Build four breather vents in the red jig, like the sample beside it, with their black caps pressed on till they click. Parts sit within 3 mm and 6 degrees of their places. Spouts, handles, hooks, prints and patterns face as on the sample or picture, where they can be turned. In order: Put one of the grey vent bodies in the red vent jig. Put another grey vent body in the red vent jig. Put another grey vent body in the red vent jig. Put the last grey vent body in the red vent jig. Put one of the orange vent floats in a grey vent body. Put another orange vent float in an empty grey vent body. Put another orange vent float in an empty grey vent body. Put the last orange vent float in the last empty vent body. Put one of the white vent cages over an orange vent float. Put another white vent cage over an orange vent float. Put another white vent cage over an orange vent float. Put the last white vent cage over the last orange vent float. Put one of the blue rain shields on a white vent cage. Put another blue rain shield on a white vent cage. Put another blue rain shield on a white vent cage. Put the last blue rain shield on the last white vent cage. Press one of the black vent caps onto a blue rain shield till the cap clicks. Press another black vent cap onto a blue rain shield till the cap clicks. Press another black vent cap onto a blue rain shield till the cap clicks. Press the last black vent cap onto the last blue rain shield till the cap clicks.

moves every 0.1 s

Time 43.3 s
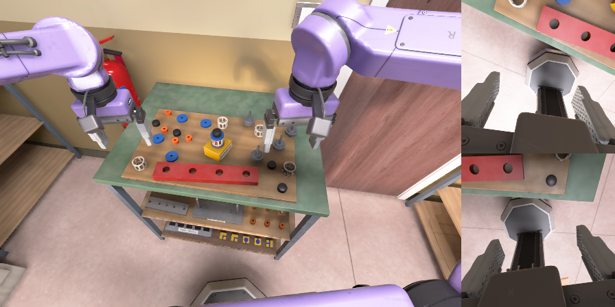C552 R532585322500600500600500510094e605528280 L439593331500600500600500510094e394525261

hold
B501500496
B502500485
B504500469
L502500501 B506500453
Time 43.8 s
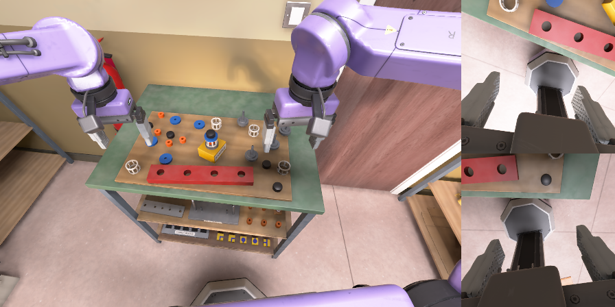C552 R532584322500600500600500510094e605528282 L439593331500600500600500510094e393525259

R503500500 B509500440
B510499430
L502500501 B511499424
R501500500 B511499422
B511499425
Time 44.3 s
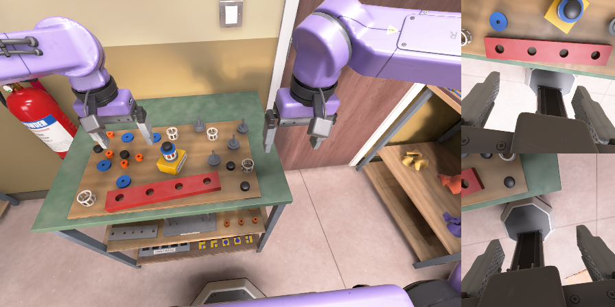C552 R533585322500600500600500510094e604528282 L439593331500600500600500510094e393524258

B510499429
B509499437
B507500449
B505500463
R498500499 L498500499 B503500479
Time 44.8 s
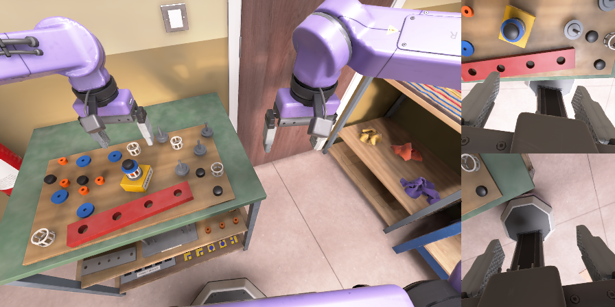C552 R532585322500600500600500510094e605528281 L439593331500600500600500510094e393524260

hold
L497500498
hold
hold
hold
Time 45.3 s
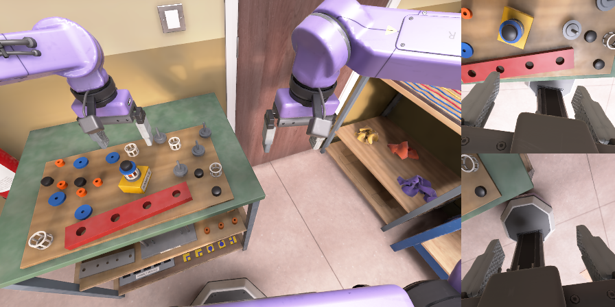C552 R532585322500600500600500510094e605528280 L439593331500600500600500510094e394525261

hold
R509500504 L503506503500500500460
R518500509 L507515506500500500460
R532500516 L513528512500500500460
R542500521 L520539517500500500474
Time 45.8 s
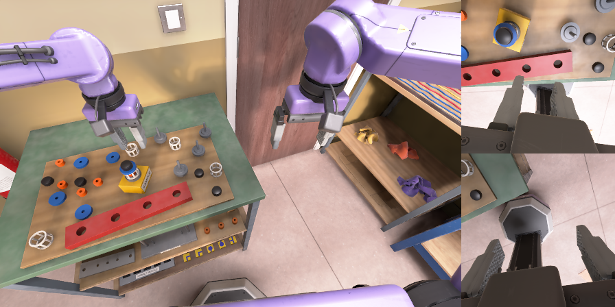C552 R539585325500600500600500510094e608529279 L441598333500600500600500510028e395525264

R540500521 L525548521e517513535
R531500517 L526552522e519517538
R517500509 L526554523e521520539
R507500504 L524554522e523521538
L523551521e523522535
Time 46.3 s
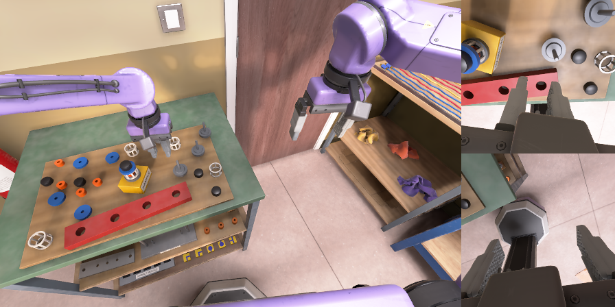C552 R549585330500600500600500510094e613532276 L451619342500600499600500510028e403531279

L521546518e521521530
L517536514e516518523
L511526509
L506515505
hold
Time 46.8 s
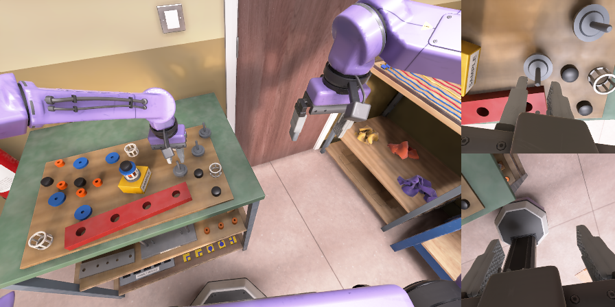C552 R549585331500600500600500510094e612532276 L457632346500600499600500510028e410538289

hold
hold
hold
L499507500
L499515500
L499524500
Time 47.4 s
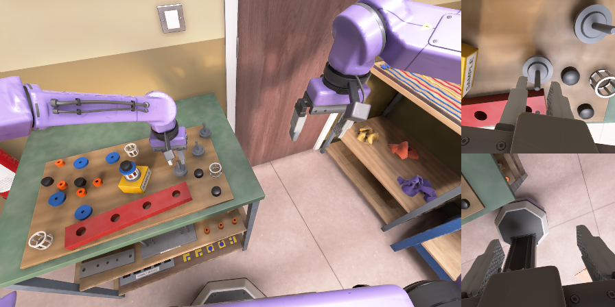C552 R549585331500600500600500510094e612532276 L457635347500600500600500510028e410539290

L500527500
L500524500
L500518500
hold
L500504500501500500472
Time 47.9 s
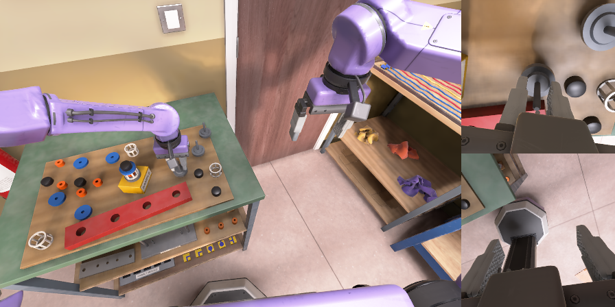C552 R549585331500600500600500510094e612532276 L457643347500600500600500510028e412543292

L500502500
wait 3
R500500500
hold
hold
L499493499e495499497
L496484496
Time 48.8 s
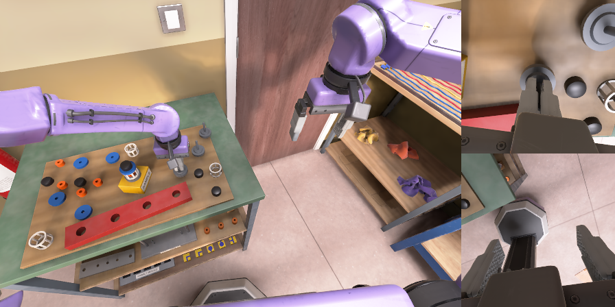C552 R549585330500600500600500510094e613532276 L457643347500600500600500510007e412543292

L487472488
L477466477
L467467467
L461473460e459482457
L456480456e456489453
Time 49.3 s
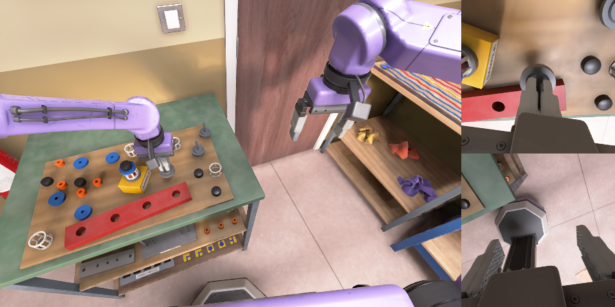C552 R549585330500600500600500510094e612532276 L448631338500600501600500510007e401535281

L454485454e455495449
L454487454e457499446
L454489453e458505442
L454491453e459513439
L454496453e462521438
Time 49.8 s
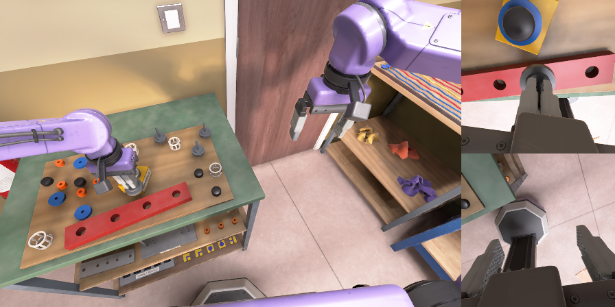C552 R549585330500600500600500510094e613532276 L429626319500600501599499510007e383535257

L458504457e466529442
L464513463e472533451
L476518474e482528469
L487519485e490519486
L495514494
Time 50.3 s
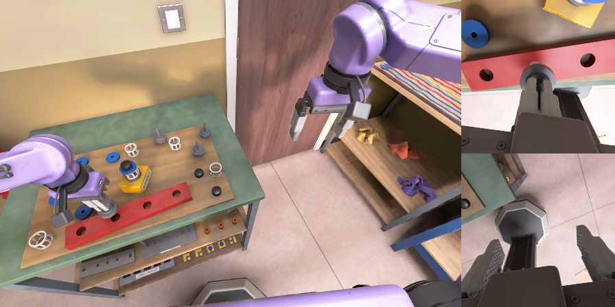C552 R549585331500600500600500510094e613532276 L416630305501600501600499510007e372547239

hold
hold
hold
hold
L500505499
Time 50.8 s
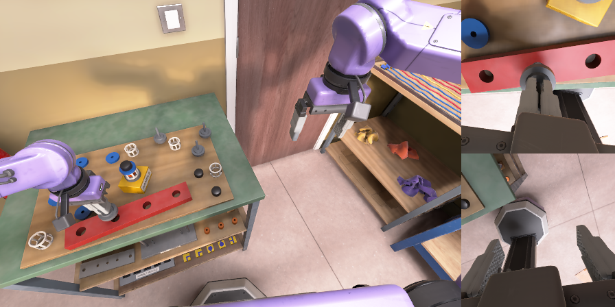C552 R549585330500600500600500510094e613532276 L415632305500600500600500510007e371548239

L500510499
L500515499
L500518500
L500519500
L500518500e499507507
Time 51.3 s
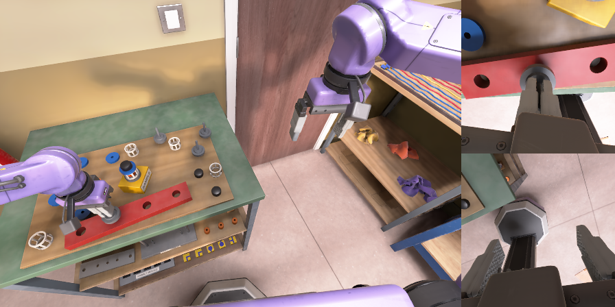C552 R549585330500600500600500510094e613532276 L415638305500600500600500510007e371549242

L500513500e499507505
L500509500
L500505500
hold
hold
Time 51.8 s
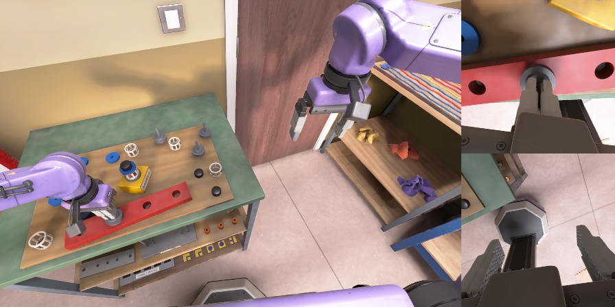C552 R549585330500600500600500510094e613532276 L415641305500600500600500510007e371550243

hold
L500501500500500500521
hold
hold
hold
L500498500
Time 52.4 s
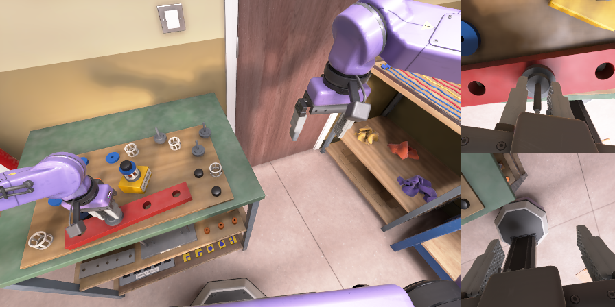C552 R549585330500600500600500510094e613532276 L415641305500600500600500510028e371550243

L500490500
L501479502
L502462508e504486494
L503451517e509478500
L506450532e515471515
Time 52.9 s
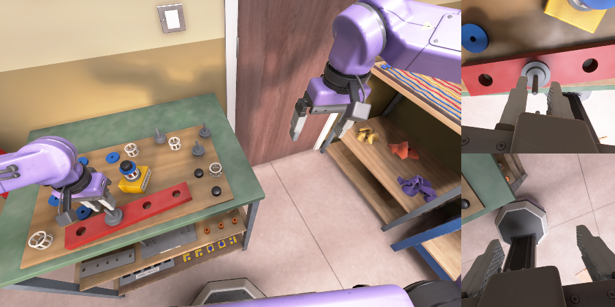C552 R549585330500600500600500510094e613532276 L416629308500600501600500510028e372547241

L509457545501500500500e522467530
L512472558e527471546
L514485565502500500500e530479553
L515496569e532488557
L515502570503500500500e533496557
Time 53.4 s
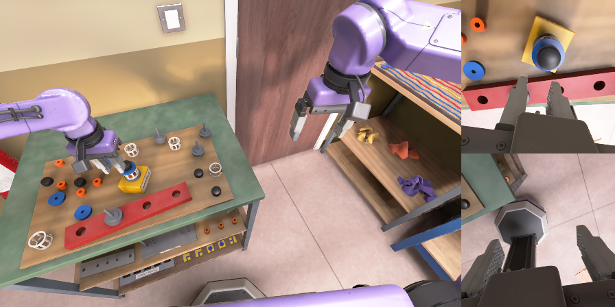C552 R549585330500600500600500510094e613532276 L420620332499600502599501510028e383536259

L515504570e534503555
L515505570503500500500e534509552
L514505570503500500500
L514505570504500500500
L513507570
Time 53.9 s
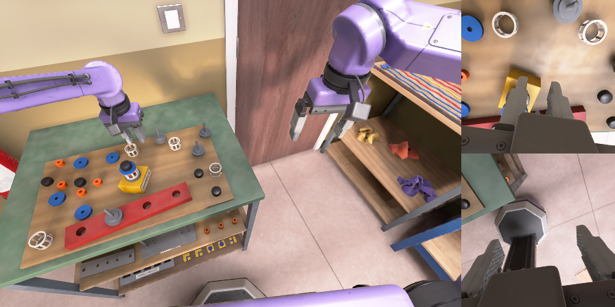C552 R549585330500600500600500510094e613532276 L426622360499600504599500510028e398539281

L513510568503500500500
L511517563503500500500
L510524554
L506527538
L503525522e517531514
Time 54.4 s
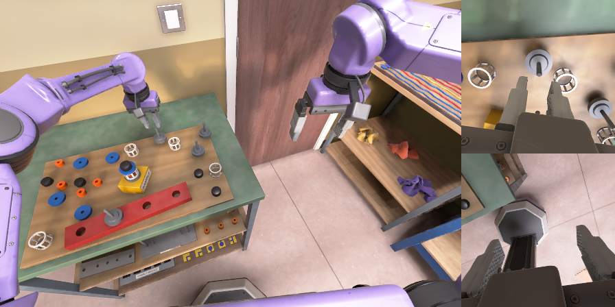C552 R549585330500600500600500510094e612532276 L431629383500600506600499510028e416554298

L500517510502500501500
hold
hold
hold
hold
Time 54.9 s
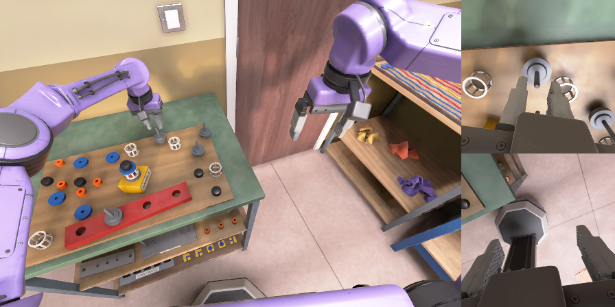C552 R549585330500600500600500510094e613532276 L431632384499600508600500510028e417558300

L499507500
L498515500
L499523500
L499526500
L500523500
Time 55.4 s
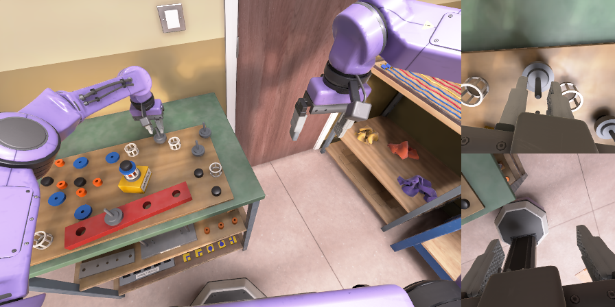C552 R549585330500600500600500510094e613532276 L431639384499600508600500510028e418561300

L500518500
L500510500
L500505500500500500472
hold
L500501500
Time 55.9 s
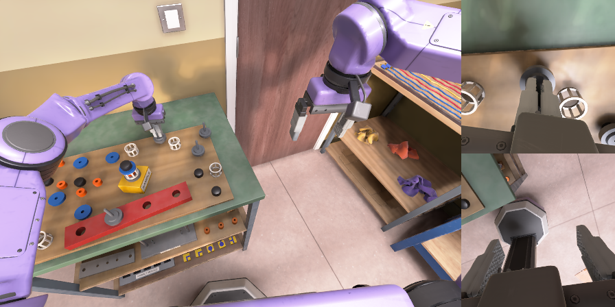C552 R549585330500600500600500510094e612532276 L431643385499600508600500510007e418564301

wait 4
L500491499
L500479499
L498460497
L497447492
L494438485e481461483
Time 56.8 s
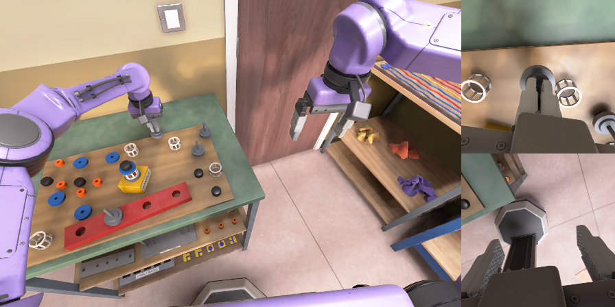C552 R549585330500600500600500510094e612532276 L430631383499600508600500510007e415554298

L491438477
L486445466
L481455456
L477470445
L474483439e453475449
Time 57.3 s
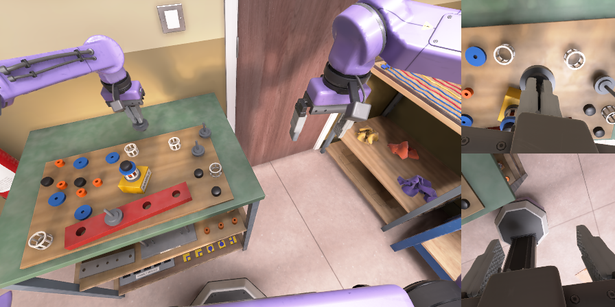C552 R549585330500600500600500510094e612532276 L425612370499600509600500510007e404540286

L474493435e452484447
L473498435e454492445
L473500435e457497443
L473501435e460504441
L474500434e461512439
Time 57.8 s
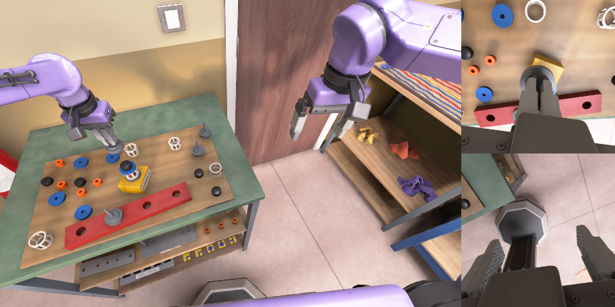C552 R549585330500600500600500510094e613532276 L414610344499600509600500510007e385536263

L474500434e462522436
L474500434e459545435
L474502435e459575437
L476504438e465606444
L478507442e481622455
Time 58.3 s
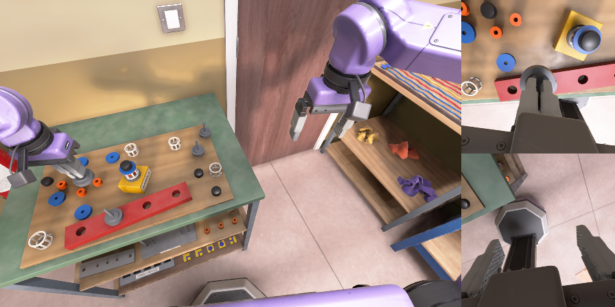C552 R549585330500600500600500510094e613532276 L403610317500600509600499510007e368558236

L478517446e499616460
L478528449e512594454
L480540456e518565452
L484548466e520546456
L490546478
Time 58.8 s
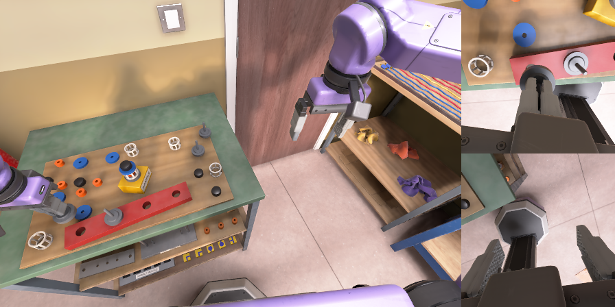C552 R549585330500600500600500510094e612532276 L396621298500600509600499509007e371596218

L495538489
L498524496
hold
hold
L500501499
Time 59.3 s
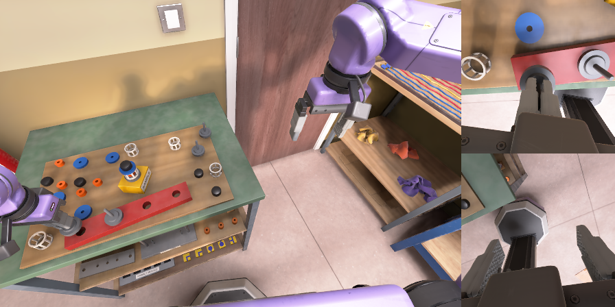C552 R549585330500600500600500510094e613532276 L394631295499600508600500510007e375602213

hold
hold
L500505500
L500509500
L500515500
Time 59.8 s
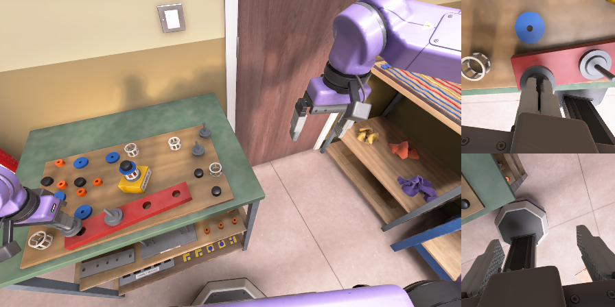C552 R549585330500600500600500510094e613532276 L394633295499600508600500510007e375603213

L500518500
L501519500e509515496
L501518500
L500514500
L500510500
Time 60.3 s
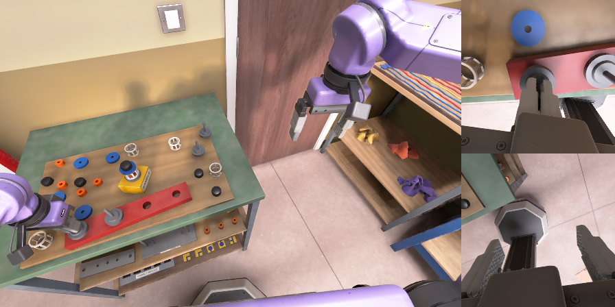C552 R549585330500600500600500510094e613532276 L394640295499600508600500510007e378608211

hold
hold
L500501500
hold
hold
L500500500
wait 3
L500500500500500500521
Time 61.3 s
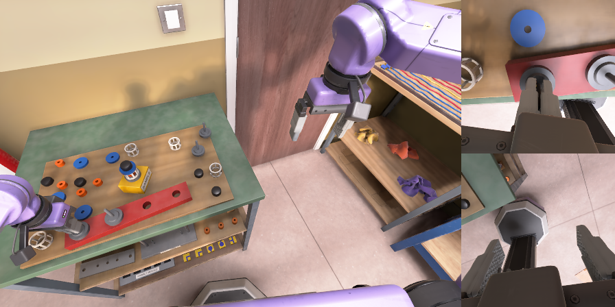C552 R549585330500600500600500510094e613532276 L394641295499600508600500510010e379608211

hold
hold
hold
L500496500
L500487500
L502473502
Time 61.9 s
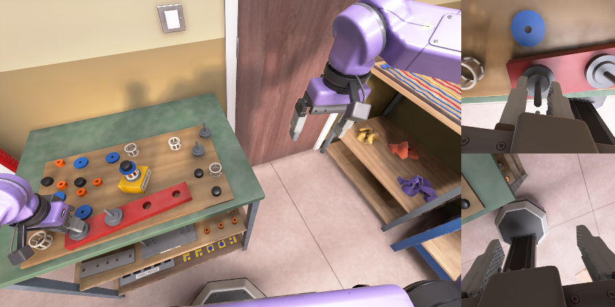C552 R549585330500600500600500510094e613532276 L394638295499600508600500510028e377606212

L505456504e481469514
L510444510e475455523
L519440518e474444536
L529447527499500500500e474428543
L539463537
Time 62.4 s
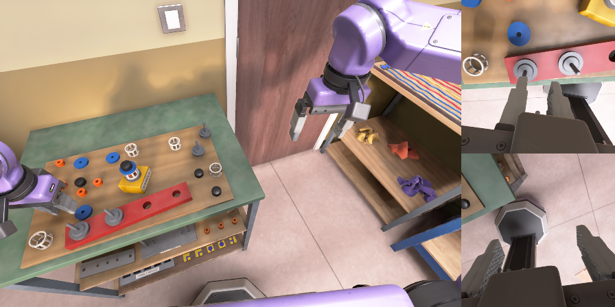C552 R549585330500600500600500510094e613532276 L403616303499600507600501510028e367582226

L546481544498500499500
L550496549e507408565
L551506551499500499500
L552511551
L552513551500500499500
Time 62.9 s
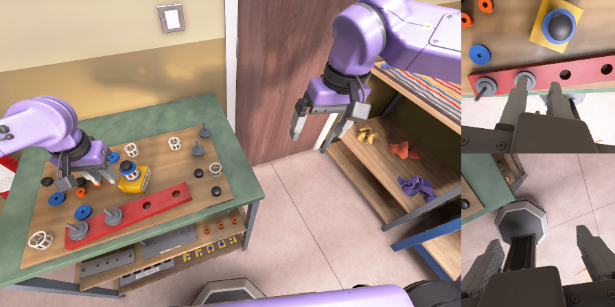C552 R549585330500600500600500510094e612532276 L421617321499600504599501510028e371553248

L552514551500500499500
L552514551500500499500
L553514551500500499500e547489563
L553513551500501499500e548499559
L553514550499501499500e550506555
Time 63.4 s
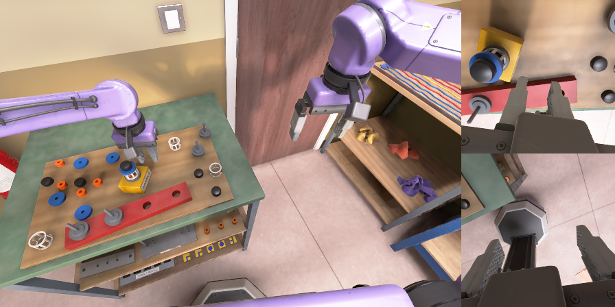C552 R549585330500600500600500510094e612532276 L442622342499600502599501510028e390542276

L552514550e553511550
L551514550499500499500e556515546
L550515550e557520541
L547516548e557524536
L541518541500500499500e552526529
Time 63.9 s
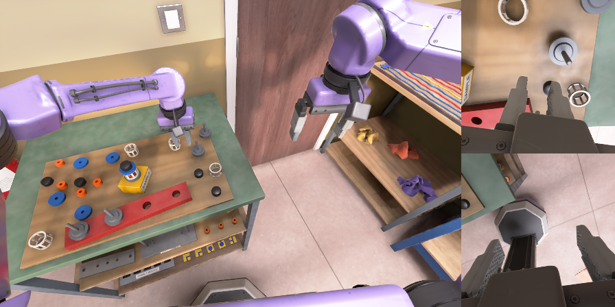C552 R549585330500600500600500510094e612532276 L465629363500600500600500510028e418551298

L531517531e541525521
L519515520
L508510511
hold
hold
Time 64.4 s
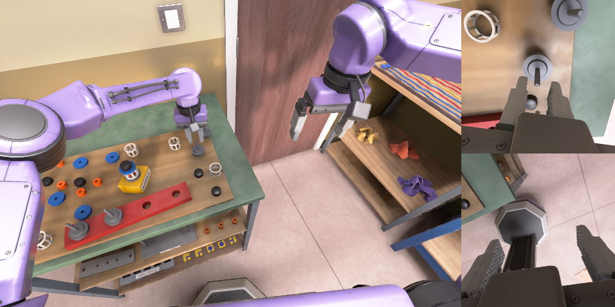C552 R549585330500600500600500510094e613532276 L470632368500600500600500510028e425555301

hold
hold
L499507501
L499515501
L499524500500500501500
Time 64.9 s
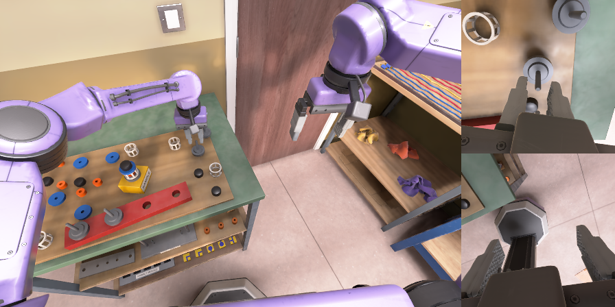C552 R549585330500600500600500510094e612532276 L470635369500600500600500510028e425556301

L500527500
L500524500
L500517500
L500510500
L500505500500500500472
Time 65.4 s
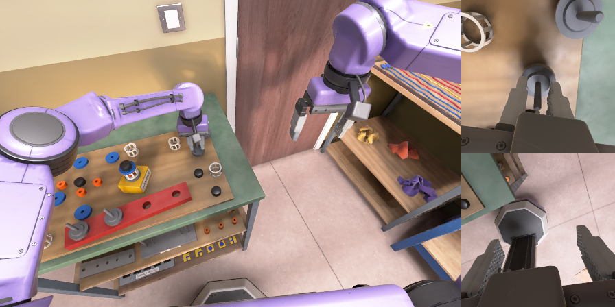C552 R549585330500600500600500510094e612532276 L470643369500600500599500510028e426560302

hold
L500501500
hold
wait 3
L496494494
L491487487e480487493
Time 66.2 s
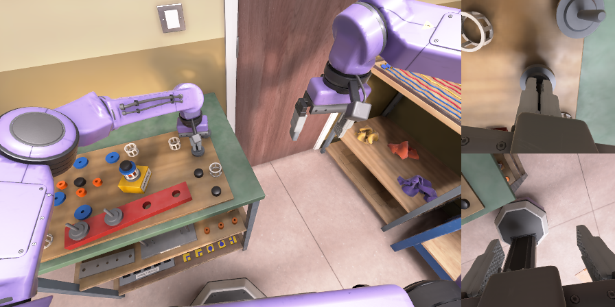C552 R549585330500600500600500510094e612532276 L469642367499600500600501510007e424559301

L481480472
L472478457
L466480446
L463483440e444471464
L462486438e445478460
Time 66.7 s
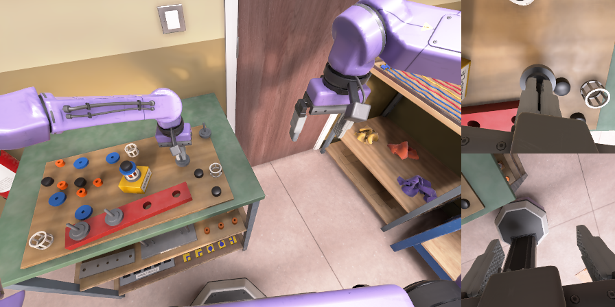C552 R549585330500600500600500510094e613532276 L458635350500600501599500510007e409548293

L461488438499500500500
L461489438
L461489438
L463491440e455498448
L466495445e458506449
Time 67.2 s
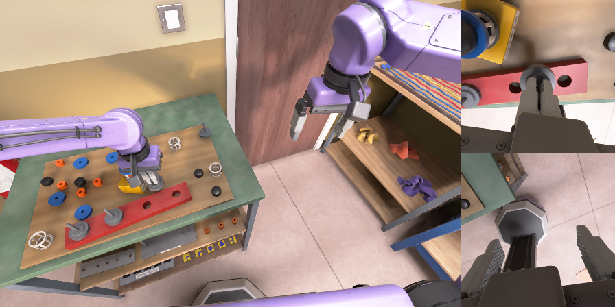C552 R549585330500600500600500510094e613532276 L442630325500600501600500510007e388543273

L473501456
L481505470
L490505484
hold
L499501498
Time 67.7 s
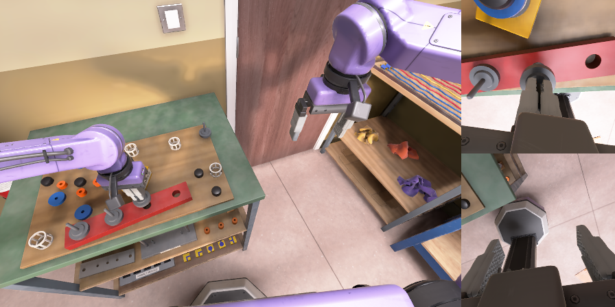C552 R549585330500600500600500510094e613532276 L436632315500600500600500510007e379546262

hold
hold
hold
hold
L500505500
L500510500
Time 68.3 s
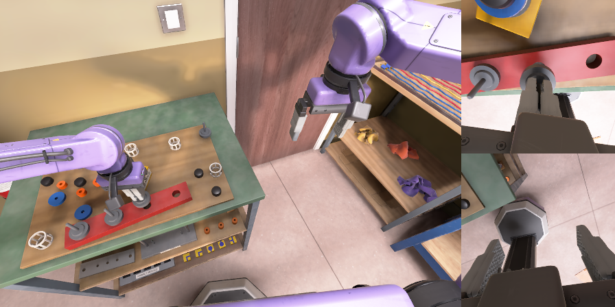C552 R549585330500600500600500510094e613532276 L436632315500600500600500510007e379546262

L500516500
L500518500
L500519500
L500517500
L500514500
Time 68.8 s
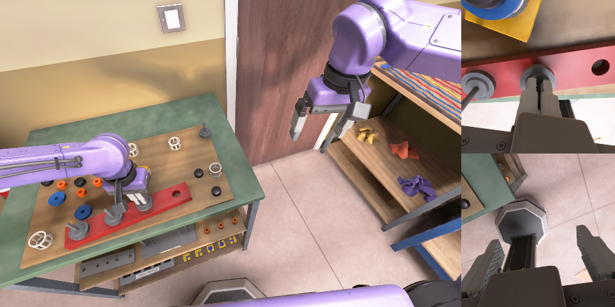C552 R549585330500600500600500510094e613532276 L436639315500600500600500510007e379548264

L500510500
L500505500
L500502500
hold
hold
L500501500500500500521
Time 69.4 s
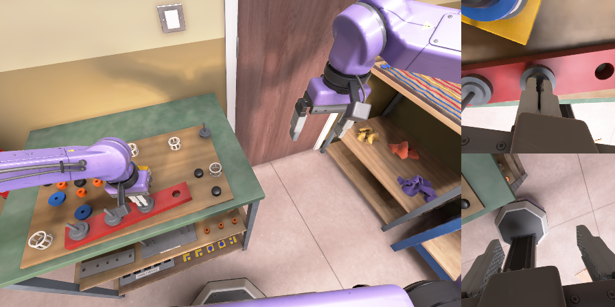C552 R549585330500600500600500510094e613532276 L436641315500600500600500510007e379548266

hold
hold
hold
L500494500e497502497
L500485500
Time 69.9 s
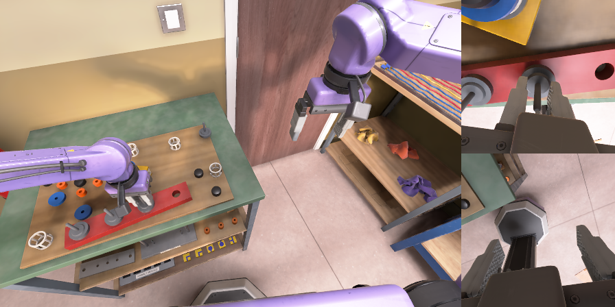C552 R549585330500600500600500510094e612532276 L436641315500600500600500510028e379549265

L502470504
L505455509501500500500
L511454522502500500500
L520467538504500500500e521482520
L527486552506500501500e530489536
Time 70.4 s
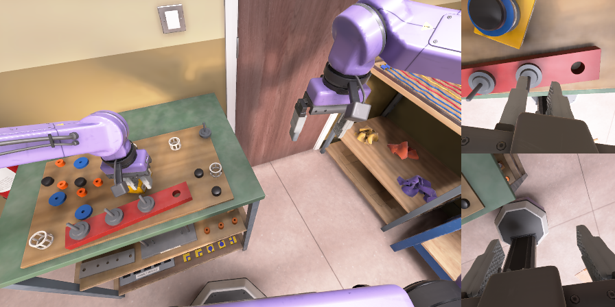C552 R549585331500600500600500510094e613532277 L440626323500600503599500510028e382543265

L531499561507500501500e536495544
L532504564508500501500e539500545
L532505564508500500500
L532506563508500500500
L532506563508500500500
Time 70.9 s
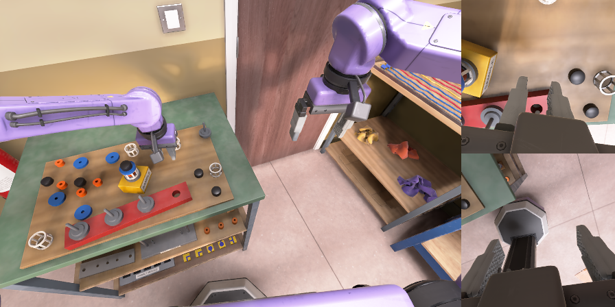C552 R549585330500600500600500510094e613532276 L452627348498599513599500510028e398542283

L532506564509500500500e543515536
L532506565509500500500e543520533
L532506565509501500500e545524531
L532506564509500501500e548527528
L531506562509500501500
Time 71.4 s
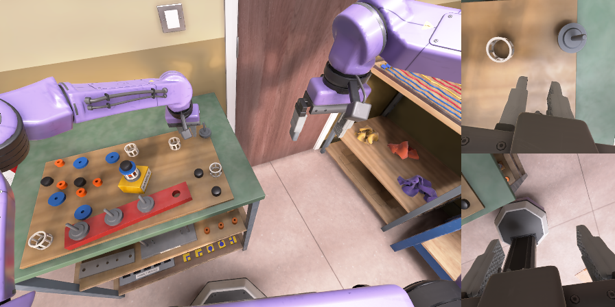C552 R549585330500600500600500510094e613532276 L466629375497597523599500510028e417549297

L530506559508500501500
L525507551507500500500
L519508538506500500500
L511508524
hold
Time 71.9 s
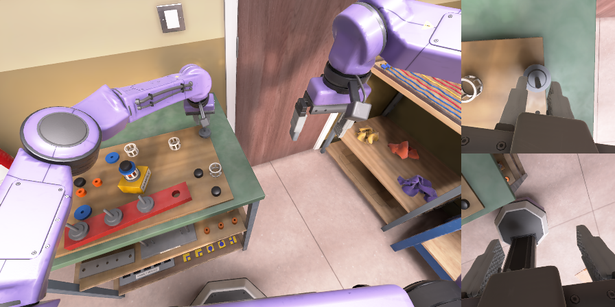C552 R549585330500600500600500510094e612532276 L474632392497595530599500510028e435561303

hold
hold
hold
hold
L500506501
L500513500
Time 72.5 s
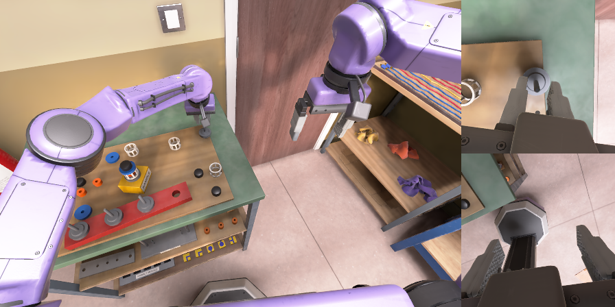C552 R549585330500600500600500510094e612532276 L474633392497595531599500510028e436562304

L500521500
L500525500
L500522500
L499516500
L500509500
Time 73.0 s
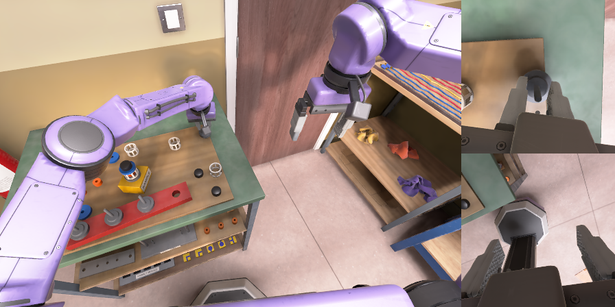C552 R549585330500600500600500510094e612532276 L474641392497595531599500510028e437566304

L500504500501500500472
L500502500
hold
hold
hold
L498495495
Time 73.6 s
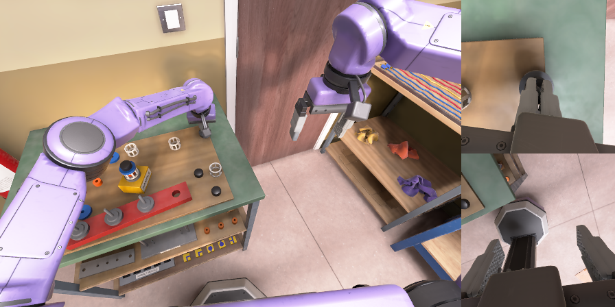C552 R549585330500600500600500510094e612532276 L474642393497595532599500510007e437567304

L496489487e482485498
L492482472e468470494
L488481456e458460488
L485483443e454455482
L483487436499500500500e456457478
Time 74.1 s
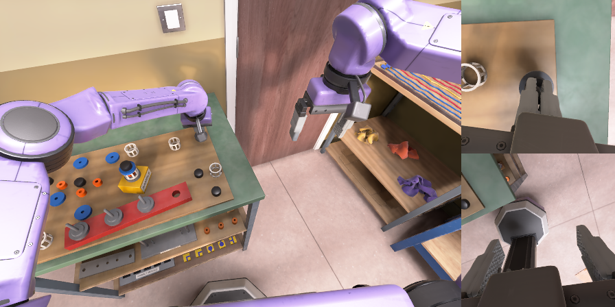C552 R549585330500600500600500510094e613532276 L471637381497594533599500510007e425555301

L483489434e460461475
L483491434e464465473
L483492435e466469471
L483492434e468472470
L482493434e470475469
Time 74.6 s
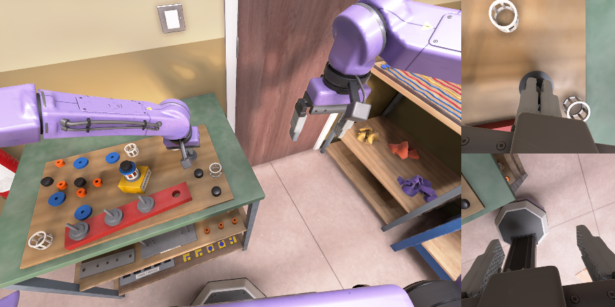C552 R549585330500600500600500510094e613532276 L464633354497595532600500510007e409540289

L482492435e471478467
L483494438e474482468
L485495444e477486471
L488498456
L491501469
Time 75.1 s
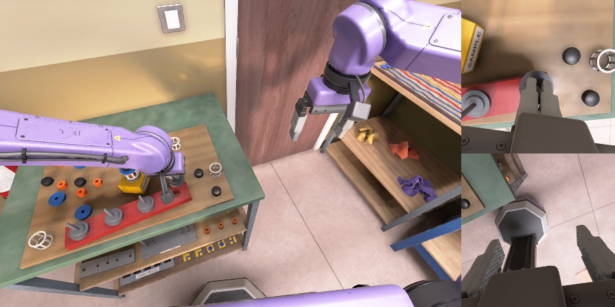C552 R549585330500600500600500510094e613532276 L458630330497595532600500510007e399533277

L495502482
hold
hold
hold
L500505500
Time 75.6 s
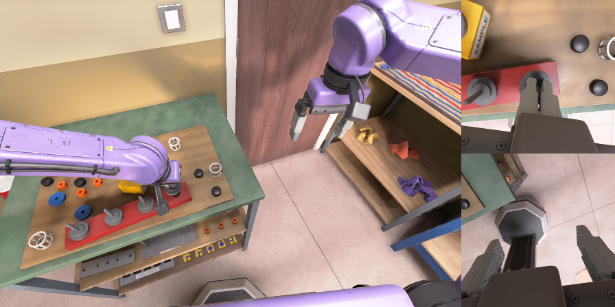C552 R549585330500600500600500510094e613532276 L457631325497595532599500510007e397532275

L500510500
L500515500
L500518500
L500519500
L500518500e502510509
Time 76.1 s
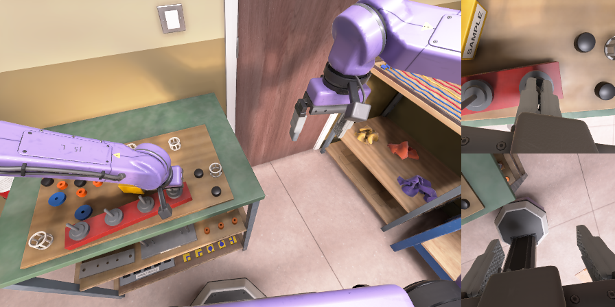C552 R549585330500600500600500510094e613532276 L457637325497595531599500510007e399534278

L500514500
L500510500
hold
hold
hold
L500501500500500500521
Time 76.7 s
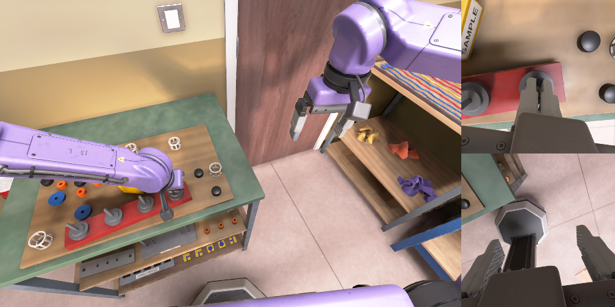C552 R549585330500600500600500510094e612532276 L457640326497595532599500510007e399536280

hold
hold
hold
L500498500
L500489500
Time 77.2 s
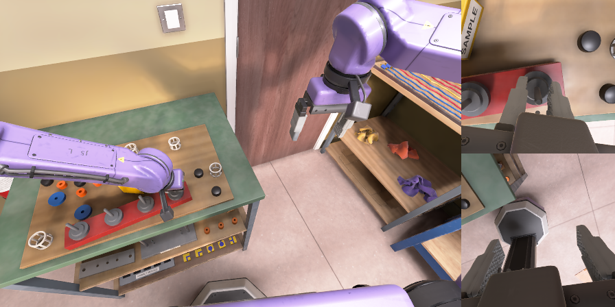C552 R549585330500600500600500510094e613532276 L457640326497595531599500510028e399536280

L499477500
L495460500499500500500e487485476
L489446501498500500500e481485467
L477441503497500500500e472490460
L465445506495500500500e468498458
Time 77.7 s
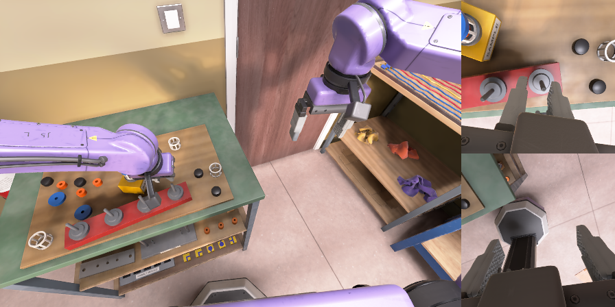C552 R549585330500600500600500510094e612532276 L452622326497595530599500510028e393531270

L450462508493500499500e465511462
L439480510491500499500e465521467
L432498512491500499500e468527474
L429509512490500500514e473528480
L429516512490500500500e478528486
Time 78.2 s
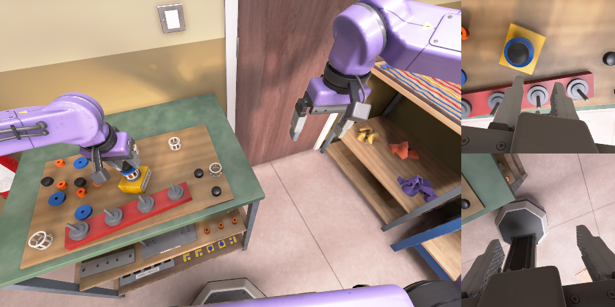C552 R549585330500600500600500510094e613532276 L428616330499598519600499510042e380539257

L429518511490500500500
L430520511491500500500
L430522511491500500500
L433529510491500500500e494519504
L438536509492499500500
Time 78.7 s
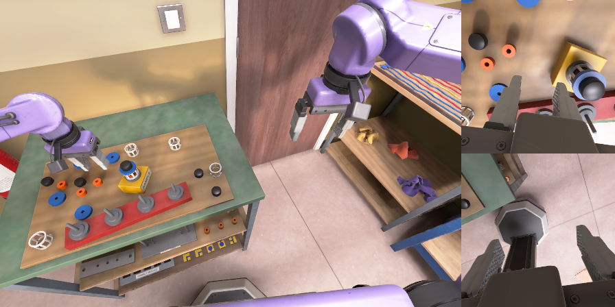C552 R549585330500600500600500510094e613532276 L400625335500600505600499509042e375548254

L450545508494499500500
L463549506495500501500
L477545504497500501500
L488535502
L495521500
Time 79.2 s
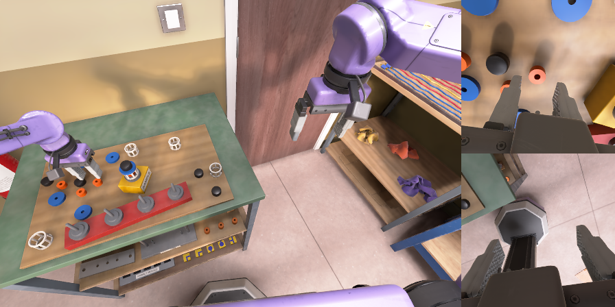C552 R549585330500600500600500510094e613532276 L387642337500600499600500510042e375554261

hold
L500503499
hold
hold
L500509500
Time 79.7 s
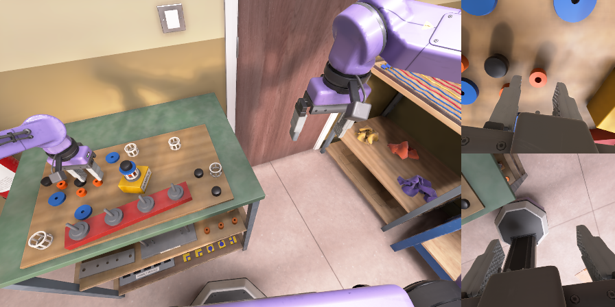C552 R549585330500600500600500510094e613532276 L387644337500600500600500510042e375554261

L500517500e499509504
L500523500e500510506
L500522500
L500515500
L500508500500500500477
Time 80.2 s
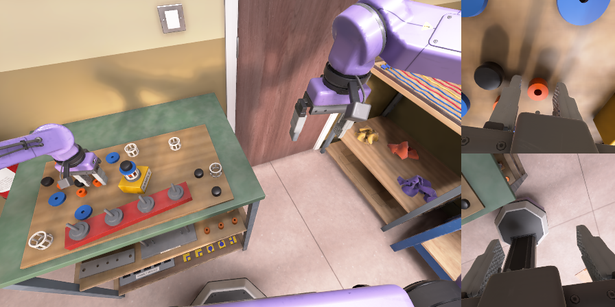C552 R549585330500600500600500510094e613532276 L387652337500600500600500510037e376557263

L500503500
hold
hold
L500502500500500500494
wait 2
L500493499
L501481499
L503463499
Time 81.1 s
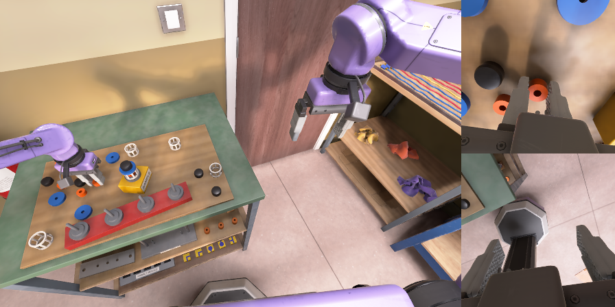C552 R549585330500600500600500510094e613532276 L387650336500600500600500510025e375557263

L507447499
L513439498e498483484
L521437496e500481485
L533444494
L544453492
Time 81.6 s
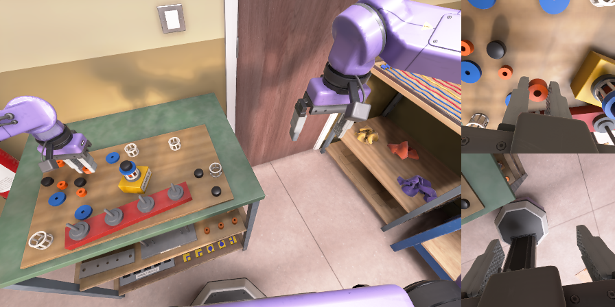C552 R549585330500600500600500510094e613532276 L393628336500600501599500510025e375550257

L555469490
L562483489e512480508
L566495488
L567501488500500499500
L568505488
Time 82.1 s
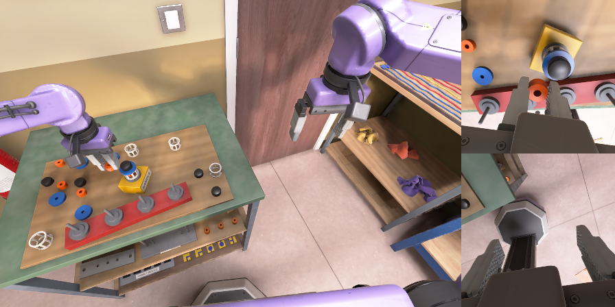C552 R549585330500600500600500510094e613532276 L418620331499600500599501510025e381541260

L568506488e524484523
L568507488e527485526
L568508488e530487528
L564511489e532488529
L557514489e532492528
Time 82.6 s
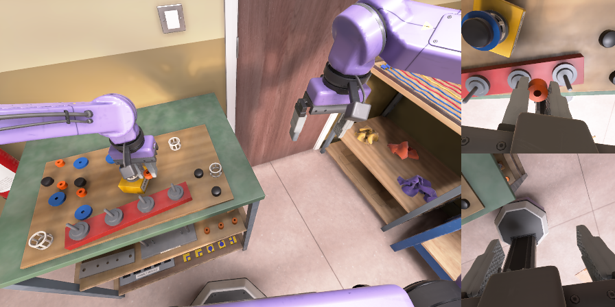C552 R549585330500600500600500510094e612532276 L445623327499600500599501510025e392534271

L542516492
L527516495
L514512498
hold
hold
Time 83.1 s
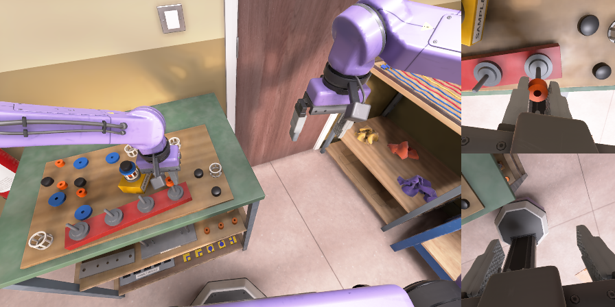C552 R549585330500600500600500510094e613532276 L457628325500600500599500510025e400533278

hold
hold
L500503500
L500507500
L500513500
L500517500
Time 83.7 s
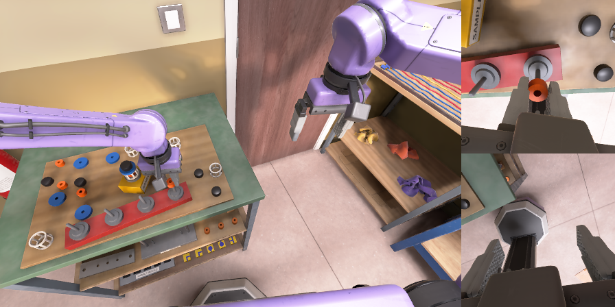C552 R549585330500600500600500510094e613532276 L457631325500600500599500510025e400534279

L500522500
L500525500e502512510
L500525500e502513510
L500522500
L499516501
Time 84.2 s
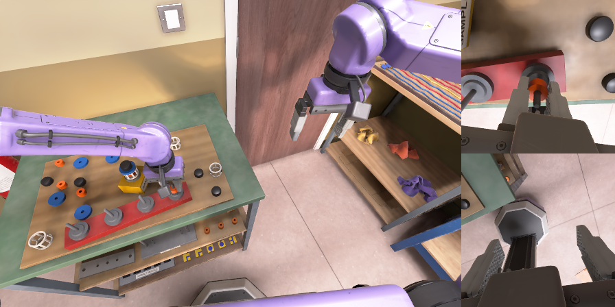C552 R549585330500600500600500510094e613532276 L457640325500600500599500510025e401538283

L500511500
L500505500
hold
hold
L500501500500500500517
hold
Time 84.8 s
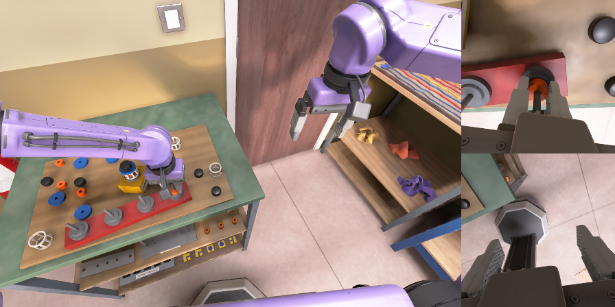C552 R549585330500600500600500510094e612532276 L457642325500600500599500510033e402539284

hold
hold
L500494500
L499484500
L495468500e490488485
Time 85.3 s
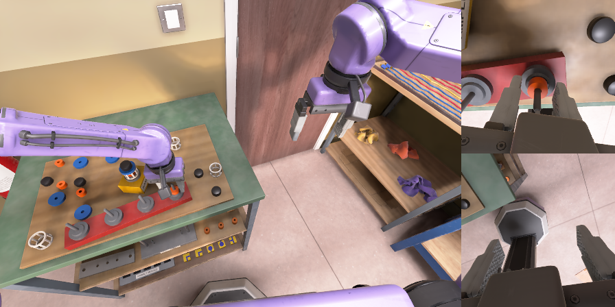C552 R549585330500600500600500510094e613532276 L457640325500600500599500510042e402538283

L489452500e484483475
L477445500e476484467
L462448500e470490461
L447462501e465500460
L436481502e462511461
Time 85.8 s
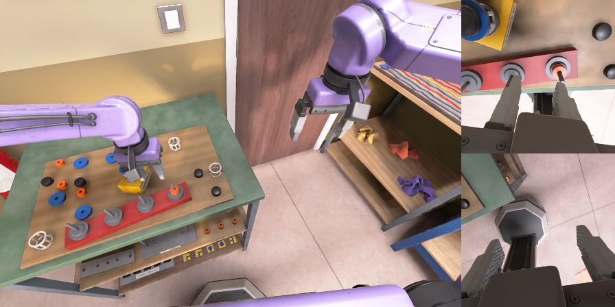C552 R549585330500600500600500510094e612532276 L444621325500600501599500510042e392533270

L430497502e463519465
L427508502e465525467
L427513502e468528469
L427515502e472529471
L427515502e476530473
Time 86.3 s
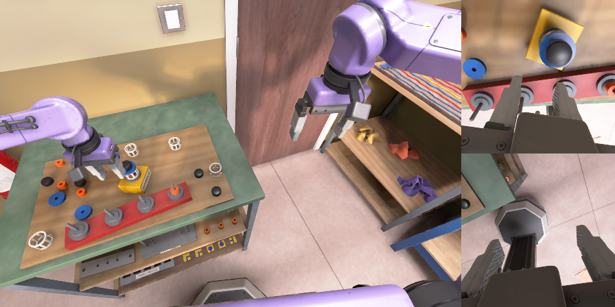C552 R549585330500600500600500510094e613532276 L415624326501600500600499510042e377543256

L426515502e480529475
L427518502e483528478
L428523502e487526484
L435530501e490524490
L444539501
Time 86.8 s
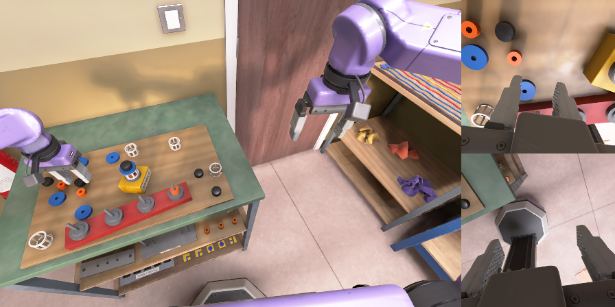C552 R549585330500600500600500510094e613532276 L387632327501600500600499510042e371554248

L459541501
L475538500
L487527500
L496515500
hold
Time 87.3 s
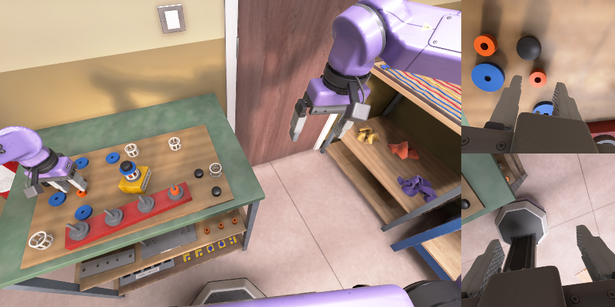C552 R549585330500600500600500510094e613532276 L378644327500600500600500510042e370559249

hold
hold
L500508500
L500517500
L500522499
L499522499
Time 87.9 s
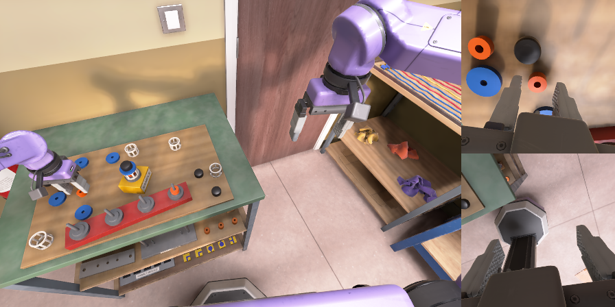C552 R549585330500600500600500510094e613532276 L378649327500600500599500510042e370559251

L499515500
L500508500500500500477
L501503500
hold
L500501500
hold
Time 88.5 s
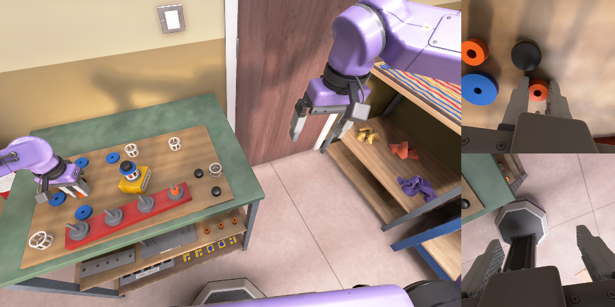C552 R549585330500600500600500510094e612532276 L378652327500600500599500510025e371560253

hold
L505494498
L513485497e498499492
L529474494e498496489
L544468490e499492489
L557467487e501488493
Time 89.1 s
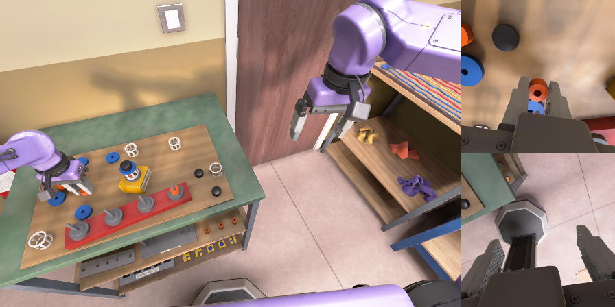C552 R549585330500600500600500510094e613532276 L388644325500600500599500510025e370558249

L563468486
L565470486
L566471486
L567473485e513474514
L567474485
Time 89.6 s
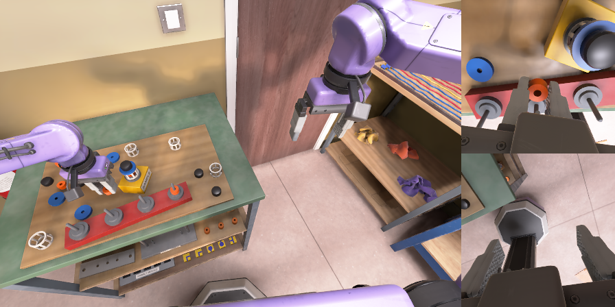C552 R549585330500600500600500510094e613532276 L414632319499600500599501510025e373549251

L565478485
L561483486
L548494489e518481520
L534502493
L518506496
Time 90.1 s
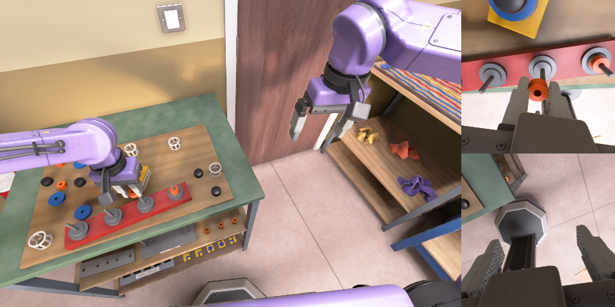C552 R548585330500600500600500510094e612532276 L435628315499600500599501510025e380539259

hold
hold
hold
hold
L501503500
L500507500
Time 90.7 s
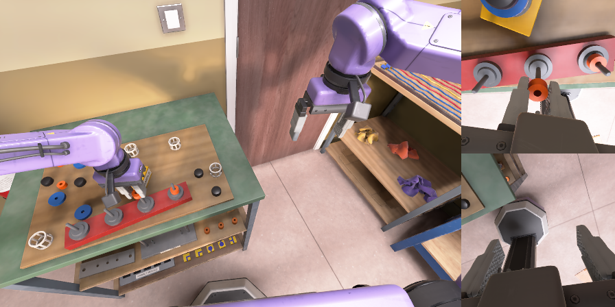C552 R549585330500600500600500510094e612532276 L436629315500600500599500510025e381539261

L500512500
L500517500
L500522500
L500525500
L500525500e500510510
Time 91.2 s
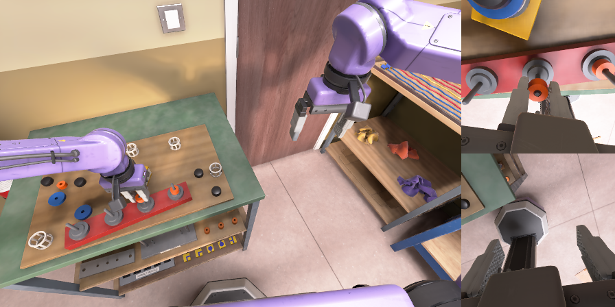C552 R549585330500600500600500510094e613532276 L436636315500600500599500510025e382541264

L500522500
L500516500
L500510500
L500505500
hold
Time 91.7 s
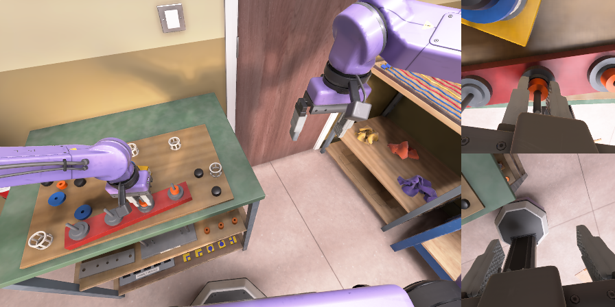C552 R549585330500600500600500510094e613532276 L436642315500600500599500510025e383543267

hold
L500500499500500500517
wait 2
L500500500
L500499500
L500491500
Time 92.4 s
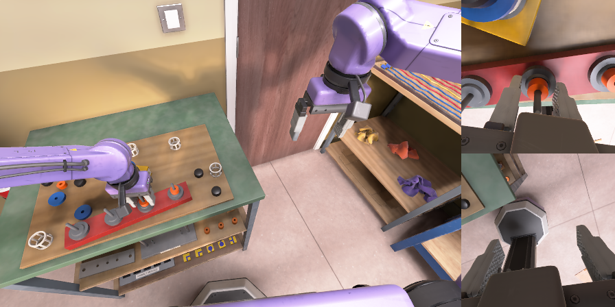C552 R549585330500600500600500510094e613532276 L436642315500600500599500510042e383543267

L498479500
L494462502e492491479
L486450504
L472450507
L457459510
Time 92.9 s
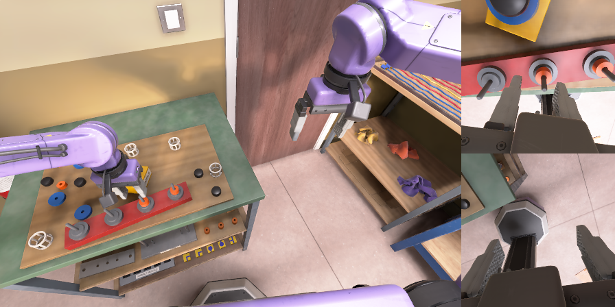C552 R549585330500600500600500510094e612532276 L432628316500600500599500510042e380540258

L445478513e480516469
L438496516e481524477
L435511517
L433519517
L434523516
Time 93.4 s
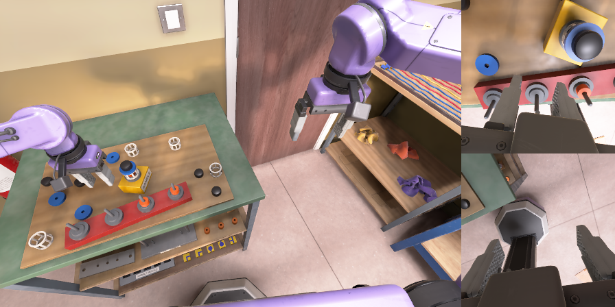C552 R549585330500600500600500510094e613532276 L408625322501600500600499510042e373549249

L434524515
L434524516e494519499
L434524516
L434524516
L434524516
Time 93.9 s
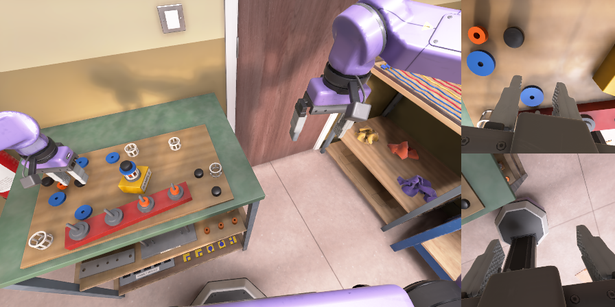C552 R549585330500600500600500510094e613532276 L382635328501600500600499510042e371556249

L438523515
L443522514
L455519511
L468516508
L482510505
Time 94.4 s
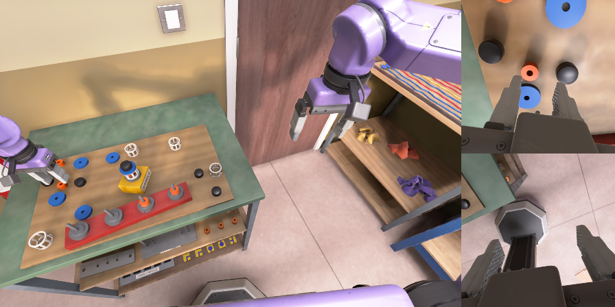C552 R549585330500600500600500510094e613532276 L361643333501600500599499510042e372558256

hold
L497501501
hold
hold
hold
L500509500
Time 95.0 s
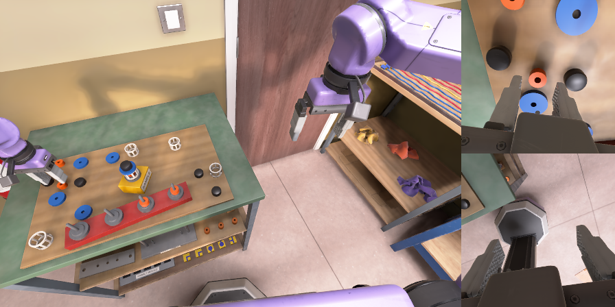C552 R549585330500600500600500510094e613532276 L358644334500600500599500510042e372559257

L500517500
L500523499e500510506
L500522500
L500515500
L500508500501500500477
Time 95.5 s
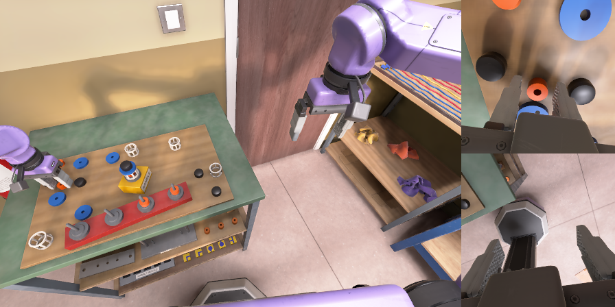C552 R549585330500600500600500510094e613532276 L359652334500600500599500510037e373561259

L500503500
hold
hold
L500502499500500500494
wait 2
L502493498
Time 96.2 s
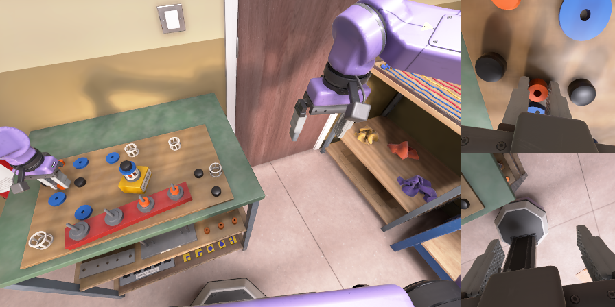C552 R549585330500600500600500510094e612532276 L358652334500600501600500510024e372562259

L505484494
L514471485
L523463473
L533462463499500500500
L538465457e486528443
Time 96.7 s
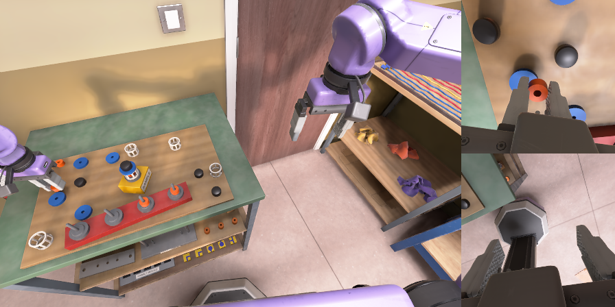C552 R549585330500600500600500510094e612532276 L366640325500600501599500510024e369560246

L543470454
L545473454499500499500e495567448
L545475453e503567457
L543477452e507552463
L540481453e509539467
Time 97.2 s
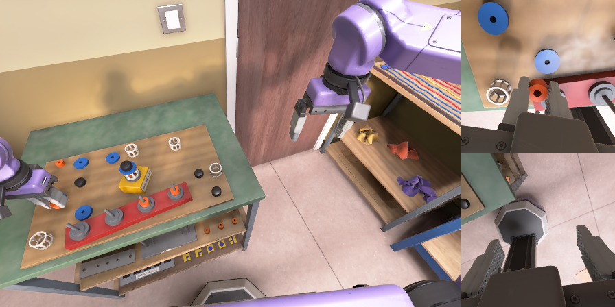C552 R549585330500600500600500510094e613532276 L384629306500600501599499510024e368584225

L537486456e509528472
L529495466
L520504477
L510507488
hold
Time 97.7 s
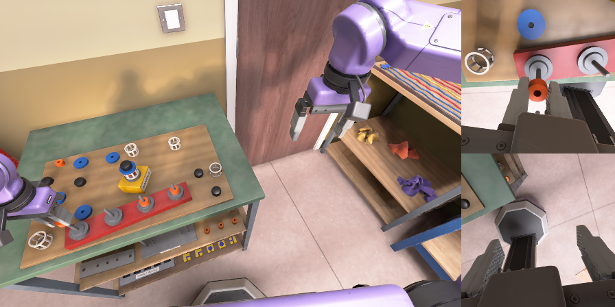C552 R549585330500600500600500510094e613532276 L394628295500600500599500510024e371593217

L501501498
hold
hold
hold
L500503500
L501507500
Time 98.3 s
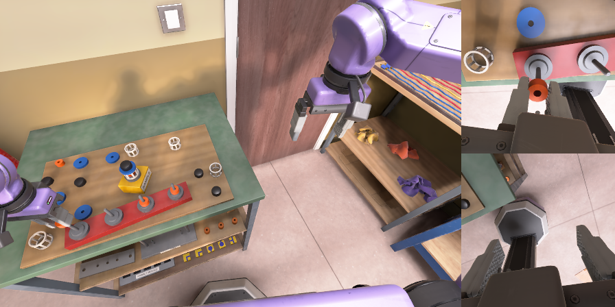C552 R549585330500600500600500510094e613532276 L394628295500600500599500510024e371593217

L501513500
L501517500
L500522500
L500525500e506514496
L500525500
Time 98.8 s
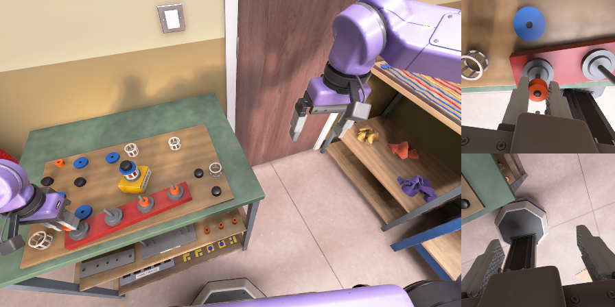C552 R549585330500600500600500510094e613532276 L394636295500600500599500510024e372596215

L500522500
L500516500
L500511500
hold
hold
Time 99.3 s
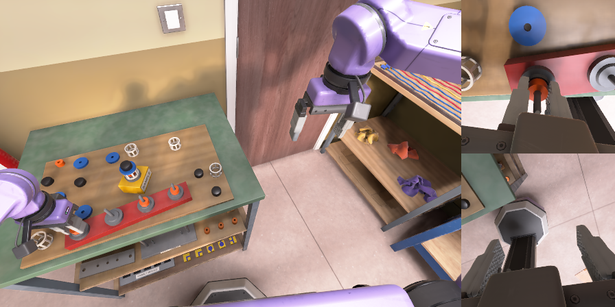C552 R549585330500600500600500510094e613532276 L394642295500600500599500510024e373599215

hold
hold
L500501500500500500517
hold
hold
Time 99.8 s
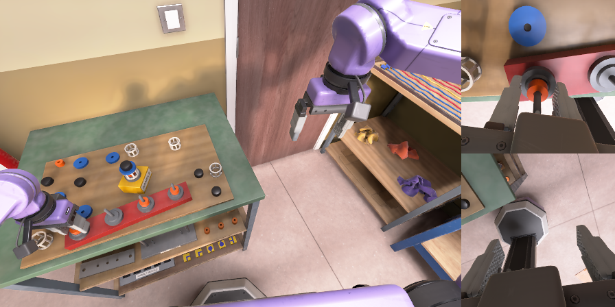C552 R549585330500600500600500510094e613532276 L394643295500600500599500510041e374599214

hold
L500494500
L499483501
L495469506
L489454514501499500500e488475515
L479453526502499501500e487471524
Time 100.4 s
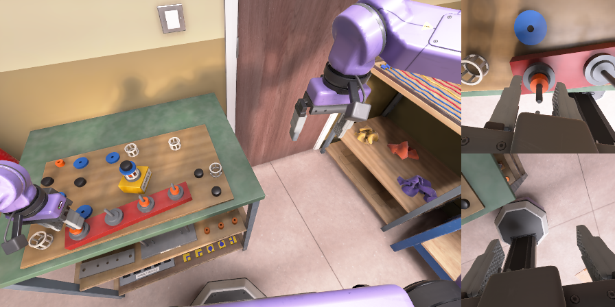C552 R549585330500600500600500510094e613532276 L393635297500600500599500510041e371595217

L469464540503498501500
L461483549503497500500
L457501555504496500500
L455513556505496500500
L454519557505497501500e499440541
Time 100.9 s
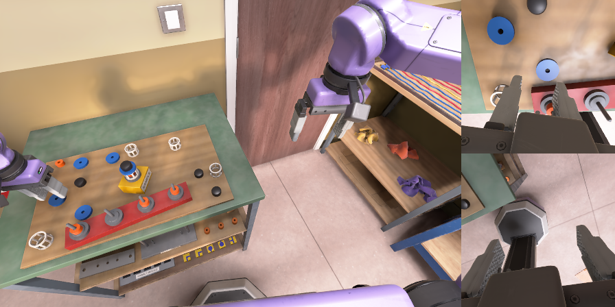C552 R549585330500600500600500510094e613532276 L379628315500600504599499514041e367577230

L453520557506497502500e506442549
L454521557506497502500e512453556
L454521558506497502500e516469559
L454521557506497502500e519485562
L455522556505497502500e522501562
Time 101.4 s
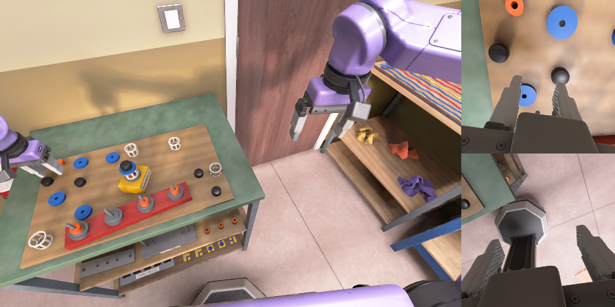C552 R549585330500600500600500510094e613532276 L359635338499599510598500519041e371558252

L457522554505497502500
L464521546505497501500
L473519535504498501500
L483514522
L490509510
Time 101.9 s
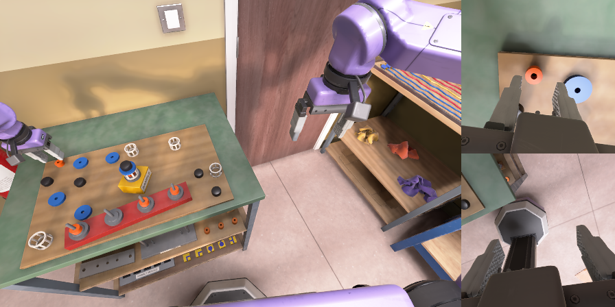C552 R549585330500600500600500510094e613532276 L346643356497599515597499522041e380565274

L495504503
hold
hold
hold
hold
hold
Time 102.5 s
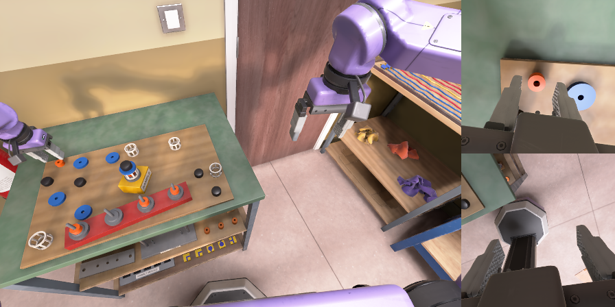C552 R549585330500600500600500510094e613532276 L345644357497599515597500523041e381566275

L500508499
L500516499
L500522499
L500521500
L500514500
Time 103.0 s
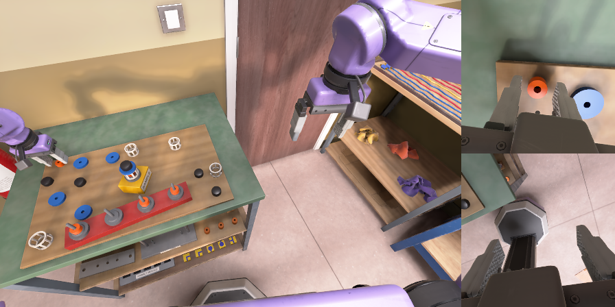C552 R549585330500600500600500510094e613532276 L345651357497599515597500523041e382569276

L500507500500500500477
L500503500
hold
hold
hold
L505494495
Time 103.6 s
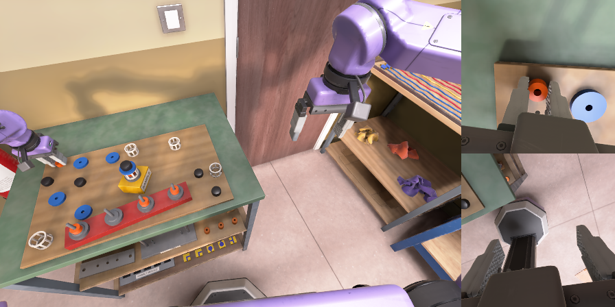C552 R549585330500600500600500510094e612532276 L345652357497599515597500522025e382570277

L512485490
L526476480
L540472470e476467452
L552473461500500500500e475472444
L558476458e478482443
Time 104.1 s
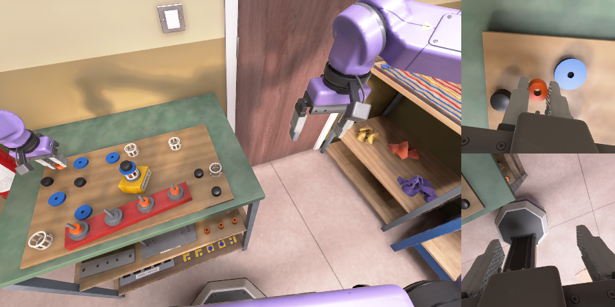C552 R549585330500600500600500510094e612532276 L355644348496599516597500523025e375559263

L559478457e482492447
L559480457e484504449
L559480457
L559480457
L559480457e490533461
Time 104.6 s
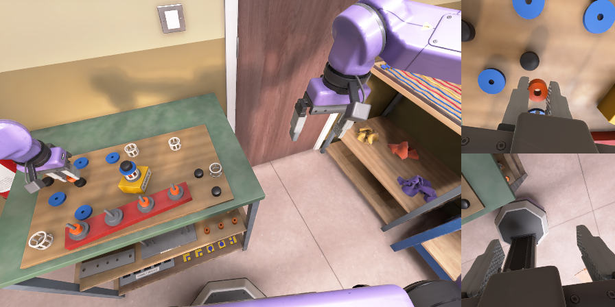C552 R549585330500600500600500510094e613532276 L380635331496599516597500523025e368561242

L559480457e492541467
L558481457
L556482457
L555485458
L551490460
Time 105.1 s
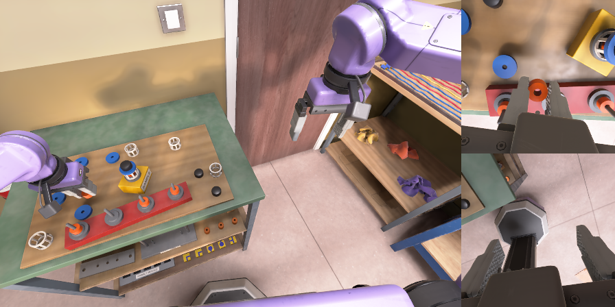C552 R549585330500600500600500510094e613532276 L404627314496599516597500523025e366576231

L540499469
L527506478
L514508488
hold
hold
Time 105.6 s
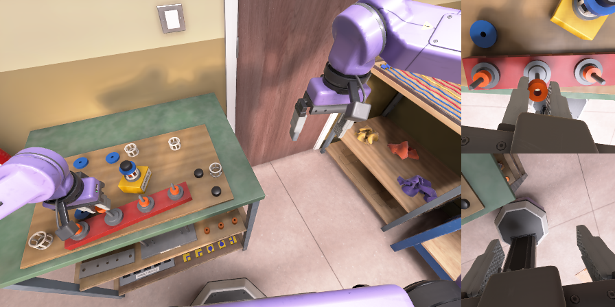C552 R549585330500600500600500510094e613532276 L415628305496599516597500523025e367578230

hold
hold
L500503501
L500507501
L500513501
L500517500
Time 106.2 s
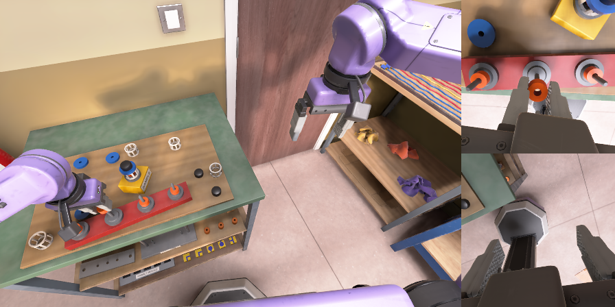C552 R549585330500600500600500510094e613532276 L415630305496599515597500523025e366578230

L500522500
L500525500
L500524500
L500521500
L500516500
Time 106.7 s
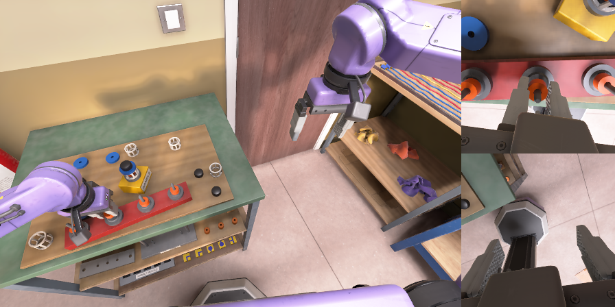C552 R549585330500600500600500510094e613532276 L415639305496599515597500523025e366577230

L500511500
hold
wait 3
L500500500
hold
hold
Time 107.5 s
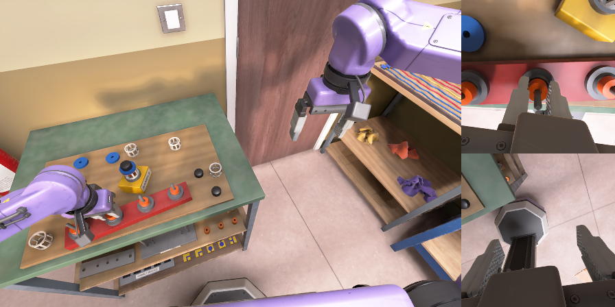C552 R549585330500600500600500510094e613532276 L415642305496599515597500523025e366576231

hold
L500500500500500500517
hold
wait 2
L500496500
L500487501
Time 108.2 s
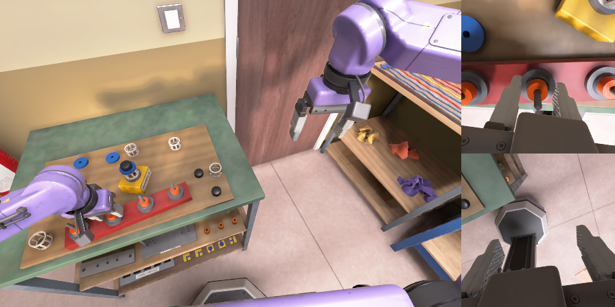C552 R549585330500600500600500510094e613532276 L415642305496599515597500523042e366576231

L500474505
L498458514499500500500
L496450526498500500500
L494453543497500499500
L493463556496500499500
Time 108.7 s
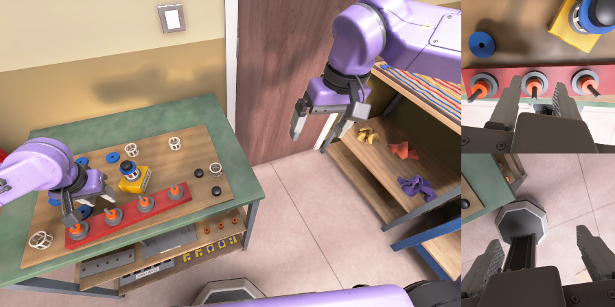C552 R549585330500600500600500510094e613532276 L414627312496599514597500523042e367565237

L493477567495500499500e526437559
L493487572496500499516
L493494574496500498500
L492498574496500498500
L491502574496500498500e538497564
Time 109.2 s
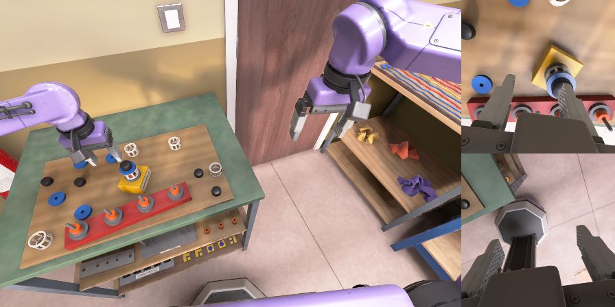C552 R549585330500600500600500510094e613532276 L411620341498600506597500523058e379545262

L491510572496500499500e539510563
L492524567497500499500e538523560
L493538556497500499500e536532553
L494551541e529537542
L495554526499500500500e521536529
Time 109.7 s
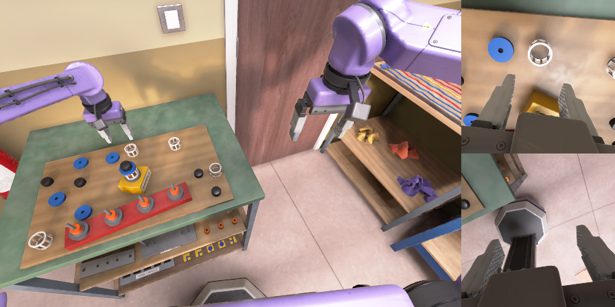C552 R549585330500600500600500510094e612532276 L408630366501600500597499523058e395553286

L495547513
L496534505
L496520501
hold
hold
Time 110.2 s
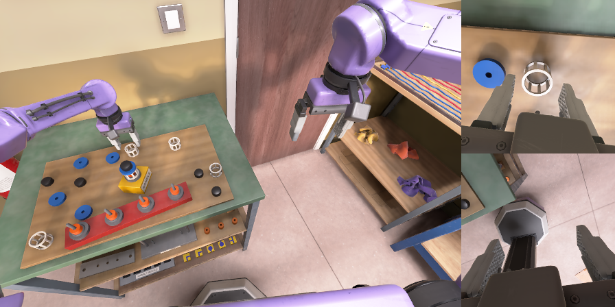C552 R549585330500600500600500510094e613532276 L407643370500600500597500523058e399561291

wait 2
L500500499
L500503499
L500512499
L500520500
L500525500
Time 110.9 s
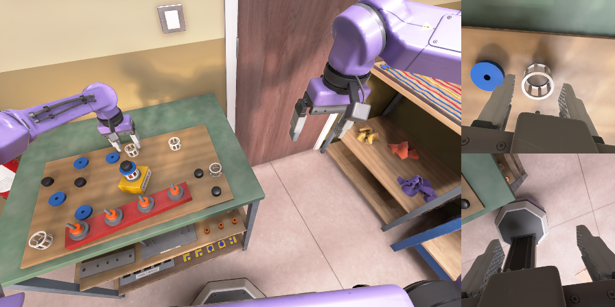C552 R549585330500600500600500510094e613532276 L407646370500600500597500523058e399562292

L500522500
L499514500
L500507499500500500478
L500502500
hold
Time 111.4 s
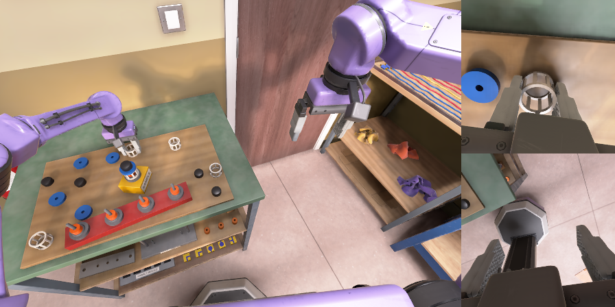C552 R549585330500600500600500510094e613532276 L407652370500600500597500523041e400565293

L500501500
L500501500500500500494
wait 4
L500492500
L500481499
L500463497e492481491
L501449493e488474486
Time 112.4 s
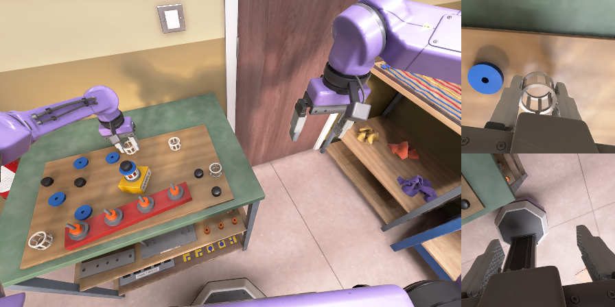C552 R549585330500600500600500510094e613532276 L407645369500600500597500523041e399562291

L502440486500501500500
L503439478
L504444467499502500500
L505453457499503500500
L506466446499503500500e469477454
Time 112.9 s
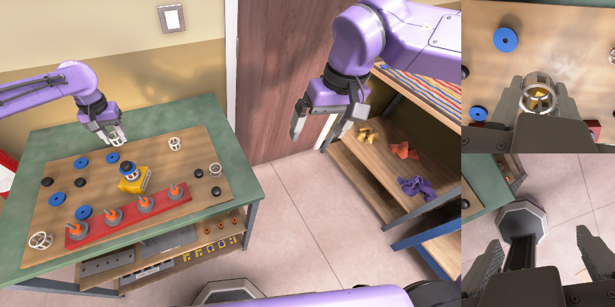C552 R549585330500600500600500510094e612532276 L408622358500600501598500520041e391548280

L507478438499503500500e467486450
L508488434499504500500e466495448
L508494432499504500500e469501448
L509497432499504500500e471507448
L509500432499504500500e472516448
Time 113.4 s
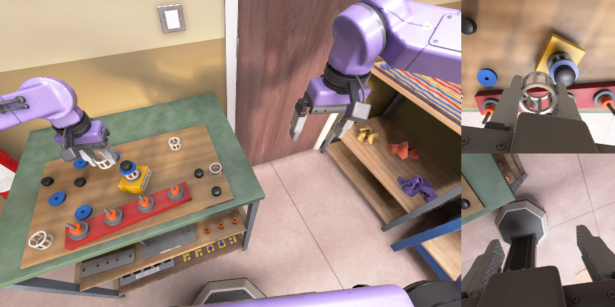C552 R549585330500600500600500510094e613532276 L412617332499600501599500515041e378545259

L509503432498504500500e474525450
L508508433498504500500
L507517440
L506525451499503500500
L505528467e490542477
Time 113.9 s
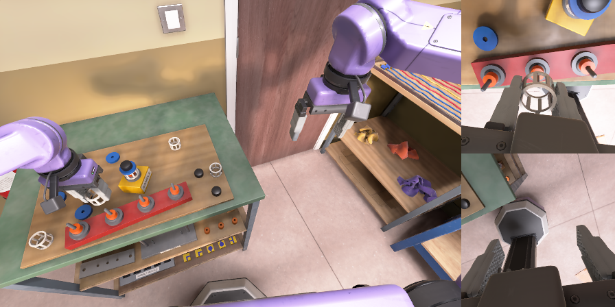C552 R549585331500600500600500510094e613532276 L415624306500600501599500510041e367563238

L503525482
L502517493
L500508498
hold
hold
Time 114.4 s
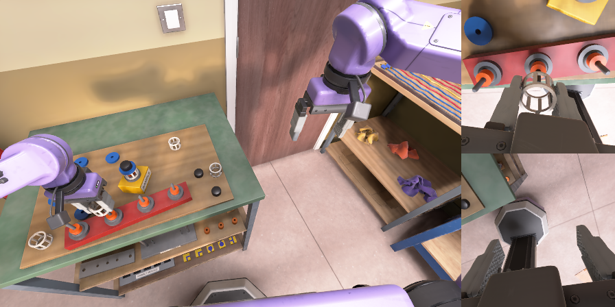C552 R549585330500600500600500510094e613532276 L415628304499600500599501510041e367566236

hold
L500503500
L500507501500500499500
L500513501
L500518500
L500524500
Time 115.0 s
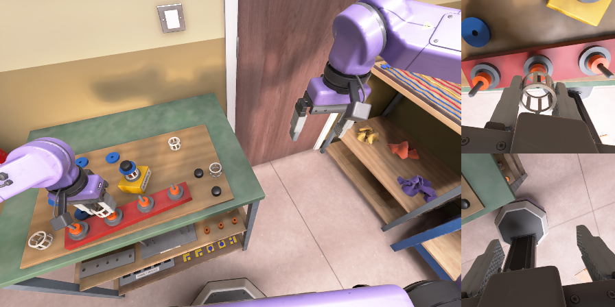C552 R549585330500600500600500510094e613532276 L415631305500600500600500510041e367567237

L500527499
L500527500
L500523500
L500517500
L500511500
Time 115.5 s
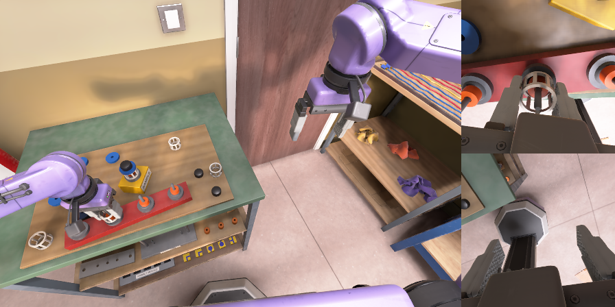C552 R549585330500600500600500510094e613532276 L415642304500600500599500510041e367566239

L500506500
hold
hold
hold
L500500500
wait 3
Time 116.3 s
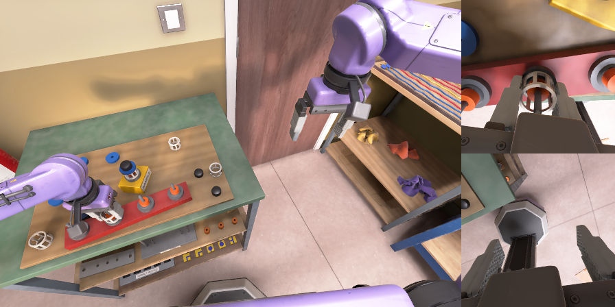C552 R549585330500600500600500510094e613532276 L415643305500600500599500510041e367566239

L500500500500500500517
hold
hold
L500493500
L500483499
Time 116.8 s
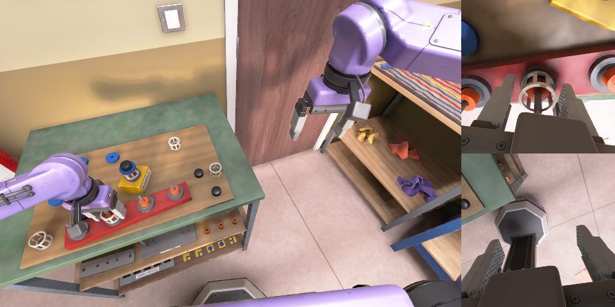C552 R549585330500600500600500510094e613532276 L415642305500600500599500510058e367566239

L497466498
L492451497
L481445494
L467448489e500540472
L453466484e504551466
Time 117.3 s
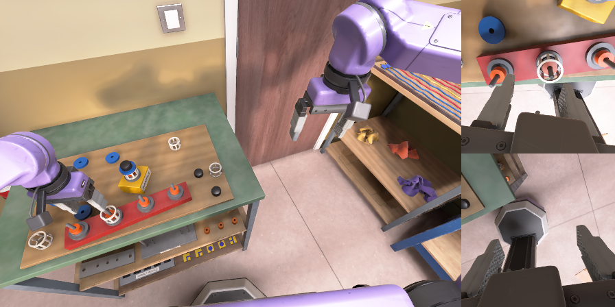C552 R549585330500600500600500510094e612532276 L409623302501600501600499510058e366575231

L442486481e509556463
L437507479e514555462
L436520479e517547463
L438528479e518537466
L440533480e520535471
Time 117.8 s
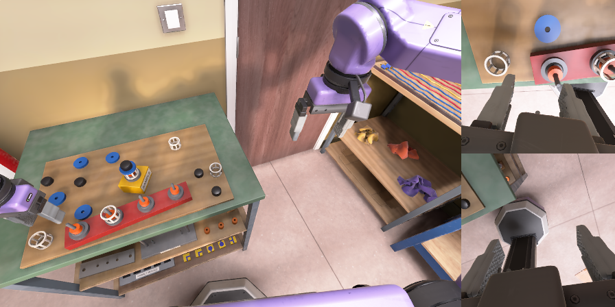C552 R549585330500600500600500510094e613532276 L384627294501600501600499510058e372596216

L446537482e518528476
L453541484e518527481
L466539488
L480532492
L491521496
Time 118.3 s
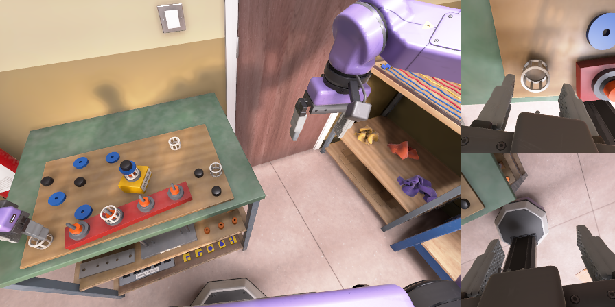C552 R549585330500600500600500510094e613532276 L369641289501600500600499510058e379606209

hold
hold
hold
hold
L500509501
L500518501e508513501
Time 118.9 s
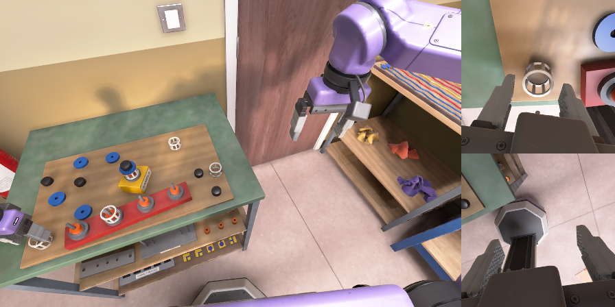C552 R549585330500600500600500510094e613532276 L368644289500600500600500510058e380608208

L500525500
L500524500e508511498
L500517500e503502497
L500509500500500501477e498495497
hold
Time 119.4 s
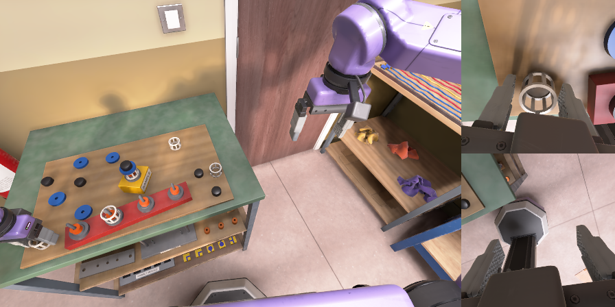C552 R549585330500600500600500510094e613532276 L368652289500600500599500510042e382612208

L500501500
L500501500
hold
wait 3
L501491500
L502480500500499500500
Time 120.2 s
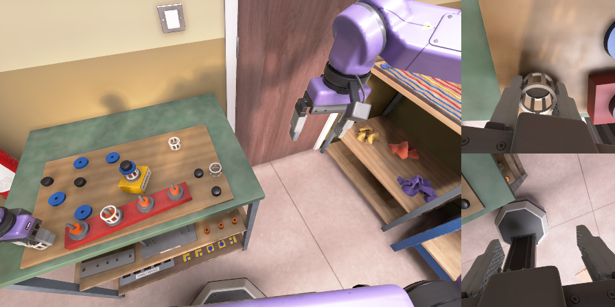C552 R549585330500600500600500510094e613532276 L368651289500600500599500510041e382611207

L507461501500496500500e486477502
L514448503500492500500e481468504
L526445505500486500500e480463507
L536450507500481499500e480461510
L543462509500478499500e483465512
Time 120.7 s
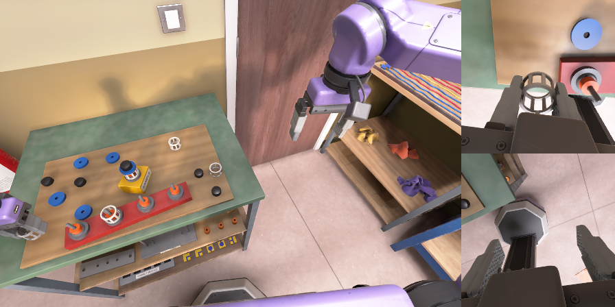C552 R549585330500600500600500510094e613532276 L376631291499600501596501526041e375599209

L545474509500476499500e486470516
L544484509500477499500
L540492508500478499500
L531501506500483499500
L521508504500489499500
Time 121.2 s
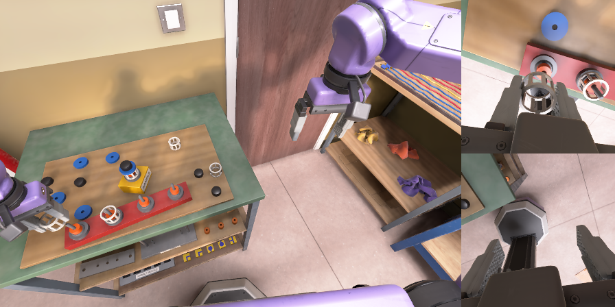C552 R549585330500600500600500510094e612532276 L392626294499600500584500554041e370588215

L511509502500494499500
hold
L501502500500499500500
hold
hold
L500503500
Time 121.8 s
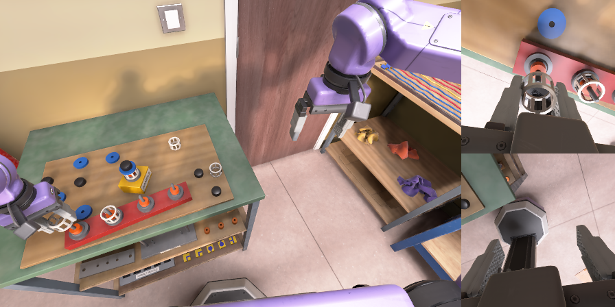C552 R549585330500600500600500510094e613532276 L394628295500600500582500557041e370587216

L500507500
L500513500
L500518500
L500524500
L500527500
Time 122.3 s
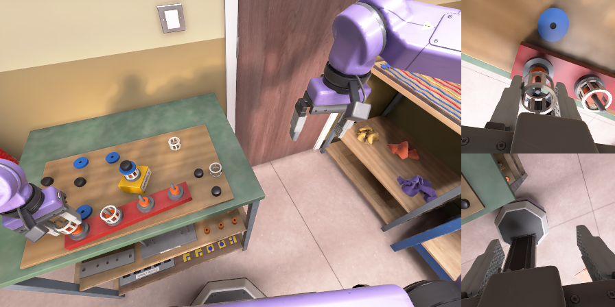C552 R549585330500600500600500510094e613532276 L394635295500600500582500557041e370588215

L500526500
L500523500e502506497
L500517500e502506499
L500511500
L500506500
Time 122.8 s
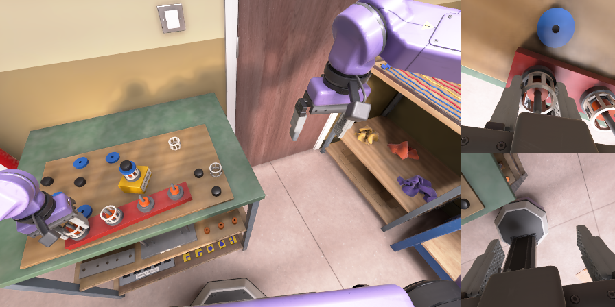C552 R549585330500600500600500510094e613532276 L394643295500600500582500557041e371590214

hold
hold
hold
L500501500500500500517
hold
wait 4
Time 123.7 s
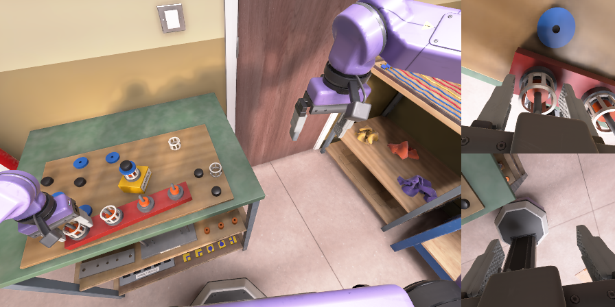C552 R549585330500600500600500510094e613532276 L394643295500600500583500556058e371591214

L500493500
L501483501
L502467503
L505451507
L511442516500501500500
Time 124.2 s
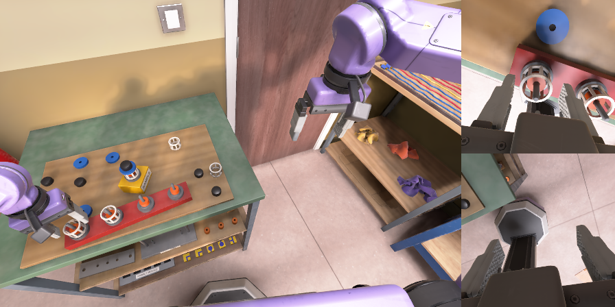C552 R549585330500600500600500510094e613532276 L395635295500600500582500557058e370588216

L518441528
L526453540500502500500
L532468551500502500500
L536485557500503500500
L538497561500503500500
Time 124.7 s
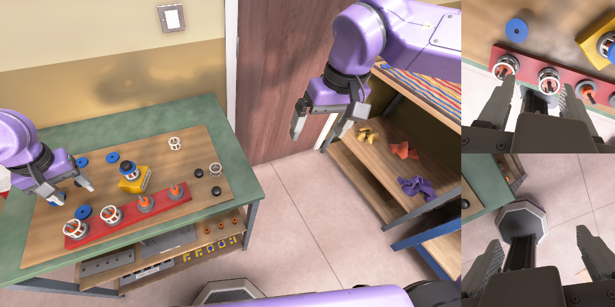C552 R549585330500600500600500510094e613532276 L405617311499600500584501554058e367568237

L539504562500503500500
L539506563501503500500
L539507563501503499500
L539508563501503499500
L539508563501503499500e541492561
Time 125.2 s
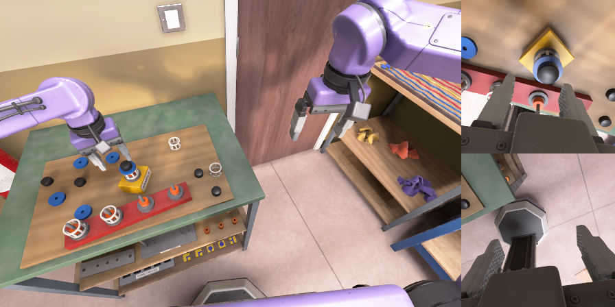C552 R549585330500600500600500510094e612532276 L421619337499600499586501551058e379551266

L539508563502503500500e545498558
L539509563502503500500e548506555
L539510563502503500500e553510552
L538515561501503500500e556517548
L536524558501503500500e558525544
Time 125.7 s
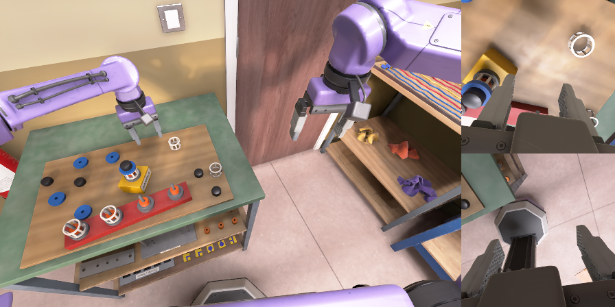C552 R549585330500600500600500510094e613532276 L437622363499600499588501547058e399553289

L530536550
L522548539
L513550526501501500500
L506544514
L501530506
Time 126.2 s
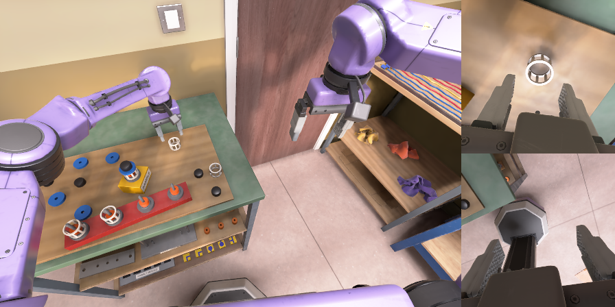C552 R549585330500600500600500510094e612532276 L446639378500600499589501545058e418566301

L499517502
hold
L498502500501500500500
hold
hold
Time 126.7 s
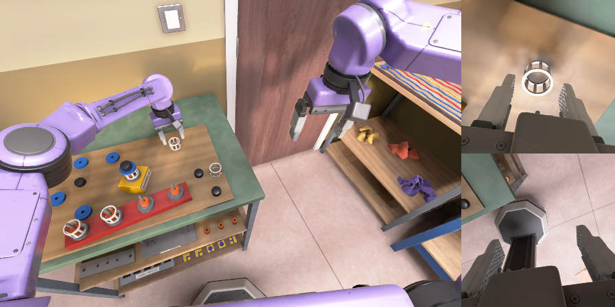C552 R549585330500600500600500510094e612532276 L446643378500600500589500545058e419568302

hold
L500509500
L500518500
L500525500e503517502
L499524500
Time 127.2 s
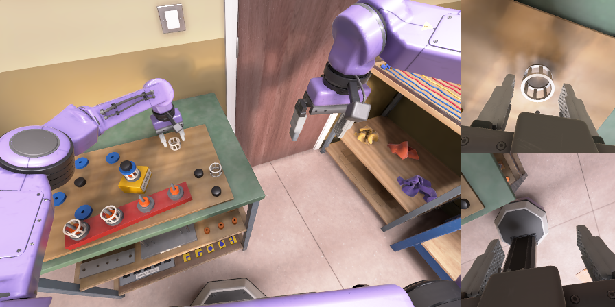C552 R549585330500600500600500510094e612532276 L446647378500600500589500545058e419570302

L500517500
L500509500500500500477
hold
L500501500
hold
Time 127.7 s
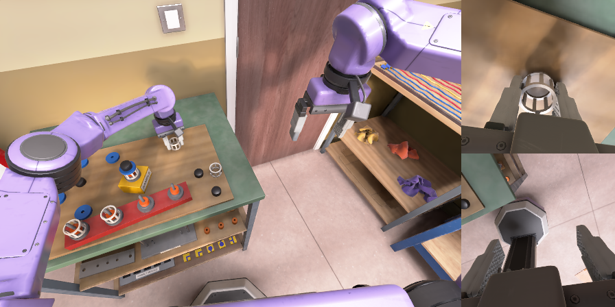C552 R549585330500600500600500510094e612532276 L446652378500600500589500545041e420573302

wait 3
L500491498
L499480494
L497465483
L494457468
L492456453e451458473
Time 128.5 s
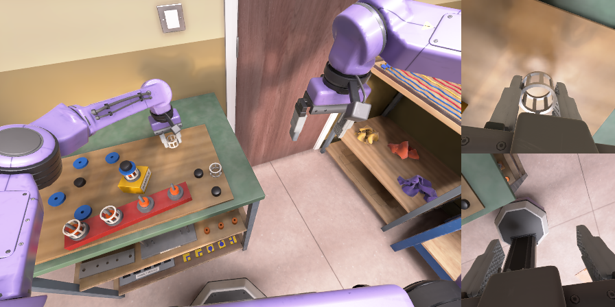C552 R549585330500600500600500510094e612532276 L445643374500600500589500545041e413565299

L490461442e447463466
L489468435e448469461
L489474432e452474458
L489477431e456479456
L489478430e459483454
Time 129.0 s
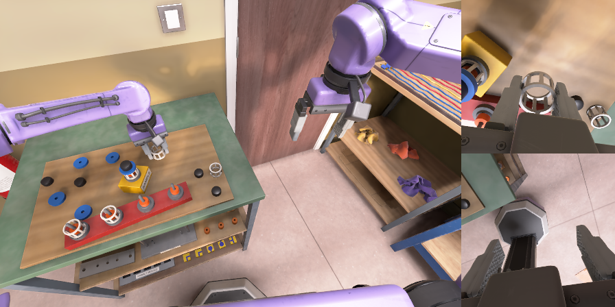C552 R549585330500600500600500510094e613532276 L441629349500600501589500545041e393552284

L489479430e461489452
L489483430
L489491433
L490501439
L493510455
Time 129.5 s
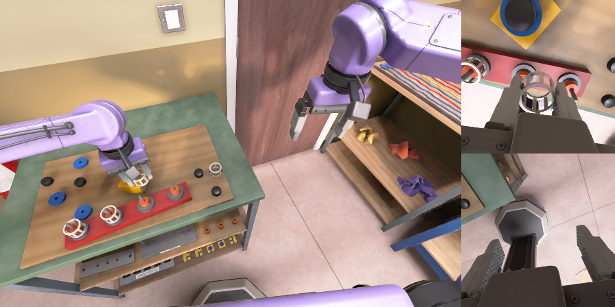C552 R549585330500600500600500510094e613532276 L437624322500600501589500545041e378550264

L496516473
L498514488e494510495
hold
L500503499
hold
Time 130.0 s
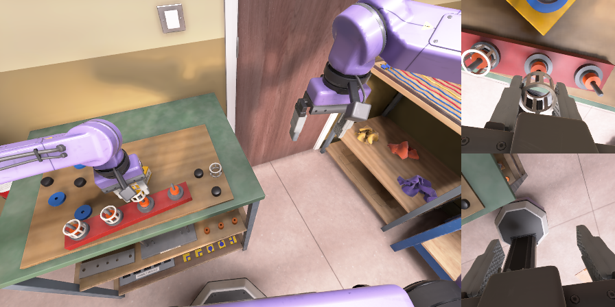C552 R549585330500600500600500510094e613532276 L436628314500600500589500545041e375553260

hold
hold
L500503500
L500507500
L500513500
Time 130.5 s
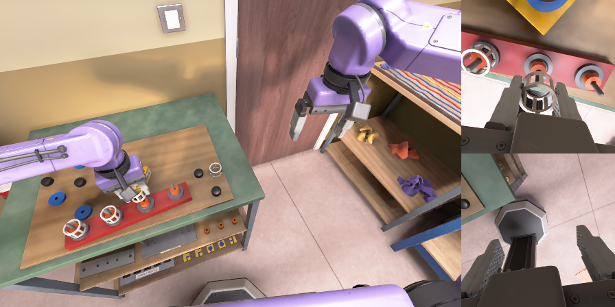C552 R549585330500600500600500510094e613532276 L436629314500600500589500545041e375553260

L500518500
L500524500
L500527500
L500527500
L500523500
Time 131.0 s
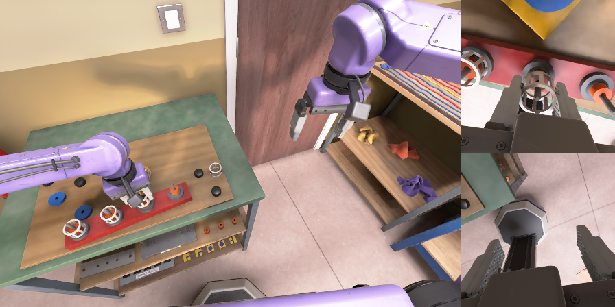C552 R549585330500600500600500510094e613532276 L436638314500600499589501545041e376556263

L500517500
L500511500
hold
L500502500
hold
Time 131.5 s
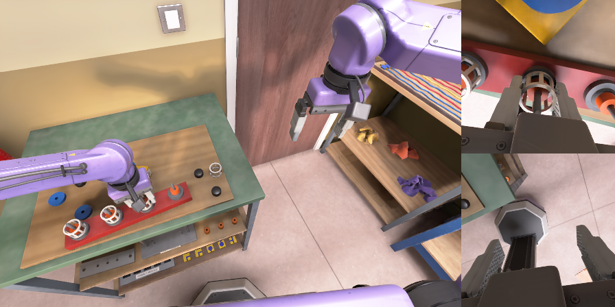C552 R549585330500600500600500510094e613532276 L436643315500600500589500545041e376557265

hold
L500501500500499500517
hold
hold
hold
L500494500
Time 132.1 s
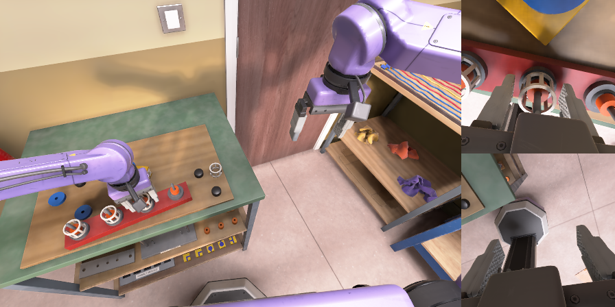C552 R549585330500600500600500510094e613532276 L436643315500600500589500546058e376557265

L500484500501501500500e498498494
L503469501501502500500e498493492
L507452504500504500500e500486493
L514447509500508500500
L524454516500514500500
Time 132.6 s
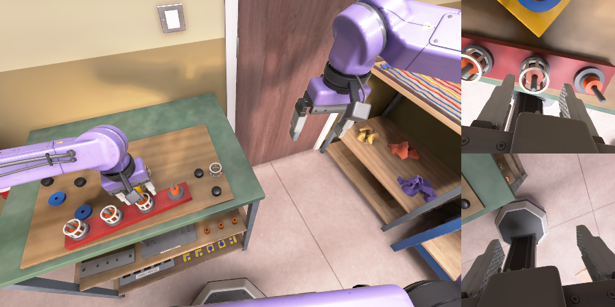C552 R549585330500600500600500510094e613532276 L438630316500600501590500543058e376553263

L534472522500520500500
L540493526499523500500
L542508527499524500500e532498543
L542516527500524500500e533506543
L542518527501525499500e533511540
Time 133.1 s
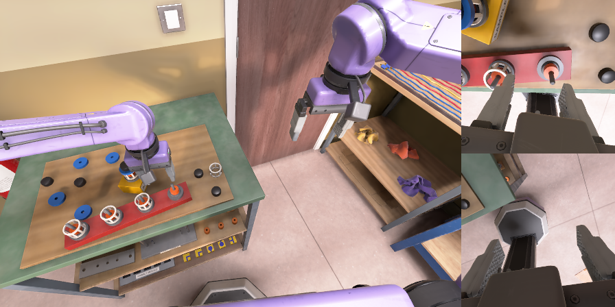C552 R549585330500600500600500510094e612532276 L454626327499600500600501510058e391549281

L542519527501525499500e535513538
L542519527501525499500e537516536
L543520527500525500500e538519534
L542520527500525500500
L542520528501524500500
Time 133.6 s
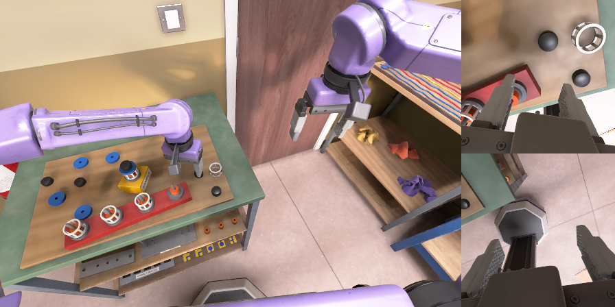C552 R549585330500600500600500510094e612532276 L470633337499600499598500478058e403554292

L541520527501524499500
L539520526501523499500e540524522
L533519522501520500500e533523516
L525516517501515500500
L515512511501509500500
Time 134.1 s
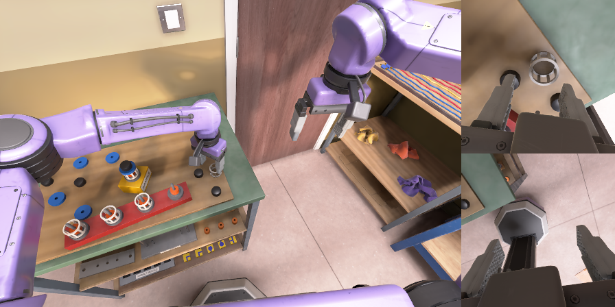C552 R549585330500600500600500510094e612532276 L485641346500600499586500450058e419563301

L507507506
hold
hold
hold
hold
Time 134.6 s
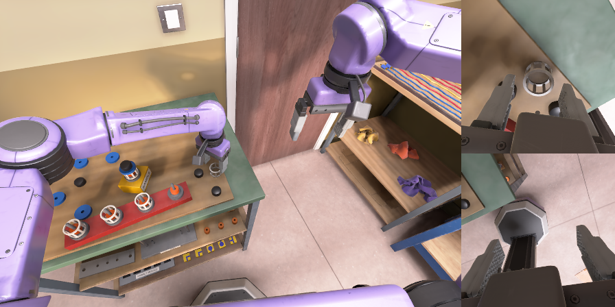C552 R549585330500600500600500510094e613532276 L487643348500600500584500446058e421564302

L500510500
L500519500
L500525500
L500523500
L500517500
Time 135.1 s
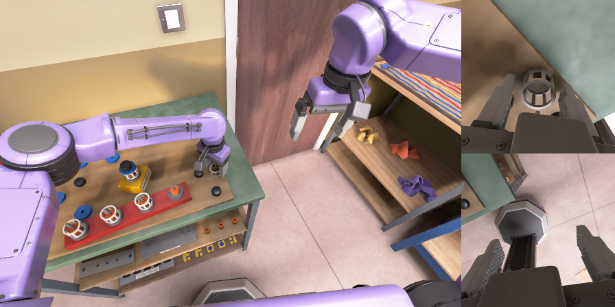C552 R549585330500600500600500510094e612532276 L487650348500600500584500446058e422567302

L500509500500501500477e499508500
L500504500
hold
hold
L500502499500500500494
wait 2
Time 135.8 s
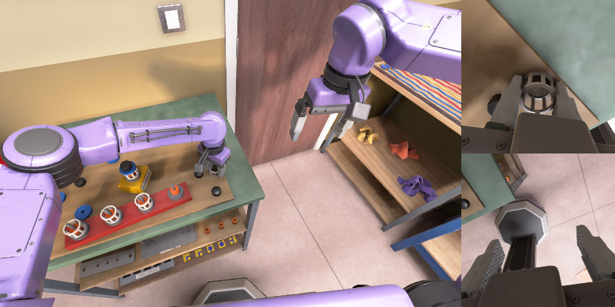C552 R549585330500600500600500510094e613532276 L487652348500600500584500446041e422570303

L499493498500499499500
L496483496500498499500
L487467491500496500500
L477456483500493500500e470471487
L467453474500490500500e460469481
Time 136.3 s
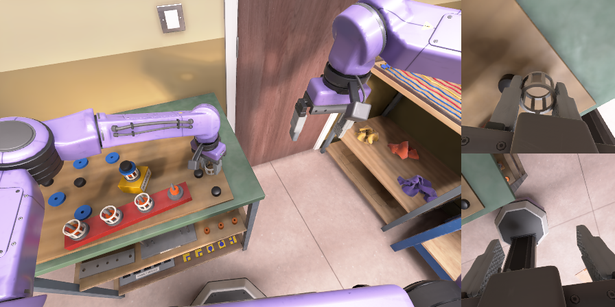C552 R549585330500600500600500510094e612532276 L483641345500600501587500450041e417563300

L459455468499488500500
L454461464499486500500
L451466462499485500500
L452474462499485501500e452482461
L455483465499486501500
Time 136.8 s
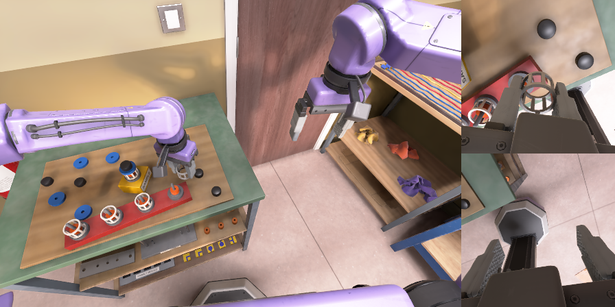C552 R549585330500600500600500510094e613532276 L464627330501600501595500468041e397552287

L466496473499490501500
L478506483499494500500
L490509492499497500500
L496506497
hold
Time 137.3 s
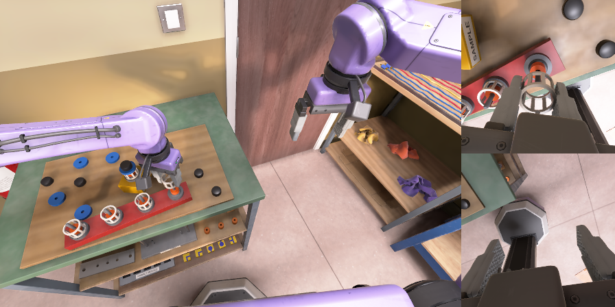C552 R549585330500600500600500510094e613532276 L457628324500600500597500475041e389552280

hold
hold
L500503500
L500507500
L500514500
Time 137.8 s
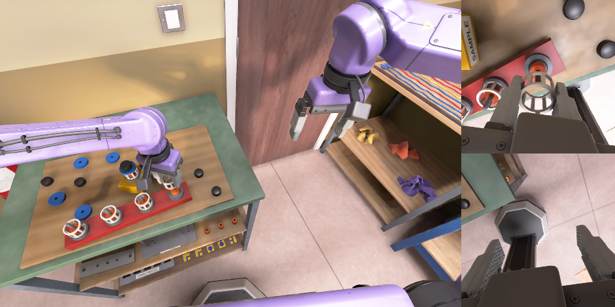C552 R549585330500600500600500510094e613532276 L457629324500600500597500475041e389552280

L500519500
L500524500e501513506
L500527500
L500526500
L500523500
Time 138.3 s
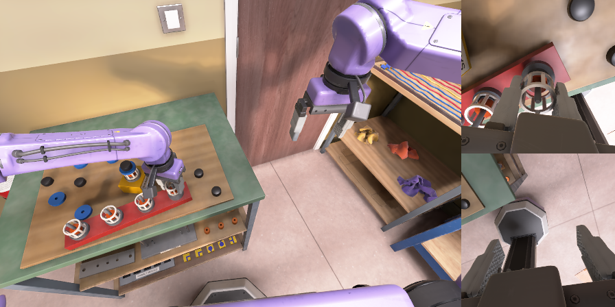C552 R549585330500600500600500510094e613532276 L457639324500600500597500475041e389557282

L500517500
L500511500
L500506500
hold
hold
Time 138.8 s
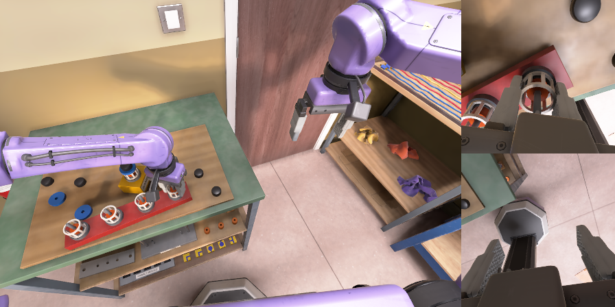C552 R549585330500600500600500510094e613532276 L457643325500600500597500475041e390559283

L500501500500500500517
hold
hold
hold
L500498499
L500490500
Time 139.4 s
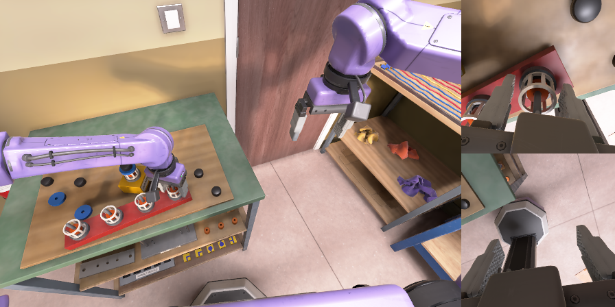C552 R549585330500600500600500510094e613532276 L457643324500600500597500475058e390559283

L499479500e498491495
L495462503e495486490
L490449505e493482486
L481444510e490482482
L471447516e489483480
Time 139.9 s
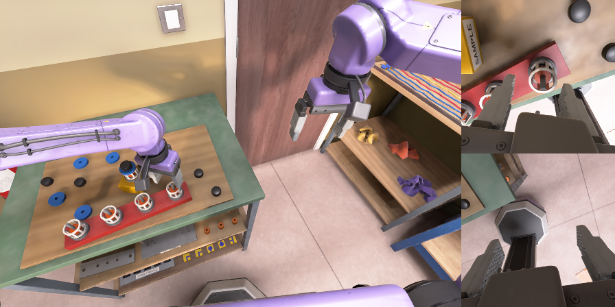C552 R549585330500600500600500510094e612532276 L454628326500600501597500475058e387553279

L459460523e487493481
L450475529e487501484
L444491533e487510488
L442502534500500501505
L441508534
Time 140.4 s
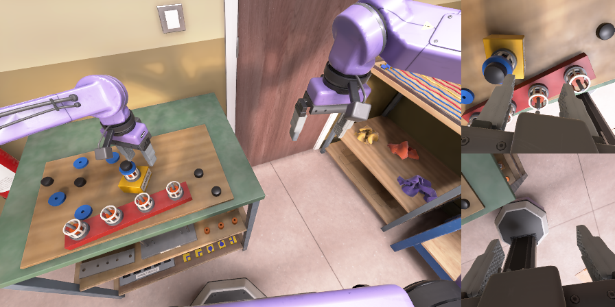C552 R549585330500600500600500510094e613532276 L435618337501600500597499475063e382553272

L441510534500500501500
L441510534
L441511534e500513505
L441513534e502514508
L442517534e505515512
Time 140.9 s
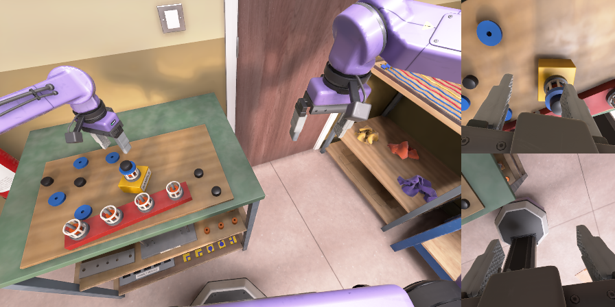C552 R549585330500600500600500510094e613532276 L410622351501600500597499475063e381558273

L446526532e507518514
L452536528
L463545522
L474549516
L485543509
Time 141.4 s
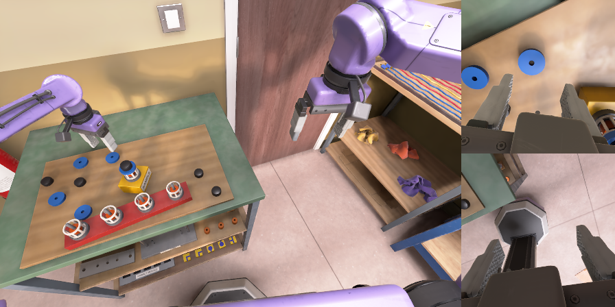C552 R549585330500600500600500510094e613532276 L391638362501600499597499475063e386567281

L493534505
L498520502
hold
hold
hold
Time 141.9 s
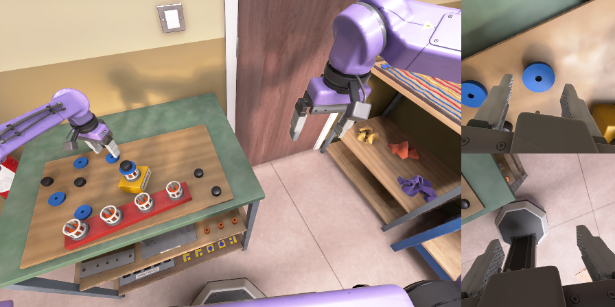C552 R549585330500600500600500510094e613532276 L390645363500600500597500475063e386569282

hold
L501508500
L501515500
L501521500
L500520500
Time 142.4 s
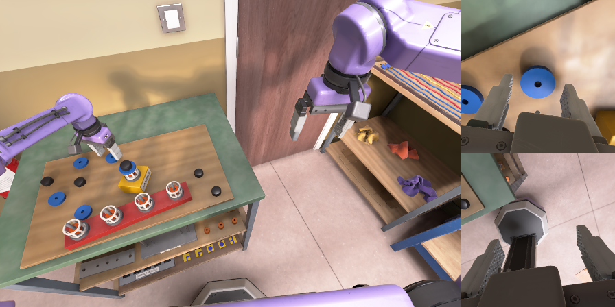C552 R549585330500600500600500510094e613532276 L390649363500600500597500475063e387571282

L500514500e500509501
L500508500500500500477
L500503500
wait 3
L500501500
hold
hold
L501491500
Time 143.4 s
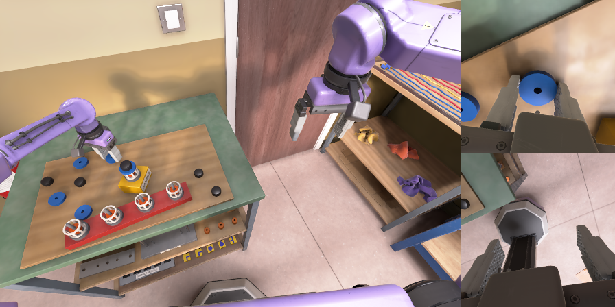C552 R549585330500600500600500510094e612532276 L390652363500600500597500475046e387573283

L501478499
L504458498
L509444494
L518436489e490473485
L527437484e490474483
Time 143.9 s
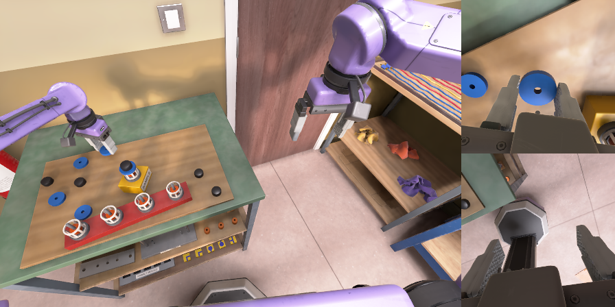C552 R549585330500600500600500510094e613532276 L393637362500600501597500475046e384565279

L538447477
L548459472
L557474467
L561485464e495489489
L564493462
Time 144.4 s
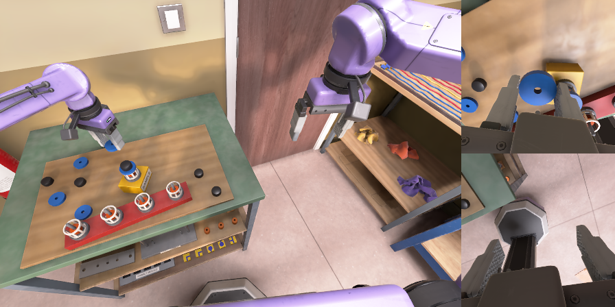C552 R549585330500600500600500510094e613532276 L412620351499600501597501475046e381557273

L564496462
L564497462
L564497462
L564499462e511488509
L563503462e514490513
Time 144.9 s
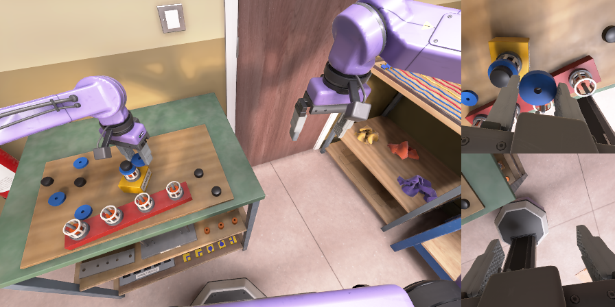C552 R549585330500600500600500510094e613532276 L438619336499600500597501475046e383552273

L558513465e515495516
L550522470e516499518
L535527479
L521526488
L509518495
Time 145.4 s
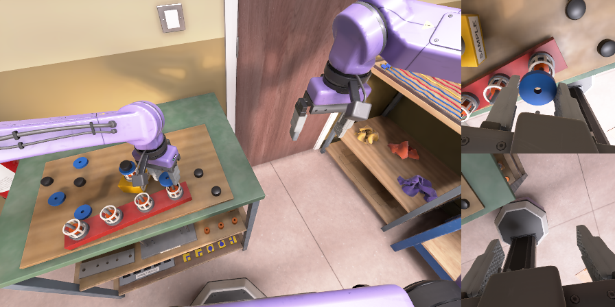C552 R549585330500600500600500510094e612532276 L456626325499600500597501475046e388551279

hold
hold
hold
hold
L500503500
L500506500
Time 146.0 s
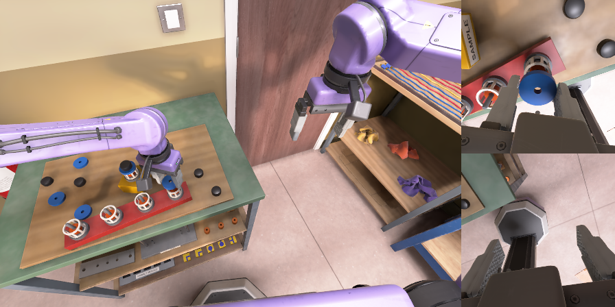C552 R549585330500600500600500510094e612532276 L457629324500600500597500475046e389552280

L500511500
L500513500
L500515500
L500514500
L500512500
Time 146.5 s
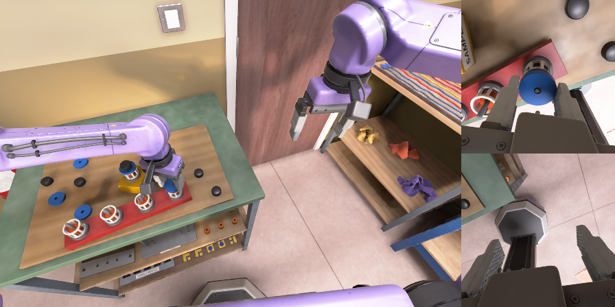C552 R549585330500600500600500510094e612532276 L457634324500600500597500475046e389554281

L500508500
hold
hold
L499501500
Le498504500
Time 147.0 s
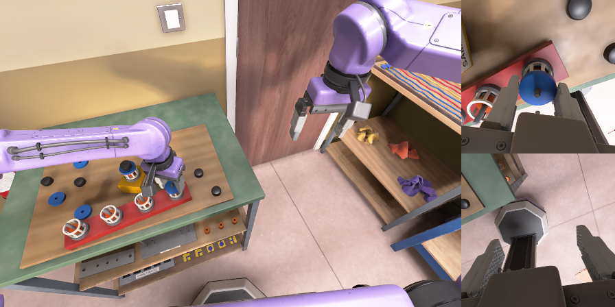C552 R549585330500600500600500510094e612532276 L457636324500600500597500475046e389555282

hold
hold
hold
hold
L500501500500500500517
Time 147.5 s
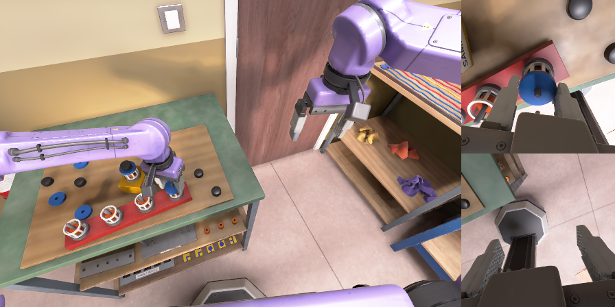C552 R549585330500600500600500510094e612532276 L457636324500600500597500475046e389556282

hold
hold
hold
L500494500
L499484501
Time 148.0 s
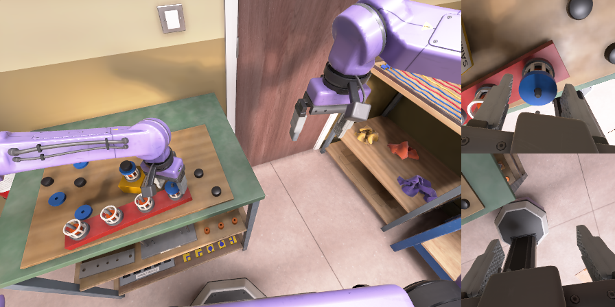C552 R549585330500600500600500510094e613532276 L457635324500600500597500475063e389555281

L491472504
L480460508500499500500e488488482
L465459512e481492475
L451466517500498500500e478498472
L440479520500498500500e478504473
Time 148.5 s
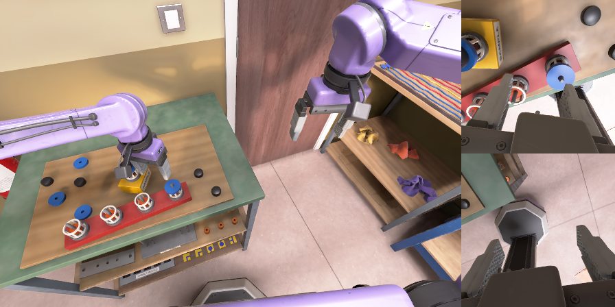C552 R549585330500600500600500510094e612532276 L445621329500600500597500477063e384552275

L435490522500497500500e480508475
L433497523500497501500e482511478
L433501524500497501500e486513483
L433502524500497501500e489512487
L433502524e492510490
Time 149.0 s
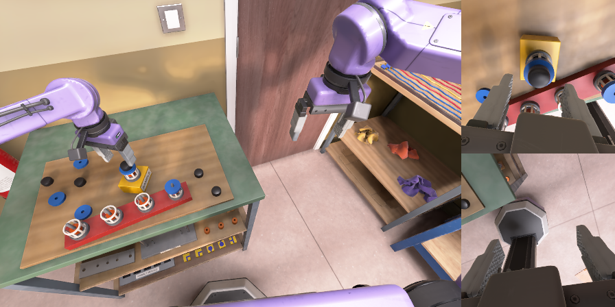C552 R549585330500600500600500510094e613532276 L418620338501600500598499481063e377556266

L433502523500497501500e494509493
L433502523500497501500
L433502523
L433502524500497500500
L434504524
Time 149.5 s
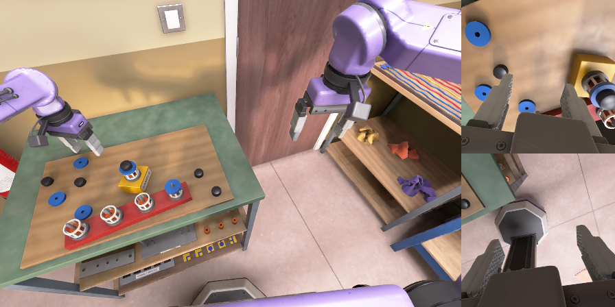C552 R549585330500600500600500510094e613532276 L390621347501600499599499484063e376559265

L434507524501497501500e507508516
L438518522e508514519
L444530520501497501500
L455543517
L468552513
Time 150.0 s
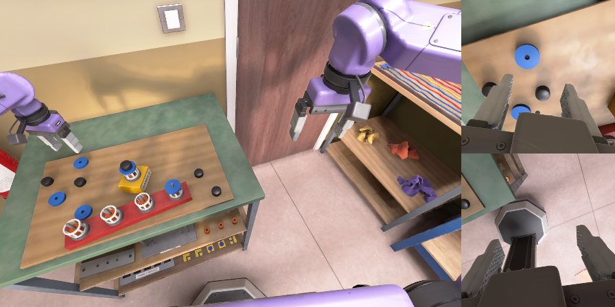C552 R549585330500600500600500510094e613532276 L367631355501600499599499488063e379565273

L481551508
L491542504
L497528502
hold
hold
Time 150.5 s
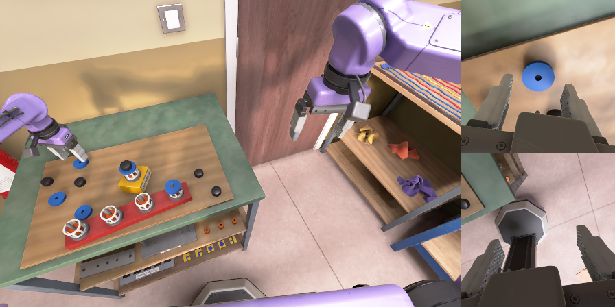C552 R549585330500600500600500510094e613532276 L363645357500600500599500488063e382571277

hold
hold
hold
L500508500
L500516500
L500522500
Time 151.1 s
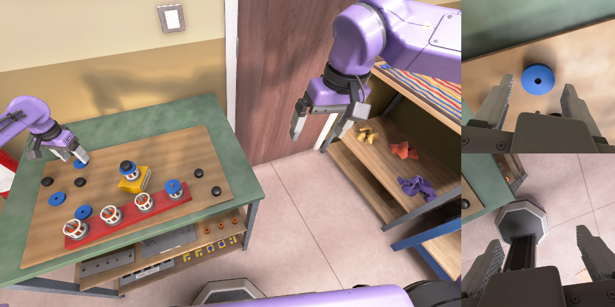C552 R549585330500600500600500510094e613532276 L363649357500600500599500488063e383573278

L500521501
L500514501
L500508500500500500477
hold
L500502499
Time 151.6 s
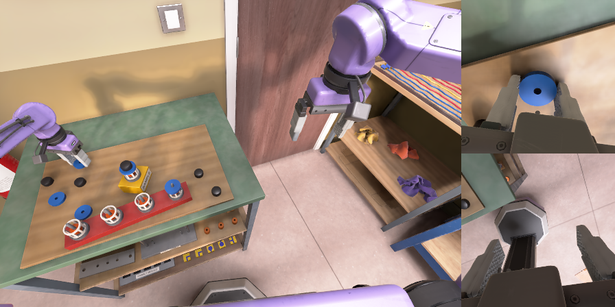C552 R549585330500600500600500510094e613532276 L363652357500600500599500488046e384574279

hold
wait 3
L501491499
L503479498e493492492
L510461494e487483482
L520449488
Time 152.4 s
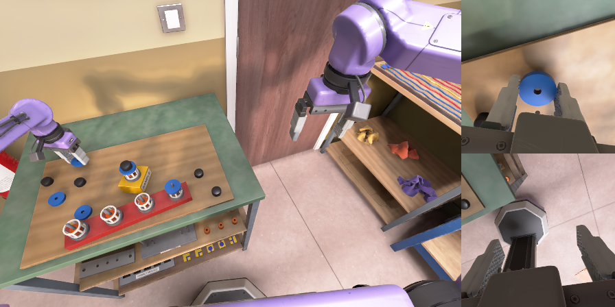C552 R549585330500600500600500510094e613532276 L364647356500600500599500488046e382572276

L534447480
L545453473
L554464468
L558474465
L561480464e488495473
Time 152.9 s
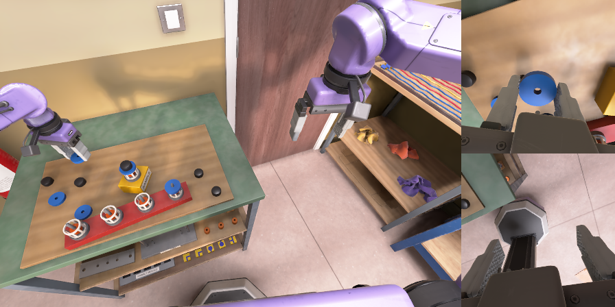C552 R549585330500600500600500510094e613532276 L382629347500600501599501488046e374563263

L562483463
L563484463
L563484463
L563485462
L563485462
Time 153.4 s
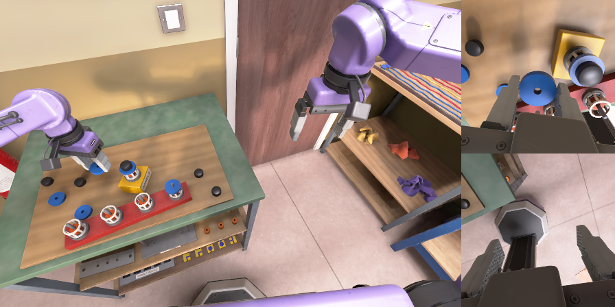C552 R549585330500600500600500510094e613532276 L407623332500600501599500488046e371561256

L564488462
L563493463e504491506
L558507466e505495511
L549520470
L534527479
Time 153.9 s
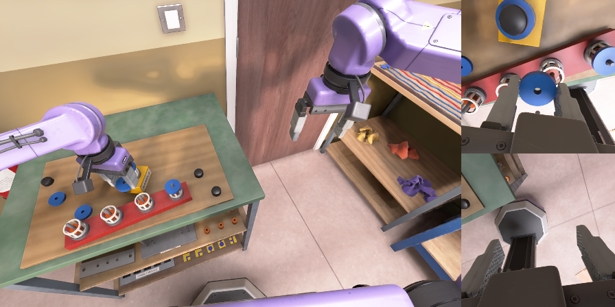C552 R549585330500600500600500510094e612532276 L431622318500600500599501488046e373558258

L519526488
L508518495
hold
hold
hold
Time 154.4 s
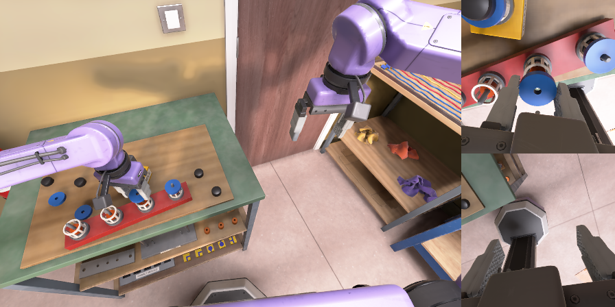C552 R549585330500600500600500510094e613532276 L436629315500600500599500488046e374559260

L500500500
hold
L500502500
L500504500
L500508500
L500511500
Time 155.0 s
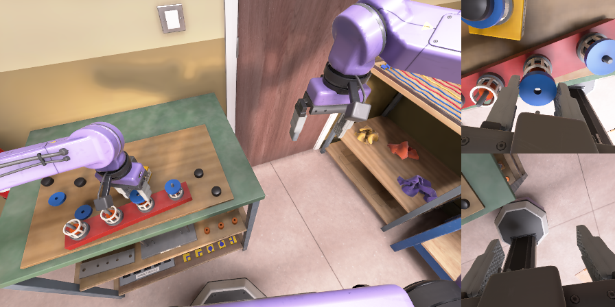C552 R549585330500600500600500510094e613532276 L436631315500600500599500488046e374559261

L500514500
L499515500
L500513500
L500510501
L500506500
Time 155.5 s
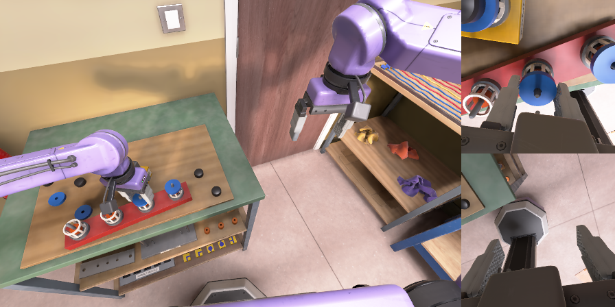C552 R549585330500600500600500510094e613532276 L436636315500600500599500488046e374560262

hold
hold
L500501500500500500517
hold
hold
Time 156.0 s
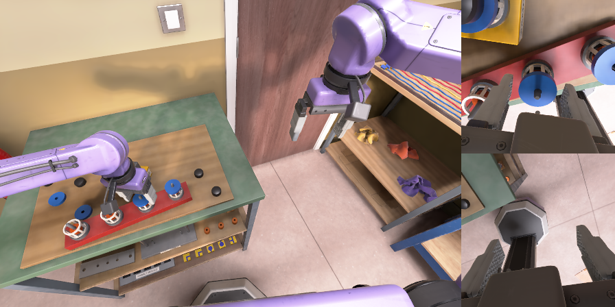C552 R549585330500600500600500510094e613532276 L436636315500600500599500488063e374561262

hold
L500498500
L498490499
L493481499500499500500
L478473498500498500500e490501476
L461471497500497501500e485508464
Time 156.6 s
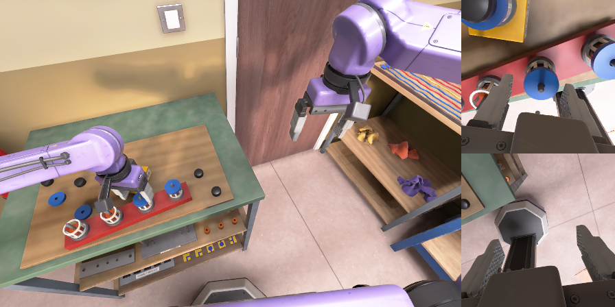C552 R549585330500600500600500510094e612532276 L434632315500600500599500489063e373560259

L445478495500496500500
L435489494500495500500
L430500494499495500500
L429508494499494501500
L431516494499495501500
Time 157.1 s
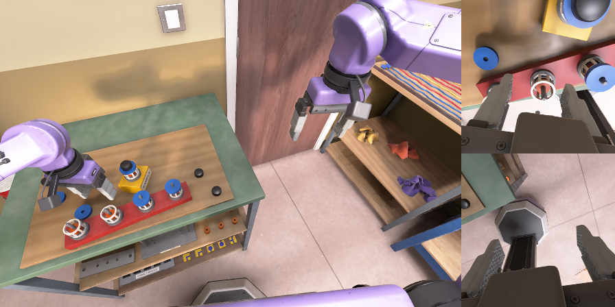C552 R549585330500600500600500510094e613532276 L409627313501600500600499495063e367568240

L435524494500495501500
L445535495500496501500
L457542496500496501500
L473540497
L485532498
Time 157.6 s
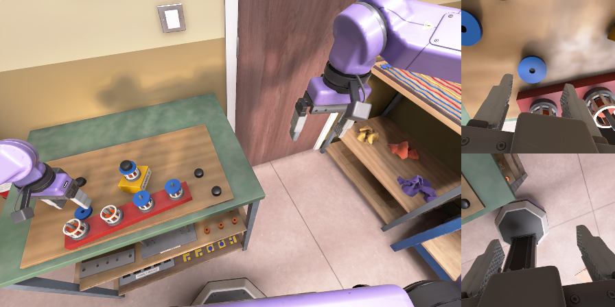C552 R549585330500600500600500510094e613532276 L388640311500600500600500501063e367575230

L495519499
L499509500
L500503500
hold
hold
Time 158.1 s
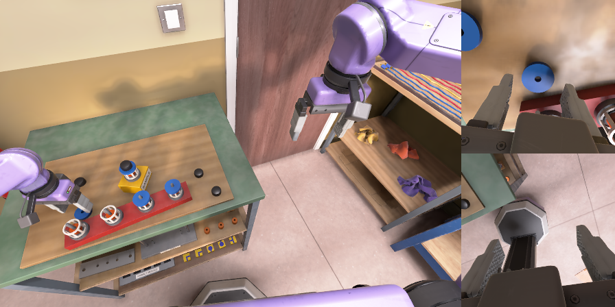C552 R549585330500600500600500510094e613532276 L386645310500600500600500501063e366576230

hold
L500508500
L500515500
L500521500
L500520500
L500514500
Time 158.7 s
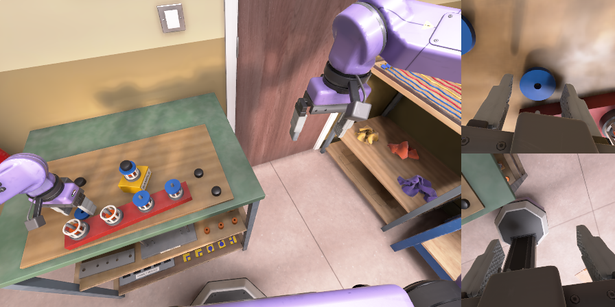C552 R549585330500600500600500510094e613532276 L387650310500600500600500501063e366575231

L500507500500500500477
L500503500
hold
L500502500
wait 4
L501494499
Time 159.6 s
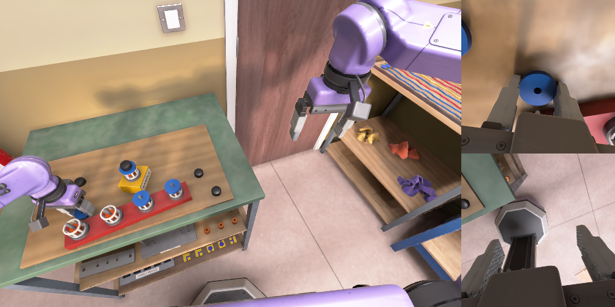C552 R549585330500600500600500510094e612532276 L386652311500600500600500501045e366575232

L502484499
L506467499
L511454498
L522448496
L532449493
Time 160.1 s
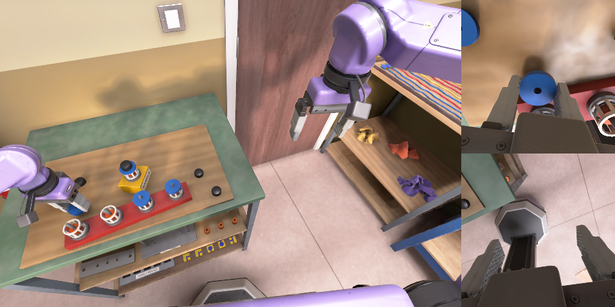C552 R549585330500600500600500510094e613532276 L390639310500600500600500501045e366576230

L544458491
L551467489
L554479489
L551489489
L539500492
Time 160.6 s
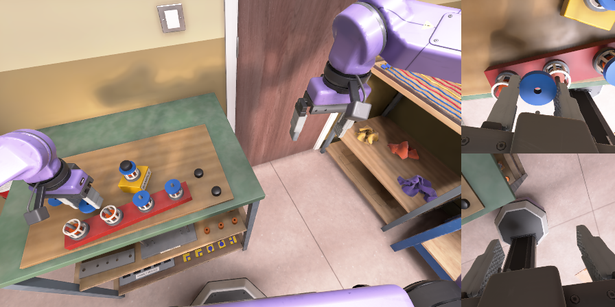C552 R549585330500600500600500510094e612532276 L409626306499600500600501501045e366572234

L525507495
L511508498
L504505499
hold
hold
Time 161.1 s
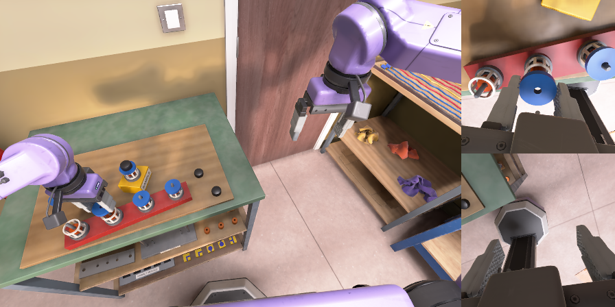C552 R549585330500600500600500510094e613532276 L415628305500600500600500501045e367570237

hold
L500503500
L500506500
L500510500
L500513500
L500514500
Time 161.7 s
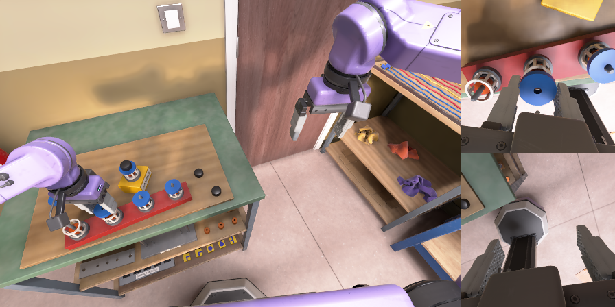C552 R549585330500600500600500510094e613532276 L415631305500600500600500501045e367570237

L500514500
L500511500
L500509500
hold
hold
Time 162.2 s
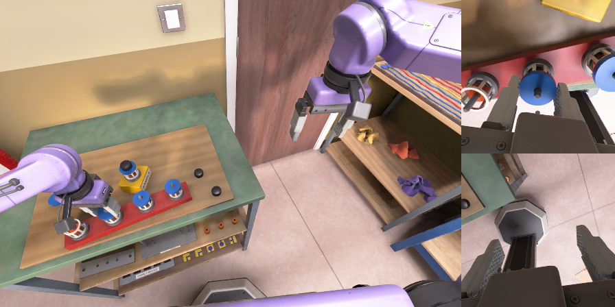C552 R549585330500600500600500510094e613532276 L415636305500600500600500501045e367571237

hold
L500501500500500500518
hold
hold
hold
L500497500
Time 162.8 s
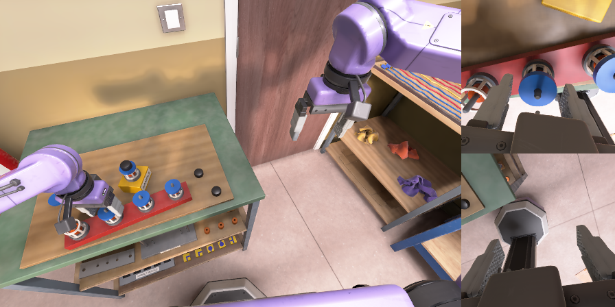C552 R549585330500600500600500510094e613532276 L415636305500600500600500501063e367571237

L499489500
L494479502
L479473507
L460473512
L444485517
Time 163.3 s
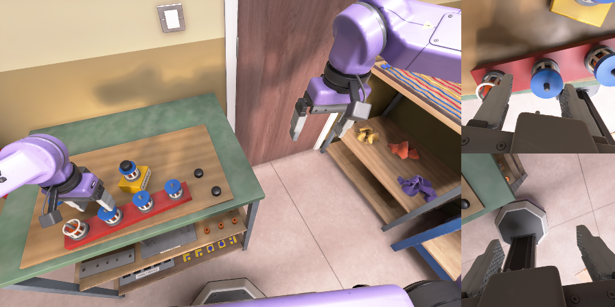C552 R549585330500600500600500510094e612532276 L410628307500600500600500501063e366571235

L435499519
L432513520500500500500
L432519521
L432523521
L433525521
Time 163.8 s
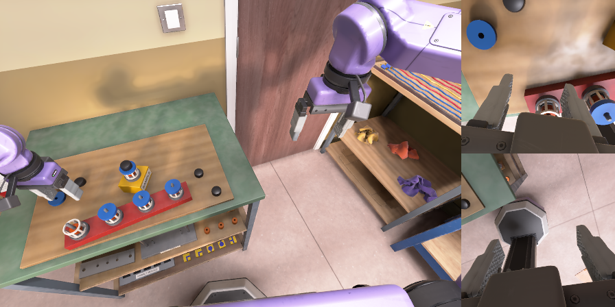C552 R549585330500600500600500510094e613532276 L383632315501600500600499501063e366573232

L437528519
L443529517
L457528513
L472524509
L486516505
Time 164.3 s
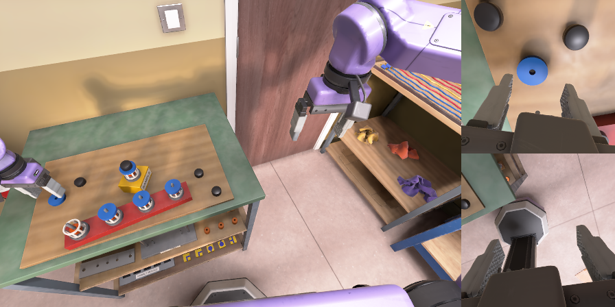C552 R549585330500600500600500510094e613532276 L362643321501600500600499501063e367570239

hold
L499502501
hold
hold
hold
L500508500
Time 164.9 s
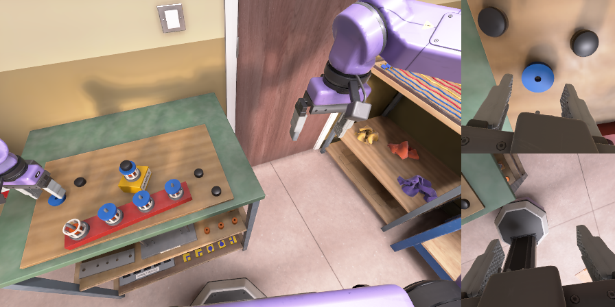C552 R549585330500600500600500510094e613532276 L360645322500600500600500501063e367570240

L500516500
L500521499
L500520500e500504505
L500514500
L500508500500500500477
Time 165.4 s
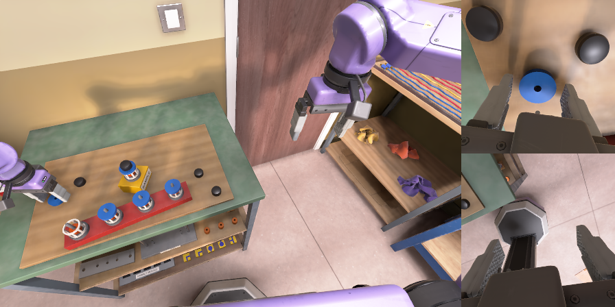C552 R549584330500600500600500510094e613532276 L360651321500600500600500501063e367571242

hold
L500501500
hold
hold
L504493497
L509483493
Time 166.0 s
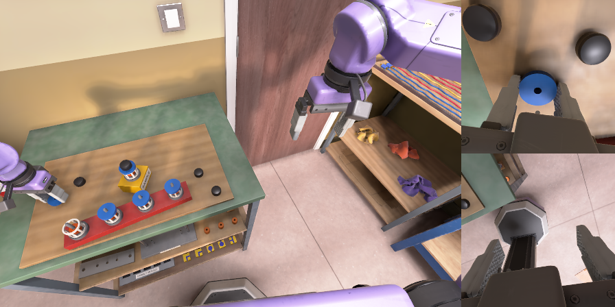C552 R549584330500600500600500510094e612532276 L361651321500600500600500501046e367571242

L521470484
L532461474
L541456467e499516460
L545456463e500514461
L547458462e503513466
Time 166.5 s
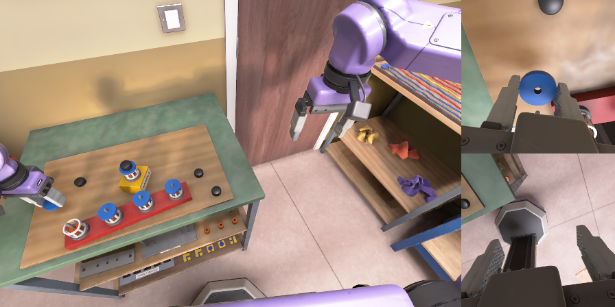C552 R549585330500600500600500510094e613532276 L377634309500600501600500501046e367578225

L549463461e504513470
L549470461
L546479463
L535495471
L523507481
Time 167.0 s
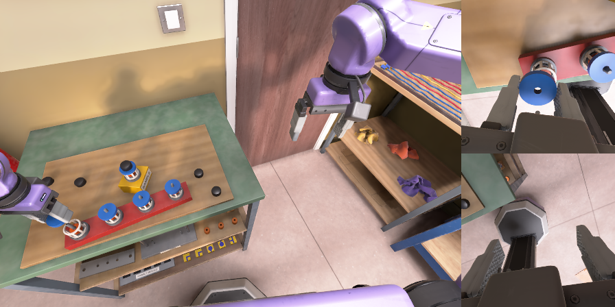C552 R549585330500600500600500510094e612532276 L392626296499600501600501501046e368582217

L511511491
hold
hold
hold
hold
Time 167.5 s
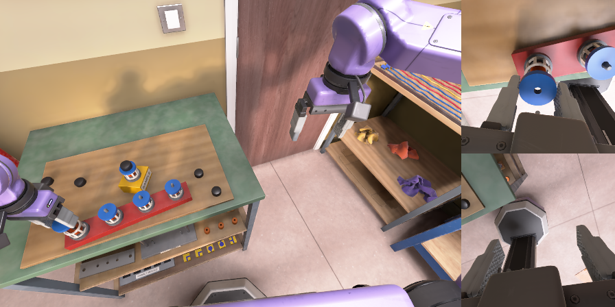C552 R549585330500600500600500510094e613532276 L394629295500600500600500501046e369583215

L500503500
L500506500
L500510500
L500513500
L500514500
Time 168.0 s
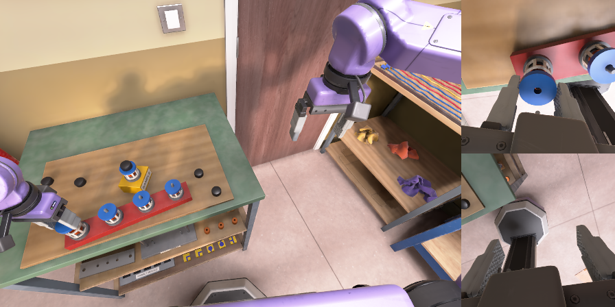C552 R549585330500600500600500510094e613532276 L394632295500600500600500501046e369583215

L500514500
L500511500
L500508500
L500505500
hold
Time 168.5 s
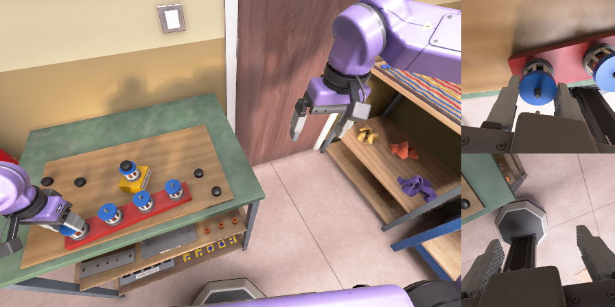C552 R549585330500600500600500510094e613532276 L394636295500600500600500501046e369583215

hold
hold
L500501500500500500518
hold
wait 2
L500498500
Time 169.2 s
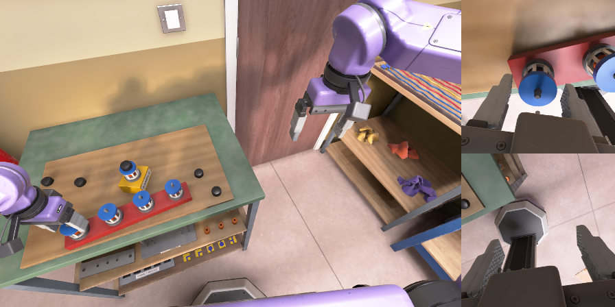C552 R549585330500600500600500510094e613532276 L394636295500600500600500501064e369583215

L499490502
L496481507
L488478523
L480483540
L472496554
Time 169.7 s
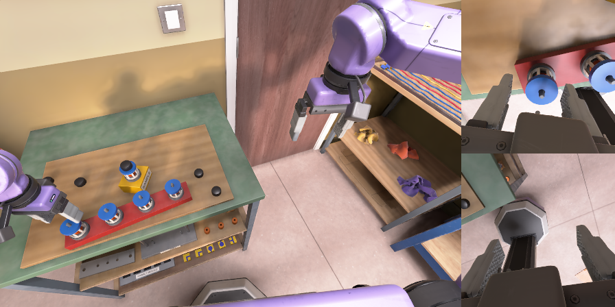C552 R549585331500600500600500510094e612532276 L391630301500600500600500501064e367580220

L469510560500500500485
L468520561
L468526560
L469527558
L472527553
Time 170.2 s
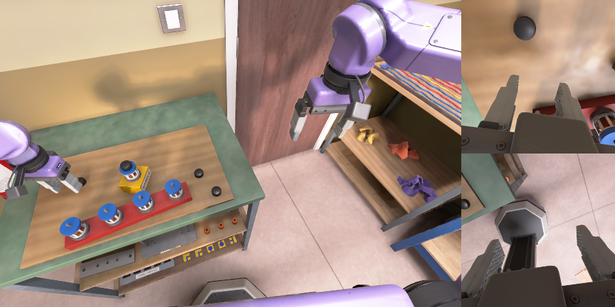C552 R549585330500600500600500510094e613532276 L379637325501600499600499501049e367569243

L478523542
L484518530
L491511516
hold
hold
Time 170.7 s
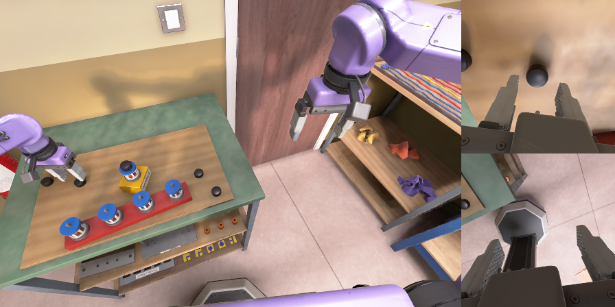C552 R549585330500600500600500510094e613532276 L372644337500600499600500501049e371566256

hold
hold
hold
L500509500
L500517500
L500523500
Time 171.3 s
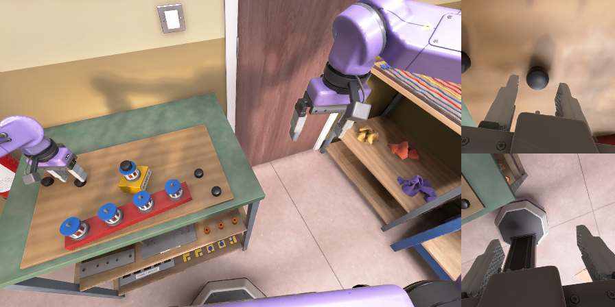C552 R549585330500600500600500510094e613532276 L372646337500600500600500501049e371567256

L500521500
L500515500
L500508500501500500460
L500503500501500500460
L500502500500500500460
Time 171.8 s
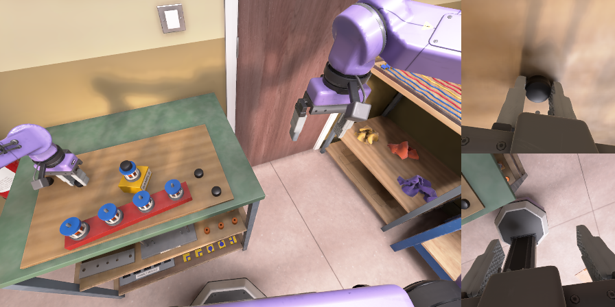C552 R549585330500600500600500510094e613532276 L372652337500600500600500501032e371568258

L500501500500500500490
L500501500500500500490
L500501500500500500490
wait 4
L504494497
L509485493e496500489
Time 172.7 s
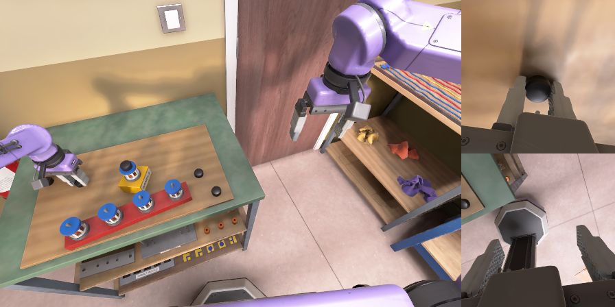C552 R549585330500600500600500510094e613532276 L373651336500600500600500501032e371568258

L521474484e492500476
L532467475
L542464468
L547465464
L549467463
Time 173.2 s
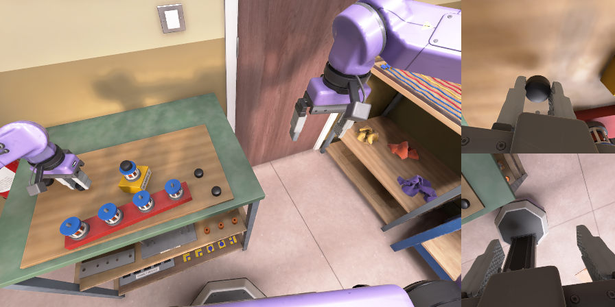C552 R549585330500600500600500510094e613532276 L387638326499600501600501501032e368568246

L550469463
L551470462
L552472462
L550478462
L546485465
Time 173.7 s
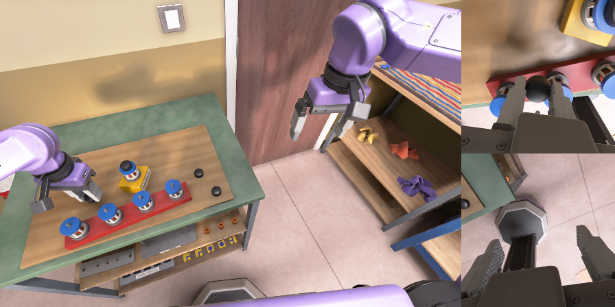C552 R549585330500600500600500510094e612532276 L408627310499600501600501501032e367570237

L535497473
L523506483
L511509491
hold
L501502499
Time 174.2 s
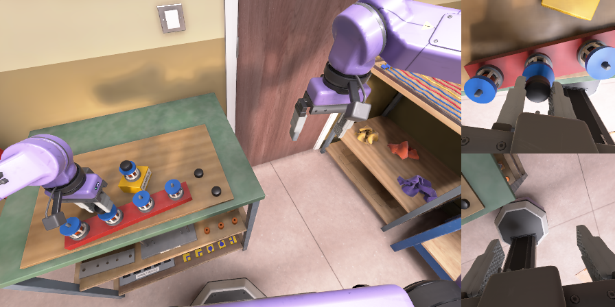C552 R549585330500600500600500510094e613532276 L415628305500600500600500501032e367570236

hold
hold
L500502500
L500505501
L500509500
L500512500
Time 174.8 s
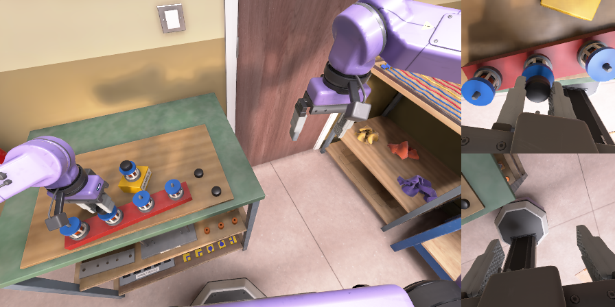C552 R549585330500600500600500510094e613532276 L415631305500600500600500501032e367571237

L500512500
L500511500
L500509500
L500507500
L500509500
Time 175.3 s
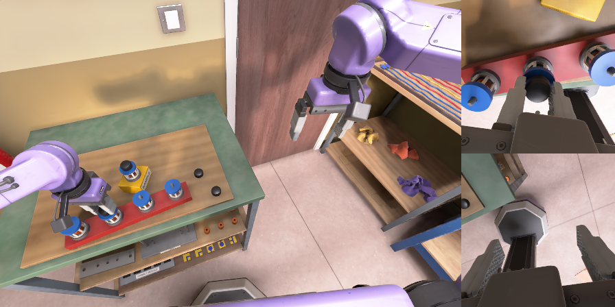C552 R548585331500600500600500510094e612532277 L415633305499600501600501501032e366571237

L500510500
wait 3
L499513500
L499515500
hold
hold
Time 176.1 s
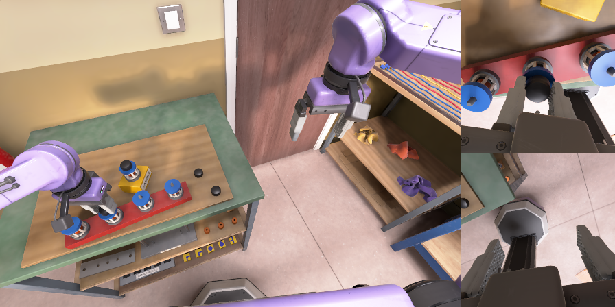C552 R548585331500600500600500510094e612533277 L415633306499600501600501501032e366571238

hold
L499517500
L500519500
hold
hold
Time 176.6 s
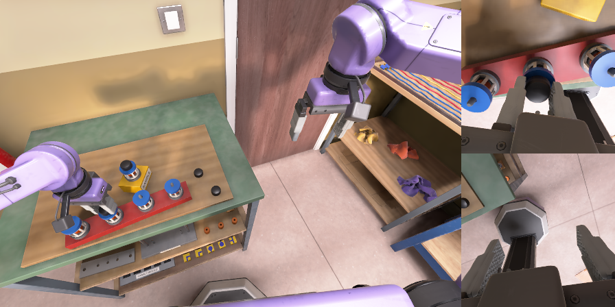C552 R548585331500600501600500510094e612533278 L415633306499600502600501501032e366571239

hold
hold
hold
L500510499
L500504499
L500499499
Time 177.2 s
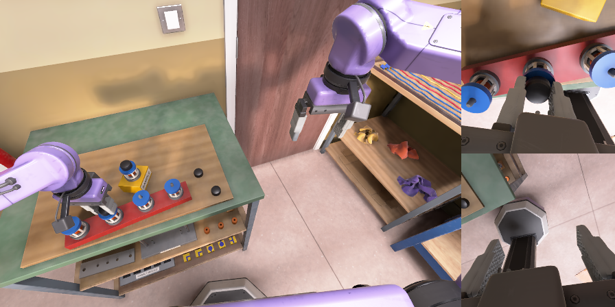C552 R548585331500600500600500510094e612532277 L415633305499600501600501501032e366571237

L500496499
L500495499
hold
hold
hold
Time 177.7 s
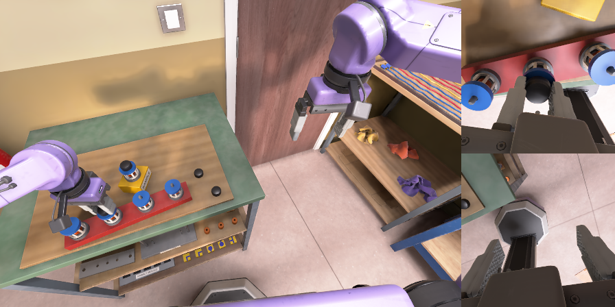C552 R549584330500600500600500510094e612532276 L415632305500600501600500501032e366571236

hold
L500502500
L500504500500500500517
L500505500
hold
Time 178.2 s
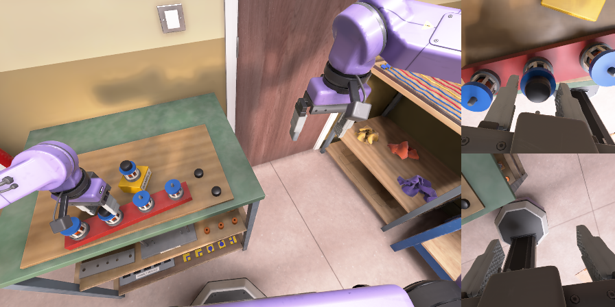C552 R549585330500600500600500510094e613532276 L415633305500600500600500501049e366571237

hold
L500499500
L499490500
L495481502
L482473508
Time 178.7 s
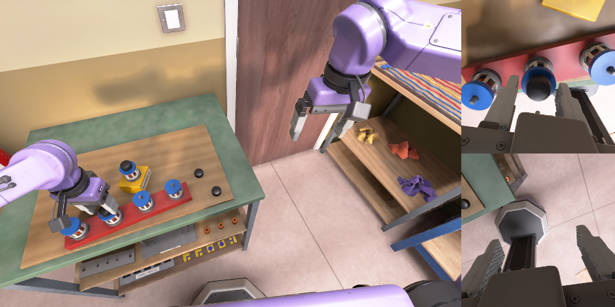C552 R549585330500600500600500510094e613532276 L415631305500600500600500501049e366571236

L466472516
L451482523
L442496527
L438509528
L438517528
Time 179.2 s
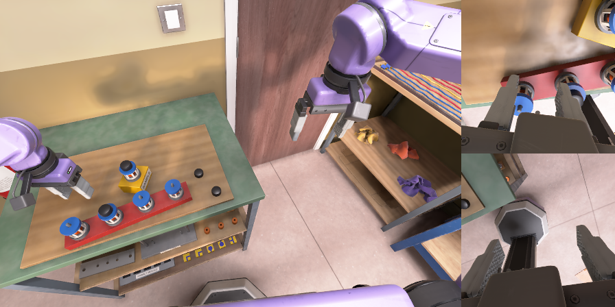C552 R549585330500600500600500510094e613532276 L397625313500600500600500501049e366571235

L438520528
L438522528
L438522528
L438522529
L438522529e505495531
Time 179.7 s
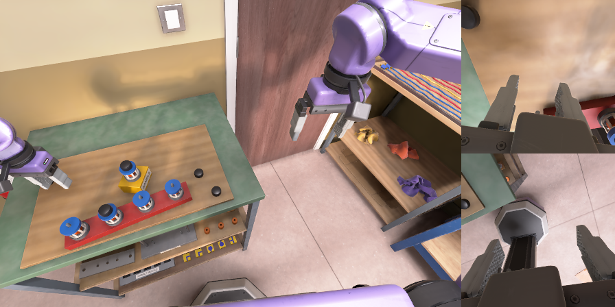C552 R549585330500600500600500510094e613532276 L371633325501600500600499501049e367568242

L438521529
L441522527
L447521525
L458518520
L471514514
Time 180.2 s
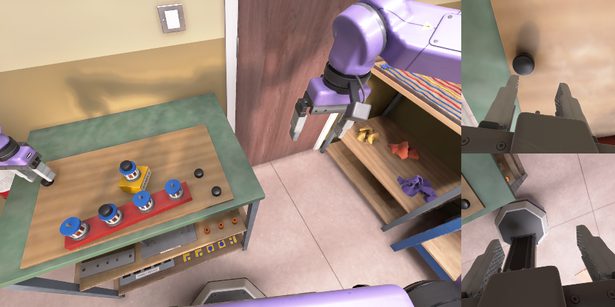C552 R549585330500600500600500510094e613532276 L348642335501600500600499501049e371567257

L484509508
L493505503
hold
hold
L500501500
hold
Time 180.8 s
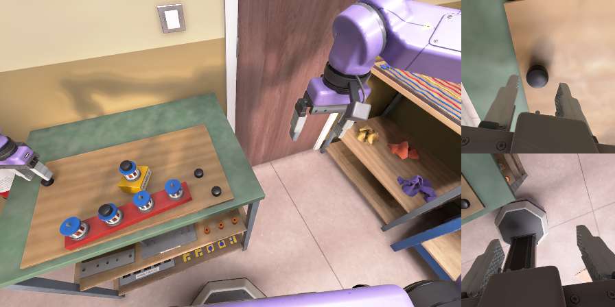C552 R549585330500600500600500510094e613532276 L344644337500600500600500501049e372568261

L500505500
L500513500
L500519500
L500522500
L500518500
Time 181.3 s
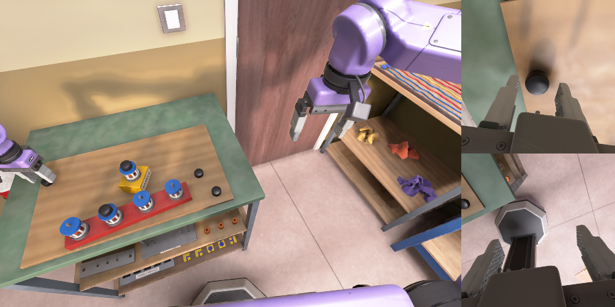C552 R549585330500600500600500510094e613532276 L344649337500600500600500501049e373570262

L500512500
L500505500500500500460
L500502500500500500460
L500501500500500500460
L500501500500500500490
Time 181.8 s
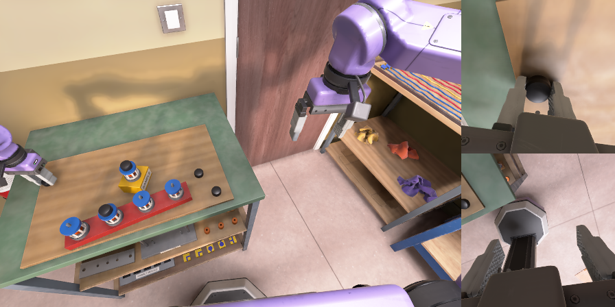C552 R549585330500600500600500510094e612532276 L344652337500600500600500501031e373571263

L500501500500500500490
L500501500500500500490
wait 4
L504493497
L509486492
L521476483
L532471472
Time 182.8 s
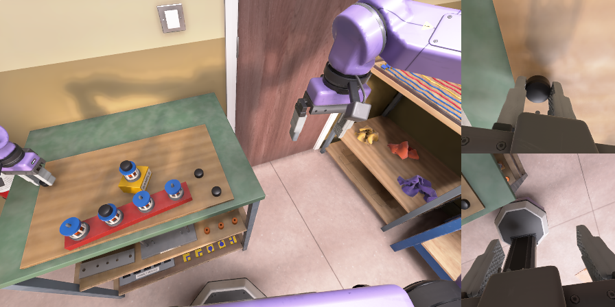C552 R549585330500600500600500510094e613532276 L348648334500600500600500501031e372569258

L542470464
L547472460
L549475458
L549476458
L549476458
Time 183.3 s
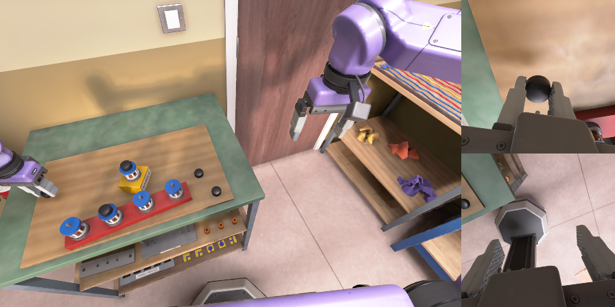C552 R549585330500600500600500510094e613532276 L367637318499600501600501501031e367572236

L550476458
L550477457
L550478457e504517467
L547483459
L544488462
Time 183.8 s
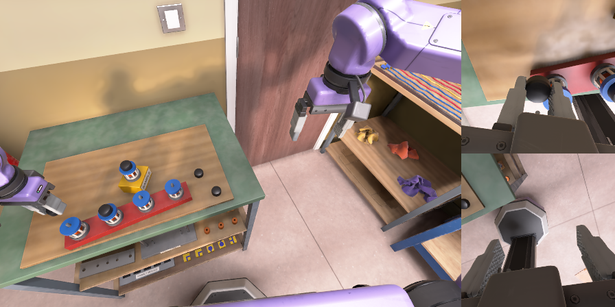C552 R549585330500600500600500510094e613532276 L387628301499600501600501501031e368580220

L534497471
L523504480
L512507489
hold
hold
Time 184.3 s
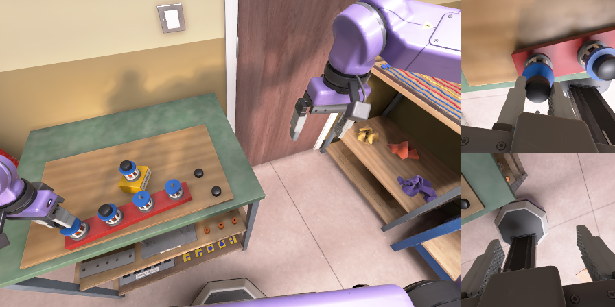C552 R549585330500600500600500510094e613532276 L395628295500600500600500501031e369583215

hold
L500500500
hold
L500501500
L500504500
L500507500
L500510500
L499512500
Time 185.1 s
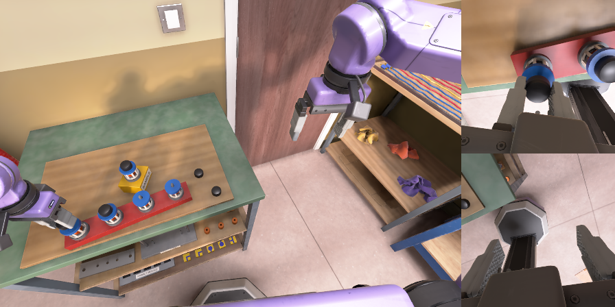C552 R549585330500600500600500510094e613532276 L395630295500600500600500501031e369583215

L500513500
L500514500
L500513500
L500515500
L500518500499500499500
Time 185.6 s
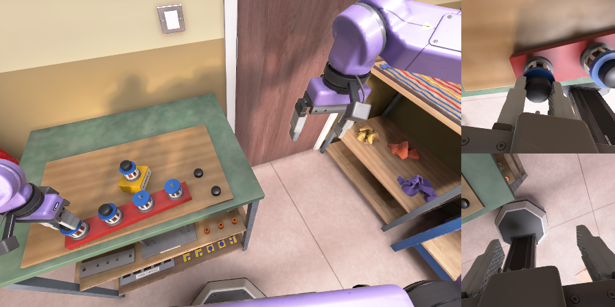C552 R548585331500600500600500510094e612533277 L394633296499600501600501501031e368583216

L500520500
hold
hold
hold
hold
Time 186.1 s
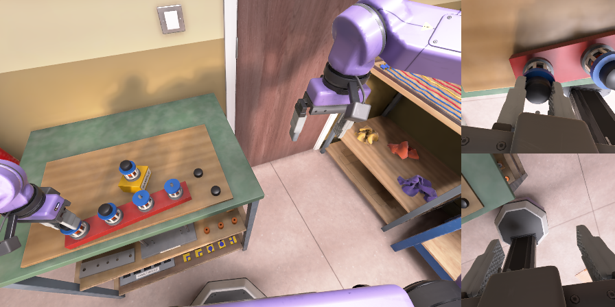C552 R548585331500600500600500510094e612533277 L393634296499600501600501501031e368583216

hold
L500510500
L500504500
L500499500
L500496500
L500495499
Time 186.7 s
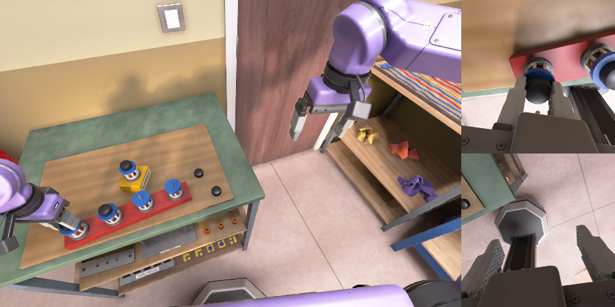C552 R549585330500600500600500510094e613532276 L395633295500600500600500501031e369583215

hold
hold
hold
L500500500
hold
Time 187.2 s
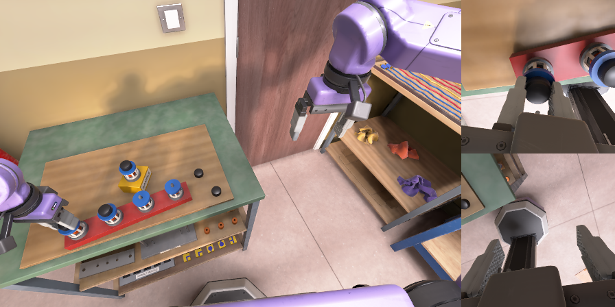C552 R549585330500600500600500510094e613532276 L394633295500600500600500501031e369583215

L500501500
L500504500
L500505500500500500518
hold
hold
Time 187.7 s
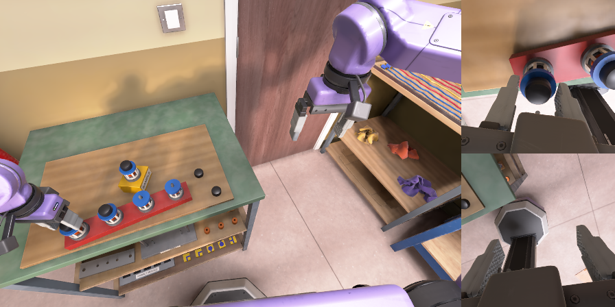C552 R549585330500600500600500510094e613532276 L394634295500600500600500501049e369583215

hold
L501495500
L503486501
L511477507
L524470515
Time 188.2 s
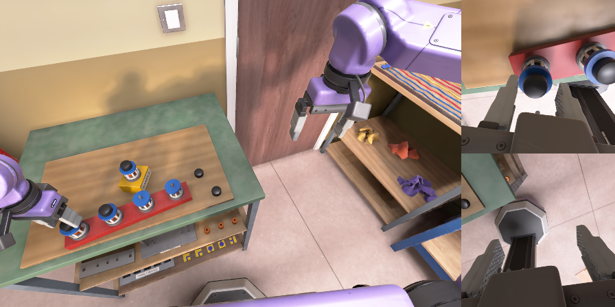C552 R549585330500600500600500510094e613532276 L396629296500600500600500501049e369582216

L537473524
L548481532
L554492536
L557500537
L558505537
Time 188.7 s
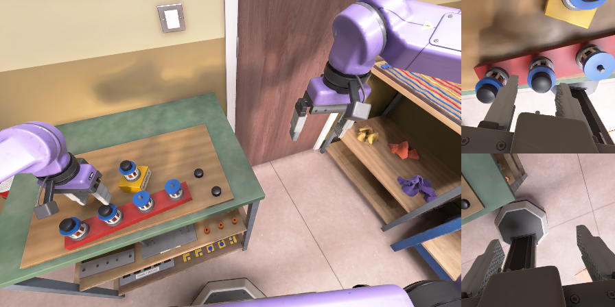C552 R549585330500600500600500510094e613532276 L416623309500600500600500501049e367569238

L558507537
L558507537
L558507537
L558507538e535483562
L558507538e539488559
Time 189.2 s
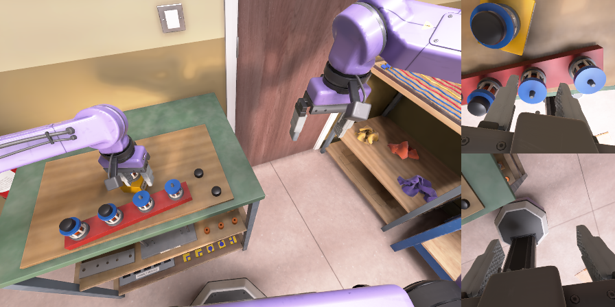C552 R549585330500600500600500510094e612532276 L439626324499600499600501501049e377557266

L558508538e543493556
L557508538e547496552
L557512537e548501547
L556516536e550506543
L550524533e548513538
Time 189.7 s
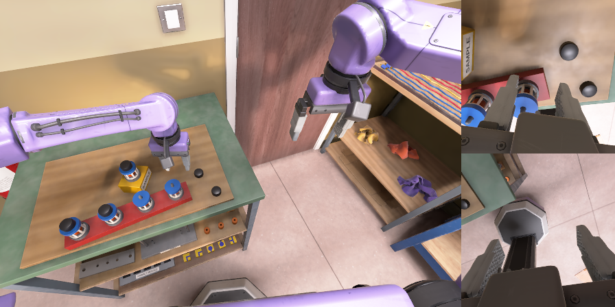C552 R549585330500600500600500510094e612532276 L462631339499600499600501501049e396555288

L542533528e542519531
L529537520
L517534512
L507524506
L502513502
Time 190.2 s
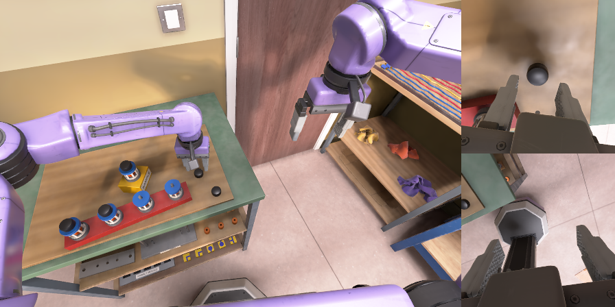C552 R549585330500600500600500510094e612532276 L472643346500600499600500501049e409562297

hold
hold
hold
L499509500
L499517500
L499523500e501513502
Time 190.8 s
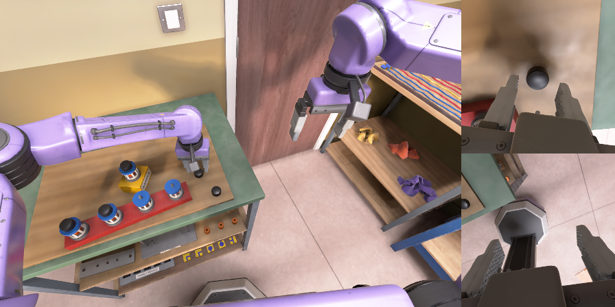C552 R549585330500600500600500510094e612532276 L472646346500600500600500501049e409564298

L500521500e501514502
L500515500
L500508500500500500460
L500504500500500500460
L500502500500500500468
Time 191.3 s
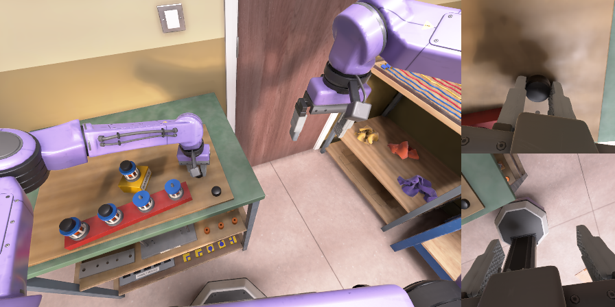C552 R549585330500600500600500510094e613532276 L472652346500600500600500501031e410567298

hold
hold
L500492499
L499481498
L495462496
L489448490e482473487
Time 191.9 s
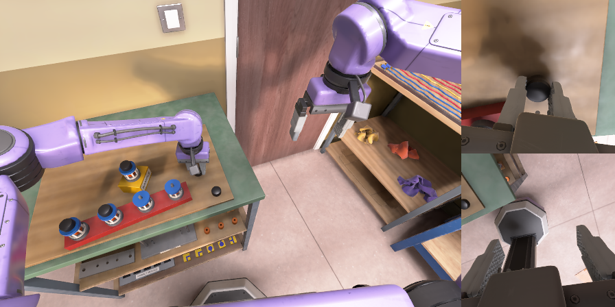C552 R549585330500600500600500510094e613532276 L472647345500600500600500501030e409564297

L479443482e471472479
L469447473
L459460465
L452473459
L448485454e449496452
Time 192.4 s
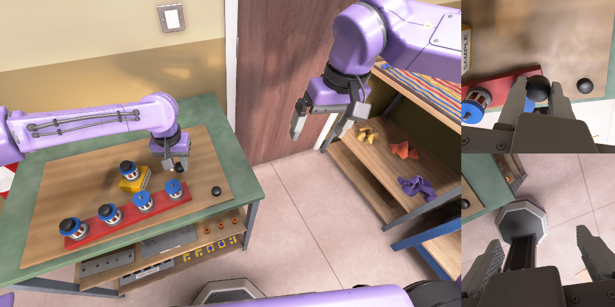C552 R549585330500600500600500510094e612532276 L459627335500600501600499501030e394554285

L446493453e450505448
L448498454e454511446
L452502458e461514447
L463506467
L475509477
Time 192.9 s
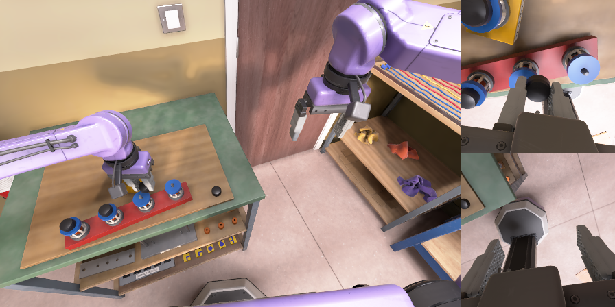C552 R549585330500600500600500510094e613532276 L440626318501600501600499502030e376558264

L487508488
hold
hold
L499500500
hold
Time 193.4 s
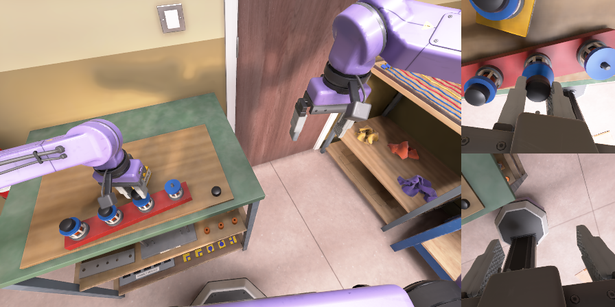C552 R549585330500600500600500510094e612532276 L436628314500600500600500501030e373559260

hold
hold
L500503500
L500506500
L500509500
L500511500
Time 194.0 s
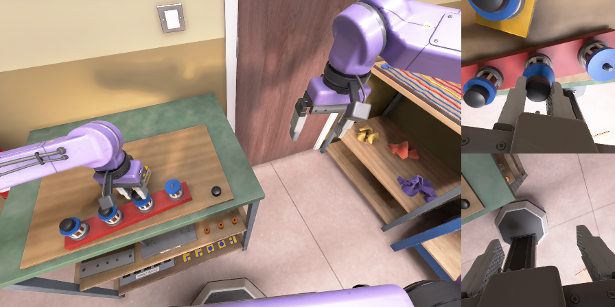C552 R549585330500600500600500510094e612532276 L436630315500600500600500501030e373560260

L500512500
L500513500
L500513500
L500514500
L500517500
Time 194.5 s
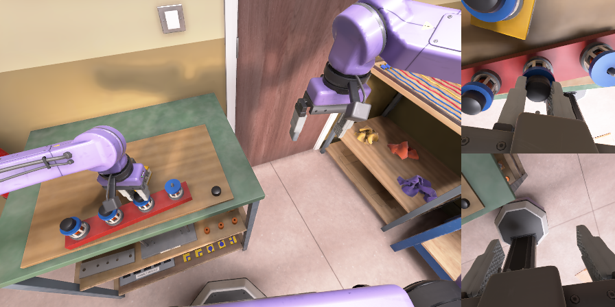C552 R548585331500600500600500510094e612532277 L436633316500600501600500501030e373561262

L500519500
L500519500
hold
hold
hold
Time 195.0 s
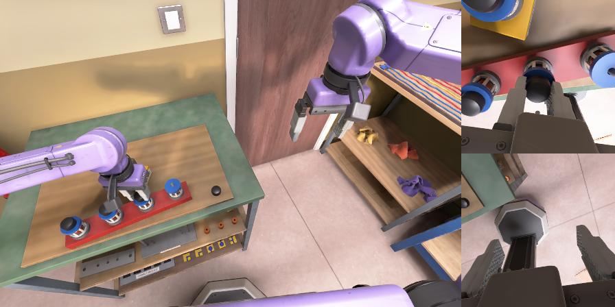C552 R548585331500600500600500510094e612533277 L436633316499600501600501501031e373561263

hold
L500511500
L500504500
L500499500
L500496500
L500495499
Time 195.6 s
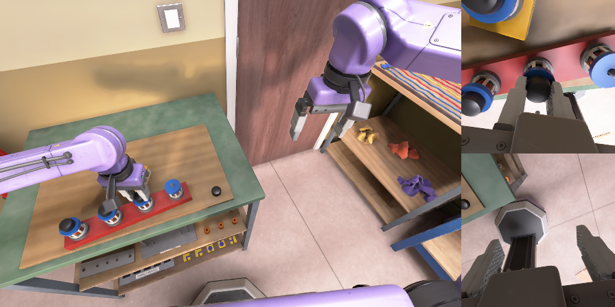C552 R549585330500600500600500510094e613532276 L436633314500600500600500501030e374560261

hold
hold
L500499500
hold
hold
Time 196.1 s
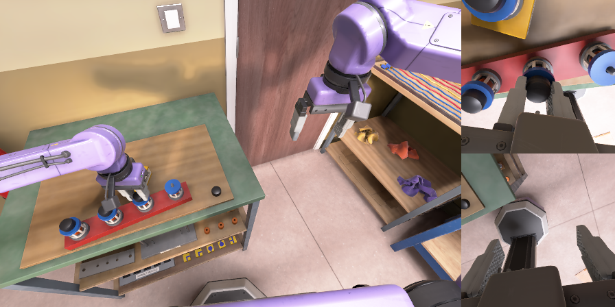C552 R549585330500600500600500510094e613532276 L436632314500600500600500501030e374560261

L500502500e499505500
L500504500500500500519
L500505500
L500503500
hold
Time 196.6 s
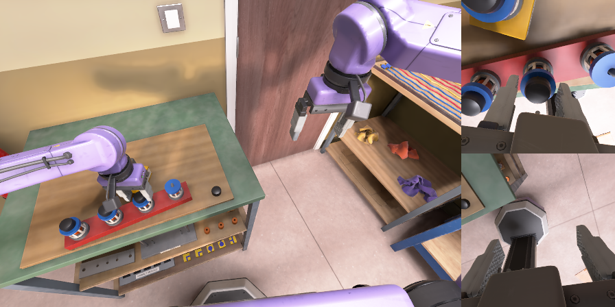C552 R549584330500600500600500510094e613532276 L436633315500600500600500501049e374561261

L500499500
L502490500
L507481502
L524474506
L542475511
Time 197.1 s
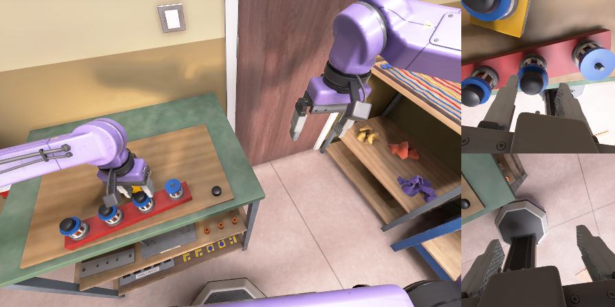C552 R549584330500600500600500510094e613532276 L440627316500600500600500502049e375559262

L558485515e535479548
L567497517
L570508518
L570515518e554496552
L569520517e555503547
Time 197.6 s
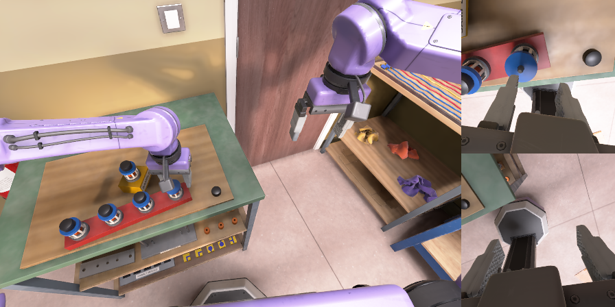C552 R549585330500600500600500510094e612532276 L466628323499600499600501502049e392551283

L567524517e556510542
L559532515e553516536
L549537513e547521529
L533537508e531520519
L518531505e518517511
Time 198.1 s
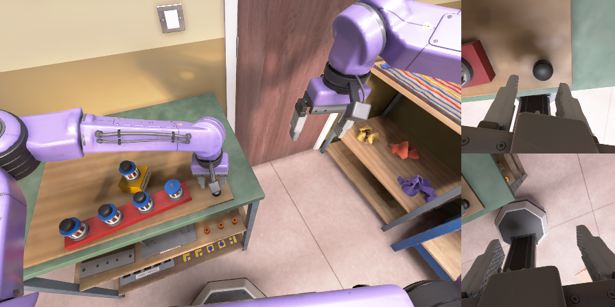C552 R548585330500600500600500510094e612532276 L487640328499600499600501502049e413557298

L507519502e507512505
hold
hold
L500501500
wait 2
L499509500
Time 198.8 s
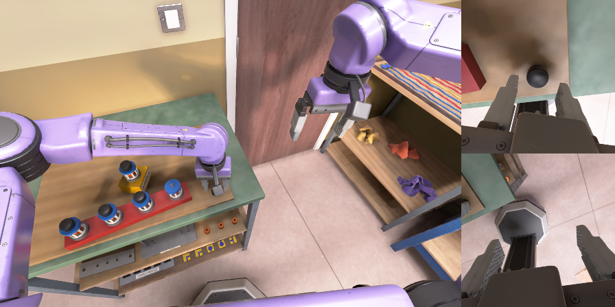C552 R549585330500600500600500510094e612532276 L489644329500600500600500501049e415560299

L499517500
L499523500
L500521501
L500515500
L500508500500500500460
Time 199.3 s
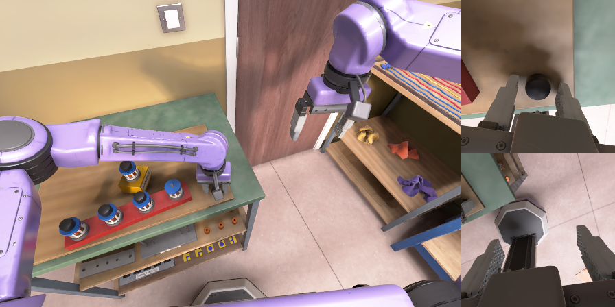C552 R549585330500600500600500510094e612532276 L488651329500600500600500501049e417563300

L500503500501500500460
L500501500501500500460
L500501500500500500490
L500501500500500500490
L500501500500500500490
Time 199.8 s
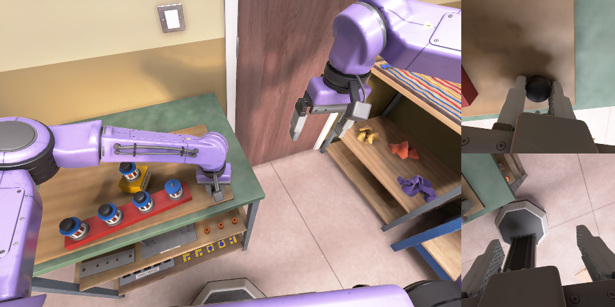C552 R549585330500600500600500510094e612532276 L488652329500600500600500501031e417564301

hold
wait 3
L499493500e497499499
L497484499e493494497
L489469499e484485492
L479459497e477478487
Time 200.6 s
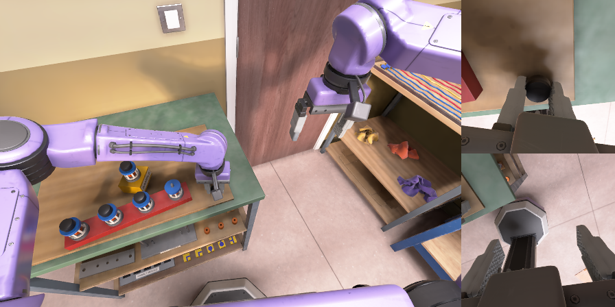C552 R549585330500600500600500510094e612532276 L487648328500600501600500501031e415562299

L467454496e467475480
L458455494e461478475
L451459493
L447464492
L447473492
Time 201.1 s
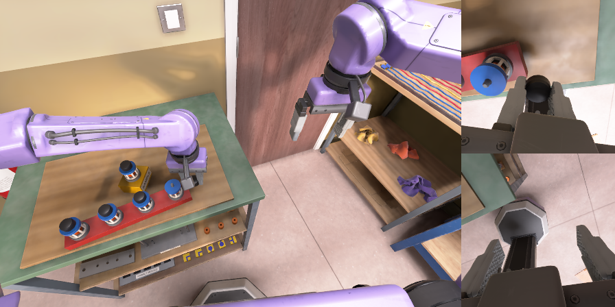C552 R549585330500600500600500510094e613532276 L471630326501600501600499501031e399553289

L451483493e462499468
L464497495
L478506497
L490509499
hold
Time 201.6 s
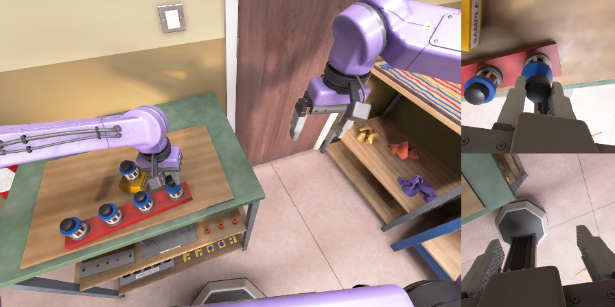C552 R549585330500600500600500510094e613532276 L457628325500600500600500501031e389554280

hold
hold
hold
hold
L500503500
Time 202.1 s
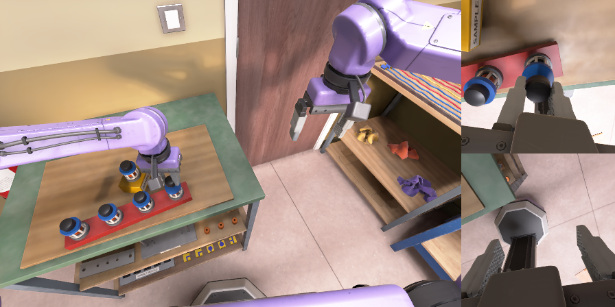C552 R549585330500600500600500510094e613532276 L457628324500600500600500501031e388554280

L500506500
L500509499
L499511500
L499513499
L500514500
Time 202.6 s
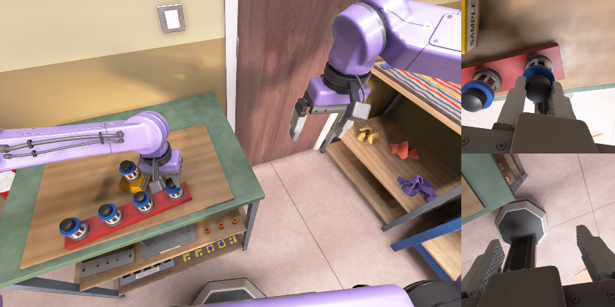C552 R549585330500600500600500510094e613532276 L457632324500600500600500501031e388555281

L500514500
L500514500
L500517500
L500519500
L500520500
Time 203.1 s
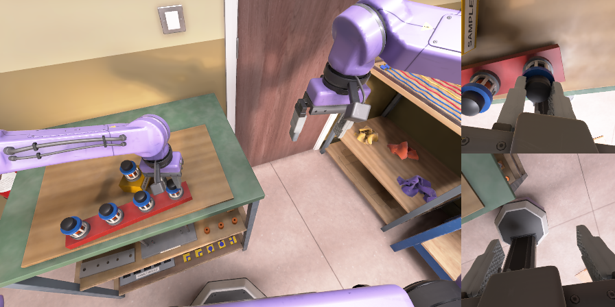C552 R548585331500600500600500510094e612533277 L457634326500600502600500501031e388556283

hold
hold
hold
hold
hold
L500510500e499506501
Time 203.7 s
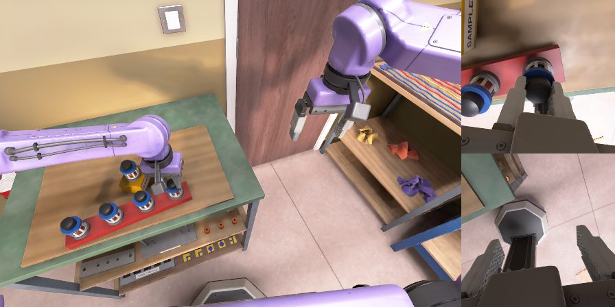C552 R549585331500600500600500510094e612533278 L457634326500600502600500501031e389556283

L500504500e499504500
L500499500e498503499
L500496500e499499499
L500495500
hold
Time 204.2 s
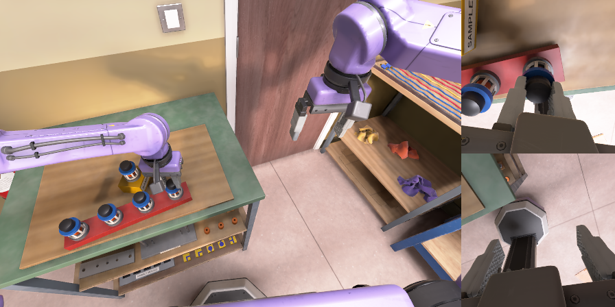C552 R549585330500600500600500510094e613532276 L457633324500600500600500501031e388556281

hold
hold
hold
L500503500
L500505499500500500518
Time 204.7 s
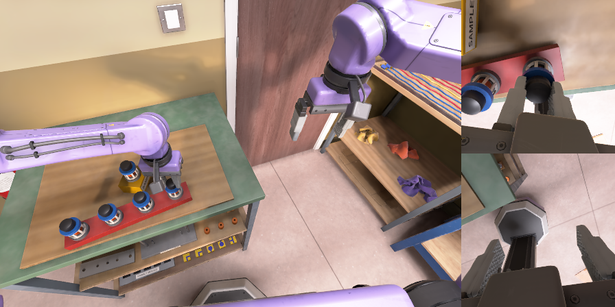C552 R549585330500600500600500510094e613532276 L457633324500600500600500501032e388556281

hold
hold
hold
L500499500
L500493500
L500483500500500500540
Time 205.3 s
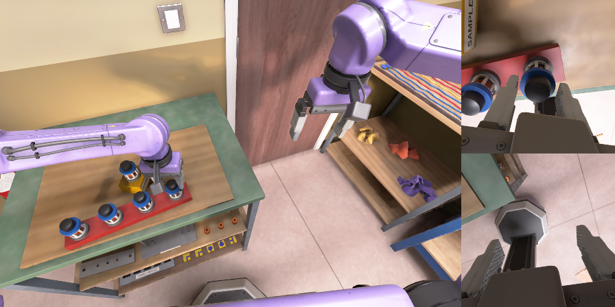C552 R549585330500600500600500510094e613532276 L457632324500600500600500501049e388556281

L500467500500500500540
L500454500500500500540e499481491
L500447500e500479490
L500448500e501481491
L500459500
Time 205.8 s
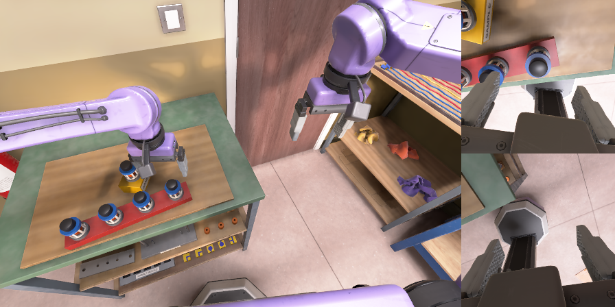C552 R549585330500600500600500510094e613532276 L457614324500600501600500501094e388549278

L500471500
L500484500
hold
hold
hold
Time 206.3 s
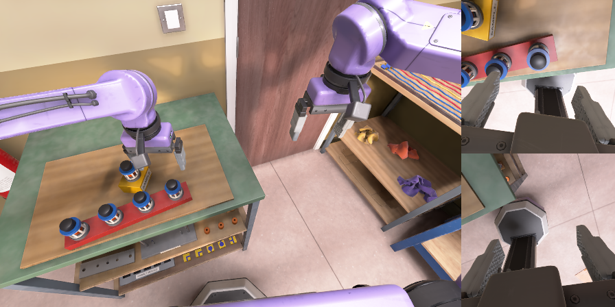C552 R549585330500600500600500510094e613532276 L457608324500600500600500501094e388545276

hold
hold
hold
hold
hold
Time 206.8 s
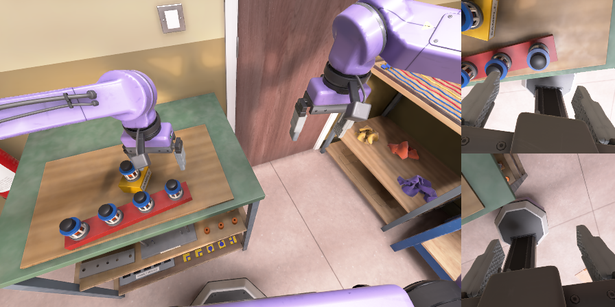C552 R549585330500600500600500510094e613532276 L457608324500600500600500501094e389545276

hold
hold
hold
hold
hold
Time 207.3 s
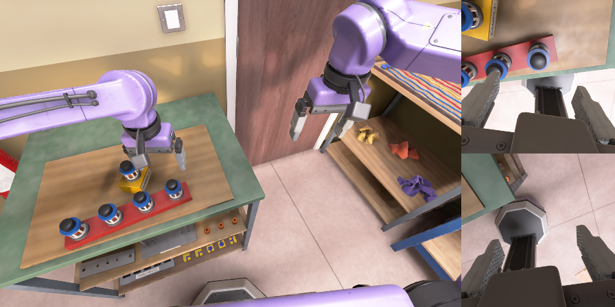C552 R549585330500600500600500510094e613532276 L457608324500600500600500501094e389545276

done
